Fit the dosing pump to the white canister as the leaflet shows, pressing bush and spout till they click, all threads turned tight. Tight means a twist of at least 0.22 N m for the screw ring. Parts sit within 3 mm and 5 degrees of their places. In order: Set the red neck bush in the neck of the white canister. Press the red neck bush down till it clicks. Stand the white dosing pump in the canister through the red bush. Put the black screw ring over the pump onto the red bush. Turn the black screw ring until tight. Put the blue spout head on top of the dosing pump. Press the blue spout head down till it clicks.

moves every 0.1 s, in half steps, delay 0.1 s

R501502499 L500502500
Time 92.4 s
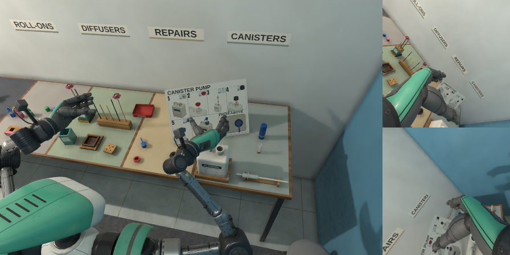C550 R498664400500519598600502499096t515488623i521606624m504606625r487607622l472604602e514714309 L402642407591513540542478412096t515512623i521394624m504394625r487393622l472396602e308685385

R500498497 L500498497
R499488496e496502518 L499488496e516496504
R500476494e492496525 L499474493e523492506
R500464494503500500500e489484523 L500462494503500500500e523480503
R500458494e487480527 L500456494e521474499
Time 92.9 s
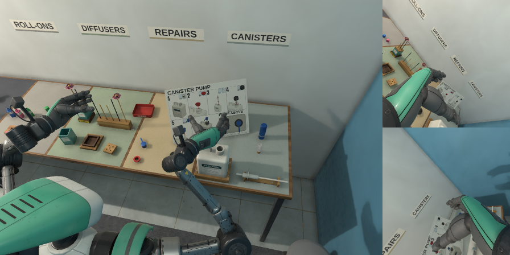C550 R498659400500519598600502499096t515488623i521606624m504606625r487607622l472604602e514714312 L401638406591513540542478412096t515512623i521394624m504394625r487393622l472396602e310684386

R500452497e485474533 L499450496e524470496
R500456500e486472525 L500456500e520470494
R500462503e487470516 L500462503e513470493
R500464500e487468510 L500464500e510470493
R499462499e487466510 L499460499e510468493
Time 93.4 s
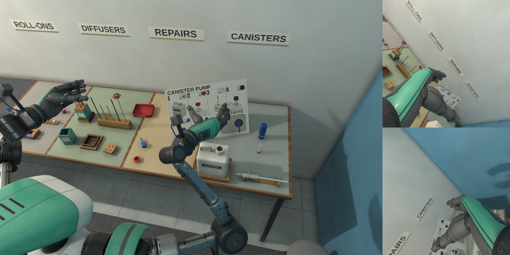C550 R497647399500518598600502500096t515488623i521606624m504606625r487607622l472604602e510708318 L401625405591513540542478412096t515512623i521394624m504394625r487393622l472396602e315677385

R500464500e487466507 L499462499e508468491
R501460501e486466511 L500460500e511466491
R501462501e486464509 L501460501e510464490
R500460500e486464511 L501458501e511464491
R500462500e486466511 L501460501e511466491
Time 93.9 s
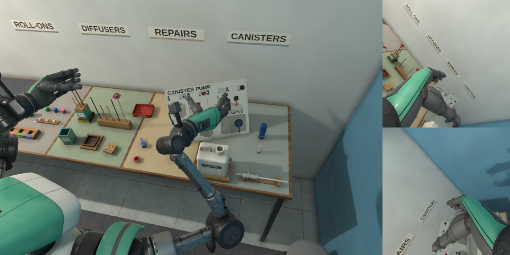C550 R497636399500518598600502500096t515488623i521606624m504606625r487607622l472604602e507700320 L401614405591513540542478412096t515512623i521394624m504394625r487393622l472396602e317669383

R500462500e484466513 L499462501e513468493
R501464501e484466513 L499462501e511468494
R500468503499500499500e486468511 L501466501e511470494
R500468503e484470513 L501468501e511472494
R500466500e483468514 L500466503e513470496
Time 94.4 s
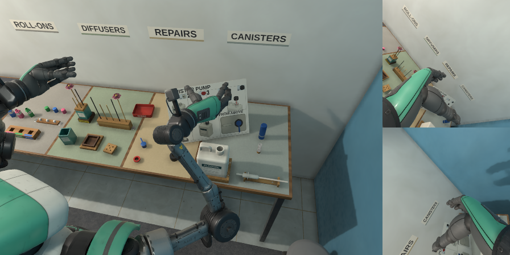C550 R498625399500518598600502500096t515488623i521606624m504606625r487607622l472604602e503692322 L402604406591513540542478412096t515512623i521394624m504394625r487393622l472396602e320661381

R500468500e482470513 L499468501e513472496
R500468503e480470517 L499466501e518472496
R500466503e476472521 L501466501e521474496
R500474503499500501500e475480520 L503474503e523480497
R500484503e472488517 L500482503499500499500e521488499
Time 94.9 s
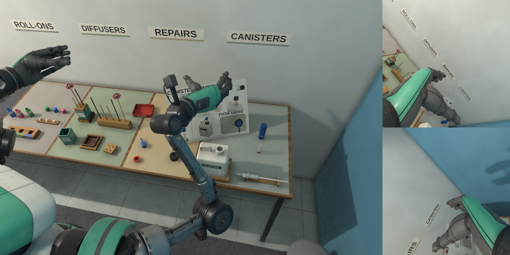C550 R497616400500518598600502500096t515488623i521606624m504606625r487607622l472604602e498685326 L402594406591513540542478412096t515512623i521394624m504394625r487393622l472396602e324654380

Re475500517 L500494503e521500499
Le517502500
hold
hold
hold
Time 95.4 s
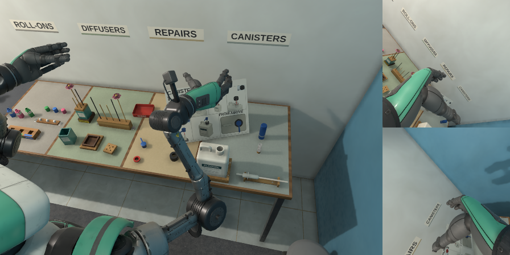C550 R498615400500519598600502500096t515488623i521606624m504606625r487607622l472604602e493685328 L402593407591513540542477412096t515512623i521394624m504394625r487393622l472396602e328655380

hold
B503495498
B508486493
B515475488
B521466483
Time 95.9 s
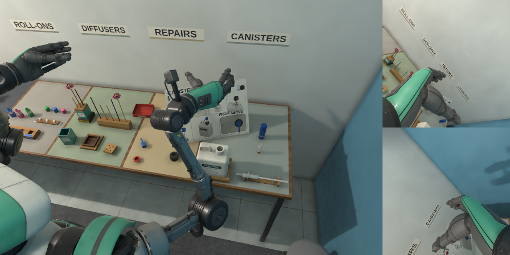C550 R500613399501519598600502498096t515488623i521606624m504606625r487607622l472604602e496685328 L405592407591513539541477412096t515512623i521394624m504394625r487393622l472396602e331654381

B527457479
B530450475
R507504501500500500500 B533445473
B534443473
B534443473
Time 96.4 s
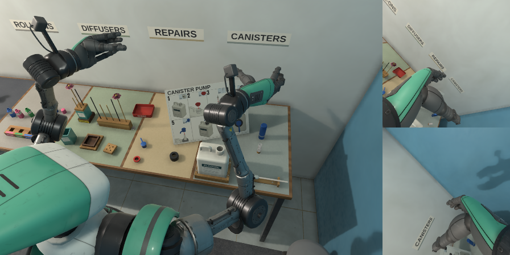C550 R539615400510519598599502490096t515488623i521606624m504606625r487607622l472604602e524685329 L444593416594513531533477408096t515512623i521394624m504394625r487393622l472396602e364654395

B532446473
B529450475
B526456479
L490500496 B522464483
B516475487
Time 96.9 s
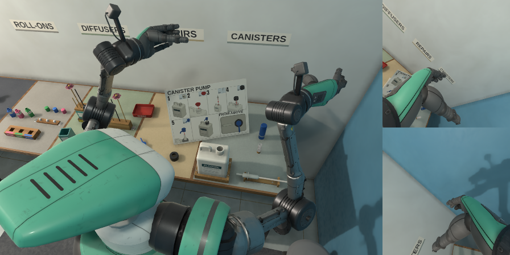C550 R578615396518519596598502481096t515488623i521606624m504606625r487607622l472604602e557685326 L485593420596514523525477406096t515512623i521394624m504394625r487393622l472396602e403654407

B509485492
hold
hold
hold
hold
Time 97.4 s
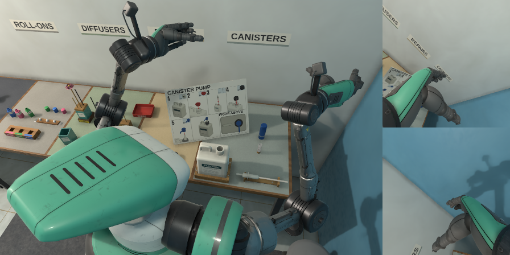C550 R584614394520519596598502479096t515488623i521606624m504606625r487607622l472604602e566685325 L491593420597513521523477405096t515512623i521394624m504394625r487393622l472396602e414654409

hold
R507506501
hold
hold
hold
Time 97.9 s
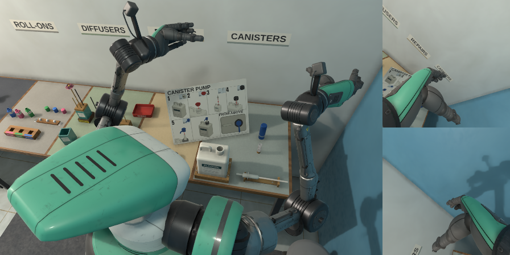C550 R585615395520519596598502479096t515488623i521606624m504606625r487607622l472604602e566685325 L492593421597513521523477405096t515512623i521394624m504394625r487393622l472396602e414654409

hold
Li499500500m500513500r500505501
Li496500500m500539491r500528499l501515506
Li495500500m501556468r501559478l505546502
Li496500500m502544454r502557452l507562477
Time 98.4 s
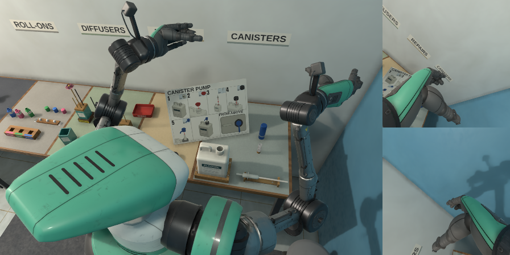C550 R584615395520519596598502479096t515488623i521606624m504606625r487607622l472604602e566685325 L492593421597513521523477405088t515512623i518395624m504424620r487415622l473406607e414654409

Lm502520462r503531449l505544453
Ll502516461
Lm500501494l500500480
hold
Lm500500499r500500499l501500498
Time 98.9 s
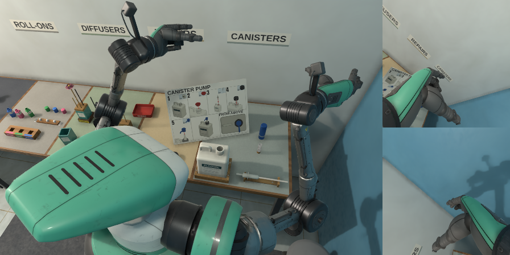C550 R584614395520519596598502479096t515488623i521606624m504606625r487607622l472604602e566685325 L491593420597513521523477405072t515512623i516395624m506456575r490460567l478461562e414654409

Ri501500500r500495501 Ll501500499
Rm501500500r500472499l501485506
Ri502500500m502500500r501441477l505454502
Rr502443452l507438477
Rr504469449l505456453
Rl502485461
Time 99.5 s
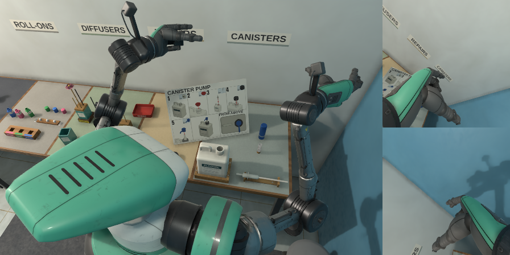C550 R584614395520519596598502479096t515488623i523605624m506606625r489546597l476555602e566685325 L491593420597513521523477405072t515512623i516395624m506456574r490460566l479461560e414654409

Rl501500480
hold
R500508500499498499500 L497508500501502501500
R501520504499496496500l500500499 L492520506504504504500
R500544511497490492500t500504501i500493501m500496500l500500499 L482540513511510508500t500496501i499509501
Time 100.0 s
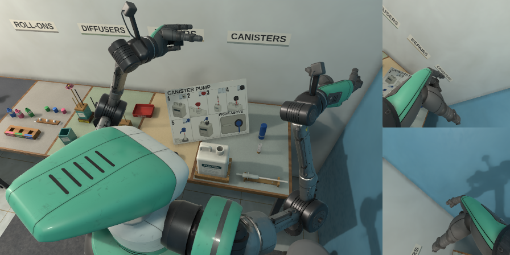C550 R584615395520519596598502480096t515488623i523606624m506606625r490540567l479539561e566685325 L491593420597513520523478405072t515512623i516395624m506456574r490460566l479461560e414655409

R497574520494482483500t500510501i500487501m500490500 L470566521521518516500t500490501i499515501
R493600524491474477500t500511501i500486500m500488500 L459588527527524521500t500489501i500515501
R487616524489470472500t500513500i501489500m500488500e470580405 L449602528531528525500t500487500i500513500
R482622521487466470500t500512500i501488500m500488500e466570398 L448608527535532530500t500488500i500511500
R476624518484466470500t500512500i500487500m500488500e466554401 L448612524538534532500t500488500i500505500
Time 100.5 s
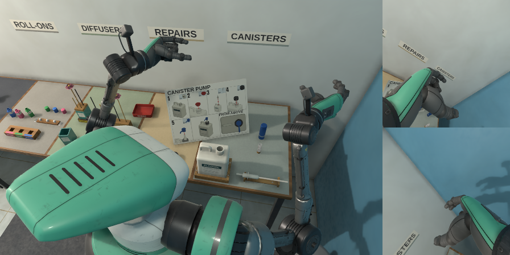C550 R583635400506523597599485498075t515501624i523589625m506593625r490540567l479539560e561702309 L483611426596525508508499400050t515499624i515413625m506456574r490460566l479461560e397674409

R473624516484466470500t500513500i500488500m500488500e470536405 L446612523540534534500t500496500i500504500
R470622513483468469500t500511500i500488500m500488500e477516410 L445610521540534534500t501481498i502520497m500500498r500500498l500500498
R465622510479468468500t500510500i500490500m500488500 L446610520541534535500t500498500i500502500m500501500r501500500l500500499
R460620509477470466500t500509500i500495500m500489500 L446610517542534537500t499500500m500500501
R459620504477474466500t500508500i500497500m500495500 L446610514544534538500m500500501r500500501
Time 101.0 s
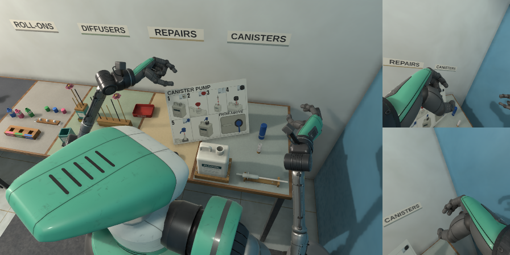C550 R574667403486540591587461531037t515519624i524570625m506574625r490540567l479539560e553711284 L468641431585553493473531409023t516481624i516430624m506457573r490460565l478461559e370691394

R455618500477476466500t500503500m501497500 L445610513545534540500t500501500
R452618497476480465500t500501500i500498500m500498500r500501499e503478455 L446612511548534540500i500499500
R450618496477482463500t501511497i499493499m500493498r500501498l500500498 L443614509550532538500
R449618492479484462500t500501500i500501500m500499500r500500499l501500500 L443614506548532537500
R445618487480486460500i500502500m500502500l500500501 L443614503550532535500
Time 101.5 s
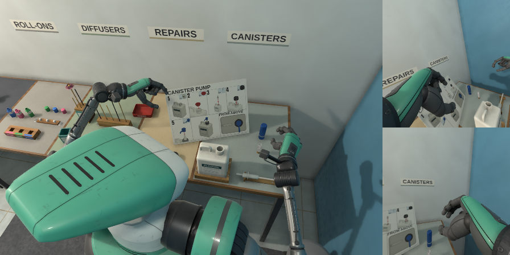C550 R562699403485563577562446556022t515528624i524565625m506565625r490540566l479539559e551707271 L453671434560580499436548440032t515486624i515421625m506457574r490460566l478461559e355697379

R442620482483488460500r500500501l500500501 L443614500550532535500
R443622477486490460500 L442614499551532534500
R445622473487490462500 L441614497550532532500
R445618470490490465500 L439616496548532531500
R448616470491492469500 L438616494547532530500
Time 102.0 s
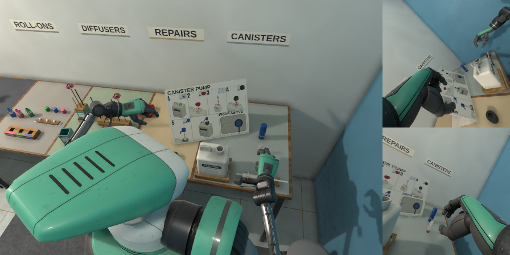C550 R549730398503575566535438570025t515527624i524566625m506567625r490540566l479539560e538714264 L436701435538590523411542483032t515486624i515421625m506457574r490460566l478461559e349703363

R453612473494494475500 L436616493545532528500
R460596480497496483500 L436616493542532528500
R472570489499498493500 L436616493540530525500
R484542496 L439616493537528523500
R496522499499500499500 L439614493533524521500
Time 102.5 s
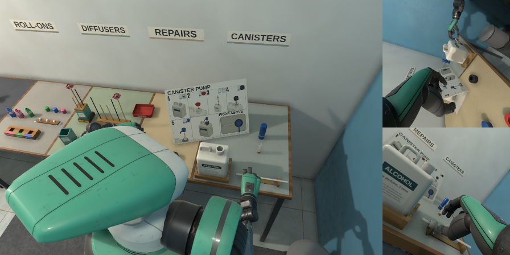C550 R538755392515576563519435574025t515527624i524566625m506567625r490540566l479539560e517721261 L419731434527583549404518522032t515486624i515421625m506457574r490460566l478461559e348707346

R500508500 L442612493525520517500
L446608494517514511500
L456596496510508507500
L470572499
R500502500 L484544501
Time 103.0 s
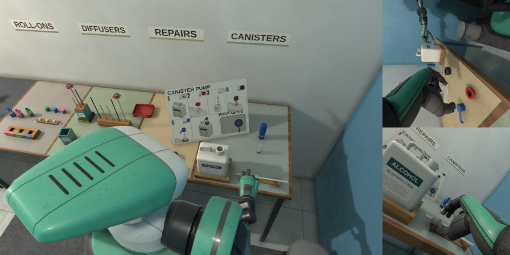C550 R537757392516577562518436574025t515527624i524566625m506567625r490540566l479539560e515721262 L404759432527575560408501539032t515486624i515421625m506457574r490460566l478461559e351711336

L494520503
hold
hold
L500500500
hold
hold
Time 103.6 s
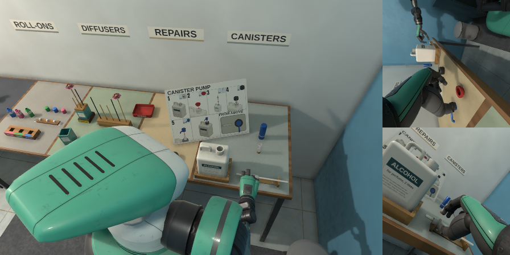C550 R537757392516577562518436574025t515527624i524566625m506567625r490540566l479539560e515721262 L402764432526575560408500540032t515486624i515421625m506457574r490460566l478461559e352712336

R503504500
hold
hold
hold
L501510501
L503520503
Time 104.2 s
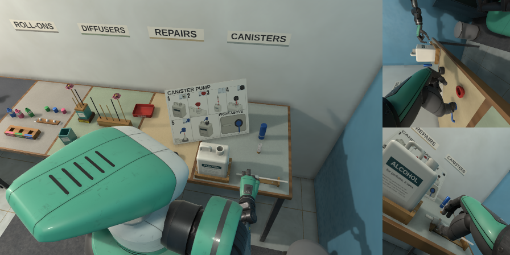C550 R537758392516577562518436574025t515527624i524566625m506567625r490540566l479539560e515721262 L402764432526575560408500540032t515486624i515421625m506457574r490460566l478461559e352712336

L506530506
L507536507
L506538508
L503534508
L501524507
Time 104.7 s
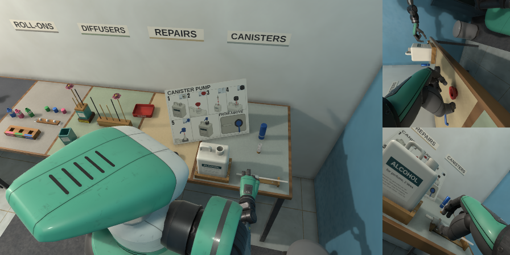C550 R537758392516577562518436574025t515527624i524566625m506567625r490540566l479539560e515721262 L404772433526575560408500540032t515486624i515421625m506457574r490460566l478461559e355714339

L501514504
L500508500
hold
L500502500
Lt500497500i500503500
Lt500491500i500508500
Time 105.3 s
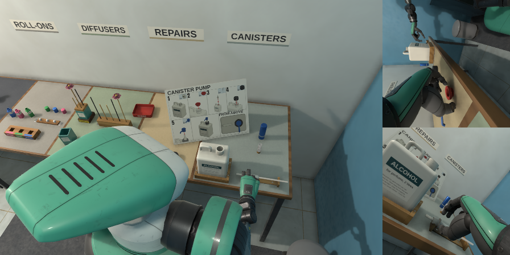C550 R537758392516577562518436574025t515527624i524566625m506567625r490540566l479539560e515721262 L404774434526575560408500540032t515486624i515421625m506457574r490460566l478461559e356715340

Lt500499500i500503500
Lt500495499i500505499m500500498r500500499l501500499
Lt500499500i500502500m500499500r500499500l500500501
Lt500497500i500504500m500500501r500499500l500500501
Lt500497501m500500501r500500501
Lt500496500i500504500
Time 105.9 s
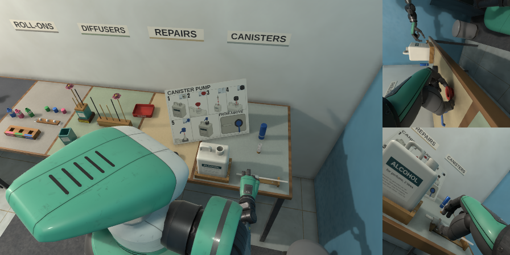C550 R537758392516577562518436574025t515527624i524566625m506567625r490540566l479539560e515721262 L404774434526575560408500540022t515479624i515428625m506456574r490459566l478461560e356715340

Lt500501500i500499500
Lt500497499i500504499m500500499r500500499l501500499
Lt501494499i501507499m500500497r500500497l501500497
Lt500493499
L500498500t500493499m500500497r500500497l501500497
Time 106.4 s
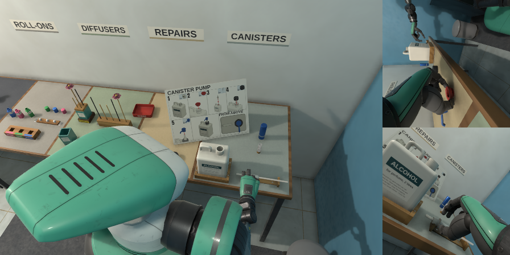C550 R537758392516577562518436574025t515527624i524566625m506567625r490540566l479539560e515721262 L404774434526575560408500540019t515477624i515431625m506456572r490460565l479461558e356715340

L500488500t500493499i500506499m500500497r500500497l501500497
L500478500i500507499m500500497r500500497
L500474500m500500497r500500497l500500498
L501478499
L501486499m500500497r500499498l500499499
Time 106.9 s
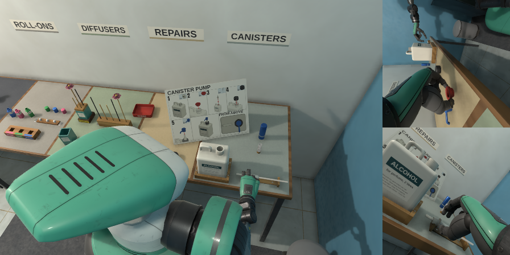C550 R537758392516577562518436574025t515527624i524566625m506567625r490540566l479539560e515721262 L404770434526575560408500540018t515477624i515431626m506456568r490460560l479461554e354714339

L500496500
hold
Lm500499499r499499499l500499499
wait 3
L500504500
hold
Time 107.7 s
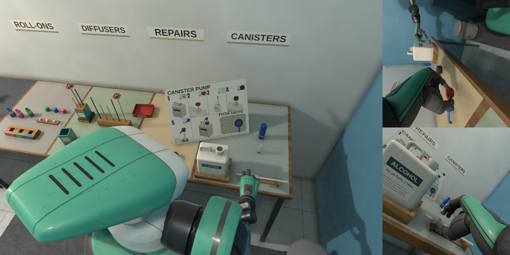C550 R537758392516577562518436574025t515527624i524566625m506567625r490540566l479539560e515721262 L404768434526575560408500540019t515477624i515431626m507455564r490459558l478459552e354714339

hold
hold
L504488499
L510470496
L525446491497502497500
L544428487496504493500
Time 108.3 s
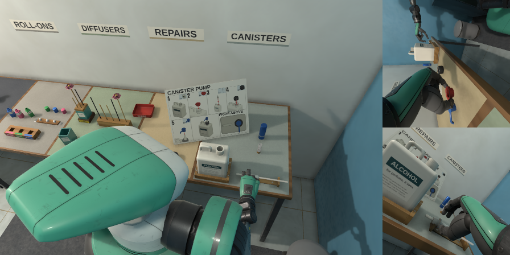C550 R537758392516577562518436574025t515527624i524566625m506567625r490540566l479539560e515721262 L405765434526575560408500540019t515477624i515431626m507455564r490459558l478459552e353713339

L562420486494508486500
L579424486493512482500e497496525
L592430487491516480500
L596436489491520477500
L598442490493522479500
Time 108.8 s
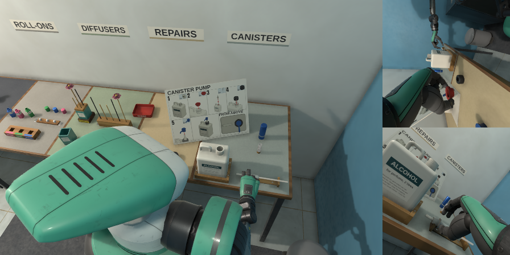C550 R537758392516577562518436574025t515527624i524566625m506567625r490540566l479539560e515721262 L423746430540575554412513546019t515477624i515431626m507455564r490459558l478459552e352712343

L599446489494524480500
L602446486496526484500
L603448484497528486500
L603450484500530489500
L603452484500532492500
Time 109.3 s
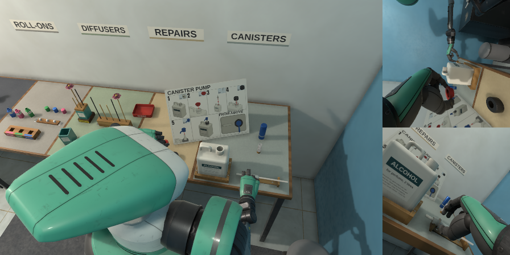C550 R537758392516577562518436574025t515527624i524566625m506567625r490540566l479539560e515721262 L450730426561569538428529563019t515477624i515431626m507455564r490459558l478459552e361716358

L605452480503534494500
L606456479507536499500
L607462477510540504500
L609470476514542508500
L610482474518542513500
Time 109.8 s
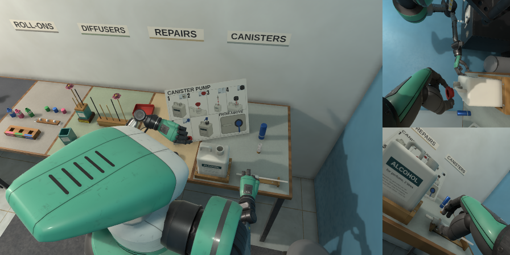C550 R537758392516577562518436574025t515527624i524566625m506567625r490540566l479539560e515721262 L479718420573566519453528584019t515477624i515431626m507455564r490459558l478459552e380715378

L609498476523540517500
L598518479523536517500
L581532484521530516500
L555536490517520511500
L531528494510510507500
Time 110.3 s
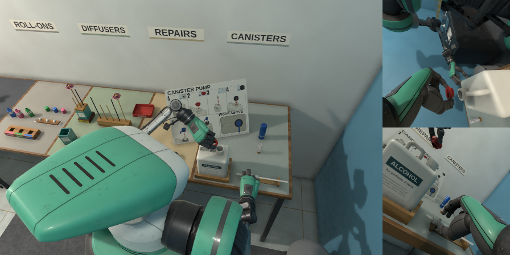C550 R538758392516577562518436575025t515527624i524566625m506567625r490540566l479539560e515721262 L505719414567574507483506598019t515477624i515431626m507455564r490459558l478459552e406706392

L513518499503504503500
hold
hold
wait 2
L500504503
L501508504t499494499r500499499
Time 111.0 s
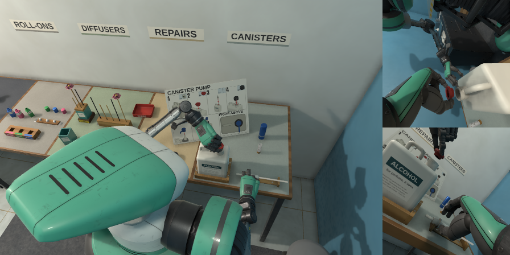C550 R537758392516577562518436574025t515527624i524566625m506567625r490540566l479539560e515721262 L510723413565575507488502599019t515477624i515431626m507455564r490459558l478459552e411705392

L503514506
L503520506501500499500
L501520504
L501518501
L501514501
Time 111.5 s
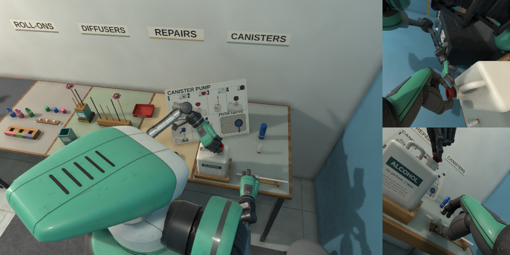C550 R537758392516577562518436574025t515527624i524566625m506567625r490540566l479539560e515721262 L510726414566575507488501599019t514477624i515431626m507455564r490458557l479459552e411705392

hold
L500504500
hold
hold
L500506500t501495499i501505499
L500508500t500498500i500502500
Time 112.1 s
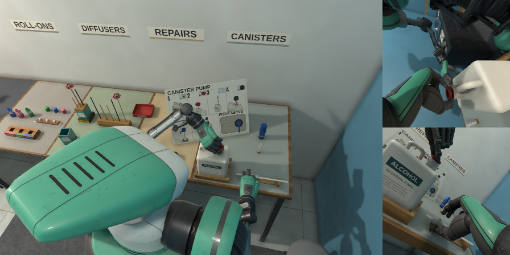C550 R537758392516577562518436574025t515527624i524566625m506567625r490540566l479539560e515721262 L510728414566575507488501599019t514477624i515431626m507455564r490458557l479459552e411705392

L500508500t500501500i500499500
Lt500501500i500499500
Lt500502500i500498500
Lt500503500i500498500
Lt500504500i500497500
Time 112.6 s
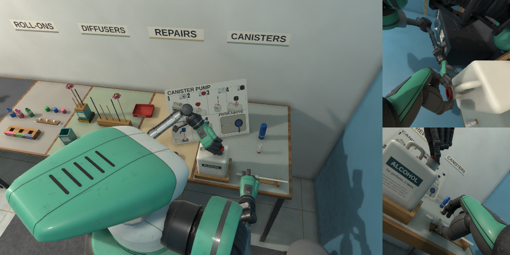C550 R537758392516577562518436574025t515527624i524566625m506567625r490540566l479539560e515721262 L510729415566575507488501599022t514479624i515429626m507455564r490458557l479459552e411706391

Lt500502500i500497500m500501504r500500502l500501502
Lt501500500m500500506r500500504l501502503
L500498500m500500506r500501503l500501505
L500494500t501496500i500505500m500500506r500502506l500501505
L500490500t500491500i500511500l500500504
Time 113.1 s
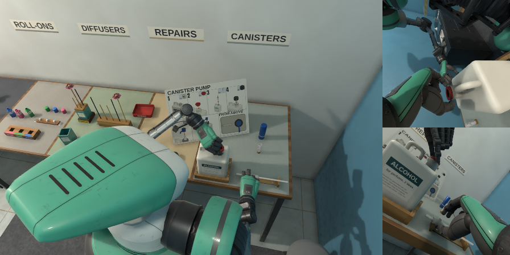C550 R537758392516577562518436574025t515527624i524566625m506567625r490540566l479539560e515721262 L510729415566575507488501599026t515481624i515425626m507456570r490458561l479461556e411706392

L500488500t501495500i501507499
L500492500t502478494i503522493m500500499r500500499l501499499
L500496500t502477493i503522492m500500497r500500497l501500497
Lt502481494i503517494m500500497l501500497
Lt501486495i501506498m500500497r500500497l500500498
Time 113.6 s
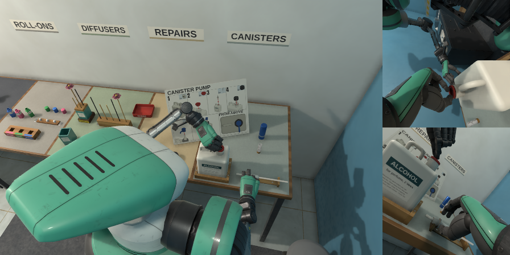C550 R537758392516577562518436575025t515527624i524566625m506567625r490540566l479539560e515721262 L510726415566575507488501599000t516465622i517449620m507456572r490460564l479461558e412705392

Lt501487495m500500497r500499498l500499498
L501504493t502486495i501505498m500500497
L503510494t499507503i497486506m500501504r500500504l500501504
L503516494t499509503m500502504
L504520496t500509503m500501504r500500504
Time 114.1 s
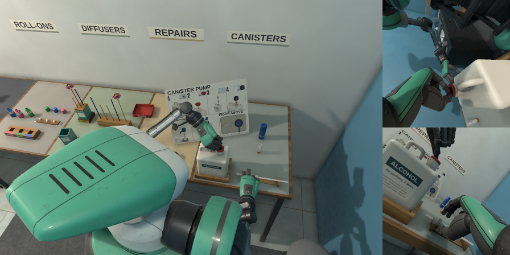C550 R537758392516577562518436575025t515527624i524566625m506567625r490540566l479539560e515721262 L510726415566575507488501599000t515464623i518449622m507457569r490460562l479460556e412705392

L504524499t500507502i499491502m500499502
L506528500i498490502
R501504501 L506530500t501505501i498488503
Li498486503
Lt502506501i497485503
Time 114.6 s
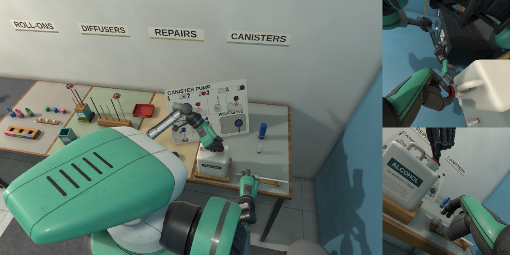C550 R537757392516577562518436574025t515527624i524566625m506567625r490540566l479539560e515721262 L511727415567574507488501599003t513468624i516445623m507457574r490460566l478461560e412705392

L507528499t503506501i498483504
Li497482504
R503504503 Lt504505501i497481504
R500508508 L507522496i497480504
R497514517 L506514494t500497500i497479504
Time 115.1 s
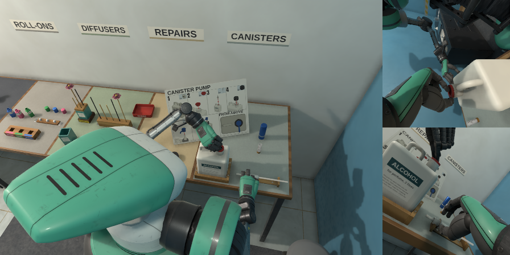C550 R537757392516577562518436574025t515527624i524566625m506567625r490540566l479539560e515721262 L510727415567574507488502599009t516474625i516444623m507456574r490460566l478461560e412705392

R493520530501498501500 L499496490t499496499i497478503
R489526540 L489474486501500501500t499496499i497478503
R487530541 L470448479506498497500i498482502
R487530535 L445432473510496493500t499499500i500502500
R489526528 L419434465514494489500i501513499
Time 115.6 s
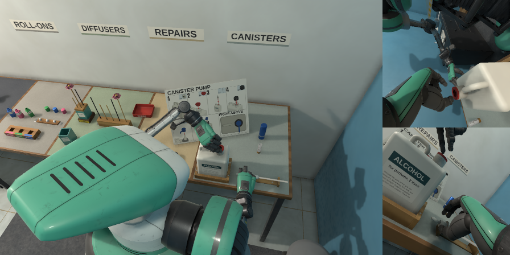C550 R535763400515576563518435574025t515527624i524566625m506567625r490540566l479539560e513725270 L508721414567574509487500599016t516470624i513421627m507456574r490460566l478461560e408706392

R493524521 L408442459516494484500i502514498
R497518514499500501500 L409452458513498484500
R499512507t500504500i500498500m500498500 L421460463510502487500
Rt500506500i500496500m500496500 L443472475506504492500i500502500
Ri500496500m500496500 L467482485
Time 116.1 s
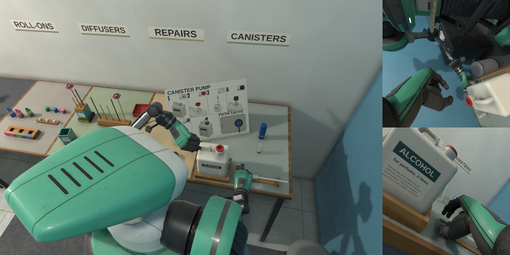C550 R533767405514577563518436575024t515527624i524566625m506567625r490540566l479539560e510728276 L486706405575564520483490598008t515470625i516436625m507456574r490460566l478461560e385710386

Rt500505500i500495500m500496500 L486492494
Rt500504500i500495500m500496500 L496500501500502500500
Rt500504500i500495500m500496500
Rt500504500i500496500m500496500
Rt500502499i500499500m501500500
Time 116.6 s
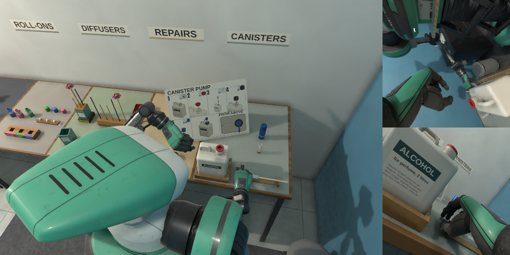C550 R533768405514577563518436575009t515535625i524558625m506560625r490540566l479539560e510728276 L482703403576562519484489598007t515469625i515437626m507456574r490460566l478461560e381709385

Rt500505498i499498499m500499499r500500499l500500499
Rt501509496i499496498m500497498r500500497l501500497
hold
Rt501508498i499495498r500500497l501501497
Rr500500497l501500497
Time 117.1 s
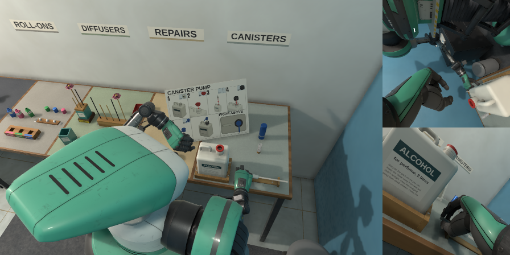C550 R533768405514577563518436575005t515538623i524558625m506558624r490540564l479539557e510728276 L482703403576562519484489598007t515469625i515437626m507456574r490460566l478461560e381709385

Rr500500497l500500498
R500500500r500500497l500500498
R501490501
R501478501r500501497l500501498
R500466500
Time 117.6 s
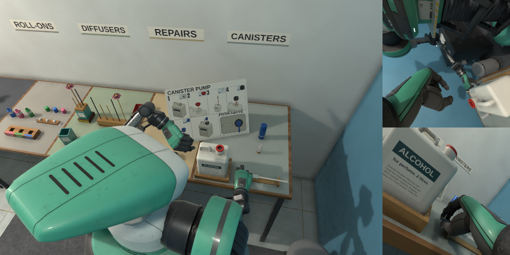C550 R533767405514577563518436575005t515538624i523557625m506558624r491540559l479539554e511727276 L482703403576562519484489598007t515469625i515437626m507456574r490460566l478461560e381709385

R497456500
R497462500r499501499l500501499e531490489
R500472500e527492493
R501486501
R500498500t500507498r500501499l500501499 L500502500
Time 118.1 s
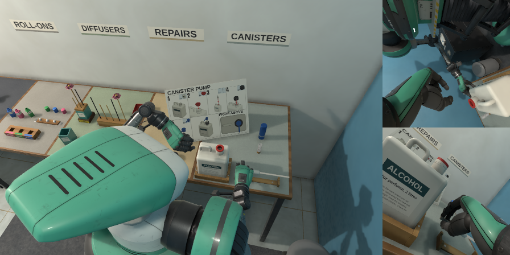C550 R533757405514577563518436575005t515538624i523557625m507558624r490542557l478541552e517726273 L482703403576562519484489598007t515469625i515437626m507456574r490460566l478461560e381709385

hold
hold
R500486500
R500464503501498504500
R501430504500496514500
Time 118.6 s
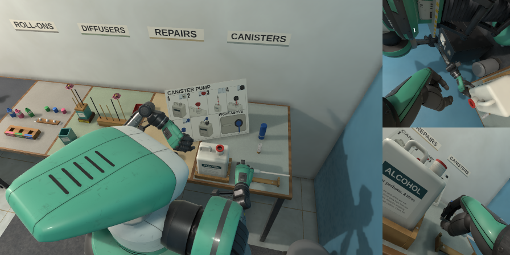C550 R533755405514577563518436575005t515537624i523557625m507558624r490542556l478542551e518725273 L482703403576562519484489598007t515469625i515437626m507456574r490460566l478461560e381709385

R501400507499496527500
R500380508497492542500
R497374508496488555500
R496374510494486562500
R494378511496484566500
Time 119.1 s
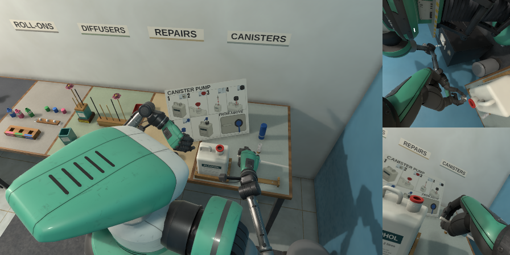C550 R532730406487578562531444577005t515537624i523557625m507558624r490542556l478542551e543716274 L482703403576562519484489598007t515469625i515437626m507456574r490460566l478461560e381709385

R493382513497484568500
R493384513497484568500
R490386513499484566500
R487386513500482568500
R479386516502482569500
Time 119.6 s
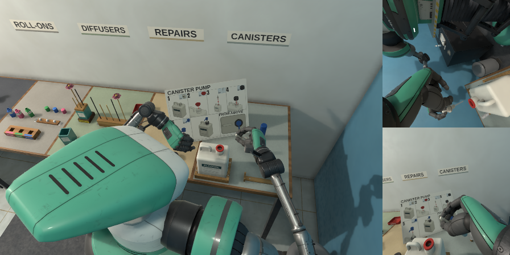C550 R527698409437557553545470584005t515537624i523557625m507558624r490542556l478542551e564697281 L482703403576562519484489598007t515469625i515437626m507456574r490460566l478461560e381709385

R472388517502482569500
R460406520502484564500
R453428521502486558500
R456460518501490544500
R470488513501494527500t501508497i500496499m499496498r500501500
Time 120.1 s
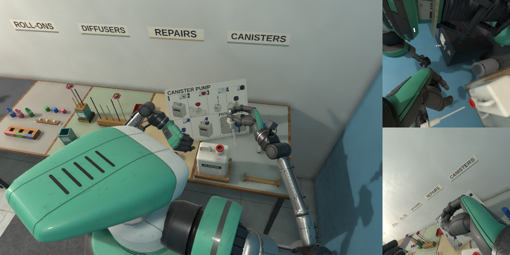C550 R518670413410511542541495591005t515537624i523557625m507558624r490542556l478542551e564699293 L482703403576562519484489598007t515469625i515437626m507456574r490460566l478461560e381709385

R486502506501498513500
hold
hold
R500502500
hold
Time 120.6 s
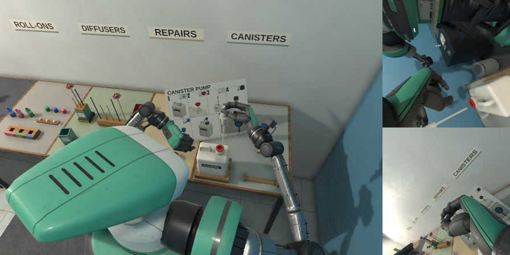C550 R514668415408499539539500592005t515537624i524557625m506558624r490543556l478542551e561703296 L482703403576562519484489598007t515469625i515437626m507456574r490460566l478461560e381709385

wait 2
R496504499
R492506497497500500500
R486514497
R486520497497500500500
R487530499
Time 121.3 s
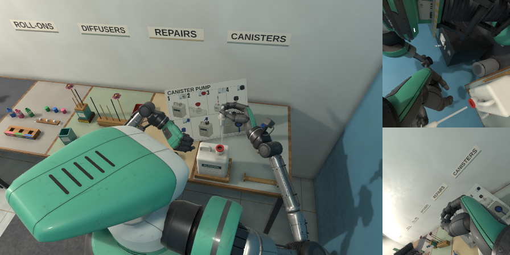C550 R512669415408500539539501592005t515537624i524557625m506558624r490543556l478542551e562703296 L482703403576562519484489598007t515469625i515437626m507456574r490460566l478461560e381709385

R493536499
R497548500
R500558500
R501570499499500499500
R501576499
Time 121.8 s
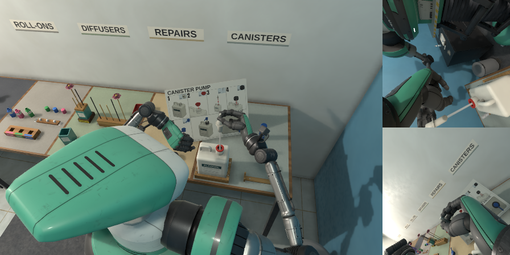C550 R510679415408500539539502592005t515537624i524557625m506558624r490543556l478542551e558706293 L482703403576562519484489598007t515469625i515437626m507456574r490460566l478461560e381709385

R500580500
R500578500
R501572499
R501566499
R499558499
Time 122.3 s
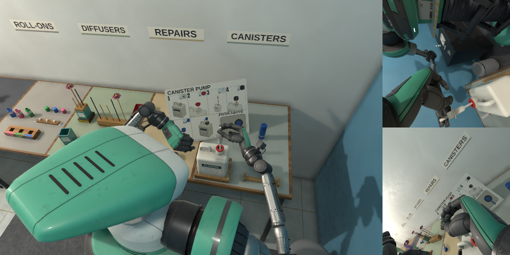C550 R510698414408500539539502592005t515537624i524557625m506558624r490543556l478542551e549715290 L482703403576562519484489598007t515469625i515437626m507456574r490460566l478461560e381709385

R499550499
R500544500t502508498i499495498m500497499
R500544500
R500544500
R500542500
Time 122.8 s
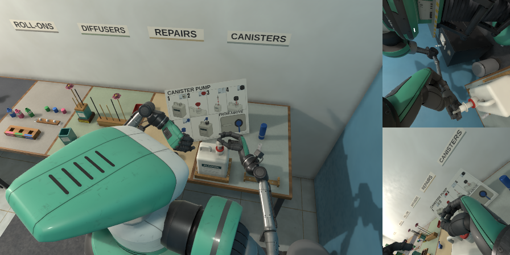C550 R510711414408500539539502592005t515537624i524557625m506558624r490543556l478542551e541720289 L482703403576562519484489598007t515469625i515437626m507456574r490460566l478461560e381709385

R501536499
R500528500
R500518500
R500514500497500500500
hold
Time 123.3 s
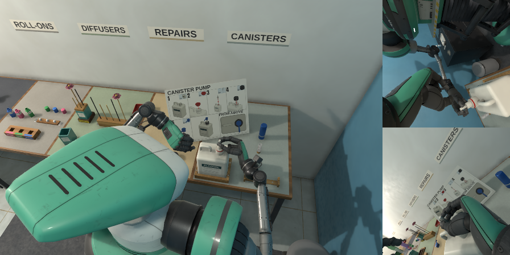C550 R510717414408499539539501592005t516537624i524557625m506558624r490543556l478542551e536723290 L482703403576562519484489598007t515469625i515437626m507456574r490460566l478461560e381709385

hold
R500512500499500499500 L494502511494494497500
Rt499507498 L483502525489484494500
L466502545477472492500
L452502562469462486500
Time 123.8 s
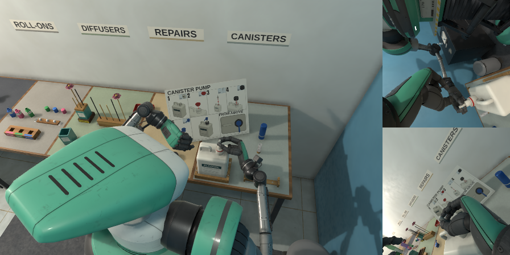C550 R510718414408500539539502592005t517537624i524557625m506558624r490543556l478542551e536723290 L480703405576561521479493598007t515469625i515437626m507456574r490460566l478461560e380710384

L441500571462454482500
L435498571460450480500
Rt498508498 L434496567460448477500
L432496562462448476500
L428496558463446477500
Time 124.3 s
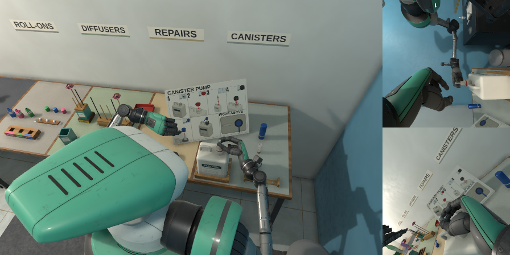C550 R510718414408500539539501592005t517537624i524557625m506558624r490543556l478542551e537723290 L465702423575558532444529577007t515469625i515437626m507456574r490460566l478461560e369714372

L425496555466444477500
L421494551469442477500
L417494550472442477500
L415494545475444480500
Rt497507497 L418496540476448484500
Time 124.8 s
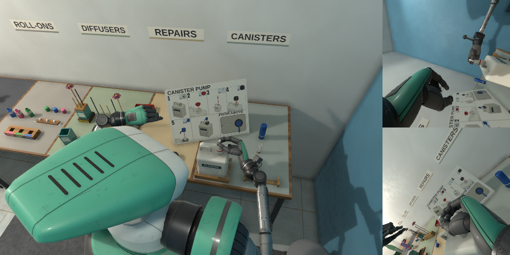C550 R510718414408500539539501592005t517538625i524557625m506558624r490543556l478542551e537723290 L443700438565556551426560529007t515469625i515437626m507456574r490460566l478461560e363718354

L438498528483460489500
L460500520490474493500
L483500511494488497500
L496502504
hold
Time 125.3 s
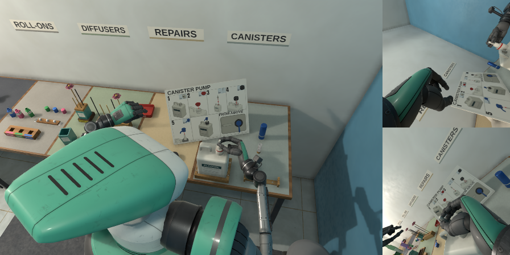C550 R510718414408500539539502592005t516537624i524557625m506558624r490543556l478542551e537723290 L428699445553559561428569496007t515469625i515437626m507456574r490460566l478461560e361719345

hold
hold
L501502501
hold
L503502503
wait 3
Rt499518493i498490497m500491496r500499501l501499501
Rt500519492i498490496
R500508500t500506498i499497499m499497499r500501500l500500501
R501506499t500499500i500501500m499501500r500501499l500501499
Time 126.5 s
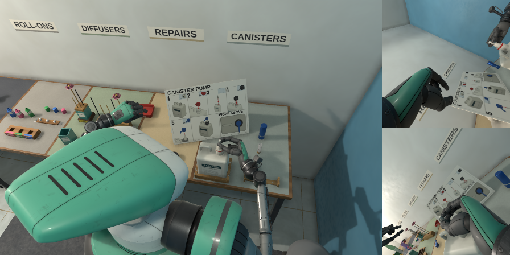C550 R510718414408500539539502592004t516538624i524557625m507557624r490542557l479541552e537723290 L429699445553559561428569496007t515469625i515437626m507456574r490460566l478461560e361719345

R503504497t500498500i500502500m499502500
R507502496t500498500i500502500m500502500l500500499
R518496493t500497500i500502500m500503500e516490493
R525486491i500502500e524486493
R523462494501498496500t500491500i500508500m500508500r500498502l500500502
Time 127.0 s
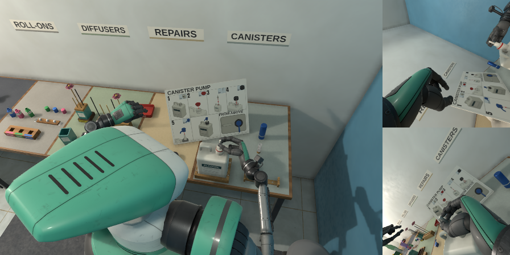C550 R512717414408500539539502592010t516535624i524560625m506561625r490543556l478542551e538722289 L429699445553559561428569496007t515469625i515437626m507456574r490460566l478461560e361719345

R507440504500494492500t499486500i500513500m500513500r500497504l500499503
R476426521499486479500t499483500i500517500m500517500r500498506l501498506
R441426537496480467500t500482500i500518500m500518500l501499503
R412446545494476458500t500487500m500511500
R398476548494474449500r500500502l500500502
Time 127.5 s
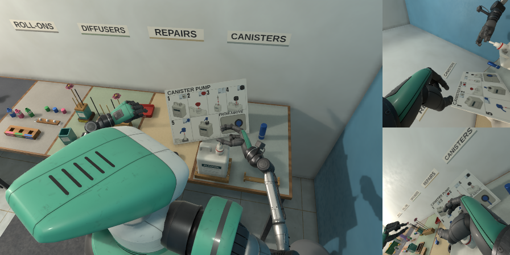C550 R509703416406514530531498595049t515516624i524579625m506580625r490540562l478540556e552713295 L429699445553559561427569496007t515469625i515437626m507456574r490460566l478461560e361719345

R393512545496474445500m500501501
R393538543496474442500r500500502
R400562538498472439500r500500502l500500501
R410576534500472438500r500500502l500500501
R418588528503474438500
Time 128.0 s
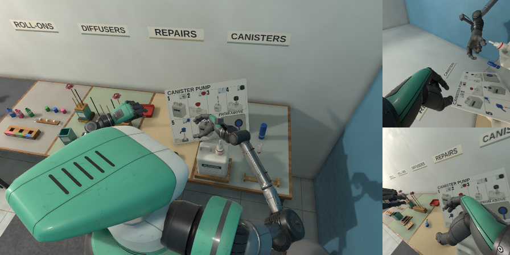C550 R483708427420559508505493600062t515508624i524585625m507585626r490540565l478540558e553706323 L429699445553559561427569496007t515469625i515437626m507456574r490460566l478461560e361719345

R424592526506474438500l501499501
R429598523508472438500l501499501
R436602521508472441500
R441608520508472443500
R445612518508472446500
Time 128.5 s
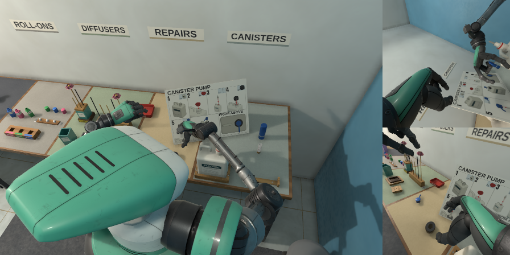C550 R466734433462593497475493597062t515508624i524585625m507585626r490540566l479539559e539703342 L429699445553559561427569496007t515469625i515437626m507456574r490460566l478461560e361719345

R452610514508476455500
R462602513507480465500
R475578506506488477500
R486552503504494490500
R494528500
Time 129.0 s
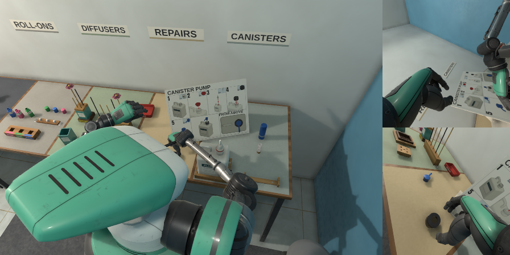C550 R456759437499600499456500590062t515508624i524585625m507585626r490540566l479539559e522703351 L428699445553559561427569496007t515469625i515437626m507456574r490460566l478461560e361719345

R497510500500500500500
R500502500
hold
hold
hold
R496506499
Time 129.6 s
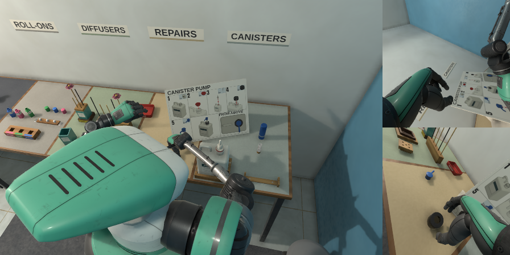C550 R455762438500600500455501589062t515508624i524585625m507585626r490540566l479539559e521703351 L429699445553559561427569496007t515469625i515437626m507456574r490460566l478461560e361719345

R493512499
R492522497
R490528496
R492530497e493502499
R494528497e494500500
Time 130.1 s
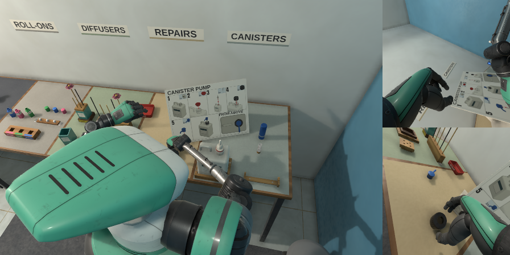C550 R454766437500600500455500589062t515508624i524585625m507585626r490540566l479539559e519704351 L429699445553559561427569496007t515469625i515437626m507456574r490460566l478461560e361719345

R497520497
R499512499
hold
hold
Rt500504500i499496500m500497499
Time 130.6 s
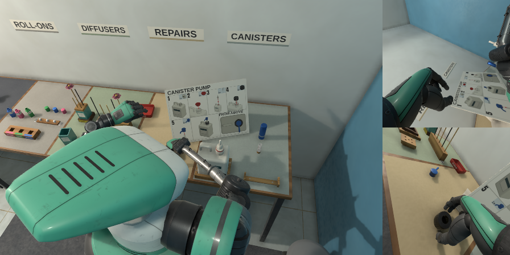C550 R453770437500600499455500589062t515508624i524585625m507585626r490540566l479539559e517705351 L429699445553559561427569496007t515469625i515437626m507456574r490460566l478461560e361719345

R500502500t500506500i499491500m500491499
Ri500495500m500490500
Rt500505500i500495500m500496500
Rt500504500i500496500m500497500
Rt500504500m500498500
Rt500499500i500501500m500500501
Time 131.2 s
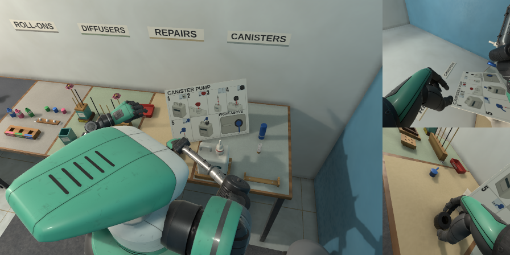C550 R453770437500600500455500589046t515516624i524576625m507576625r490540566l479539559e517705351 L429699445553559561427569496007t515469625i515437626m507456574r490460566l478461560e361719345

Rt501520497i499491499m499491498r500500499l500500499
Rt504540487i498480495m499481493r500500497l500500497
Rt505547480i498475492m499476490
Rt504539486i498479495m500481493r500500497l501500497
Rt503532490i498482496m500483495r500500497
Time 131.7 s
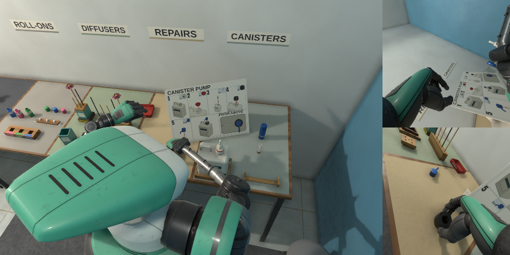C550 R453770437500600500455500589038t515521624i524574625m505574625r490540563l479539557e517705351 L429699445553559561427569496007t515469625i515437626m507456574r490460566l478461560e361719345

R500498500t502524493i498486497m500487496l501501498
R500488500t501516496i499490498m500491498r500500497l500500498
R500476500t500510498i499493499m501494499l500500498
R499472501t500508499i499495499m501495499r499500497l500500498
R500476500t500506499m500496499r499501498l500501498
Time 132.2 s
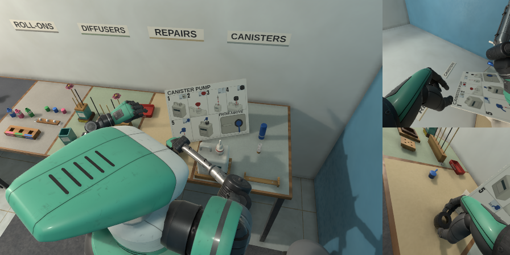C550 R453766437500600500455500589040t515519624i524574625m506574625r491540559l479539553e518704351 L429699445553559561427569496007t515469625i515437626m507456574r490460566l478461560e361719345

R500488500t500505500i499497500m500497500l500501499
Rt500505500m500498500r500502500l500501501
Rr500501502l500500502
hold
R500498500t501504500i500498500r500500502l500499502
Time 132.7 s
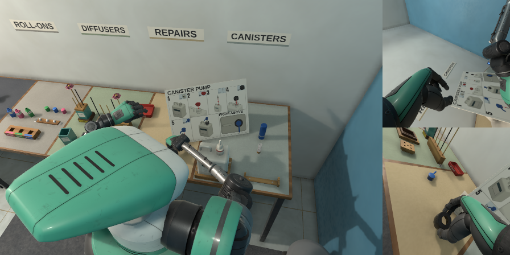C550 R453764437500600500455500589042t515517625i523574626m506574626r490541559l478541553e519704352 L429699445553559561427569496007t515469625i515437626m507456574r490460566l478461560e361719345

R503488500r500500502 L500506500501506504500
R508472500501498501500t500503500m500499500r500499502l501500502 L499514501501514510500t500502500i500498500
R520444503501492499500t500503499r500499502l501500502 L496528504501526521500t500508500i499492500
R533420504501484499500r500500502 L493540504501538530500t500513500i499487500
R550406504501474499500i500499499 L492546506501546535500i500489500
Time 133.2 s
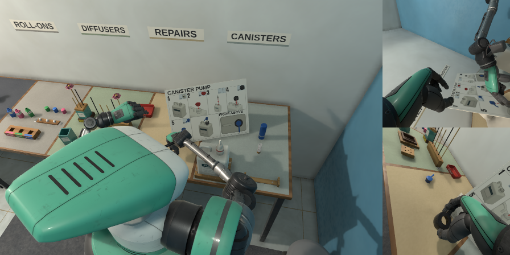C550 R455755437501600501452500587042t515517625i524574626m506574626r490541562l479540556e523702352 L428703445554564554421561508015t515474625i515432626m507456574r490460566l478461560e359717349

R562402500501464499500r500500501l500500501e566450504 L492550509503550540500
R574402494501458499500t500506500i499497500m500497499 L492552509503552542500
R578406487500454500500t501510499i499495500m500495499r500500499l500500499 L492550509501552541500
R582414480499450499500t501515498i499493499m500493498r500500497l500500498 L492550509501550541500
R582416474500448500500t501512498m500494498 L494548508501550541500
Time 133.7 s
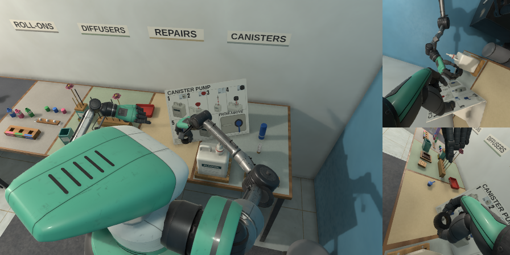C550 R473730435502600502425500566041t515518624i524574626m506574626r490541563l479540557e539691352 L426717446549582531418531547027t515483625i515424626m507456574r490460566l478461560e355705370

R585420469499448501500t500509499i499495499m500496499r500500497l501501498 L494546508503550542500
R588424463496448501500t500507499i500497499m500497499r500500497l501501498 L494544508503550542500
R590432457496450501500t500505499m500498499r500501498l500501498 L497546508504550541500
R590440452497452500500i500498500r500501500 L501546507503552540500e551470559
R585456449497460500500t500504500m500498500r500500501l500499501 L500546506503552542500e544458555
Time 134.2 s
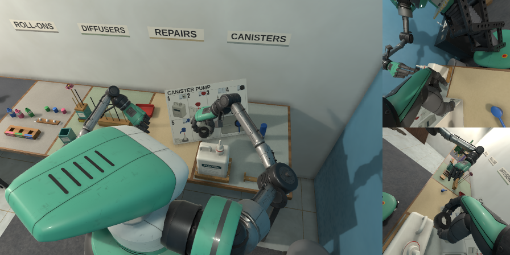C550 R496711426501600502403500526041t515517624i524574625m506574625r490541558l478541553e550683348 L424729448527595515443503582028t515483625i515424626m507456574r490460566l478461560e365696388

R575472453496470499500t501508499i499496499m500497499r500500502 L499544507503550542500e540452551
R554490466494480500500t501510499i499495499m500495499r500501500l501500500 L497546506504550541500e543454545
R534504477497490500500t501508499m500496499r499501498l500501498 L499548504504550541500e545458540
R516506490i499496500 L499548504504552541500e550460535
Rt501507499i499497500m500497500 L497550506504552541500e555472530
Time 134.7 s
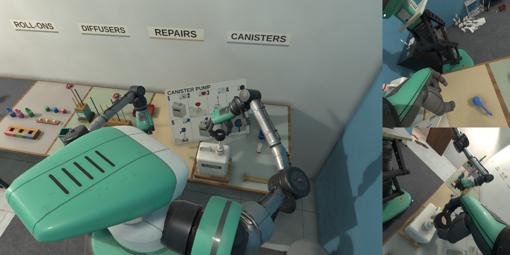C550 R510706417501600500400501506041t515518624i524574625m506574625r490542558l478541553e557679342 L423741449496599513488487598028t515483625i515424626m507456574r490460566l478461560e377685401

L497552506504552541500e557480523
Rt500505499m500498499r500500501l501500501 L496554504504552541500e558492515
Rt500504499i500497499r500500502l501499502 L496554504504552541500
Rt500504500i500498500r500499503l501499502 L494554506503552540500
Rt500506500i500497500l500499502 L492556506503550537500
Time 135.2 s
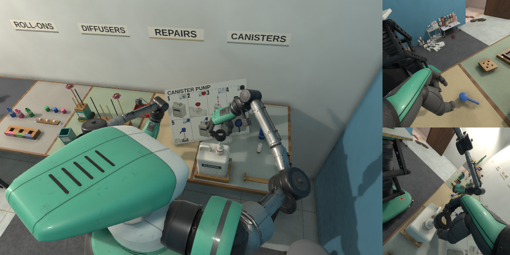C550 R510706417501600500400501506042t515517624i524574625m506574625r490542559l479540554e557679342 L420753452470592525540489591028t515483625i515424626m507456574r490460566l478461560e392682406

Rt500511498i499495499m500496499 L492554506503546534500
Rt501515498i499493499m500494499r500501498l500501499 L493544504503534525500
Rt501510498i499495499m500495499l501501498 L494530506501520516500
Rt500508499m500496499r500501497l501501498 L497516503501510507500
Rt500506499i499496499m500497499
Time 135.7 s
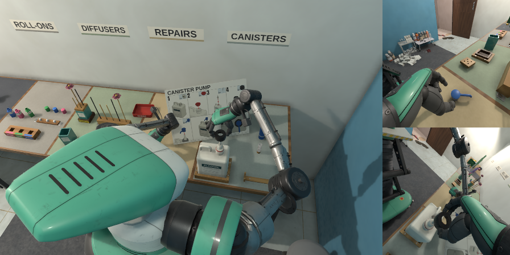C550 R510706417501600500400501506041t515518624i524574626m506574625r490542559l478541554e557680342 L418763454459583538568500574028t515483625i515424626m507456574r490460566l478461560e402687404

Rt500505500i500497500m500498500r500500499
Rt500504500r500500501l500500501
Rt501507499m500497499
Rt501506499i499497499m501497499
Rt500505499r500499501l501499501
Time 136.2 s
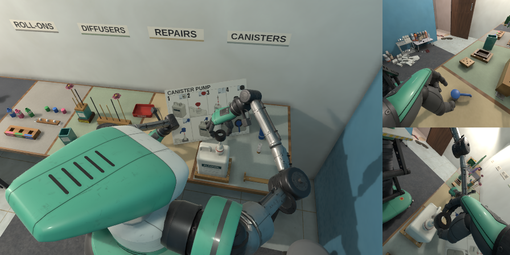C550 R510706417501600500400501506041t515518624i524574626m506574625r490542559l478541554e557680342 L418763454459583538568500573028t515483625i515424626m507456574r490460566l478461560e403687404

Rt500504500m500498500r500499502
Rt500506500l501499502 L499504499
Rt501511498i500495499m500496499r500501500l500501500
Rr500501498l500501498 L499502499
Rt500507499i500496500
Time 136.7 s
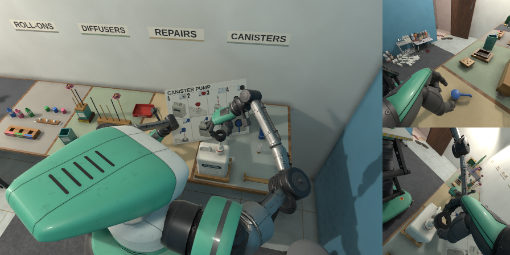C550 R510706417501600500400501506041t515518624i524574625m506574625r490542560l479540555e557680342 L418763454459583538568500573028t515483625i515424626m507456574r490460566l478461560e402687404

Rt500506500i499497500m500497500
hold
R500504497t501505499l500500501
R501506496t501504499m500498499r500499501
R500514494i500498499r500499502l501499502
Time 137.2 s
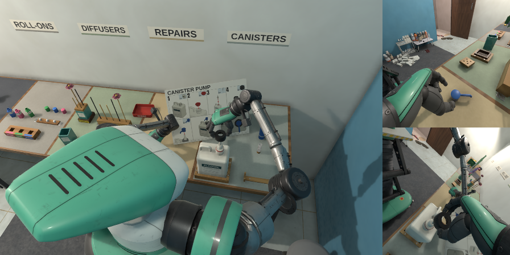C550 R510706417501600500400501506042t515517624i524574626m506574626r490542559l478541554e557680342 L418763453459583538568500573028t515483625i515424626m507456574r490460566l478461560e402687404

R499524493t500503500i500498500r500499502l501499502
R499536493t500506500r500500502
R499546493t500511499i499495500m500496499r500501500
R499550496t500512498i499494499m500495499r500501498l500501498
R500550497501500499500t500509499i499495499m500496499
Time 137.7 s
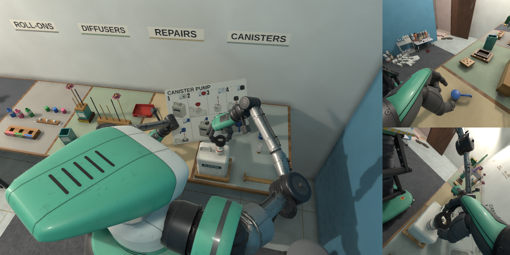C550 R510714415501600500400501506041t515518625i524574626m506574625r490542561l479540556e558683340 L418763453459583538568500573028t515483625i515424626m507456574r490460566l478461560e402687404

R501544499t501506499i499496499m500497499r500500497e501508493
R500538500t501505499i499497499r500500499e501504496
R500530500t501504500m500498500r500500501
R500526500t500504500i500498500l500499501
R501522499t500508499i500497500m500497500
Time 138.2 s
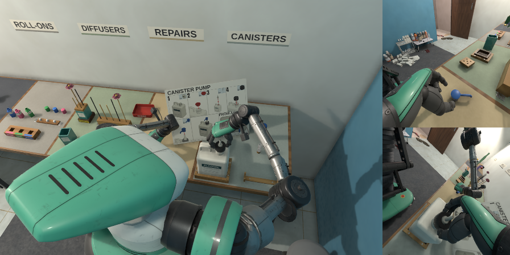C550 R510724415501600500400501506042t515517625i523574625m506574626r490542559l479541554e557686338 L418763453459583538568500573028t515483625i515424626m507456574r490460566l478461560e402687404

R501518499m500497499
Rt500505499l500501500
R501508499t500503499m500497499
Rt500503500l501500501
R503508500t501506499i499495499m500496499
Rt501511499i499494499m500494499r500500499l500500499
R503506500500514500500t501513498i499493499m500493499r499500498l500501498
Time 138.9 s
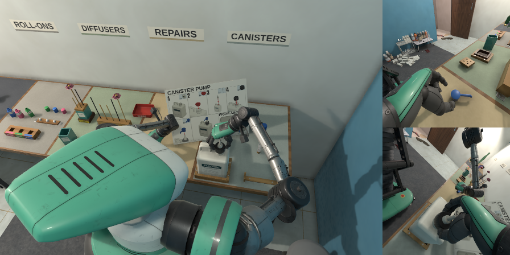C550 R510726415501600500400501506041t515518624i524574626m506574625r490542560l479540555e557687338 L418763453459583538568500573028t515483625i515424626m507456574r490460566l478461560e402687404

R503504500500540500500r499501497
R503504500499568499500t501511499m500495499l500501498
R506504500499592499500t501508499i499495499m500496499r500501498
R506504500500606500500t500506499i499496499m500497499r500500499
R504506499500610500500t500504499r500500501l501499501
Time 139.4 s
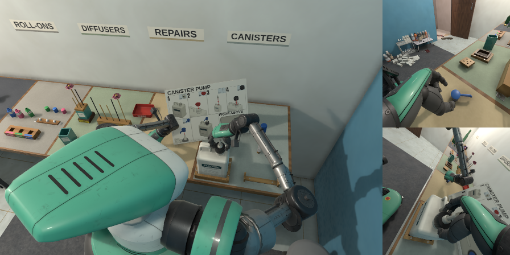C550 R510726415502600499412502548041t515519624i524575625m506575626r490543557l478542552e562688329 L418763453459583538568500573028t515483625i515424626m507456574r490460566l478461560e402687404

R504506499500610500500t500503500i499496500m500497500r500499502l501499502
R504508499500610500500t500506499i499494499m500495499r500499502
R503508497499612499500t500511499i499491499m500492499
R501508499499612499500t500513498m500492498r500501499l500501499
R503508497499612499500t500511498r500501498l500501498
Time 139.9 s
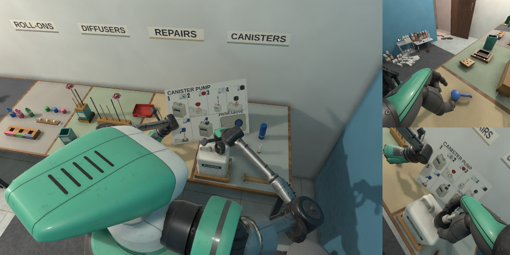C550 R510726415501600499491502600041t516519624i524575625m506575626r490542559l479541554e563691323 L418763453459583538568500573028t515483625i515424626m507456574r490460566l478461560e402687404

R503508497499612499500t500509499i499494499m500495499r500501498e442528564
R503508497499600499500t499507499i499495499m500496499e441522562
R503508497497578497500t499505499i499496499m500497499e448516550
R501508496497562497500t499504500i499497500m500498500r500499501l501499501e455510540
R500508497499554499500r500499502l501499502e470490541
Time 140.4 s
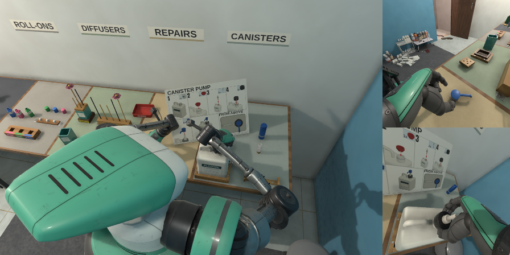C550 R510726415499600499572501570041t515518624i524574625m507574625r490543557l478541552e550698336 L418763454459583538568500573028t515483625i515424626m507456574r490460566l478461560e402687404

R497508497499556501500t500509499i499495500m500496500r500499502e503428557
R499504499499564501500i499494499m500496499r500501500l500501500e514374571
R501502499497572500500t501506499i499494499m500496499e500366571
R501502499497580500500t501504499i499495499m500497499r500500499e475390562
R499502499499594501500i499497500r500499501l500499501e458408557
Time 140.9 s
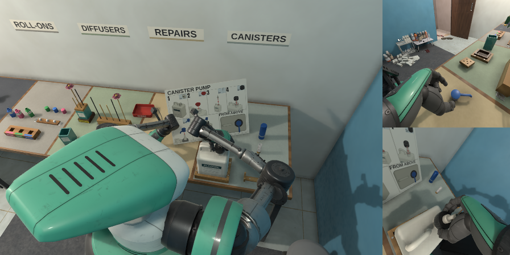C550 R510727415499600499598501522041t515518624i524574625m507574625r490543558l478541553e548679351 L418763454459583538568500573028t515483625i515424626m507456574r490460566l478461560e402687404

R497500497499600501500m500498500r500499502e451426547
R497500497499588501500t501508499i499495499m500497499e455454534
R499500499499564501500t500505500i500497500m500498500r499500500e469472520
R499500499499532501500t500501500i500499500m500499500r500500499
Rt500499500i500501500m500501500l500501499
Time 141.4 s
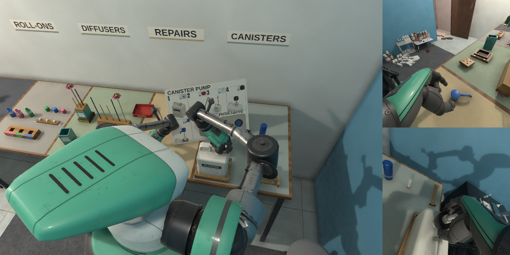C550 R511727415499600500586501449042t515517624i524574626m507574625r490541560l478540554e538663361 L418763454459583538568500573028t515483625i515424626m507456574r490460566l478461560e402687404

Rt500498500i500502500m500502500
R499502499500500500500t500498500i500502500m500502500
Rt500497500i500503500m500503500
Rt500496500i500505500m500506500r500500502l501499502
Rt501497500r500499504l501498503
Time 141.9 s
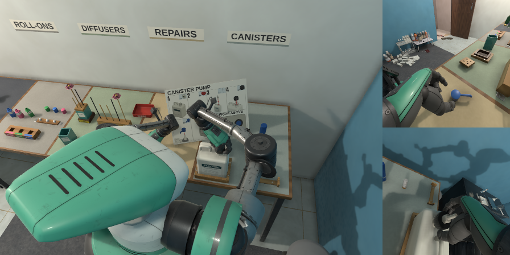C550 R510727415499600499584501445049t514514624i524578626m507577626r490541559l478541553e537663362 L418763453459583538568500573028t515483625i515424626m507456574r490460566l478461560e402687404

Rt501499500r500499505l500500503
Rr500499504l500500503
R500502500500492500500e504486499
R500498500501474501500r500500502e508466497
R501494501501448501500l500500501
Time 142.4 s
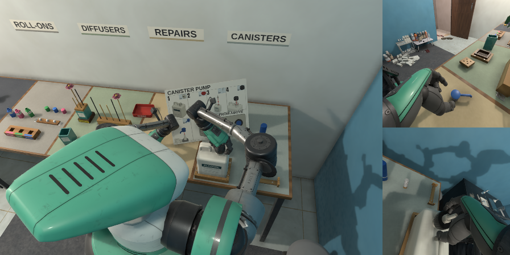C550 R510727415499600499586501449054t515512624i524581626m507582626r490540565l478540558e537662362 L418763453459583538568500573028t515483625i515424626m507456574r490460566l478461560e402687404

R501490501501418499500
R500496500501398499500
R500494500503392500500l501499501
R500498500503390500500e561466453
R500500500501390499500 L500502500
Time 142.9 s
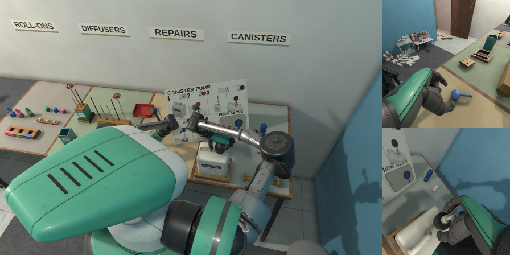C550 R510725415499600499596501527054t515512624i524581626m507582626r490540566l479539559e547654356 L418763453459583538568500573028t515483625i515424626m507456574r490460566l478461560e402687404

R500502500501390499500e562474438
R501500501501390501500
R501498501501388501500
R500502500503388500500e552492428 Le497500503
R501502501503396500500
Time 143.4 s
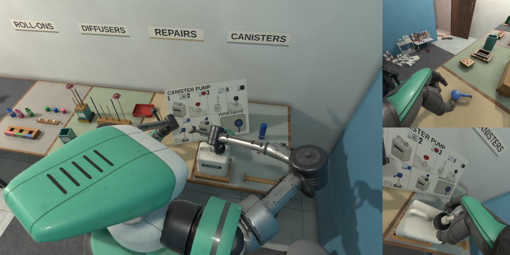C550 R510725415501600498528502596054t515512624i524581626m507582626r490540566l479539559e563649339 L418763453459583538568500573028t515483625i515424626m507456574r490460566l478461560e403687404

R501500501501408501500
R501498504501420501500
R503500503501426501500
R504500504501432501500e501498496 Le497498503
R504500504501434501500e501512504
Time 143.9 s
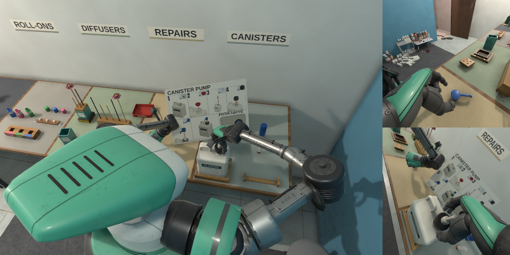C550 R510725414501600499452502588054t515512624i524581626m507582626r490540566l479539559e568647330 L418763453459583538568500573028t515483625i515424626m507456574r490460566l478461560e402687404

R503502503503430500500
R501502501501424501500
R500504500500418500500e487542527
R499504499500406500500
R497504500501396499500
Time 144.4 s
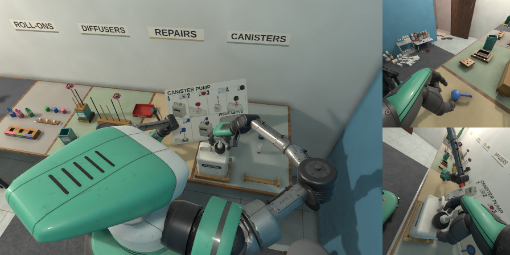C550 R511725415501600500408501538054t515512624i524581626m507582626r490540566l479539559e567655333 L418763453459583538568500573028t515483625i515424626m507456574r490460566l478461560e402687404

R497502500501390501500e442522575
R496502499500388500500
R497504497501388499500e420504581
R497506497501388499500
R499504499501388496500
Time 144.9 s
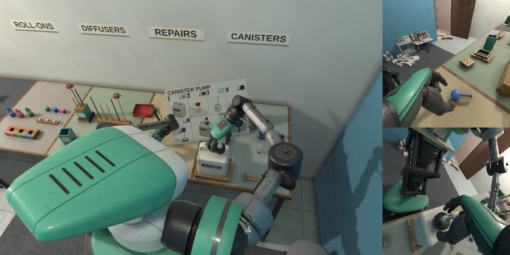C550 R510725415499600500417499444054t515512624i524581626m507582626r490540566l479539559e552662352 L418763453459583538568500573028t515483625i515424626m507456574r490460566l478461560e402687404

R499502499501388496500e415492554
R501502499501388496500
R503502500501390496500e445478524
R501502499501402496500
R501502501501422496500
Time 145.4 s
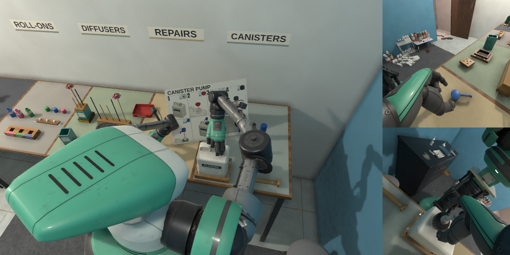C550 R510725414499600499502499400054t515512624i524581626m507582626r490540566l479539559e534661364 L418763453459583538568500573028t515483625i515424626m507456574r490460566l478461560e402687404

R501502501501454496500
hold
hold
hold
R503504503501500501500t500503500i500497500m500497500
R506506503t500505500i500495500m500494500
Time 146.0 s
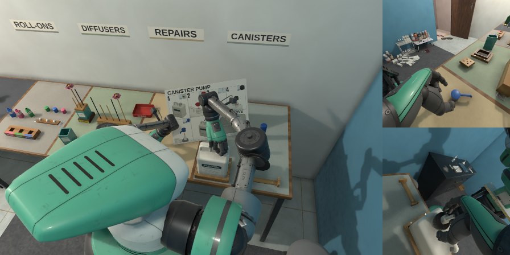C550 R510725415500600499529499404054t515512624i524581626m507582626r490540566l479539559e531659365 L418763453459583538568500573028t515483625i515424626m507456574r490460566l478461560e402687404

R504508501t500505500i500495500
R503506500500506500500t500504500i500496500m500496500
R500504500500528500500t500505499i500496499m500497499
R500504500500554500500t501520496i499490498m499490497r500500497l500500498e506504500
R500504500500580500500t503533490i498484496m499483494
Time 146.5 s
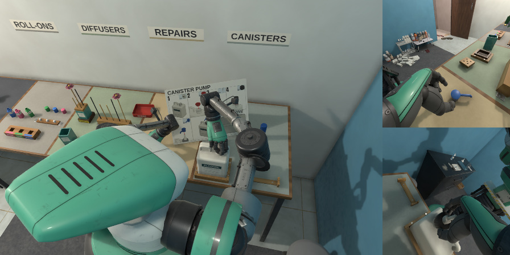C550 R511726415500600500522500402043t515518624i524575626m507576626r490540566l479539559e531660365 L418763453459583538568500573028t515483625i515424626m507456574r490460566l478461560e402687404

R501502501499600501500r500500497l501500497
R501502501499608501500t503527493m500484496r500500497e555508470
R501500501499610501500t502521495i498488498m500487497r500500497l501501498
R500500503500610503500t502514497i499491499m500490498r500500497l500500498
R501500504500610503500t501510498i499493499m500492498r500500497l500500498e589496433
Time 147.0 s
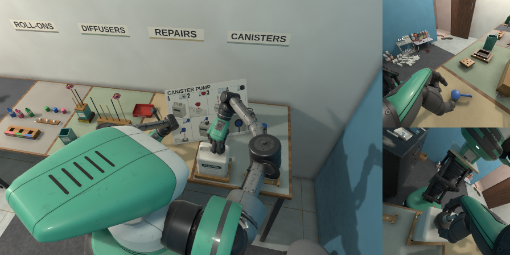C550 R511726415501600500440500420039t515521624i524574625m506575625r490540561l479539556e542662359 L418763453459583538568500573028t515483625i515424626m507456574r490460566l478461560e402687404

R503500503500610503500t500507499i499494499m500494498l500500498
R503500503501610501500t499504500i499495500m500495499r500501498l500501498e582484418
R503500503501610501500t500503500i499496500
R503500503501610501500i499497499m500496499r499502500l500501500e556468426
R503500503500600503500t499502500i499497499r499501501l500500501
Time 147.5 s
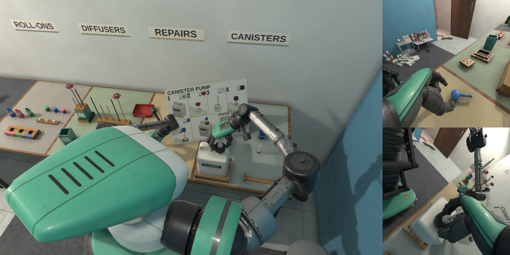C550 R511726415501600500400501507041t516519624i524575626m506576626r491541558l479540552e563661341 L418763453459583538568500573028t515483625i515424626m507456574r490460566l478461560e402687404

R503500503501590501500m500497499r500500502l500500502e525442455
R503500503501580501500i499496499m500496499r500499503l500499503
R500500503501570501500t499508498i499494499m500496499r500500501l500500501
R497502500501562501500r500501498l500501499
R497502497500560500500t501509499l501501498e496474499
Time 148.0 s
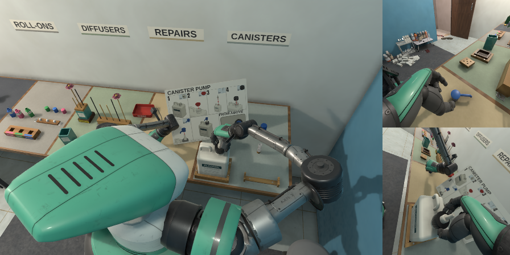C550 R511726415500600499435500576041t514518625i524575625m506572625r490541561l478540555e568648331 L418763453459583538568500573028t515483625i515424626m507456574r490460566l478461560e402687404

R497502497499564501500t502511499m500498500r500501498l501501498e507518493
R499504499499570501500t504511499r500501498l500501498e511548494 Le496498501
R499504499499576501500t504509499i499496500
R499504499497592500500t504507499i499497500m500499500
R497506500497604500500t503505500m499500500r500500501l501499501
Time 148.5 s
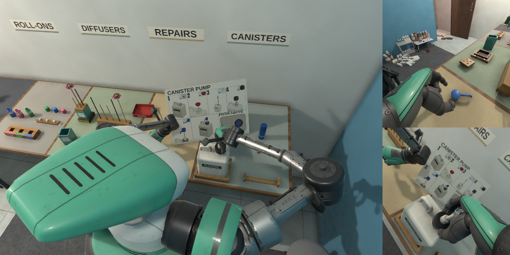C550 R511726415499600500489500599040t513518624i524574625m506572625r490543557l478542552e569651330 L418763453459583538568500573028t515483625i515424626m507456574r490460566l478461560e402687404

R496506501497610500500i500498500r500499502l501499502
R496506501497612500500t503504500m500501500r500499503l501499502e442514578
R497506500497612500500i500499500r500499503l500499502
R499506501497612500500r500499503l500499502e429508574
R499506501496612499500l500499502
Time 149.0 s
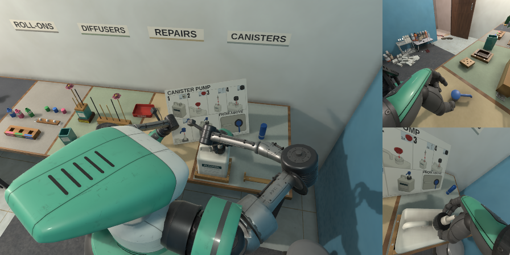C550 R511726415499600501575500566042t513516625i524573626m506573625r490541560l479540554e558655346 L418763453459583538568500573028t515483625i515424626m507456574r490460566l478461560e402687404

R500504500496612499500t504506500m500498500e429522557
R500506497494612500500t504508499i500498500e428500550
R499504496496600501500r499500499l500501499e438486540
R499502499497560500500t503506500m500499500
R499504499t503505500i500499500
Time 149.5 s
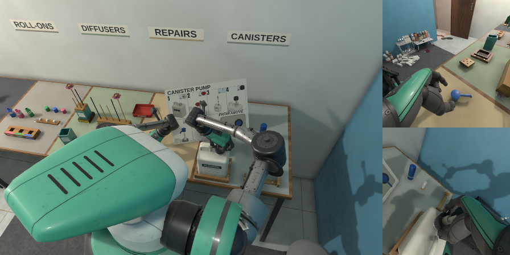C550 R511726415500600501597501476042t514517624i524573626m506574625r490541562l478540556e541657360 L418763453459583538568500573028t515483625i515424626m507456574r490460566l478461560e402687404

Rt502504500l501500500
Rr500500501l501499501
R499504499497508500500t502503499
R499504499499532501500r500500502l500500502
R499504499499546501500t501502500i500499500m500499500r500500501l500500501e482506510
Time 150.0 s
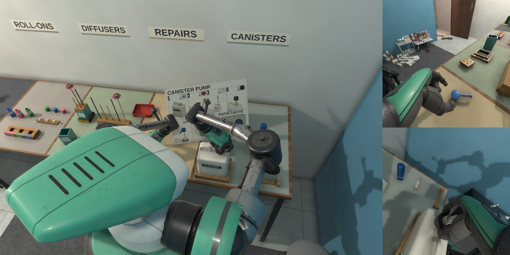C550 R511726415500600501594500465042t514516625i524574626m506574626r490541562l479540556e539657361 L418763453459583538568500573028t515483625i515424626m507456574r490460566l478461560e402687404

R499504499499534501500t500501501i500499500r500500499l500500499
Rt500499500i500501500m500501500
Rt500499500i500502500m500502500
Rt500498500i500503500m500502500
R500502500t500497500i500503500m500503500
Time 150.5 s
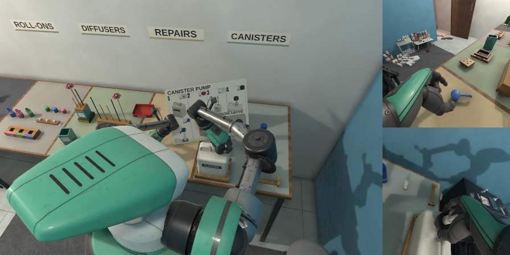C550 R511727415500600501583500445045t514515625i524576626m506576626r490541561l478540556e536658363 L418763453459583538568500573028t515483625i515424626m507456574r490460566l478461560e402687404

Rt500495500i500507500m500505500r500500501l501500501
Rt500497500i500505500r500500502l500500502
Rt501499500l501499502
Rr500500502l500500502
R500500500500494500500r500500502
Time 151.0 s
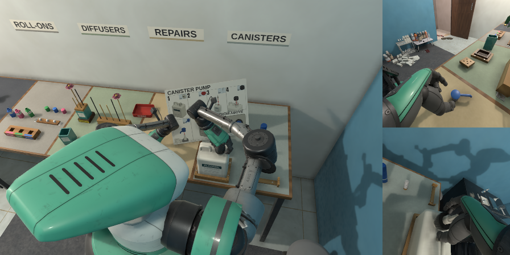C550 R511727415500600500584500445055t515511625i524582626m506581626r490540563l479539558e536659363 L418763453459583538568500573028t515483625i515424626m507456574r490460566l478461560e402687404

R500498500500474500500t500501500r500500502l500500502
R500496500500450500500e520472489
R500494500501418499500
R501494499501396499500
R501498499501386499500e559458457
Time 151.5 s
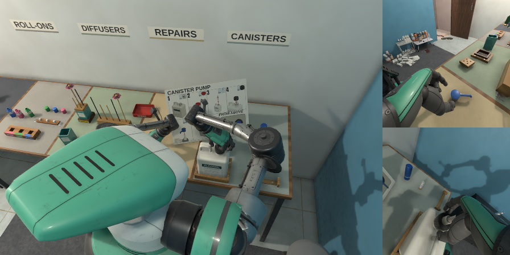C550 R511726416500600500599500487054t515512625i524582626m506581626r490540566l478539560e540654360 L418763454459583538568500573028t515483625i515424626m507456574r490460566l478461560e402687404

R500500500501386499500
R500500500501384499500e565466440
R500500500501384499500
R501500501501386501500e568482424
R501500501501386501500e561486422
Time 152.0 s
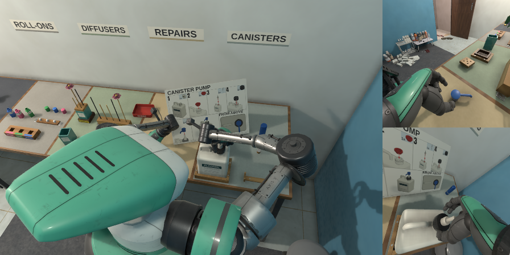C550 R511725415500600500561500579054t515512625i524582626m506581626r490540566l478539560e556646347 L418763453459583538568500573028t515483625i515424626m507456574r490460566l478461560e402687404

R503500500503390500500
R501502499503396500500e532486445
R501500501501414501500
R501500504501432501500e503470483
R501500504501442501500
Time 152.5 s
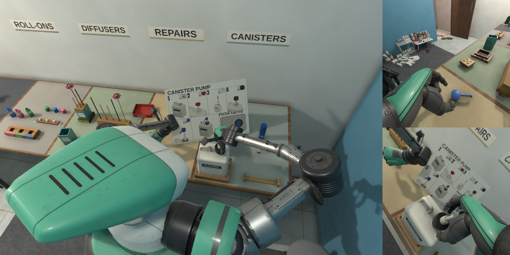C550 R511725415500600499475501597054t515512625i524582626m506581626r490540566l478539560e566643332 L418763453459583538568500573028t515483625i515424626m507456574r490460566l478461560e402687404

R501500504503444500500
R503502503503444500500e517546489
R504502501501442499500e520574489 Le497500500
R504504499501440499500
R503504500501428499500
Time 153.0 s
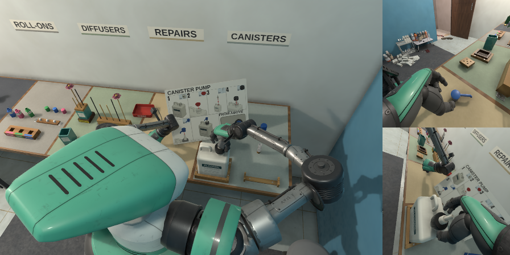C550 R511725415500600500430500572054t515512625i524582626m506581626r490540566l478539560e568648330 L418763453459583538568500573028t515483625i515424626m507456574r490460566l478461560e402687404

R500504500501412499500
R497504500501398499500e468538552
R496504499501390499500
R496502499501386499500e435516582
R497504497501384499500
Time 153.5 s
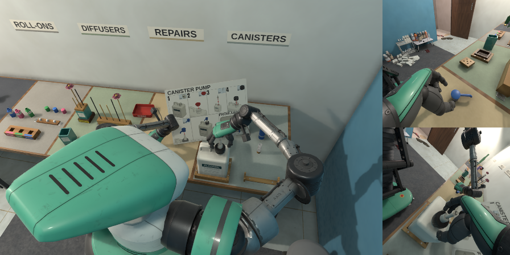C550 R511725415500600501400500494054t515512625i524582626m506581626r490540566l478539560e563661341 L418763453459583538568500573028t515483625i515424626m507456574r490460566l478461560e402687404

R499504499500382497500e408502584
R499504499501382496500
R499502499501384496500
R500504497501384496500e419488547
R501502499503392494500
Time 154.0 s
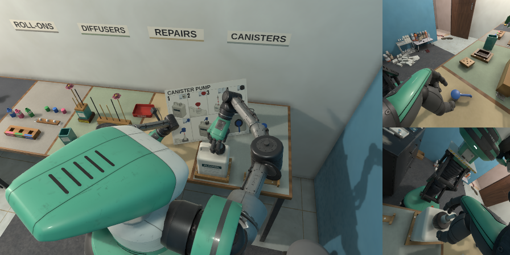C550 R511725415498600500455499411054t515512625i524582626m506581626r490540566l478539560e541663360 L418763453459583538568500573028t515483625i515424626m507456574r490460566l478461560e402687404

R501500501503406494500
R501502501501434496500
R503502500501468496500
hold
hold
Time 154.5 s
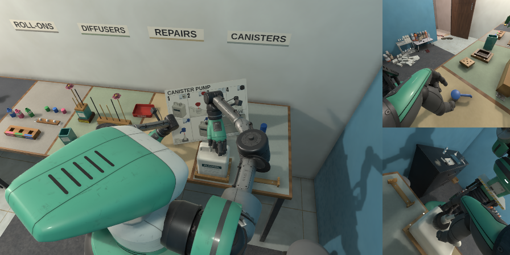C550 R511725415499600500512500401054t515512625i524582626m506581626r490540566l478539560e532660364 L418763453459583538568500573028t515483625i515424626m507456574r490460566l478461560e402687404

Rm500499500
R501506501t500505500i500496500m500494500
R503510500
R503510500i500495500m500495500
R501506501500504500500t500504499i500497499m500497499
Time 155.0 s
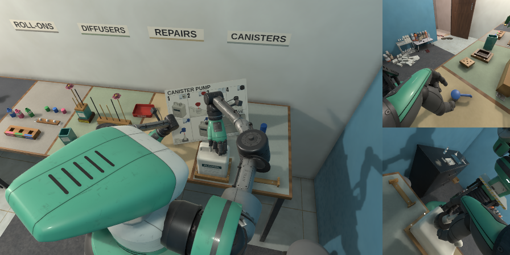C550 R511726415500600500512500401046t515516625i524578626m506577626r490540566l478539560e532661364 L418763453459583538568500573028t515483625i515424626m507456574r490460566l478461560e402687404

R500504500500526500500t501520496i499490498m500490497r500500498l501500498e504498499
R500504500500554500500t503534489i498484496m500483494r500500497
R501502501500582500500t503531490r500500497l501501497
R501502501499598501500t503529492i499485497m500482495r500500497e549506473
R501502501499606501500t501523494i499488498m500485496r500500497l501500498
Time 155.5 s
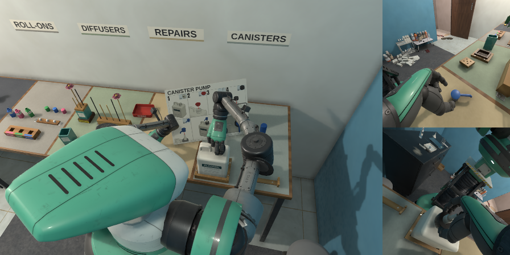C550 R511727415501600500468500405039t516521624i524575625m506576625r490540563l479540557e535662363 L418763453459583538568500573028t515483625i515424626m507456574r490460566l478461560e402687404

R500502503500610503500t501516497i499491499m500488498r500500497l500500498e582498449
R501502504501610501500t501511498i499493499m499490498r500500497l500500498
R503502506501610501500t500507499i499495499m499492498l500500498
R504502504500608503500t500505499i499496499m499493498r500501497l500501498e580488422
R504502504501608501500t499503500i499497500m500494499r500501498
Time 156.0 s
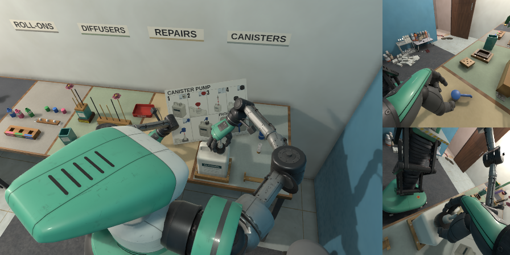C550 R511727415501600500404501473040t516520624i524575625m506576626r490540559l479540554e554663350 L418763453459583538568500573028t515483625i515424626m507456574r490460566l478461560e402687404

R506502503501610501500r500502499l500501499
R506502503501608501500t499507499i499495499m500491498e549462428
R504502501503594503500t499509499i499493499m499490498
R504500504503578500500t499507499i499495499m499492498r499501499l500501499e514440472
R504500504503570500500t499506499
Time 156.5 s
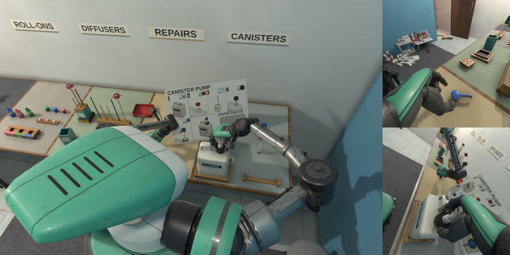C550 R511727415500600499420501560041t516520624i524575625m507576626r490542557l478541552e568656332 L418763453459583538568500573028t515483625i515424626m507456574r490460566l478461560e402687404

R504500504501566501500t498504499i499497500m500494499
R503502500501562501500t497503499i499498500m500495499r500499501l501499501e500468492
R501504499500562500500r500499502l501499502e507512493
R501504499499574499500m500498499r500499502e508546494 Le499496501
R503504500500588500500t501509499i500498499
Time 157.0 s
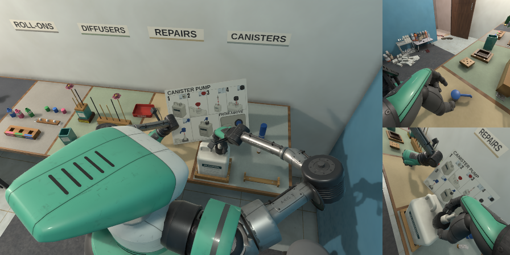C550 R511727415500600499467501594042t514517624i524575625m506573625r490542558l478541553e568647330 L418763453459583538568500573028t515483625i515424626m507456574r490460566l478461560e402687404

R501504501500586500500
R497502503500576500500t503509499i500496500m500498500r500501499l500500499
R497502503500552500500t504524495i499490499m499490497r501500500l501500500
R497502503501524499500t507542485i498481495m499482493
Rt510555473i497474491m499476489
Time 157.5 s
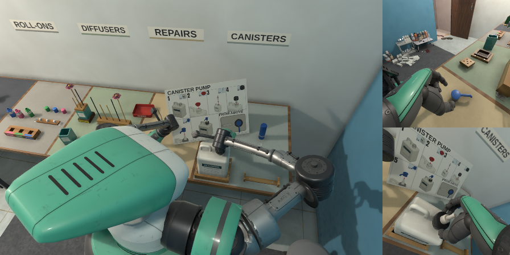C550 R512727415500600500529500596038t512518624i524573625m506570624r490542558l479541553e566655335 L418763453459583538568500573028t515483625i515424626m507456574r490460566l478461560e402687404

Ri497474491r499501498l500501499
R499502501497518500500t511554472i497472491m500476489l500501498
R497504503497548500500t511550476i497474492m500478490
R496504501500572500500t510544482i496478494m499481492r500501499l500500499
R496504501500582500500t511537487i495483495m498484494r500501498l500500499e453510558
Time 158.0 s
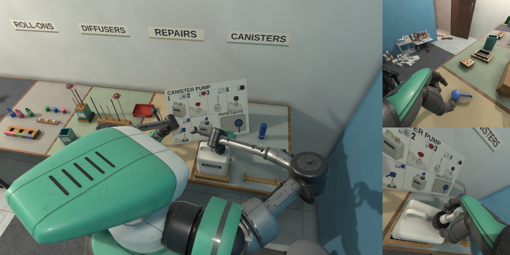C550 R512727415500600500550500587036t511520624i526572625m507570624r490543557l478542551e564656339 L418763453459583538568500573028t515483625i515424626m507456574r490460566l478461560e402687404

R497504503497578500500t511529492i496487497m499488496
R497506503497566500500t510521495i498491498m499492498l500501499
R499506501499544499500t509515498i498494499m500496499
R499506501499520499500t509512498i498495499m500497499
Rt511517497i498494499m500495499r500500501l500499501
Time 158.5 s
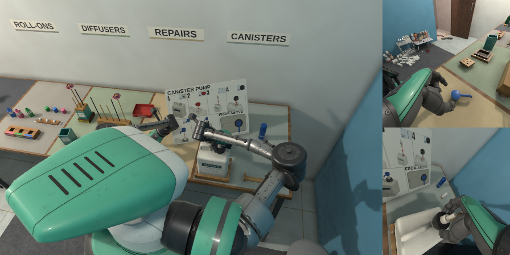C550 R512727415501600501588499548039t512518624i524573625m506570625r490543555l478543550e554659350 L418763453459583538568500573028t515483625i515424626m507456574r490460566l478461560e402687404

Rt511527494i498489498m499490497r500499502l501499501
R499504501500502500500t512542485i498481495m499483493l501499502
R500504503500514500500t513555472i497472491m499476489
R500506503499534501500t513554473l501500500e477502520
R500506503497550500500t513552475i497473491m500478490r500501499l500500499
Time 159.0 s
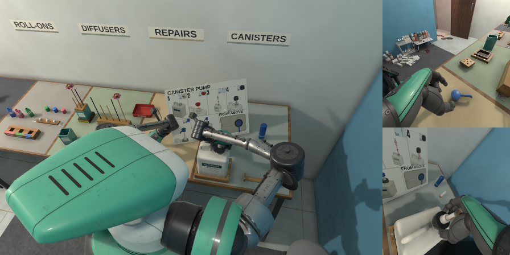C550 R512727415500600501591499542036t512520624i524573625m505569624r490542557l478541552e553660351 L418763453459583538568500573028t515483625i515424626m507456574r490460566l478461560e402687404

R500506503497556500500t514547479i497476493m501480492
R500506503499542501500t515540485i497480495m501484494
R500506500499520501500t515531490i496483496m501489496r500500499l500501499
Rt517523494i497488497m500493497
R500506503t513515497i497491498m500496499
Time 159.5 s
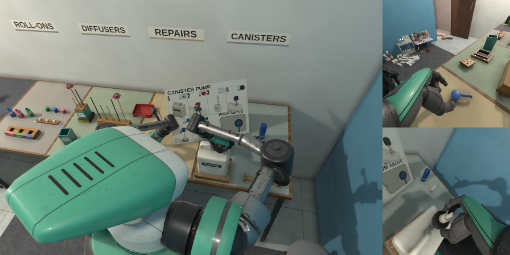C550 R511727415500600501599500511034t510521624i524573625m506568624r490543556l478542551e548662355 L418763453459583538568500573028t515483625i515424626m507456574r490460566l478461560e402687404

Rt511511499i498493499m500498500
Rt509510499i498493499m500499500
R500506503499504499500t511517497i498490498m500496499r500500501l501499501
R499506501499512499500t512527493i498485497m500491497e489488509
R499506501499522501500t513538486i497479494m500486494e484480513
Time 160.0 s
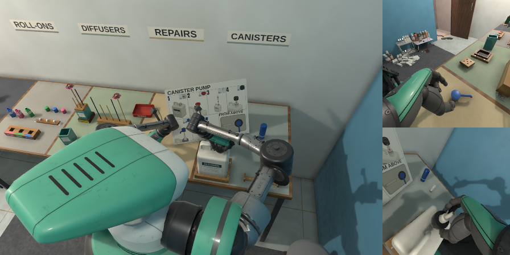C550 R512727415501600501600499510035t511521624i524574625m506568624r490543556l478542551e547662356 L418763453459583538568500573028t515483625i515424626m507456574r490460566l478461560e402687404

R500506503499528501500t514539485i497478494m500485494e480476514
R500508503499528501500t512536487i498477494e480480514
R501508504499520499500t510530490i498480495m500493498e484486510
Rt510525492i497483496m500496499r499500499e492496506
R503508503499504501500t511518495i497486497m500499500
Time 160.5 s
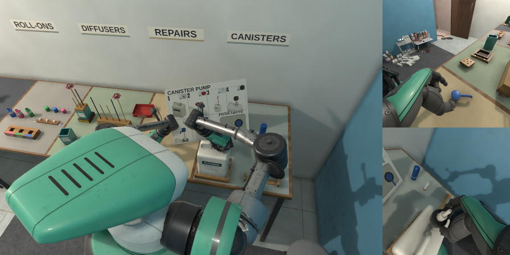C550 R511726415501600501600499490028t513525623i524574625m506563623r490543556l478541551e543658359 L418763453459583538568500573028t515483625i515424626m507456574r490460566l478461560e402688404

Rt510512498i498489498m500502501l500501499
Rt506506499i499492499
R503508500497506500500t503503500i500494499m500503501
R501508501497524500500t502502500i500495499m500503501r500500501l501499501e480486511
R501510501497542500500t502504500i500495499m500502501l501499502e469476517
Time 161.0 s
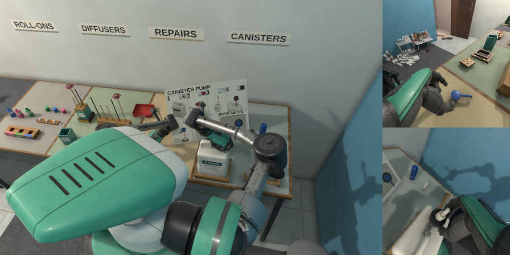C550 R511726415500600500599500486030t515524624i523572625m506565624r489543556l478542550e543658359 L418763453459583538568500573028t515483625i515424626m507456574r490460566l478461560e402687404

R500508503500552500500t504509499i500494499m500499500e463476520
R500508503499548501500t505513498i500494499m500497499e473494513
R503504503497530500500t507511498l500500499e484504507
R506506500497512500500t503508499m500498500r500500499
Rt503505499i500498500
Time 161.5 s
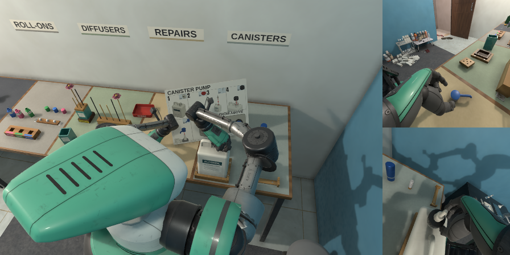C550 R511727415500600500588500453024t513526624i523567624m506564624r490543557l478541552e537656362 L418763453459583538568500573028t515483625i515424626m507456574r490460566l478461560e402687404

R506506500t503504500i500499501m500501501r500500501l501500501
Rt504503500r500499502l501500502
Rt504502500i500501500m500502501
Rt504498500i500505500m500507501r500500502l501499503
Rt504492500i500510500m500512500r500498507l500500503
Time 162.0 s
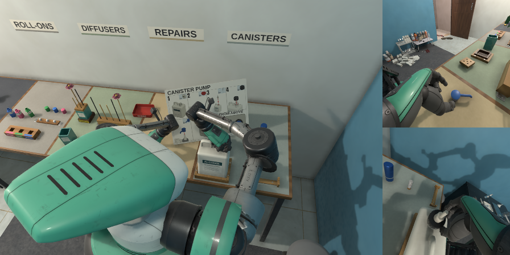C550 R511727415500600500588500453027t511524624i523567625m506565625r490542558l478541553e537656362 L418763453459583538568500573028t515483625i515424626m507456574r490460566l478461560e402687404

Rt504490500i500511500m500513500l501499505
Rt504492500r500501503l500499504
Rt504496500r500500502
hold
Rt500500501l501500501
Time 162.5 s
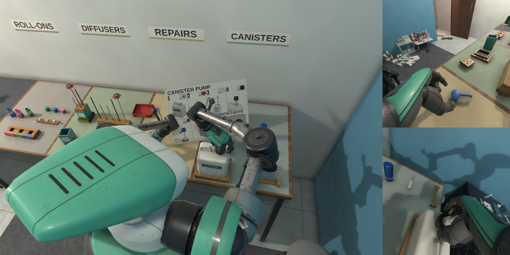C550 R512727415500600500588500453051t515513624i523579625m506579625r490541565l478540559e537656362 L418763453459583538568500573028t515483625i515424626m507456574r490460566l478461560e402687404

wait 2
Rt500499500i500502500m500502500
hold
R500500500500492500500
R500498500500476500500
R500496500501454499500
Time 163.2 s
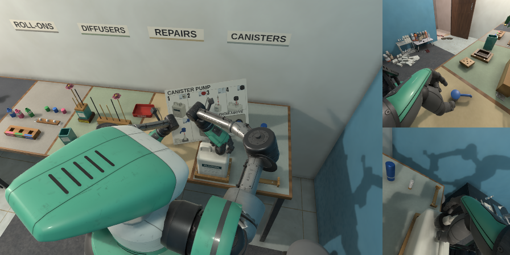C550 R512727415500600500590500457054t515512625i523581625m506581625r490540566l479540559e537656362 L418763453459583538568500573028t515483625i515424626m507456574r490460566l478461560e402687404

R500494500501430499500
R500494500500414500500e541462473
R500496500500410500500
R500500500500408500500e549464462
R500500500503408500500
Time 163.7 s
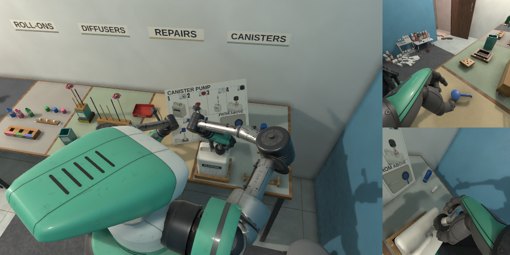C550 R512726415501600500597500523054t515512625i523581625m506581625r490540566l479540559e545649357 L418763453459583538568500573028t515483625i515424626m507456574r490460566l478461560e402687404

R500500500503412500500
R500502500500424500500e547482453
R500502500500444500500
R500502500500472500500
hold
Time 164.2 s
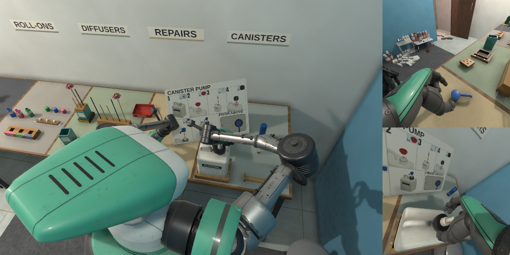C550 R512726415500600500562500578054t515512625i523581625m506581625r490540566l479540559e556644346 L418763453459583538568500573028t515483625i515424626m507456574r490460566l478461560e402687404

R500502500
hold
R500504497t500505500i500495500m500495500
R497510494
R496512493501500501500t500505500i500495500m500495500
R496510496t500504499i500499500m500499500
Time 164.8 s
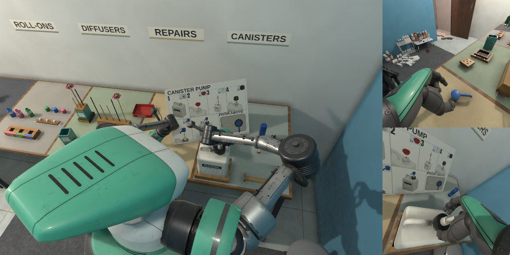C550 R511726415500600500562500579047t515515625i523578625m506577625r490540566l479540559e557645345 L418763453459583538568500573028t515483625i515424626m507456574r490460566l478461560e402687404

R499506499t501519496i500492499m500492498r500500498l500500498
Rt503537488i499481496m500482494r500500497
R500504500t506551475i497472491m499473489r500500497l500500497
Rr500500497
R500504500500508500500t507552475i497471491m499472489r500500497l501501498
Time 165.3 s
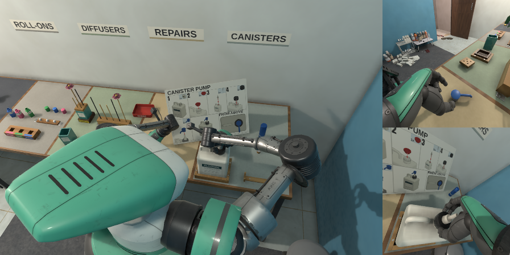C550 R511727414500600501562500579039t515521624i524574625m506574625r490540563l479540557e557645345 L418763453459583538568500573028t515483625i515424626m507456574r490460566l478461560e402687404

R503504500500524500500r500500497l501501498
R503504500500538500500t508550476i496472491r500500497l500501498e477500523
R501504499499544499500t509546479i495476493m500476491l500500498
R501504499497544500500t511540485i496481495m500479493r500501497l500500498
R503504494499540501500t513532490i498485496m500483494l500501498
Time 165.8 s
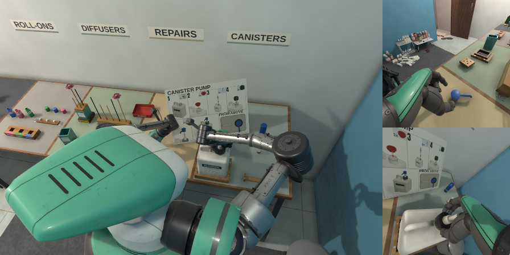C550 R510727415500600501577499564038t508521624i524573625m506575625r490540559l479541554e553646349 L418763454459583538568500573028t515483625i515424626m507456574r490460566l478461560e402687404

R504504493500530500500t515524494i498490498m499486496r500501498l500501498
Rt516515498i497494499m498490498r500501498l500501498
Rt515514498
Rt514521495i497490498m499487496r499502500
Rt511533490i497484496m499483494l500500501
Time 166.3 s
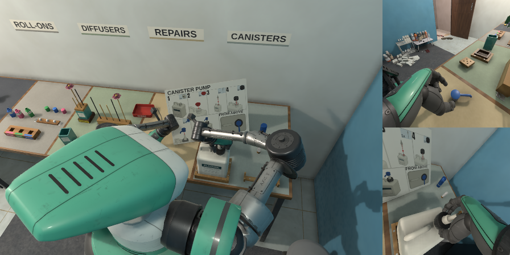C550 R511727414500600501588499548040t513519624i525574625m506575625r490542556l478542551e551648352 L418763453459583538568500573028t515483625i515424626m507456574r490460566l478461560e402687404

R500504500499510501500t511548479i496475492m499476490
R500504500499520501500t512553473i496472490m499473488
R501504499500528500500t512554472i496470490m499472488e484500513
R500504497500532500500t514553473i496471490l501500500
R500504497500528500500t515549477i495474492m500474490
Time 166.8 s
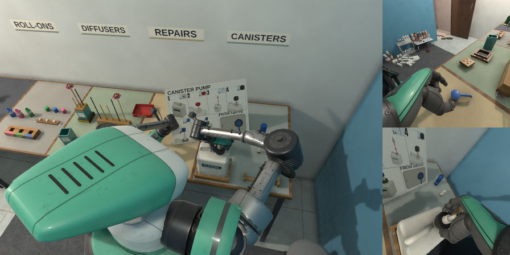C550 R511727415500600501592500539037t511521624i525573625m505574625r489543556l478542551e549648354 L418763453459583538568500573028t515483625i515424626m507456574r490460566l478461560e402687404

Rt516542482i494478493m502479492r500500499l500500499
Rt517535487i495482495m502482494
Rt518528492i496485497m501486496r500501498
Rt514519496i496490498m500490498
R500504497497514500500t509512498i496494499m499493499
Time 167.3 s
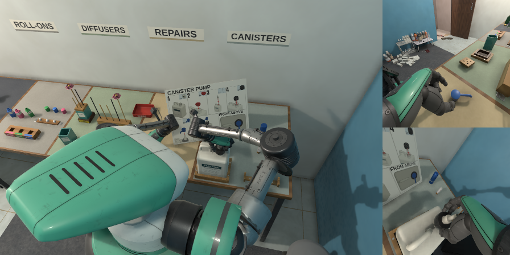C550 R511727415500600501596500529038t511520624i526573625m506574625r490543555l478542550e547649355 L418763453459583538568500573028t515483625i515424626m507456574r490460566l478461560e402687404

R501506499499534501500t509512498i496493499
R500504500499550501500t511519496i497489498m499490497r500499501l501500501
R499504501500556500500t512532491i498482496m500485495r500499502l501499502
R497504503500546500500t514548480i497473492m500478491r500499502e475510517
R499504504500526500500t515553473i497469489m500477490l501500500
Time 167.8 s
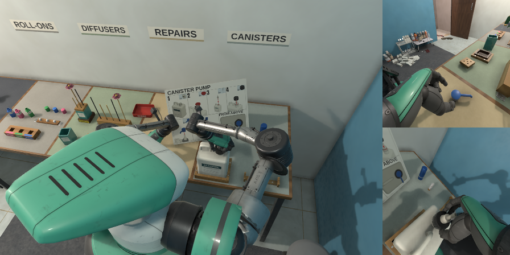C550 R511727413500600500600500501037t511521624i524574626m506570624r490543556l478542551e544652358 L418763453459583538568500573028t515483625i515424626m507456574r490460566l478461560e402687404

Rt516549476i496470490m499479491r500500499
R500504506t518544480i495474492m499481492r500501499
Rt518536485i494477493m499485494l500500499
Rt518529490i495481495m500489496r500501498l500501499 L500506503500502500500
Rt517521495i496485497m500493498l500501499 L496510504500506500500
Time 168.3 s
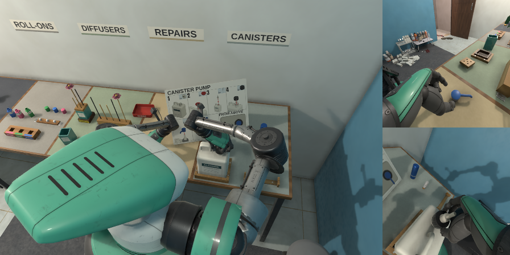C550 R511727414500600500600500490034t509523624i525575626m505569624r490543556l478542551e542653359 L418763453459583538568500573028t515483625i515424626m507456574r490460566l478461560e402687404

Rt509511498i498492499m500496499r500500499 L489518506500510500500
R500504506501500501500t500502500i500499500m500499500r500500501l500499501 L483526511500514500500
Rt500501500i501501500m500501500 L482532513500514500500
R500504506500498500500t501500500i501501500m500501500r500500501 L484532513
R500502506t502499500i500502500m500502500 L490530513500504500500
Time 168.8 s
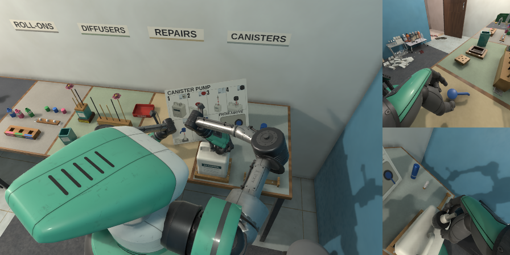C550 R511727414500600500600500491038t507521624i525576626m505571625r490543556l478542551e542653359 L414768455463583542575500566028t515483625i515424626m507456574r490460566l478461560e400688404

R499498504t502498500i500502500m500502500 L494528511
R500488503501498501500t504491500i500507500m501508500r500499502l501500501 L494522508
R499472501t506487500i499510500m502515500r500498506l501498505 L496514504
R500454497501498501500t505491500i499507499r500499504l500499503 L499508501t500494500i500506500
R503434492503500503500t503497500i499501499m501504500r500497504l501499505e518458484 Lt500488500i500511500
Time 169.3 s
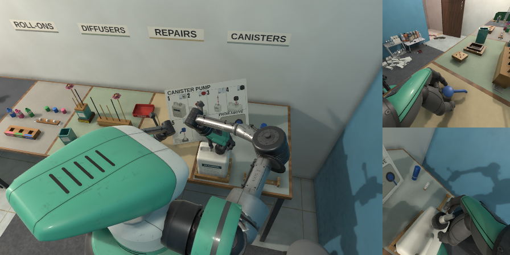C550 R511723414500600500600500492060t513510624i524585626m506584625r490542560l478540554e543651359 L413774457464583542576500565027t515482625i515424626m507456574r490460566l478461560e403691402

R510420482509502511500t501501501i500497500m500497501r500498504l501499504e532434465 Lt500487500i500513500
R525416466516504524500m500497500l501499504e565432432 Lt500497499i500504499
R544430450523506537500i500499500m500498500l500500502 Lt501494498i501507498m500500498r500500498l501499498
R564450442530510547500t500501500r500501501l500500501 Lt501490497i501510497m500500497r500500497
R581474442533514552500r500501501 Li501509498m500500497r500500497l501500497
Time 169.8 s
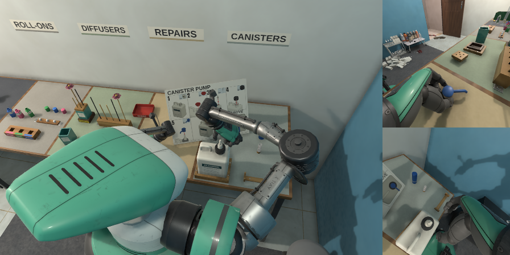C550 R516704407480597514597521490059t514509625i524583625m506583625r490540565l479539559e556639345 L413774457464583542576500565012t515473624i515434625m507456573r490460565l479461559e403692402

R593496449535518552500 Lm500500497r500500497l501500497
R598516459534520551500r500500501 Lm500500497r500500497
R593532472531522545500 Lm500500497r500500497l500500498
R579538483524520535500 Lm500500497r500500497l500500498
R554534491514514523500
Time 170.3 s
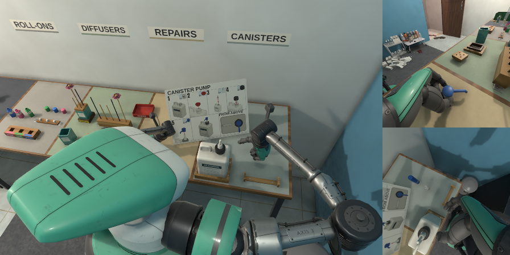C550 R538705397447571546576564489058t515510625i524584625m506583625r490540566l479539560e577652302 L413774457464583542576500565012t515472624i515435625m507456568r490460560l479461555e403691402

R530524499507508513500 Lm500500497r500499497l500499498
R513512501
L500496500m500500497l500499498
R500502500 L500484500
L500474500t500491498m500499498r499499499l500499499
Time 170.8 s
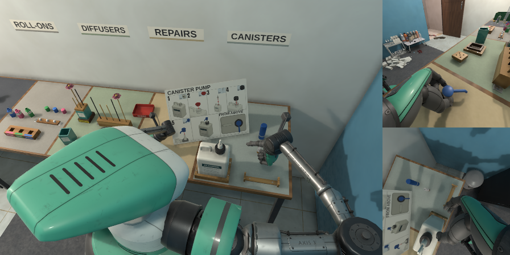C550 R543708397443564552569571489058t515510625i524584625m506583625r490540566l479539560e577656293 L413773457464583542576500565012t515472624i515435625m507456564r490459557l479459552e402691403

L500474500
L500480500
Lr500498499
hold
hold
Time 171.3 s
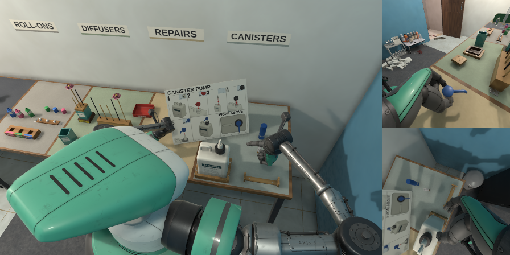C550 R543708397443564552570571489058t515510625i524584625m506583625r490540566l479539560e577655293 L413768458464583542576500565012t515472624i515435625m507455562r490457555l478459551e399688404

Rt504502500i500502500m500501500
Rt528516499i500512499m500510501r500500502l500500501
Rt550540488i501533492m500529500r498507531l500498511
Rt549560470i502548479m499551490r494546554l494518538
Rt520569457i502543475m498554478r491590535l482561538
Rt490557461m498536478r492593497l478581510
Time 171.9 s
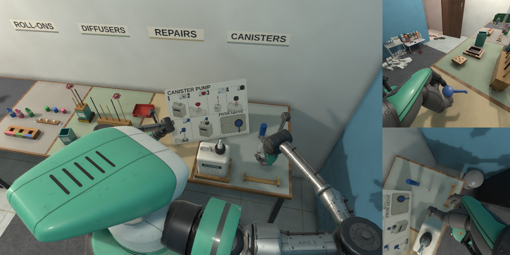C550 R543708397443564552570571489052t572559605i526627612m506627621r485566615l477546590e577655293 L413768458464583542576500565012t515472624i515435625m507455562r490457555l478459551e399688404

Rt482532477i501510490r500552482l486557490
Rt490509495i499499500m500500499l496524485
Rt498494506i494480517m499483512r502499501l501506494
Rt496479513i490448529m499431519r502459517l503487508
Rt484466512i492421523m501403486r505415501l511443512
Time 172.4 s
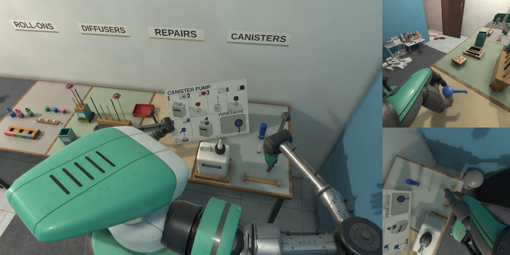C550 R543708397443564552570571489020t558598580i522629610m504637614r483636606l459619589e577655293 L413768457464583542576500565012t515472624i515435625m507455562r490457555l478459551e399688404

Rt472458502i498427507m503421457r507413464l517423484
Rt470463493i501459497m503466458r505451449l513443461
Ri501486497r502487465l510480463
Rt491490497i500498499m500498493l503498483
Rt493497496m500500495r500499495
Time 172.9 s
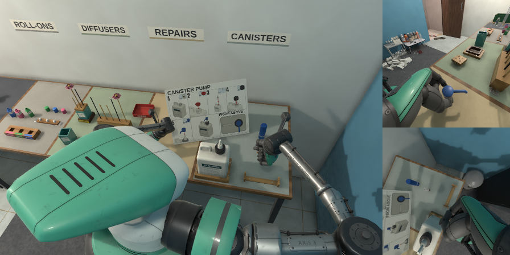C550 R543708397443564552570571489000t526546584i517549625m506544579r490541569l477539563e577655293 L413768458464583542576500565012t515472624i515435625m507455562r490457555l478459551e399688404

R499498504503498500500t497499498l500500498 L501496499t502487497i502513496r500500501
R500492514508496497500t498499498 L506482500t502484496i502516495e496482504
R499478530518490490500 L514462500501496496500t502484496e490472510
R499460549530482484500 L530442499504488487500t502484495i503516495e484464513
R494444562540476480500 L547436496507478479500r500500499e484458516
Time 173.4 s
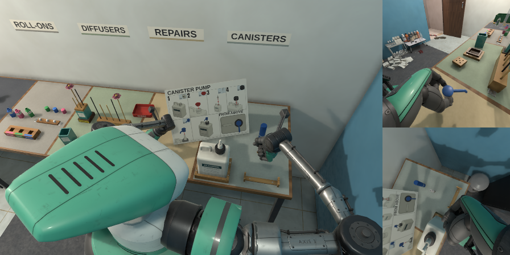C550 R543705402443561555573568499000t521545581i517548624m506544574r490540566l477539560e577655294 L415762457465583543574497567011t515471624i515435625m507455562r490457556l478459551e398685405

R489426571549474476500 L561438496511468469500e489460514
R482420566552472473500 L571450491514462463500e492472509
R476414558552470473500 L576456489514456460500
R472412548552470473500 L579462483511452460500
R469414537552472473500 L579466477508450460500
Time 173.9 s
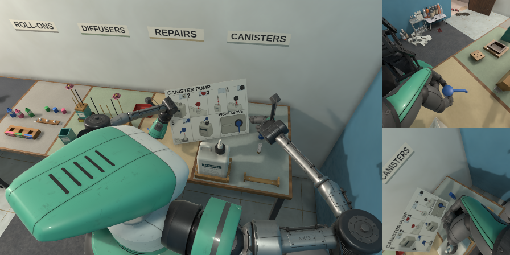C550 R539684419440548563580542544000t521545581i517548624m506544574r490540566l478539560e577653297 L433747455477587543545471585011t515471624i516435625m507455562r490457556l478459551e395678407

R465414527552472470500 L581466476508448463500
R463416517551472469500 L579464474507444467500
R462418507551472469500 L579464472504442470500
R460424497549474470500 L579464469501442473500
R460432489551474469500 L579462469497442477500e510498501
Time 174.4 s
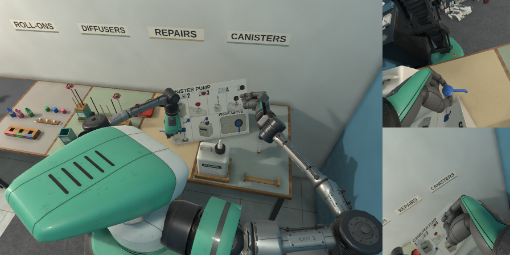C550 R529661425434535566569494572000t521545581i517548624m506544574r490540566l478539560e577654297 L454738448483591538489459591011t515471624i516435625m507455562r490457556l478459551e395678407

R460440480549474467500 L576458469493440482500e514494503
R463450472548474463500 L576456469490438484500e517494503
R463460466547476462500 L575456467484438487500
R465476465541478462500 L569458470482442490500
R473492468534480463500 L559464474482450493500
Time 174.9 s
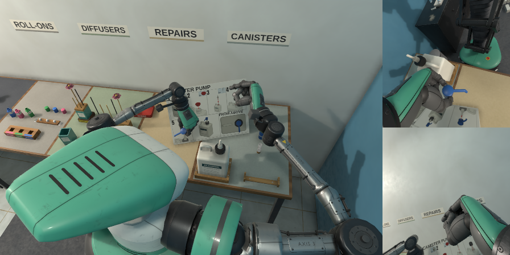C550 R518647418429530564541444572000t521545581i517548624m506544574r490540566l478539560e577658294 L474726439479596520437471573011t515471624i516435625m507455562r490457556l478459551e400678408

R477502472530482465500 L551468477482456496500
R479516470527482462500 L551468477479454496500
R480530466528482455500 L558462476473450496500
R487550465527482448500e490548484 L562458474467448496500
R496570467523484443500e491532480 L565456474463448497500
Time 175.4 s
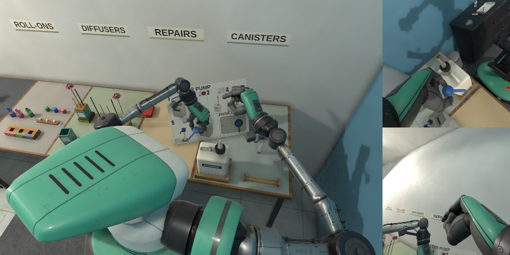C550 R513650410431539561503418557000t521545581i517548624m506544574r490540566l478539560e576670291 L489716432480597490411486543011t515471624i516435625m507455562r490457556l478459551e407678407

R508588472514486443500e496508473 L566460476460450497500
R520600475506490443500e499488470 L566462476459452496500
R527604479500494449500 L566472479462456496500
R530600482497498458500 L566484479466464497500
R524580484496500470500 L557498480475476497500
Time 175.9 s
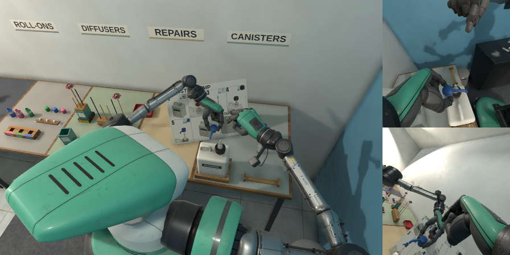C550 R518674403451564560458423548000t521545581i517548624m506544574r490540566l478539560e575673285 L507706424494587452400496504011t515471624i516435625m507455562r490457556l478459551e415677406

R514554489496500482500 L540508486486486497500
R507528493496500490500 L521510493494494500500
R503512497499500496500 L508504497
hold
L500502500501500499500
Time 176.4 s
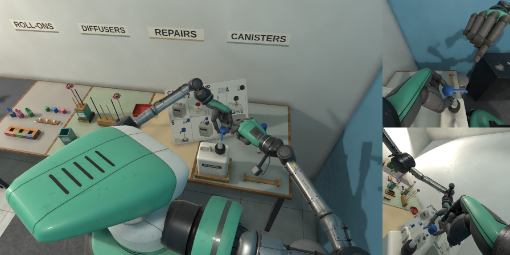C550 R521685401460570558449430550000t521545581i517548624m506544574r490540566l478539560e575669281 L515706421499582443400496495011t515471624i516435625m507455562r490457556l478459551e421679404

hold
hold
R499502501 L499502499
R496508504 L497504497
R493514510 L494508494
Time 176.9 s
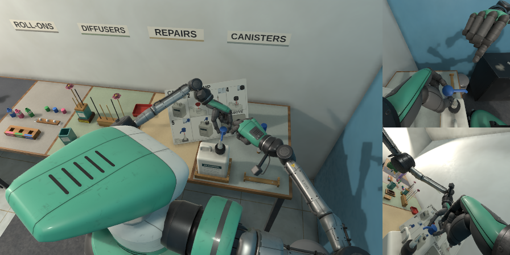C550 R521685401460570558449430550000t521545581i517548624m506544574r490540566l478539560e575670282 L515707421500582443400497495011t515471624i516435625m507455562r490457556l478459551e421679404

R487526518 L490516487500500497500
R482536527 L487522482500500494500e466518503
R475546534 L487524482500500494500
R472550537497498500500 L487524484501500496500
R475548534 L490522487
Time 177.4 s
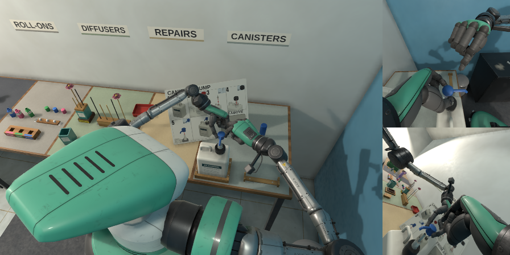C550 R516693408459570558449430550000t521545581i517548624m506544574r490540566l478539560e574678288 L512711417503583444400500495011t515471624i516435625m507455562r490457556l478459551e415683405

R479544527 L496518493
R484540518 L499514496
R492532511 L499510499
R496522507
R499516504
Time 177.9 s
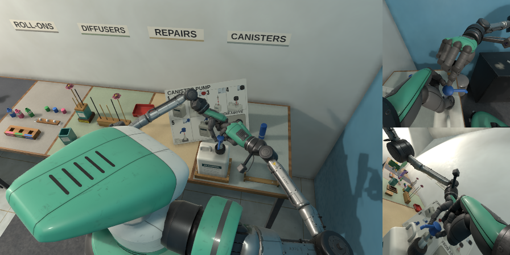C550 R512702413459571557449430550000t521545581i517548624m506544574r490540566l478539560e572686296 L512713415503583444400501495010t516470623i516435625m507455562r490457556l478459551e412686404

L499506501500500500500
hold
hold
R499506501 L499506501500498500500t500486497i502517495
R499512501 L499506501500496500500
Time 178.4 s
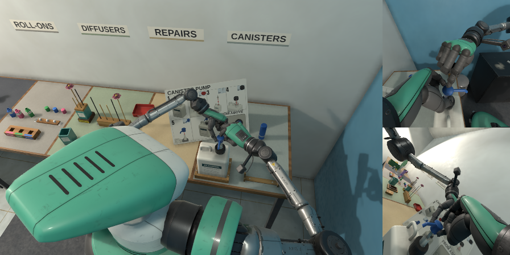C550 R511703414459571557449430550000t521545581i517548624m506544574r490540566l478539560e571687296 L512714415504583444400501495010t516470623i516435625m507455562r490457556l478459551e412686404

R500518500 L497506500500496500500
R500522500 L497506500500496500500
R500522500 L497508500
R500522500i499503501 L499510501
R500524500i499503501 L499510501
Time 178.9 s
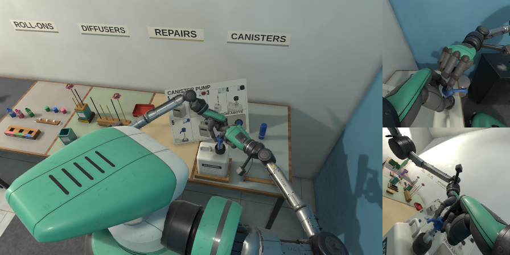C550 R511707414459571558449430550000t521545581i517549625m506544574r490540566l478539560e570689296 L511714416506583444400502492010t515470624i516435625m507455562r490457556l478459551e411686404

R500526500i500502501 L499510501
R500528500 L499510501
R499532501i500497499 L500512500
R499534504i501494498 L500512500t503485495
R497532506i501492498 L500510500499500501500
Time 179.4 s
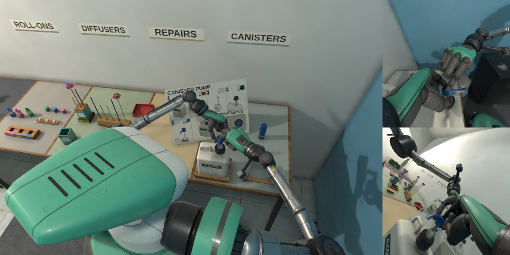C550 R512710413459570558449429549000t521545581i516557627m506544574r490540566l478539560e569691295 L511715415506583444400502492010t513470624i515435625m507455562r490457556l478459551e411687404

Ri502490497 L500506503
Ri502488497
hold
R497528506i502487496
Ri502487496
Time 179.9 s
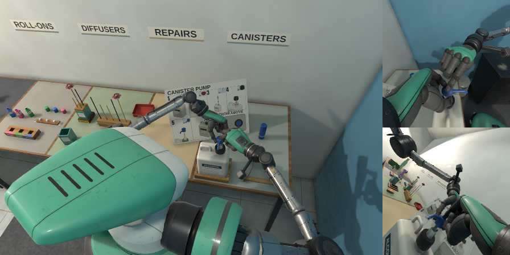C550 R512710413459569559449429549000t521545581i516557627m506544574r490540566l478539560e569692295 L511716415506583444400502492010t514470624i515435625m507455562r490457556l478459551e411687403

Ri502485495 Lt504486496
Ri503484495
R499528504
R499528501i503483494
Ri503481493
R497530503i503480493
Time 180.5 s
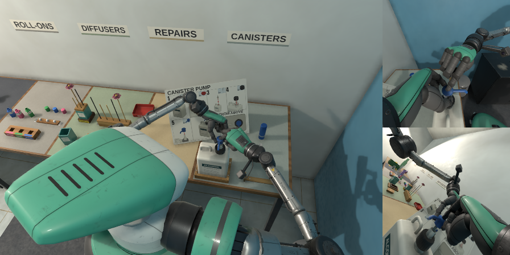C550 R512710413459569559450429549000t521545581i516555627m506544574r490540566l478539560e569692295 L511716415506583444400502492010t515470624i516435625m507455562r490457556l478459551e411687403

hold
Ri503478491
Ri502479491
Ri503478491
hold
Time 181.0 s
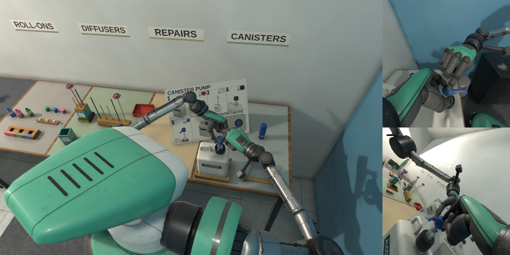C550 R512710413459569559450429549000t521545581i517552626m506544574r490540566l478539560e569692295 L511716415506583444400502492010t515470624i515435625m507455562r490457556l478459551e411687403

R500528500i504477490
R500522500 Lt502490497i501513496
R501508499 L499504501t501497499i501505499
R504492496 L499502501t499501500i500499500
R514468489i504480491 Lt499502500
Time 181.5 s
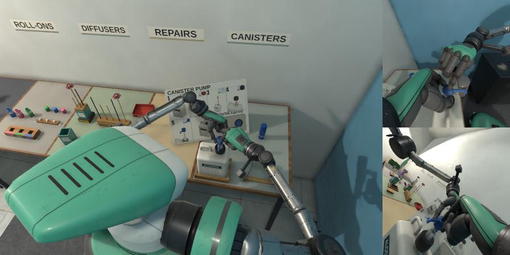C550 R512709413459570558449429549000t521544580i518545624m506544574r490540566l478539560e569691295 L511716415506583444400501492011t516470624i515433626m507455562r490457556l478459551e411687403

R527448479i504483491 L500498500t499502500i500499500
R548438466i500497499 L499490501t500503500i500499500
R566444459i499504502 L497478506t500506500i500495500m500501502r500501501l500501501
R578460462i499505502e506462449 L490462516t500510500i500490499m500501506r500501502l501502503
R578476467e501470459 L480450523i500490499m499501508r500502506l501502505
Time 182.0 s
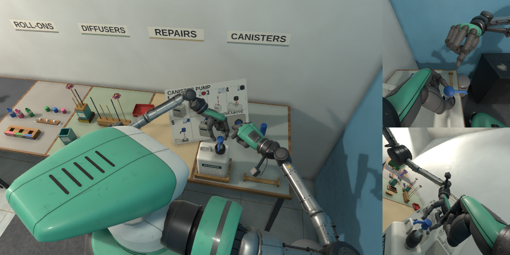C550 R524696406459571557449430550000t520543581i518542623m506544574r490540566l478539560e573680287 L511712416505583444400501492019t515476624i515428626m507456564r490458556l478459551e411686404

R561490476501498501500i500502501e501474473 L456446533t500506501i500495500m499501507r500501504
R540498486e501482484 L432452537i500500501m500500505r500501506
R518502496500500500500i500502501 L414468538500500500500i500502500m500500503r500501505l500500502
Ri499502501 L408484533r500501503
Ri499502501 L425494524m500500501r500500502l500500502
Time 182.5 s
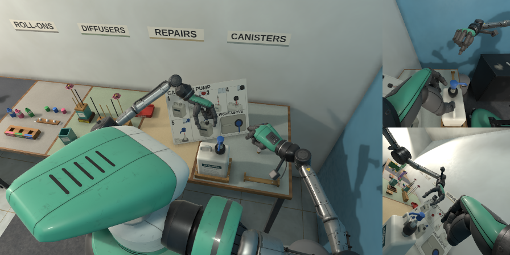C550 R535693402459571558449430550000t521544580i518546624m506544574r490540566l478539560e573675281 L496701426506583444400501491029t515484625i515423625m506457573r490460565l479461557e403681406

L452500514
R501504499 L479502504l500500502
R501504499
hold
hold
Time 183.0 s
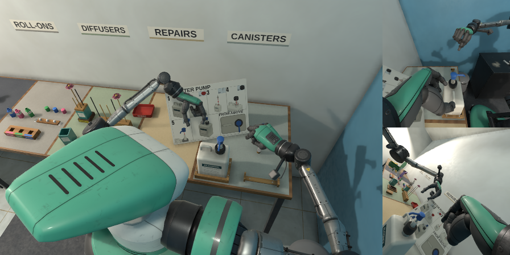C550 R535694402459571557449430550000t521544580i517547624m506544574r490540566l478539560e573675281 L487700428506583444400501492029t515484625i515423625m506457574r490460566l478461559e395682406

hold
hold
L500504500
hold
L500504500
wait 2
R490504504
R479506510
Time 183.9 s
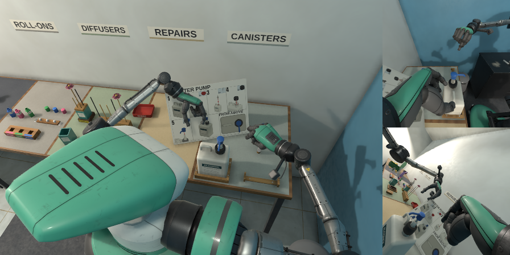C550 R535694402459571557449430550000t521544580i517547624m506544574r490540566l478539560e573675281 L487700428506583444400501492029t515484625i515423625m506457574r490460566l478461559e395682406

R458508520
R442510527
R431512533
R428514533
R439520530
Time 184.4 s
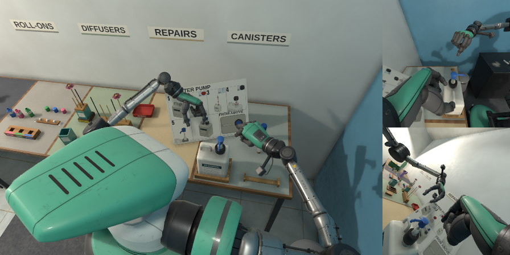C550 R523695407459571557449430550000t521544580i517547624m506544574r490540566l478539560e573680287 L487700428505583444400501492029t515484625i515423625m506457574r490460566l478461559e395682406

R455528526
R470538521
R482542518
R489544514
R493540510
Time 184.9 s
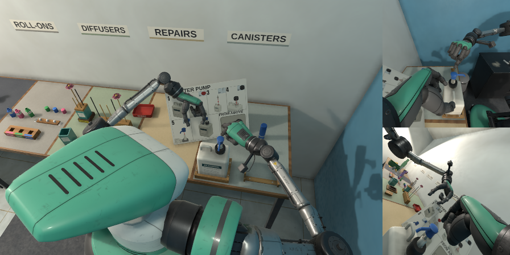C550 R512702414459571558449430549000t521544580i517547624m506544574r490540566l478539560e571687296 L487700428505583444400501492029t515484625i515423625m506457574r490460566l478461559e395682406

R496534507
R497528503
R499524501
R500522500
R500524500
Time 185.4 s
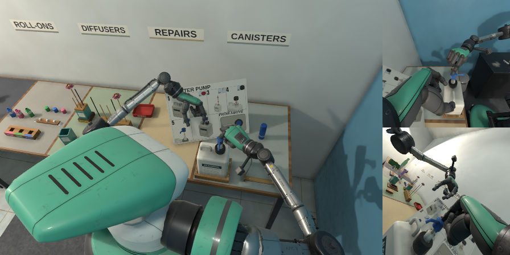C550 R511709416459570558449429549000t521544580i517549625m506544574r490540566l478539560e569691297 L487700428506583444400501492029t515484625i515423625m506457574r490460566l478461559e395682406

R500524503
R499524504496500499500
Ri501495499
Ri501494498
hold
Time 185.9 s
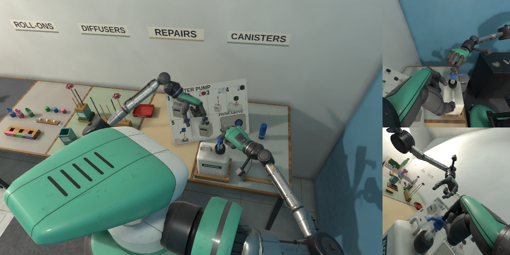C550 R511710415459570558449429549000t521544580i516553626m506544574r490540566l478539560e569692297 L487700428506583444400501492029t515484625i515423625m506457574r490460566l478461559e395682406

Ri501494498
Ri501493498
Ri502491497
R497516503
R497510503
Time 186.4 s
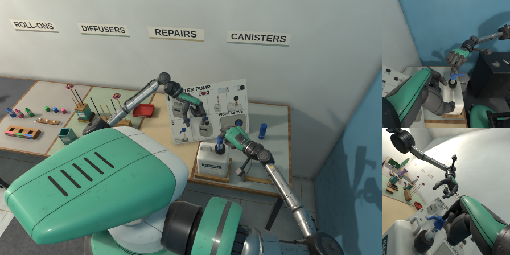C550 R511710415459570558449429549000t521544580i516554626m506544574r490540566l478539560e569692297 L487700428506583444400501492029t515484625i515423625m506457574r490460566l478461559e395682406

R497500503i501489497
R501486499i501489496
R510466490i502489496
R525446480i502490496
R547438467i500501501
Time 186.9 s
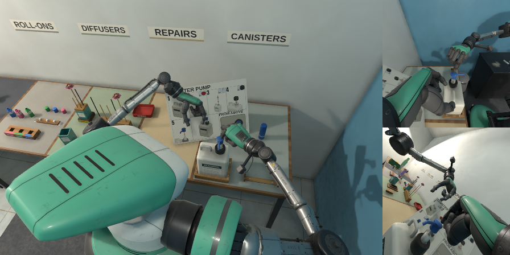C550 R512705415459571557449430550000t521544580i519541622m506544574r490540566l478539560e570688297 L487700429506583444400501492029t515484625i515423625m506457574r490460566l478461559e395682406

R568444460i499504502
R579460460e507466450
R581476467501500501500i499504501e503474458
R562490477
R541498487i500502501
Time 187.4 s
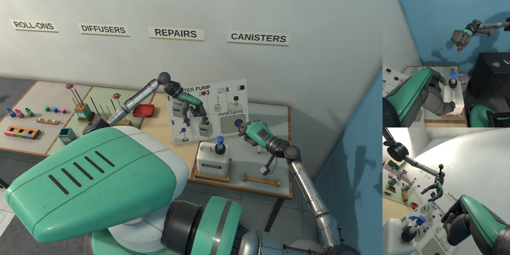C550 R531693405459571558449430550000t521544580i518546624m506544574r490540566l478539560e573678285 L487700428506583444400501492029t515484625i515423625m506457574r490460566l478461559e395682406

R520502494
hold
hold
hold
hold
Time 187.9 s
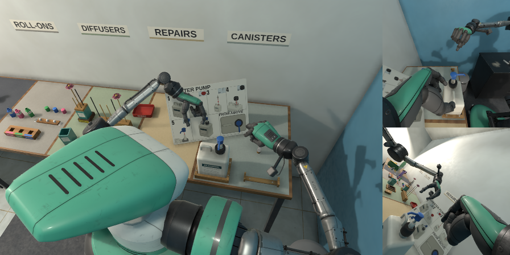C550 R534693404459571558449430550000t521544580i518547624m506544574r490540566l478539560e573677283 L487700428506583444400501492029t515484625i515423625m506457574r490460566l478461559e395682406

hold
hold
hold
hold
hold
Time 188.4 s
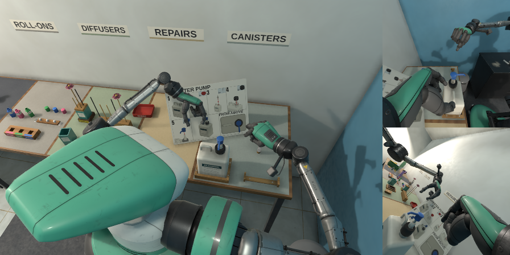C550 R534693404459571558449430550000t521544580i518547624m506544574r490540566l478539560e573677283 L487700428506583444400501492029t515484625i515423625m506457574r490460566l478461559e395682406

done
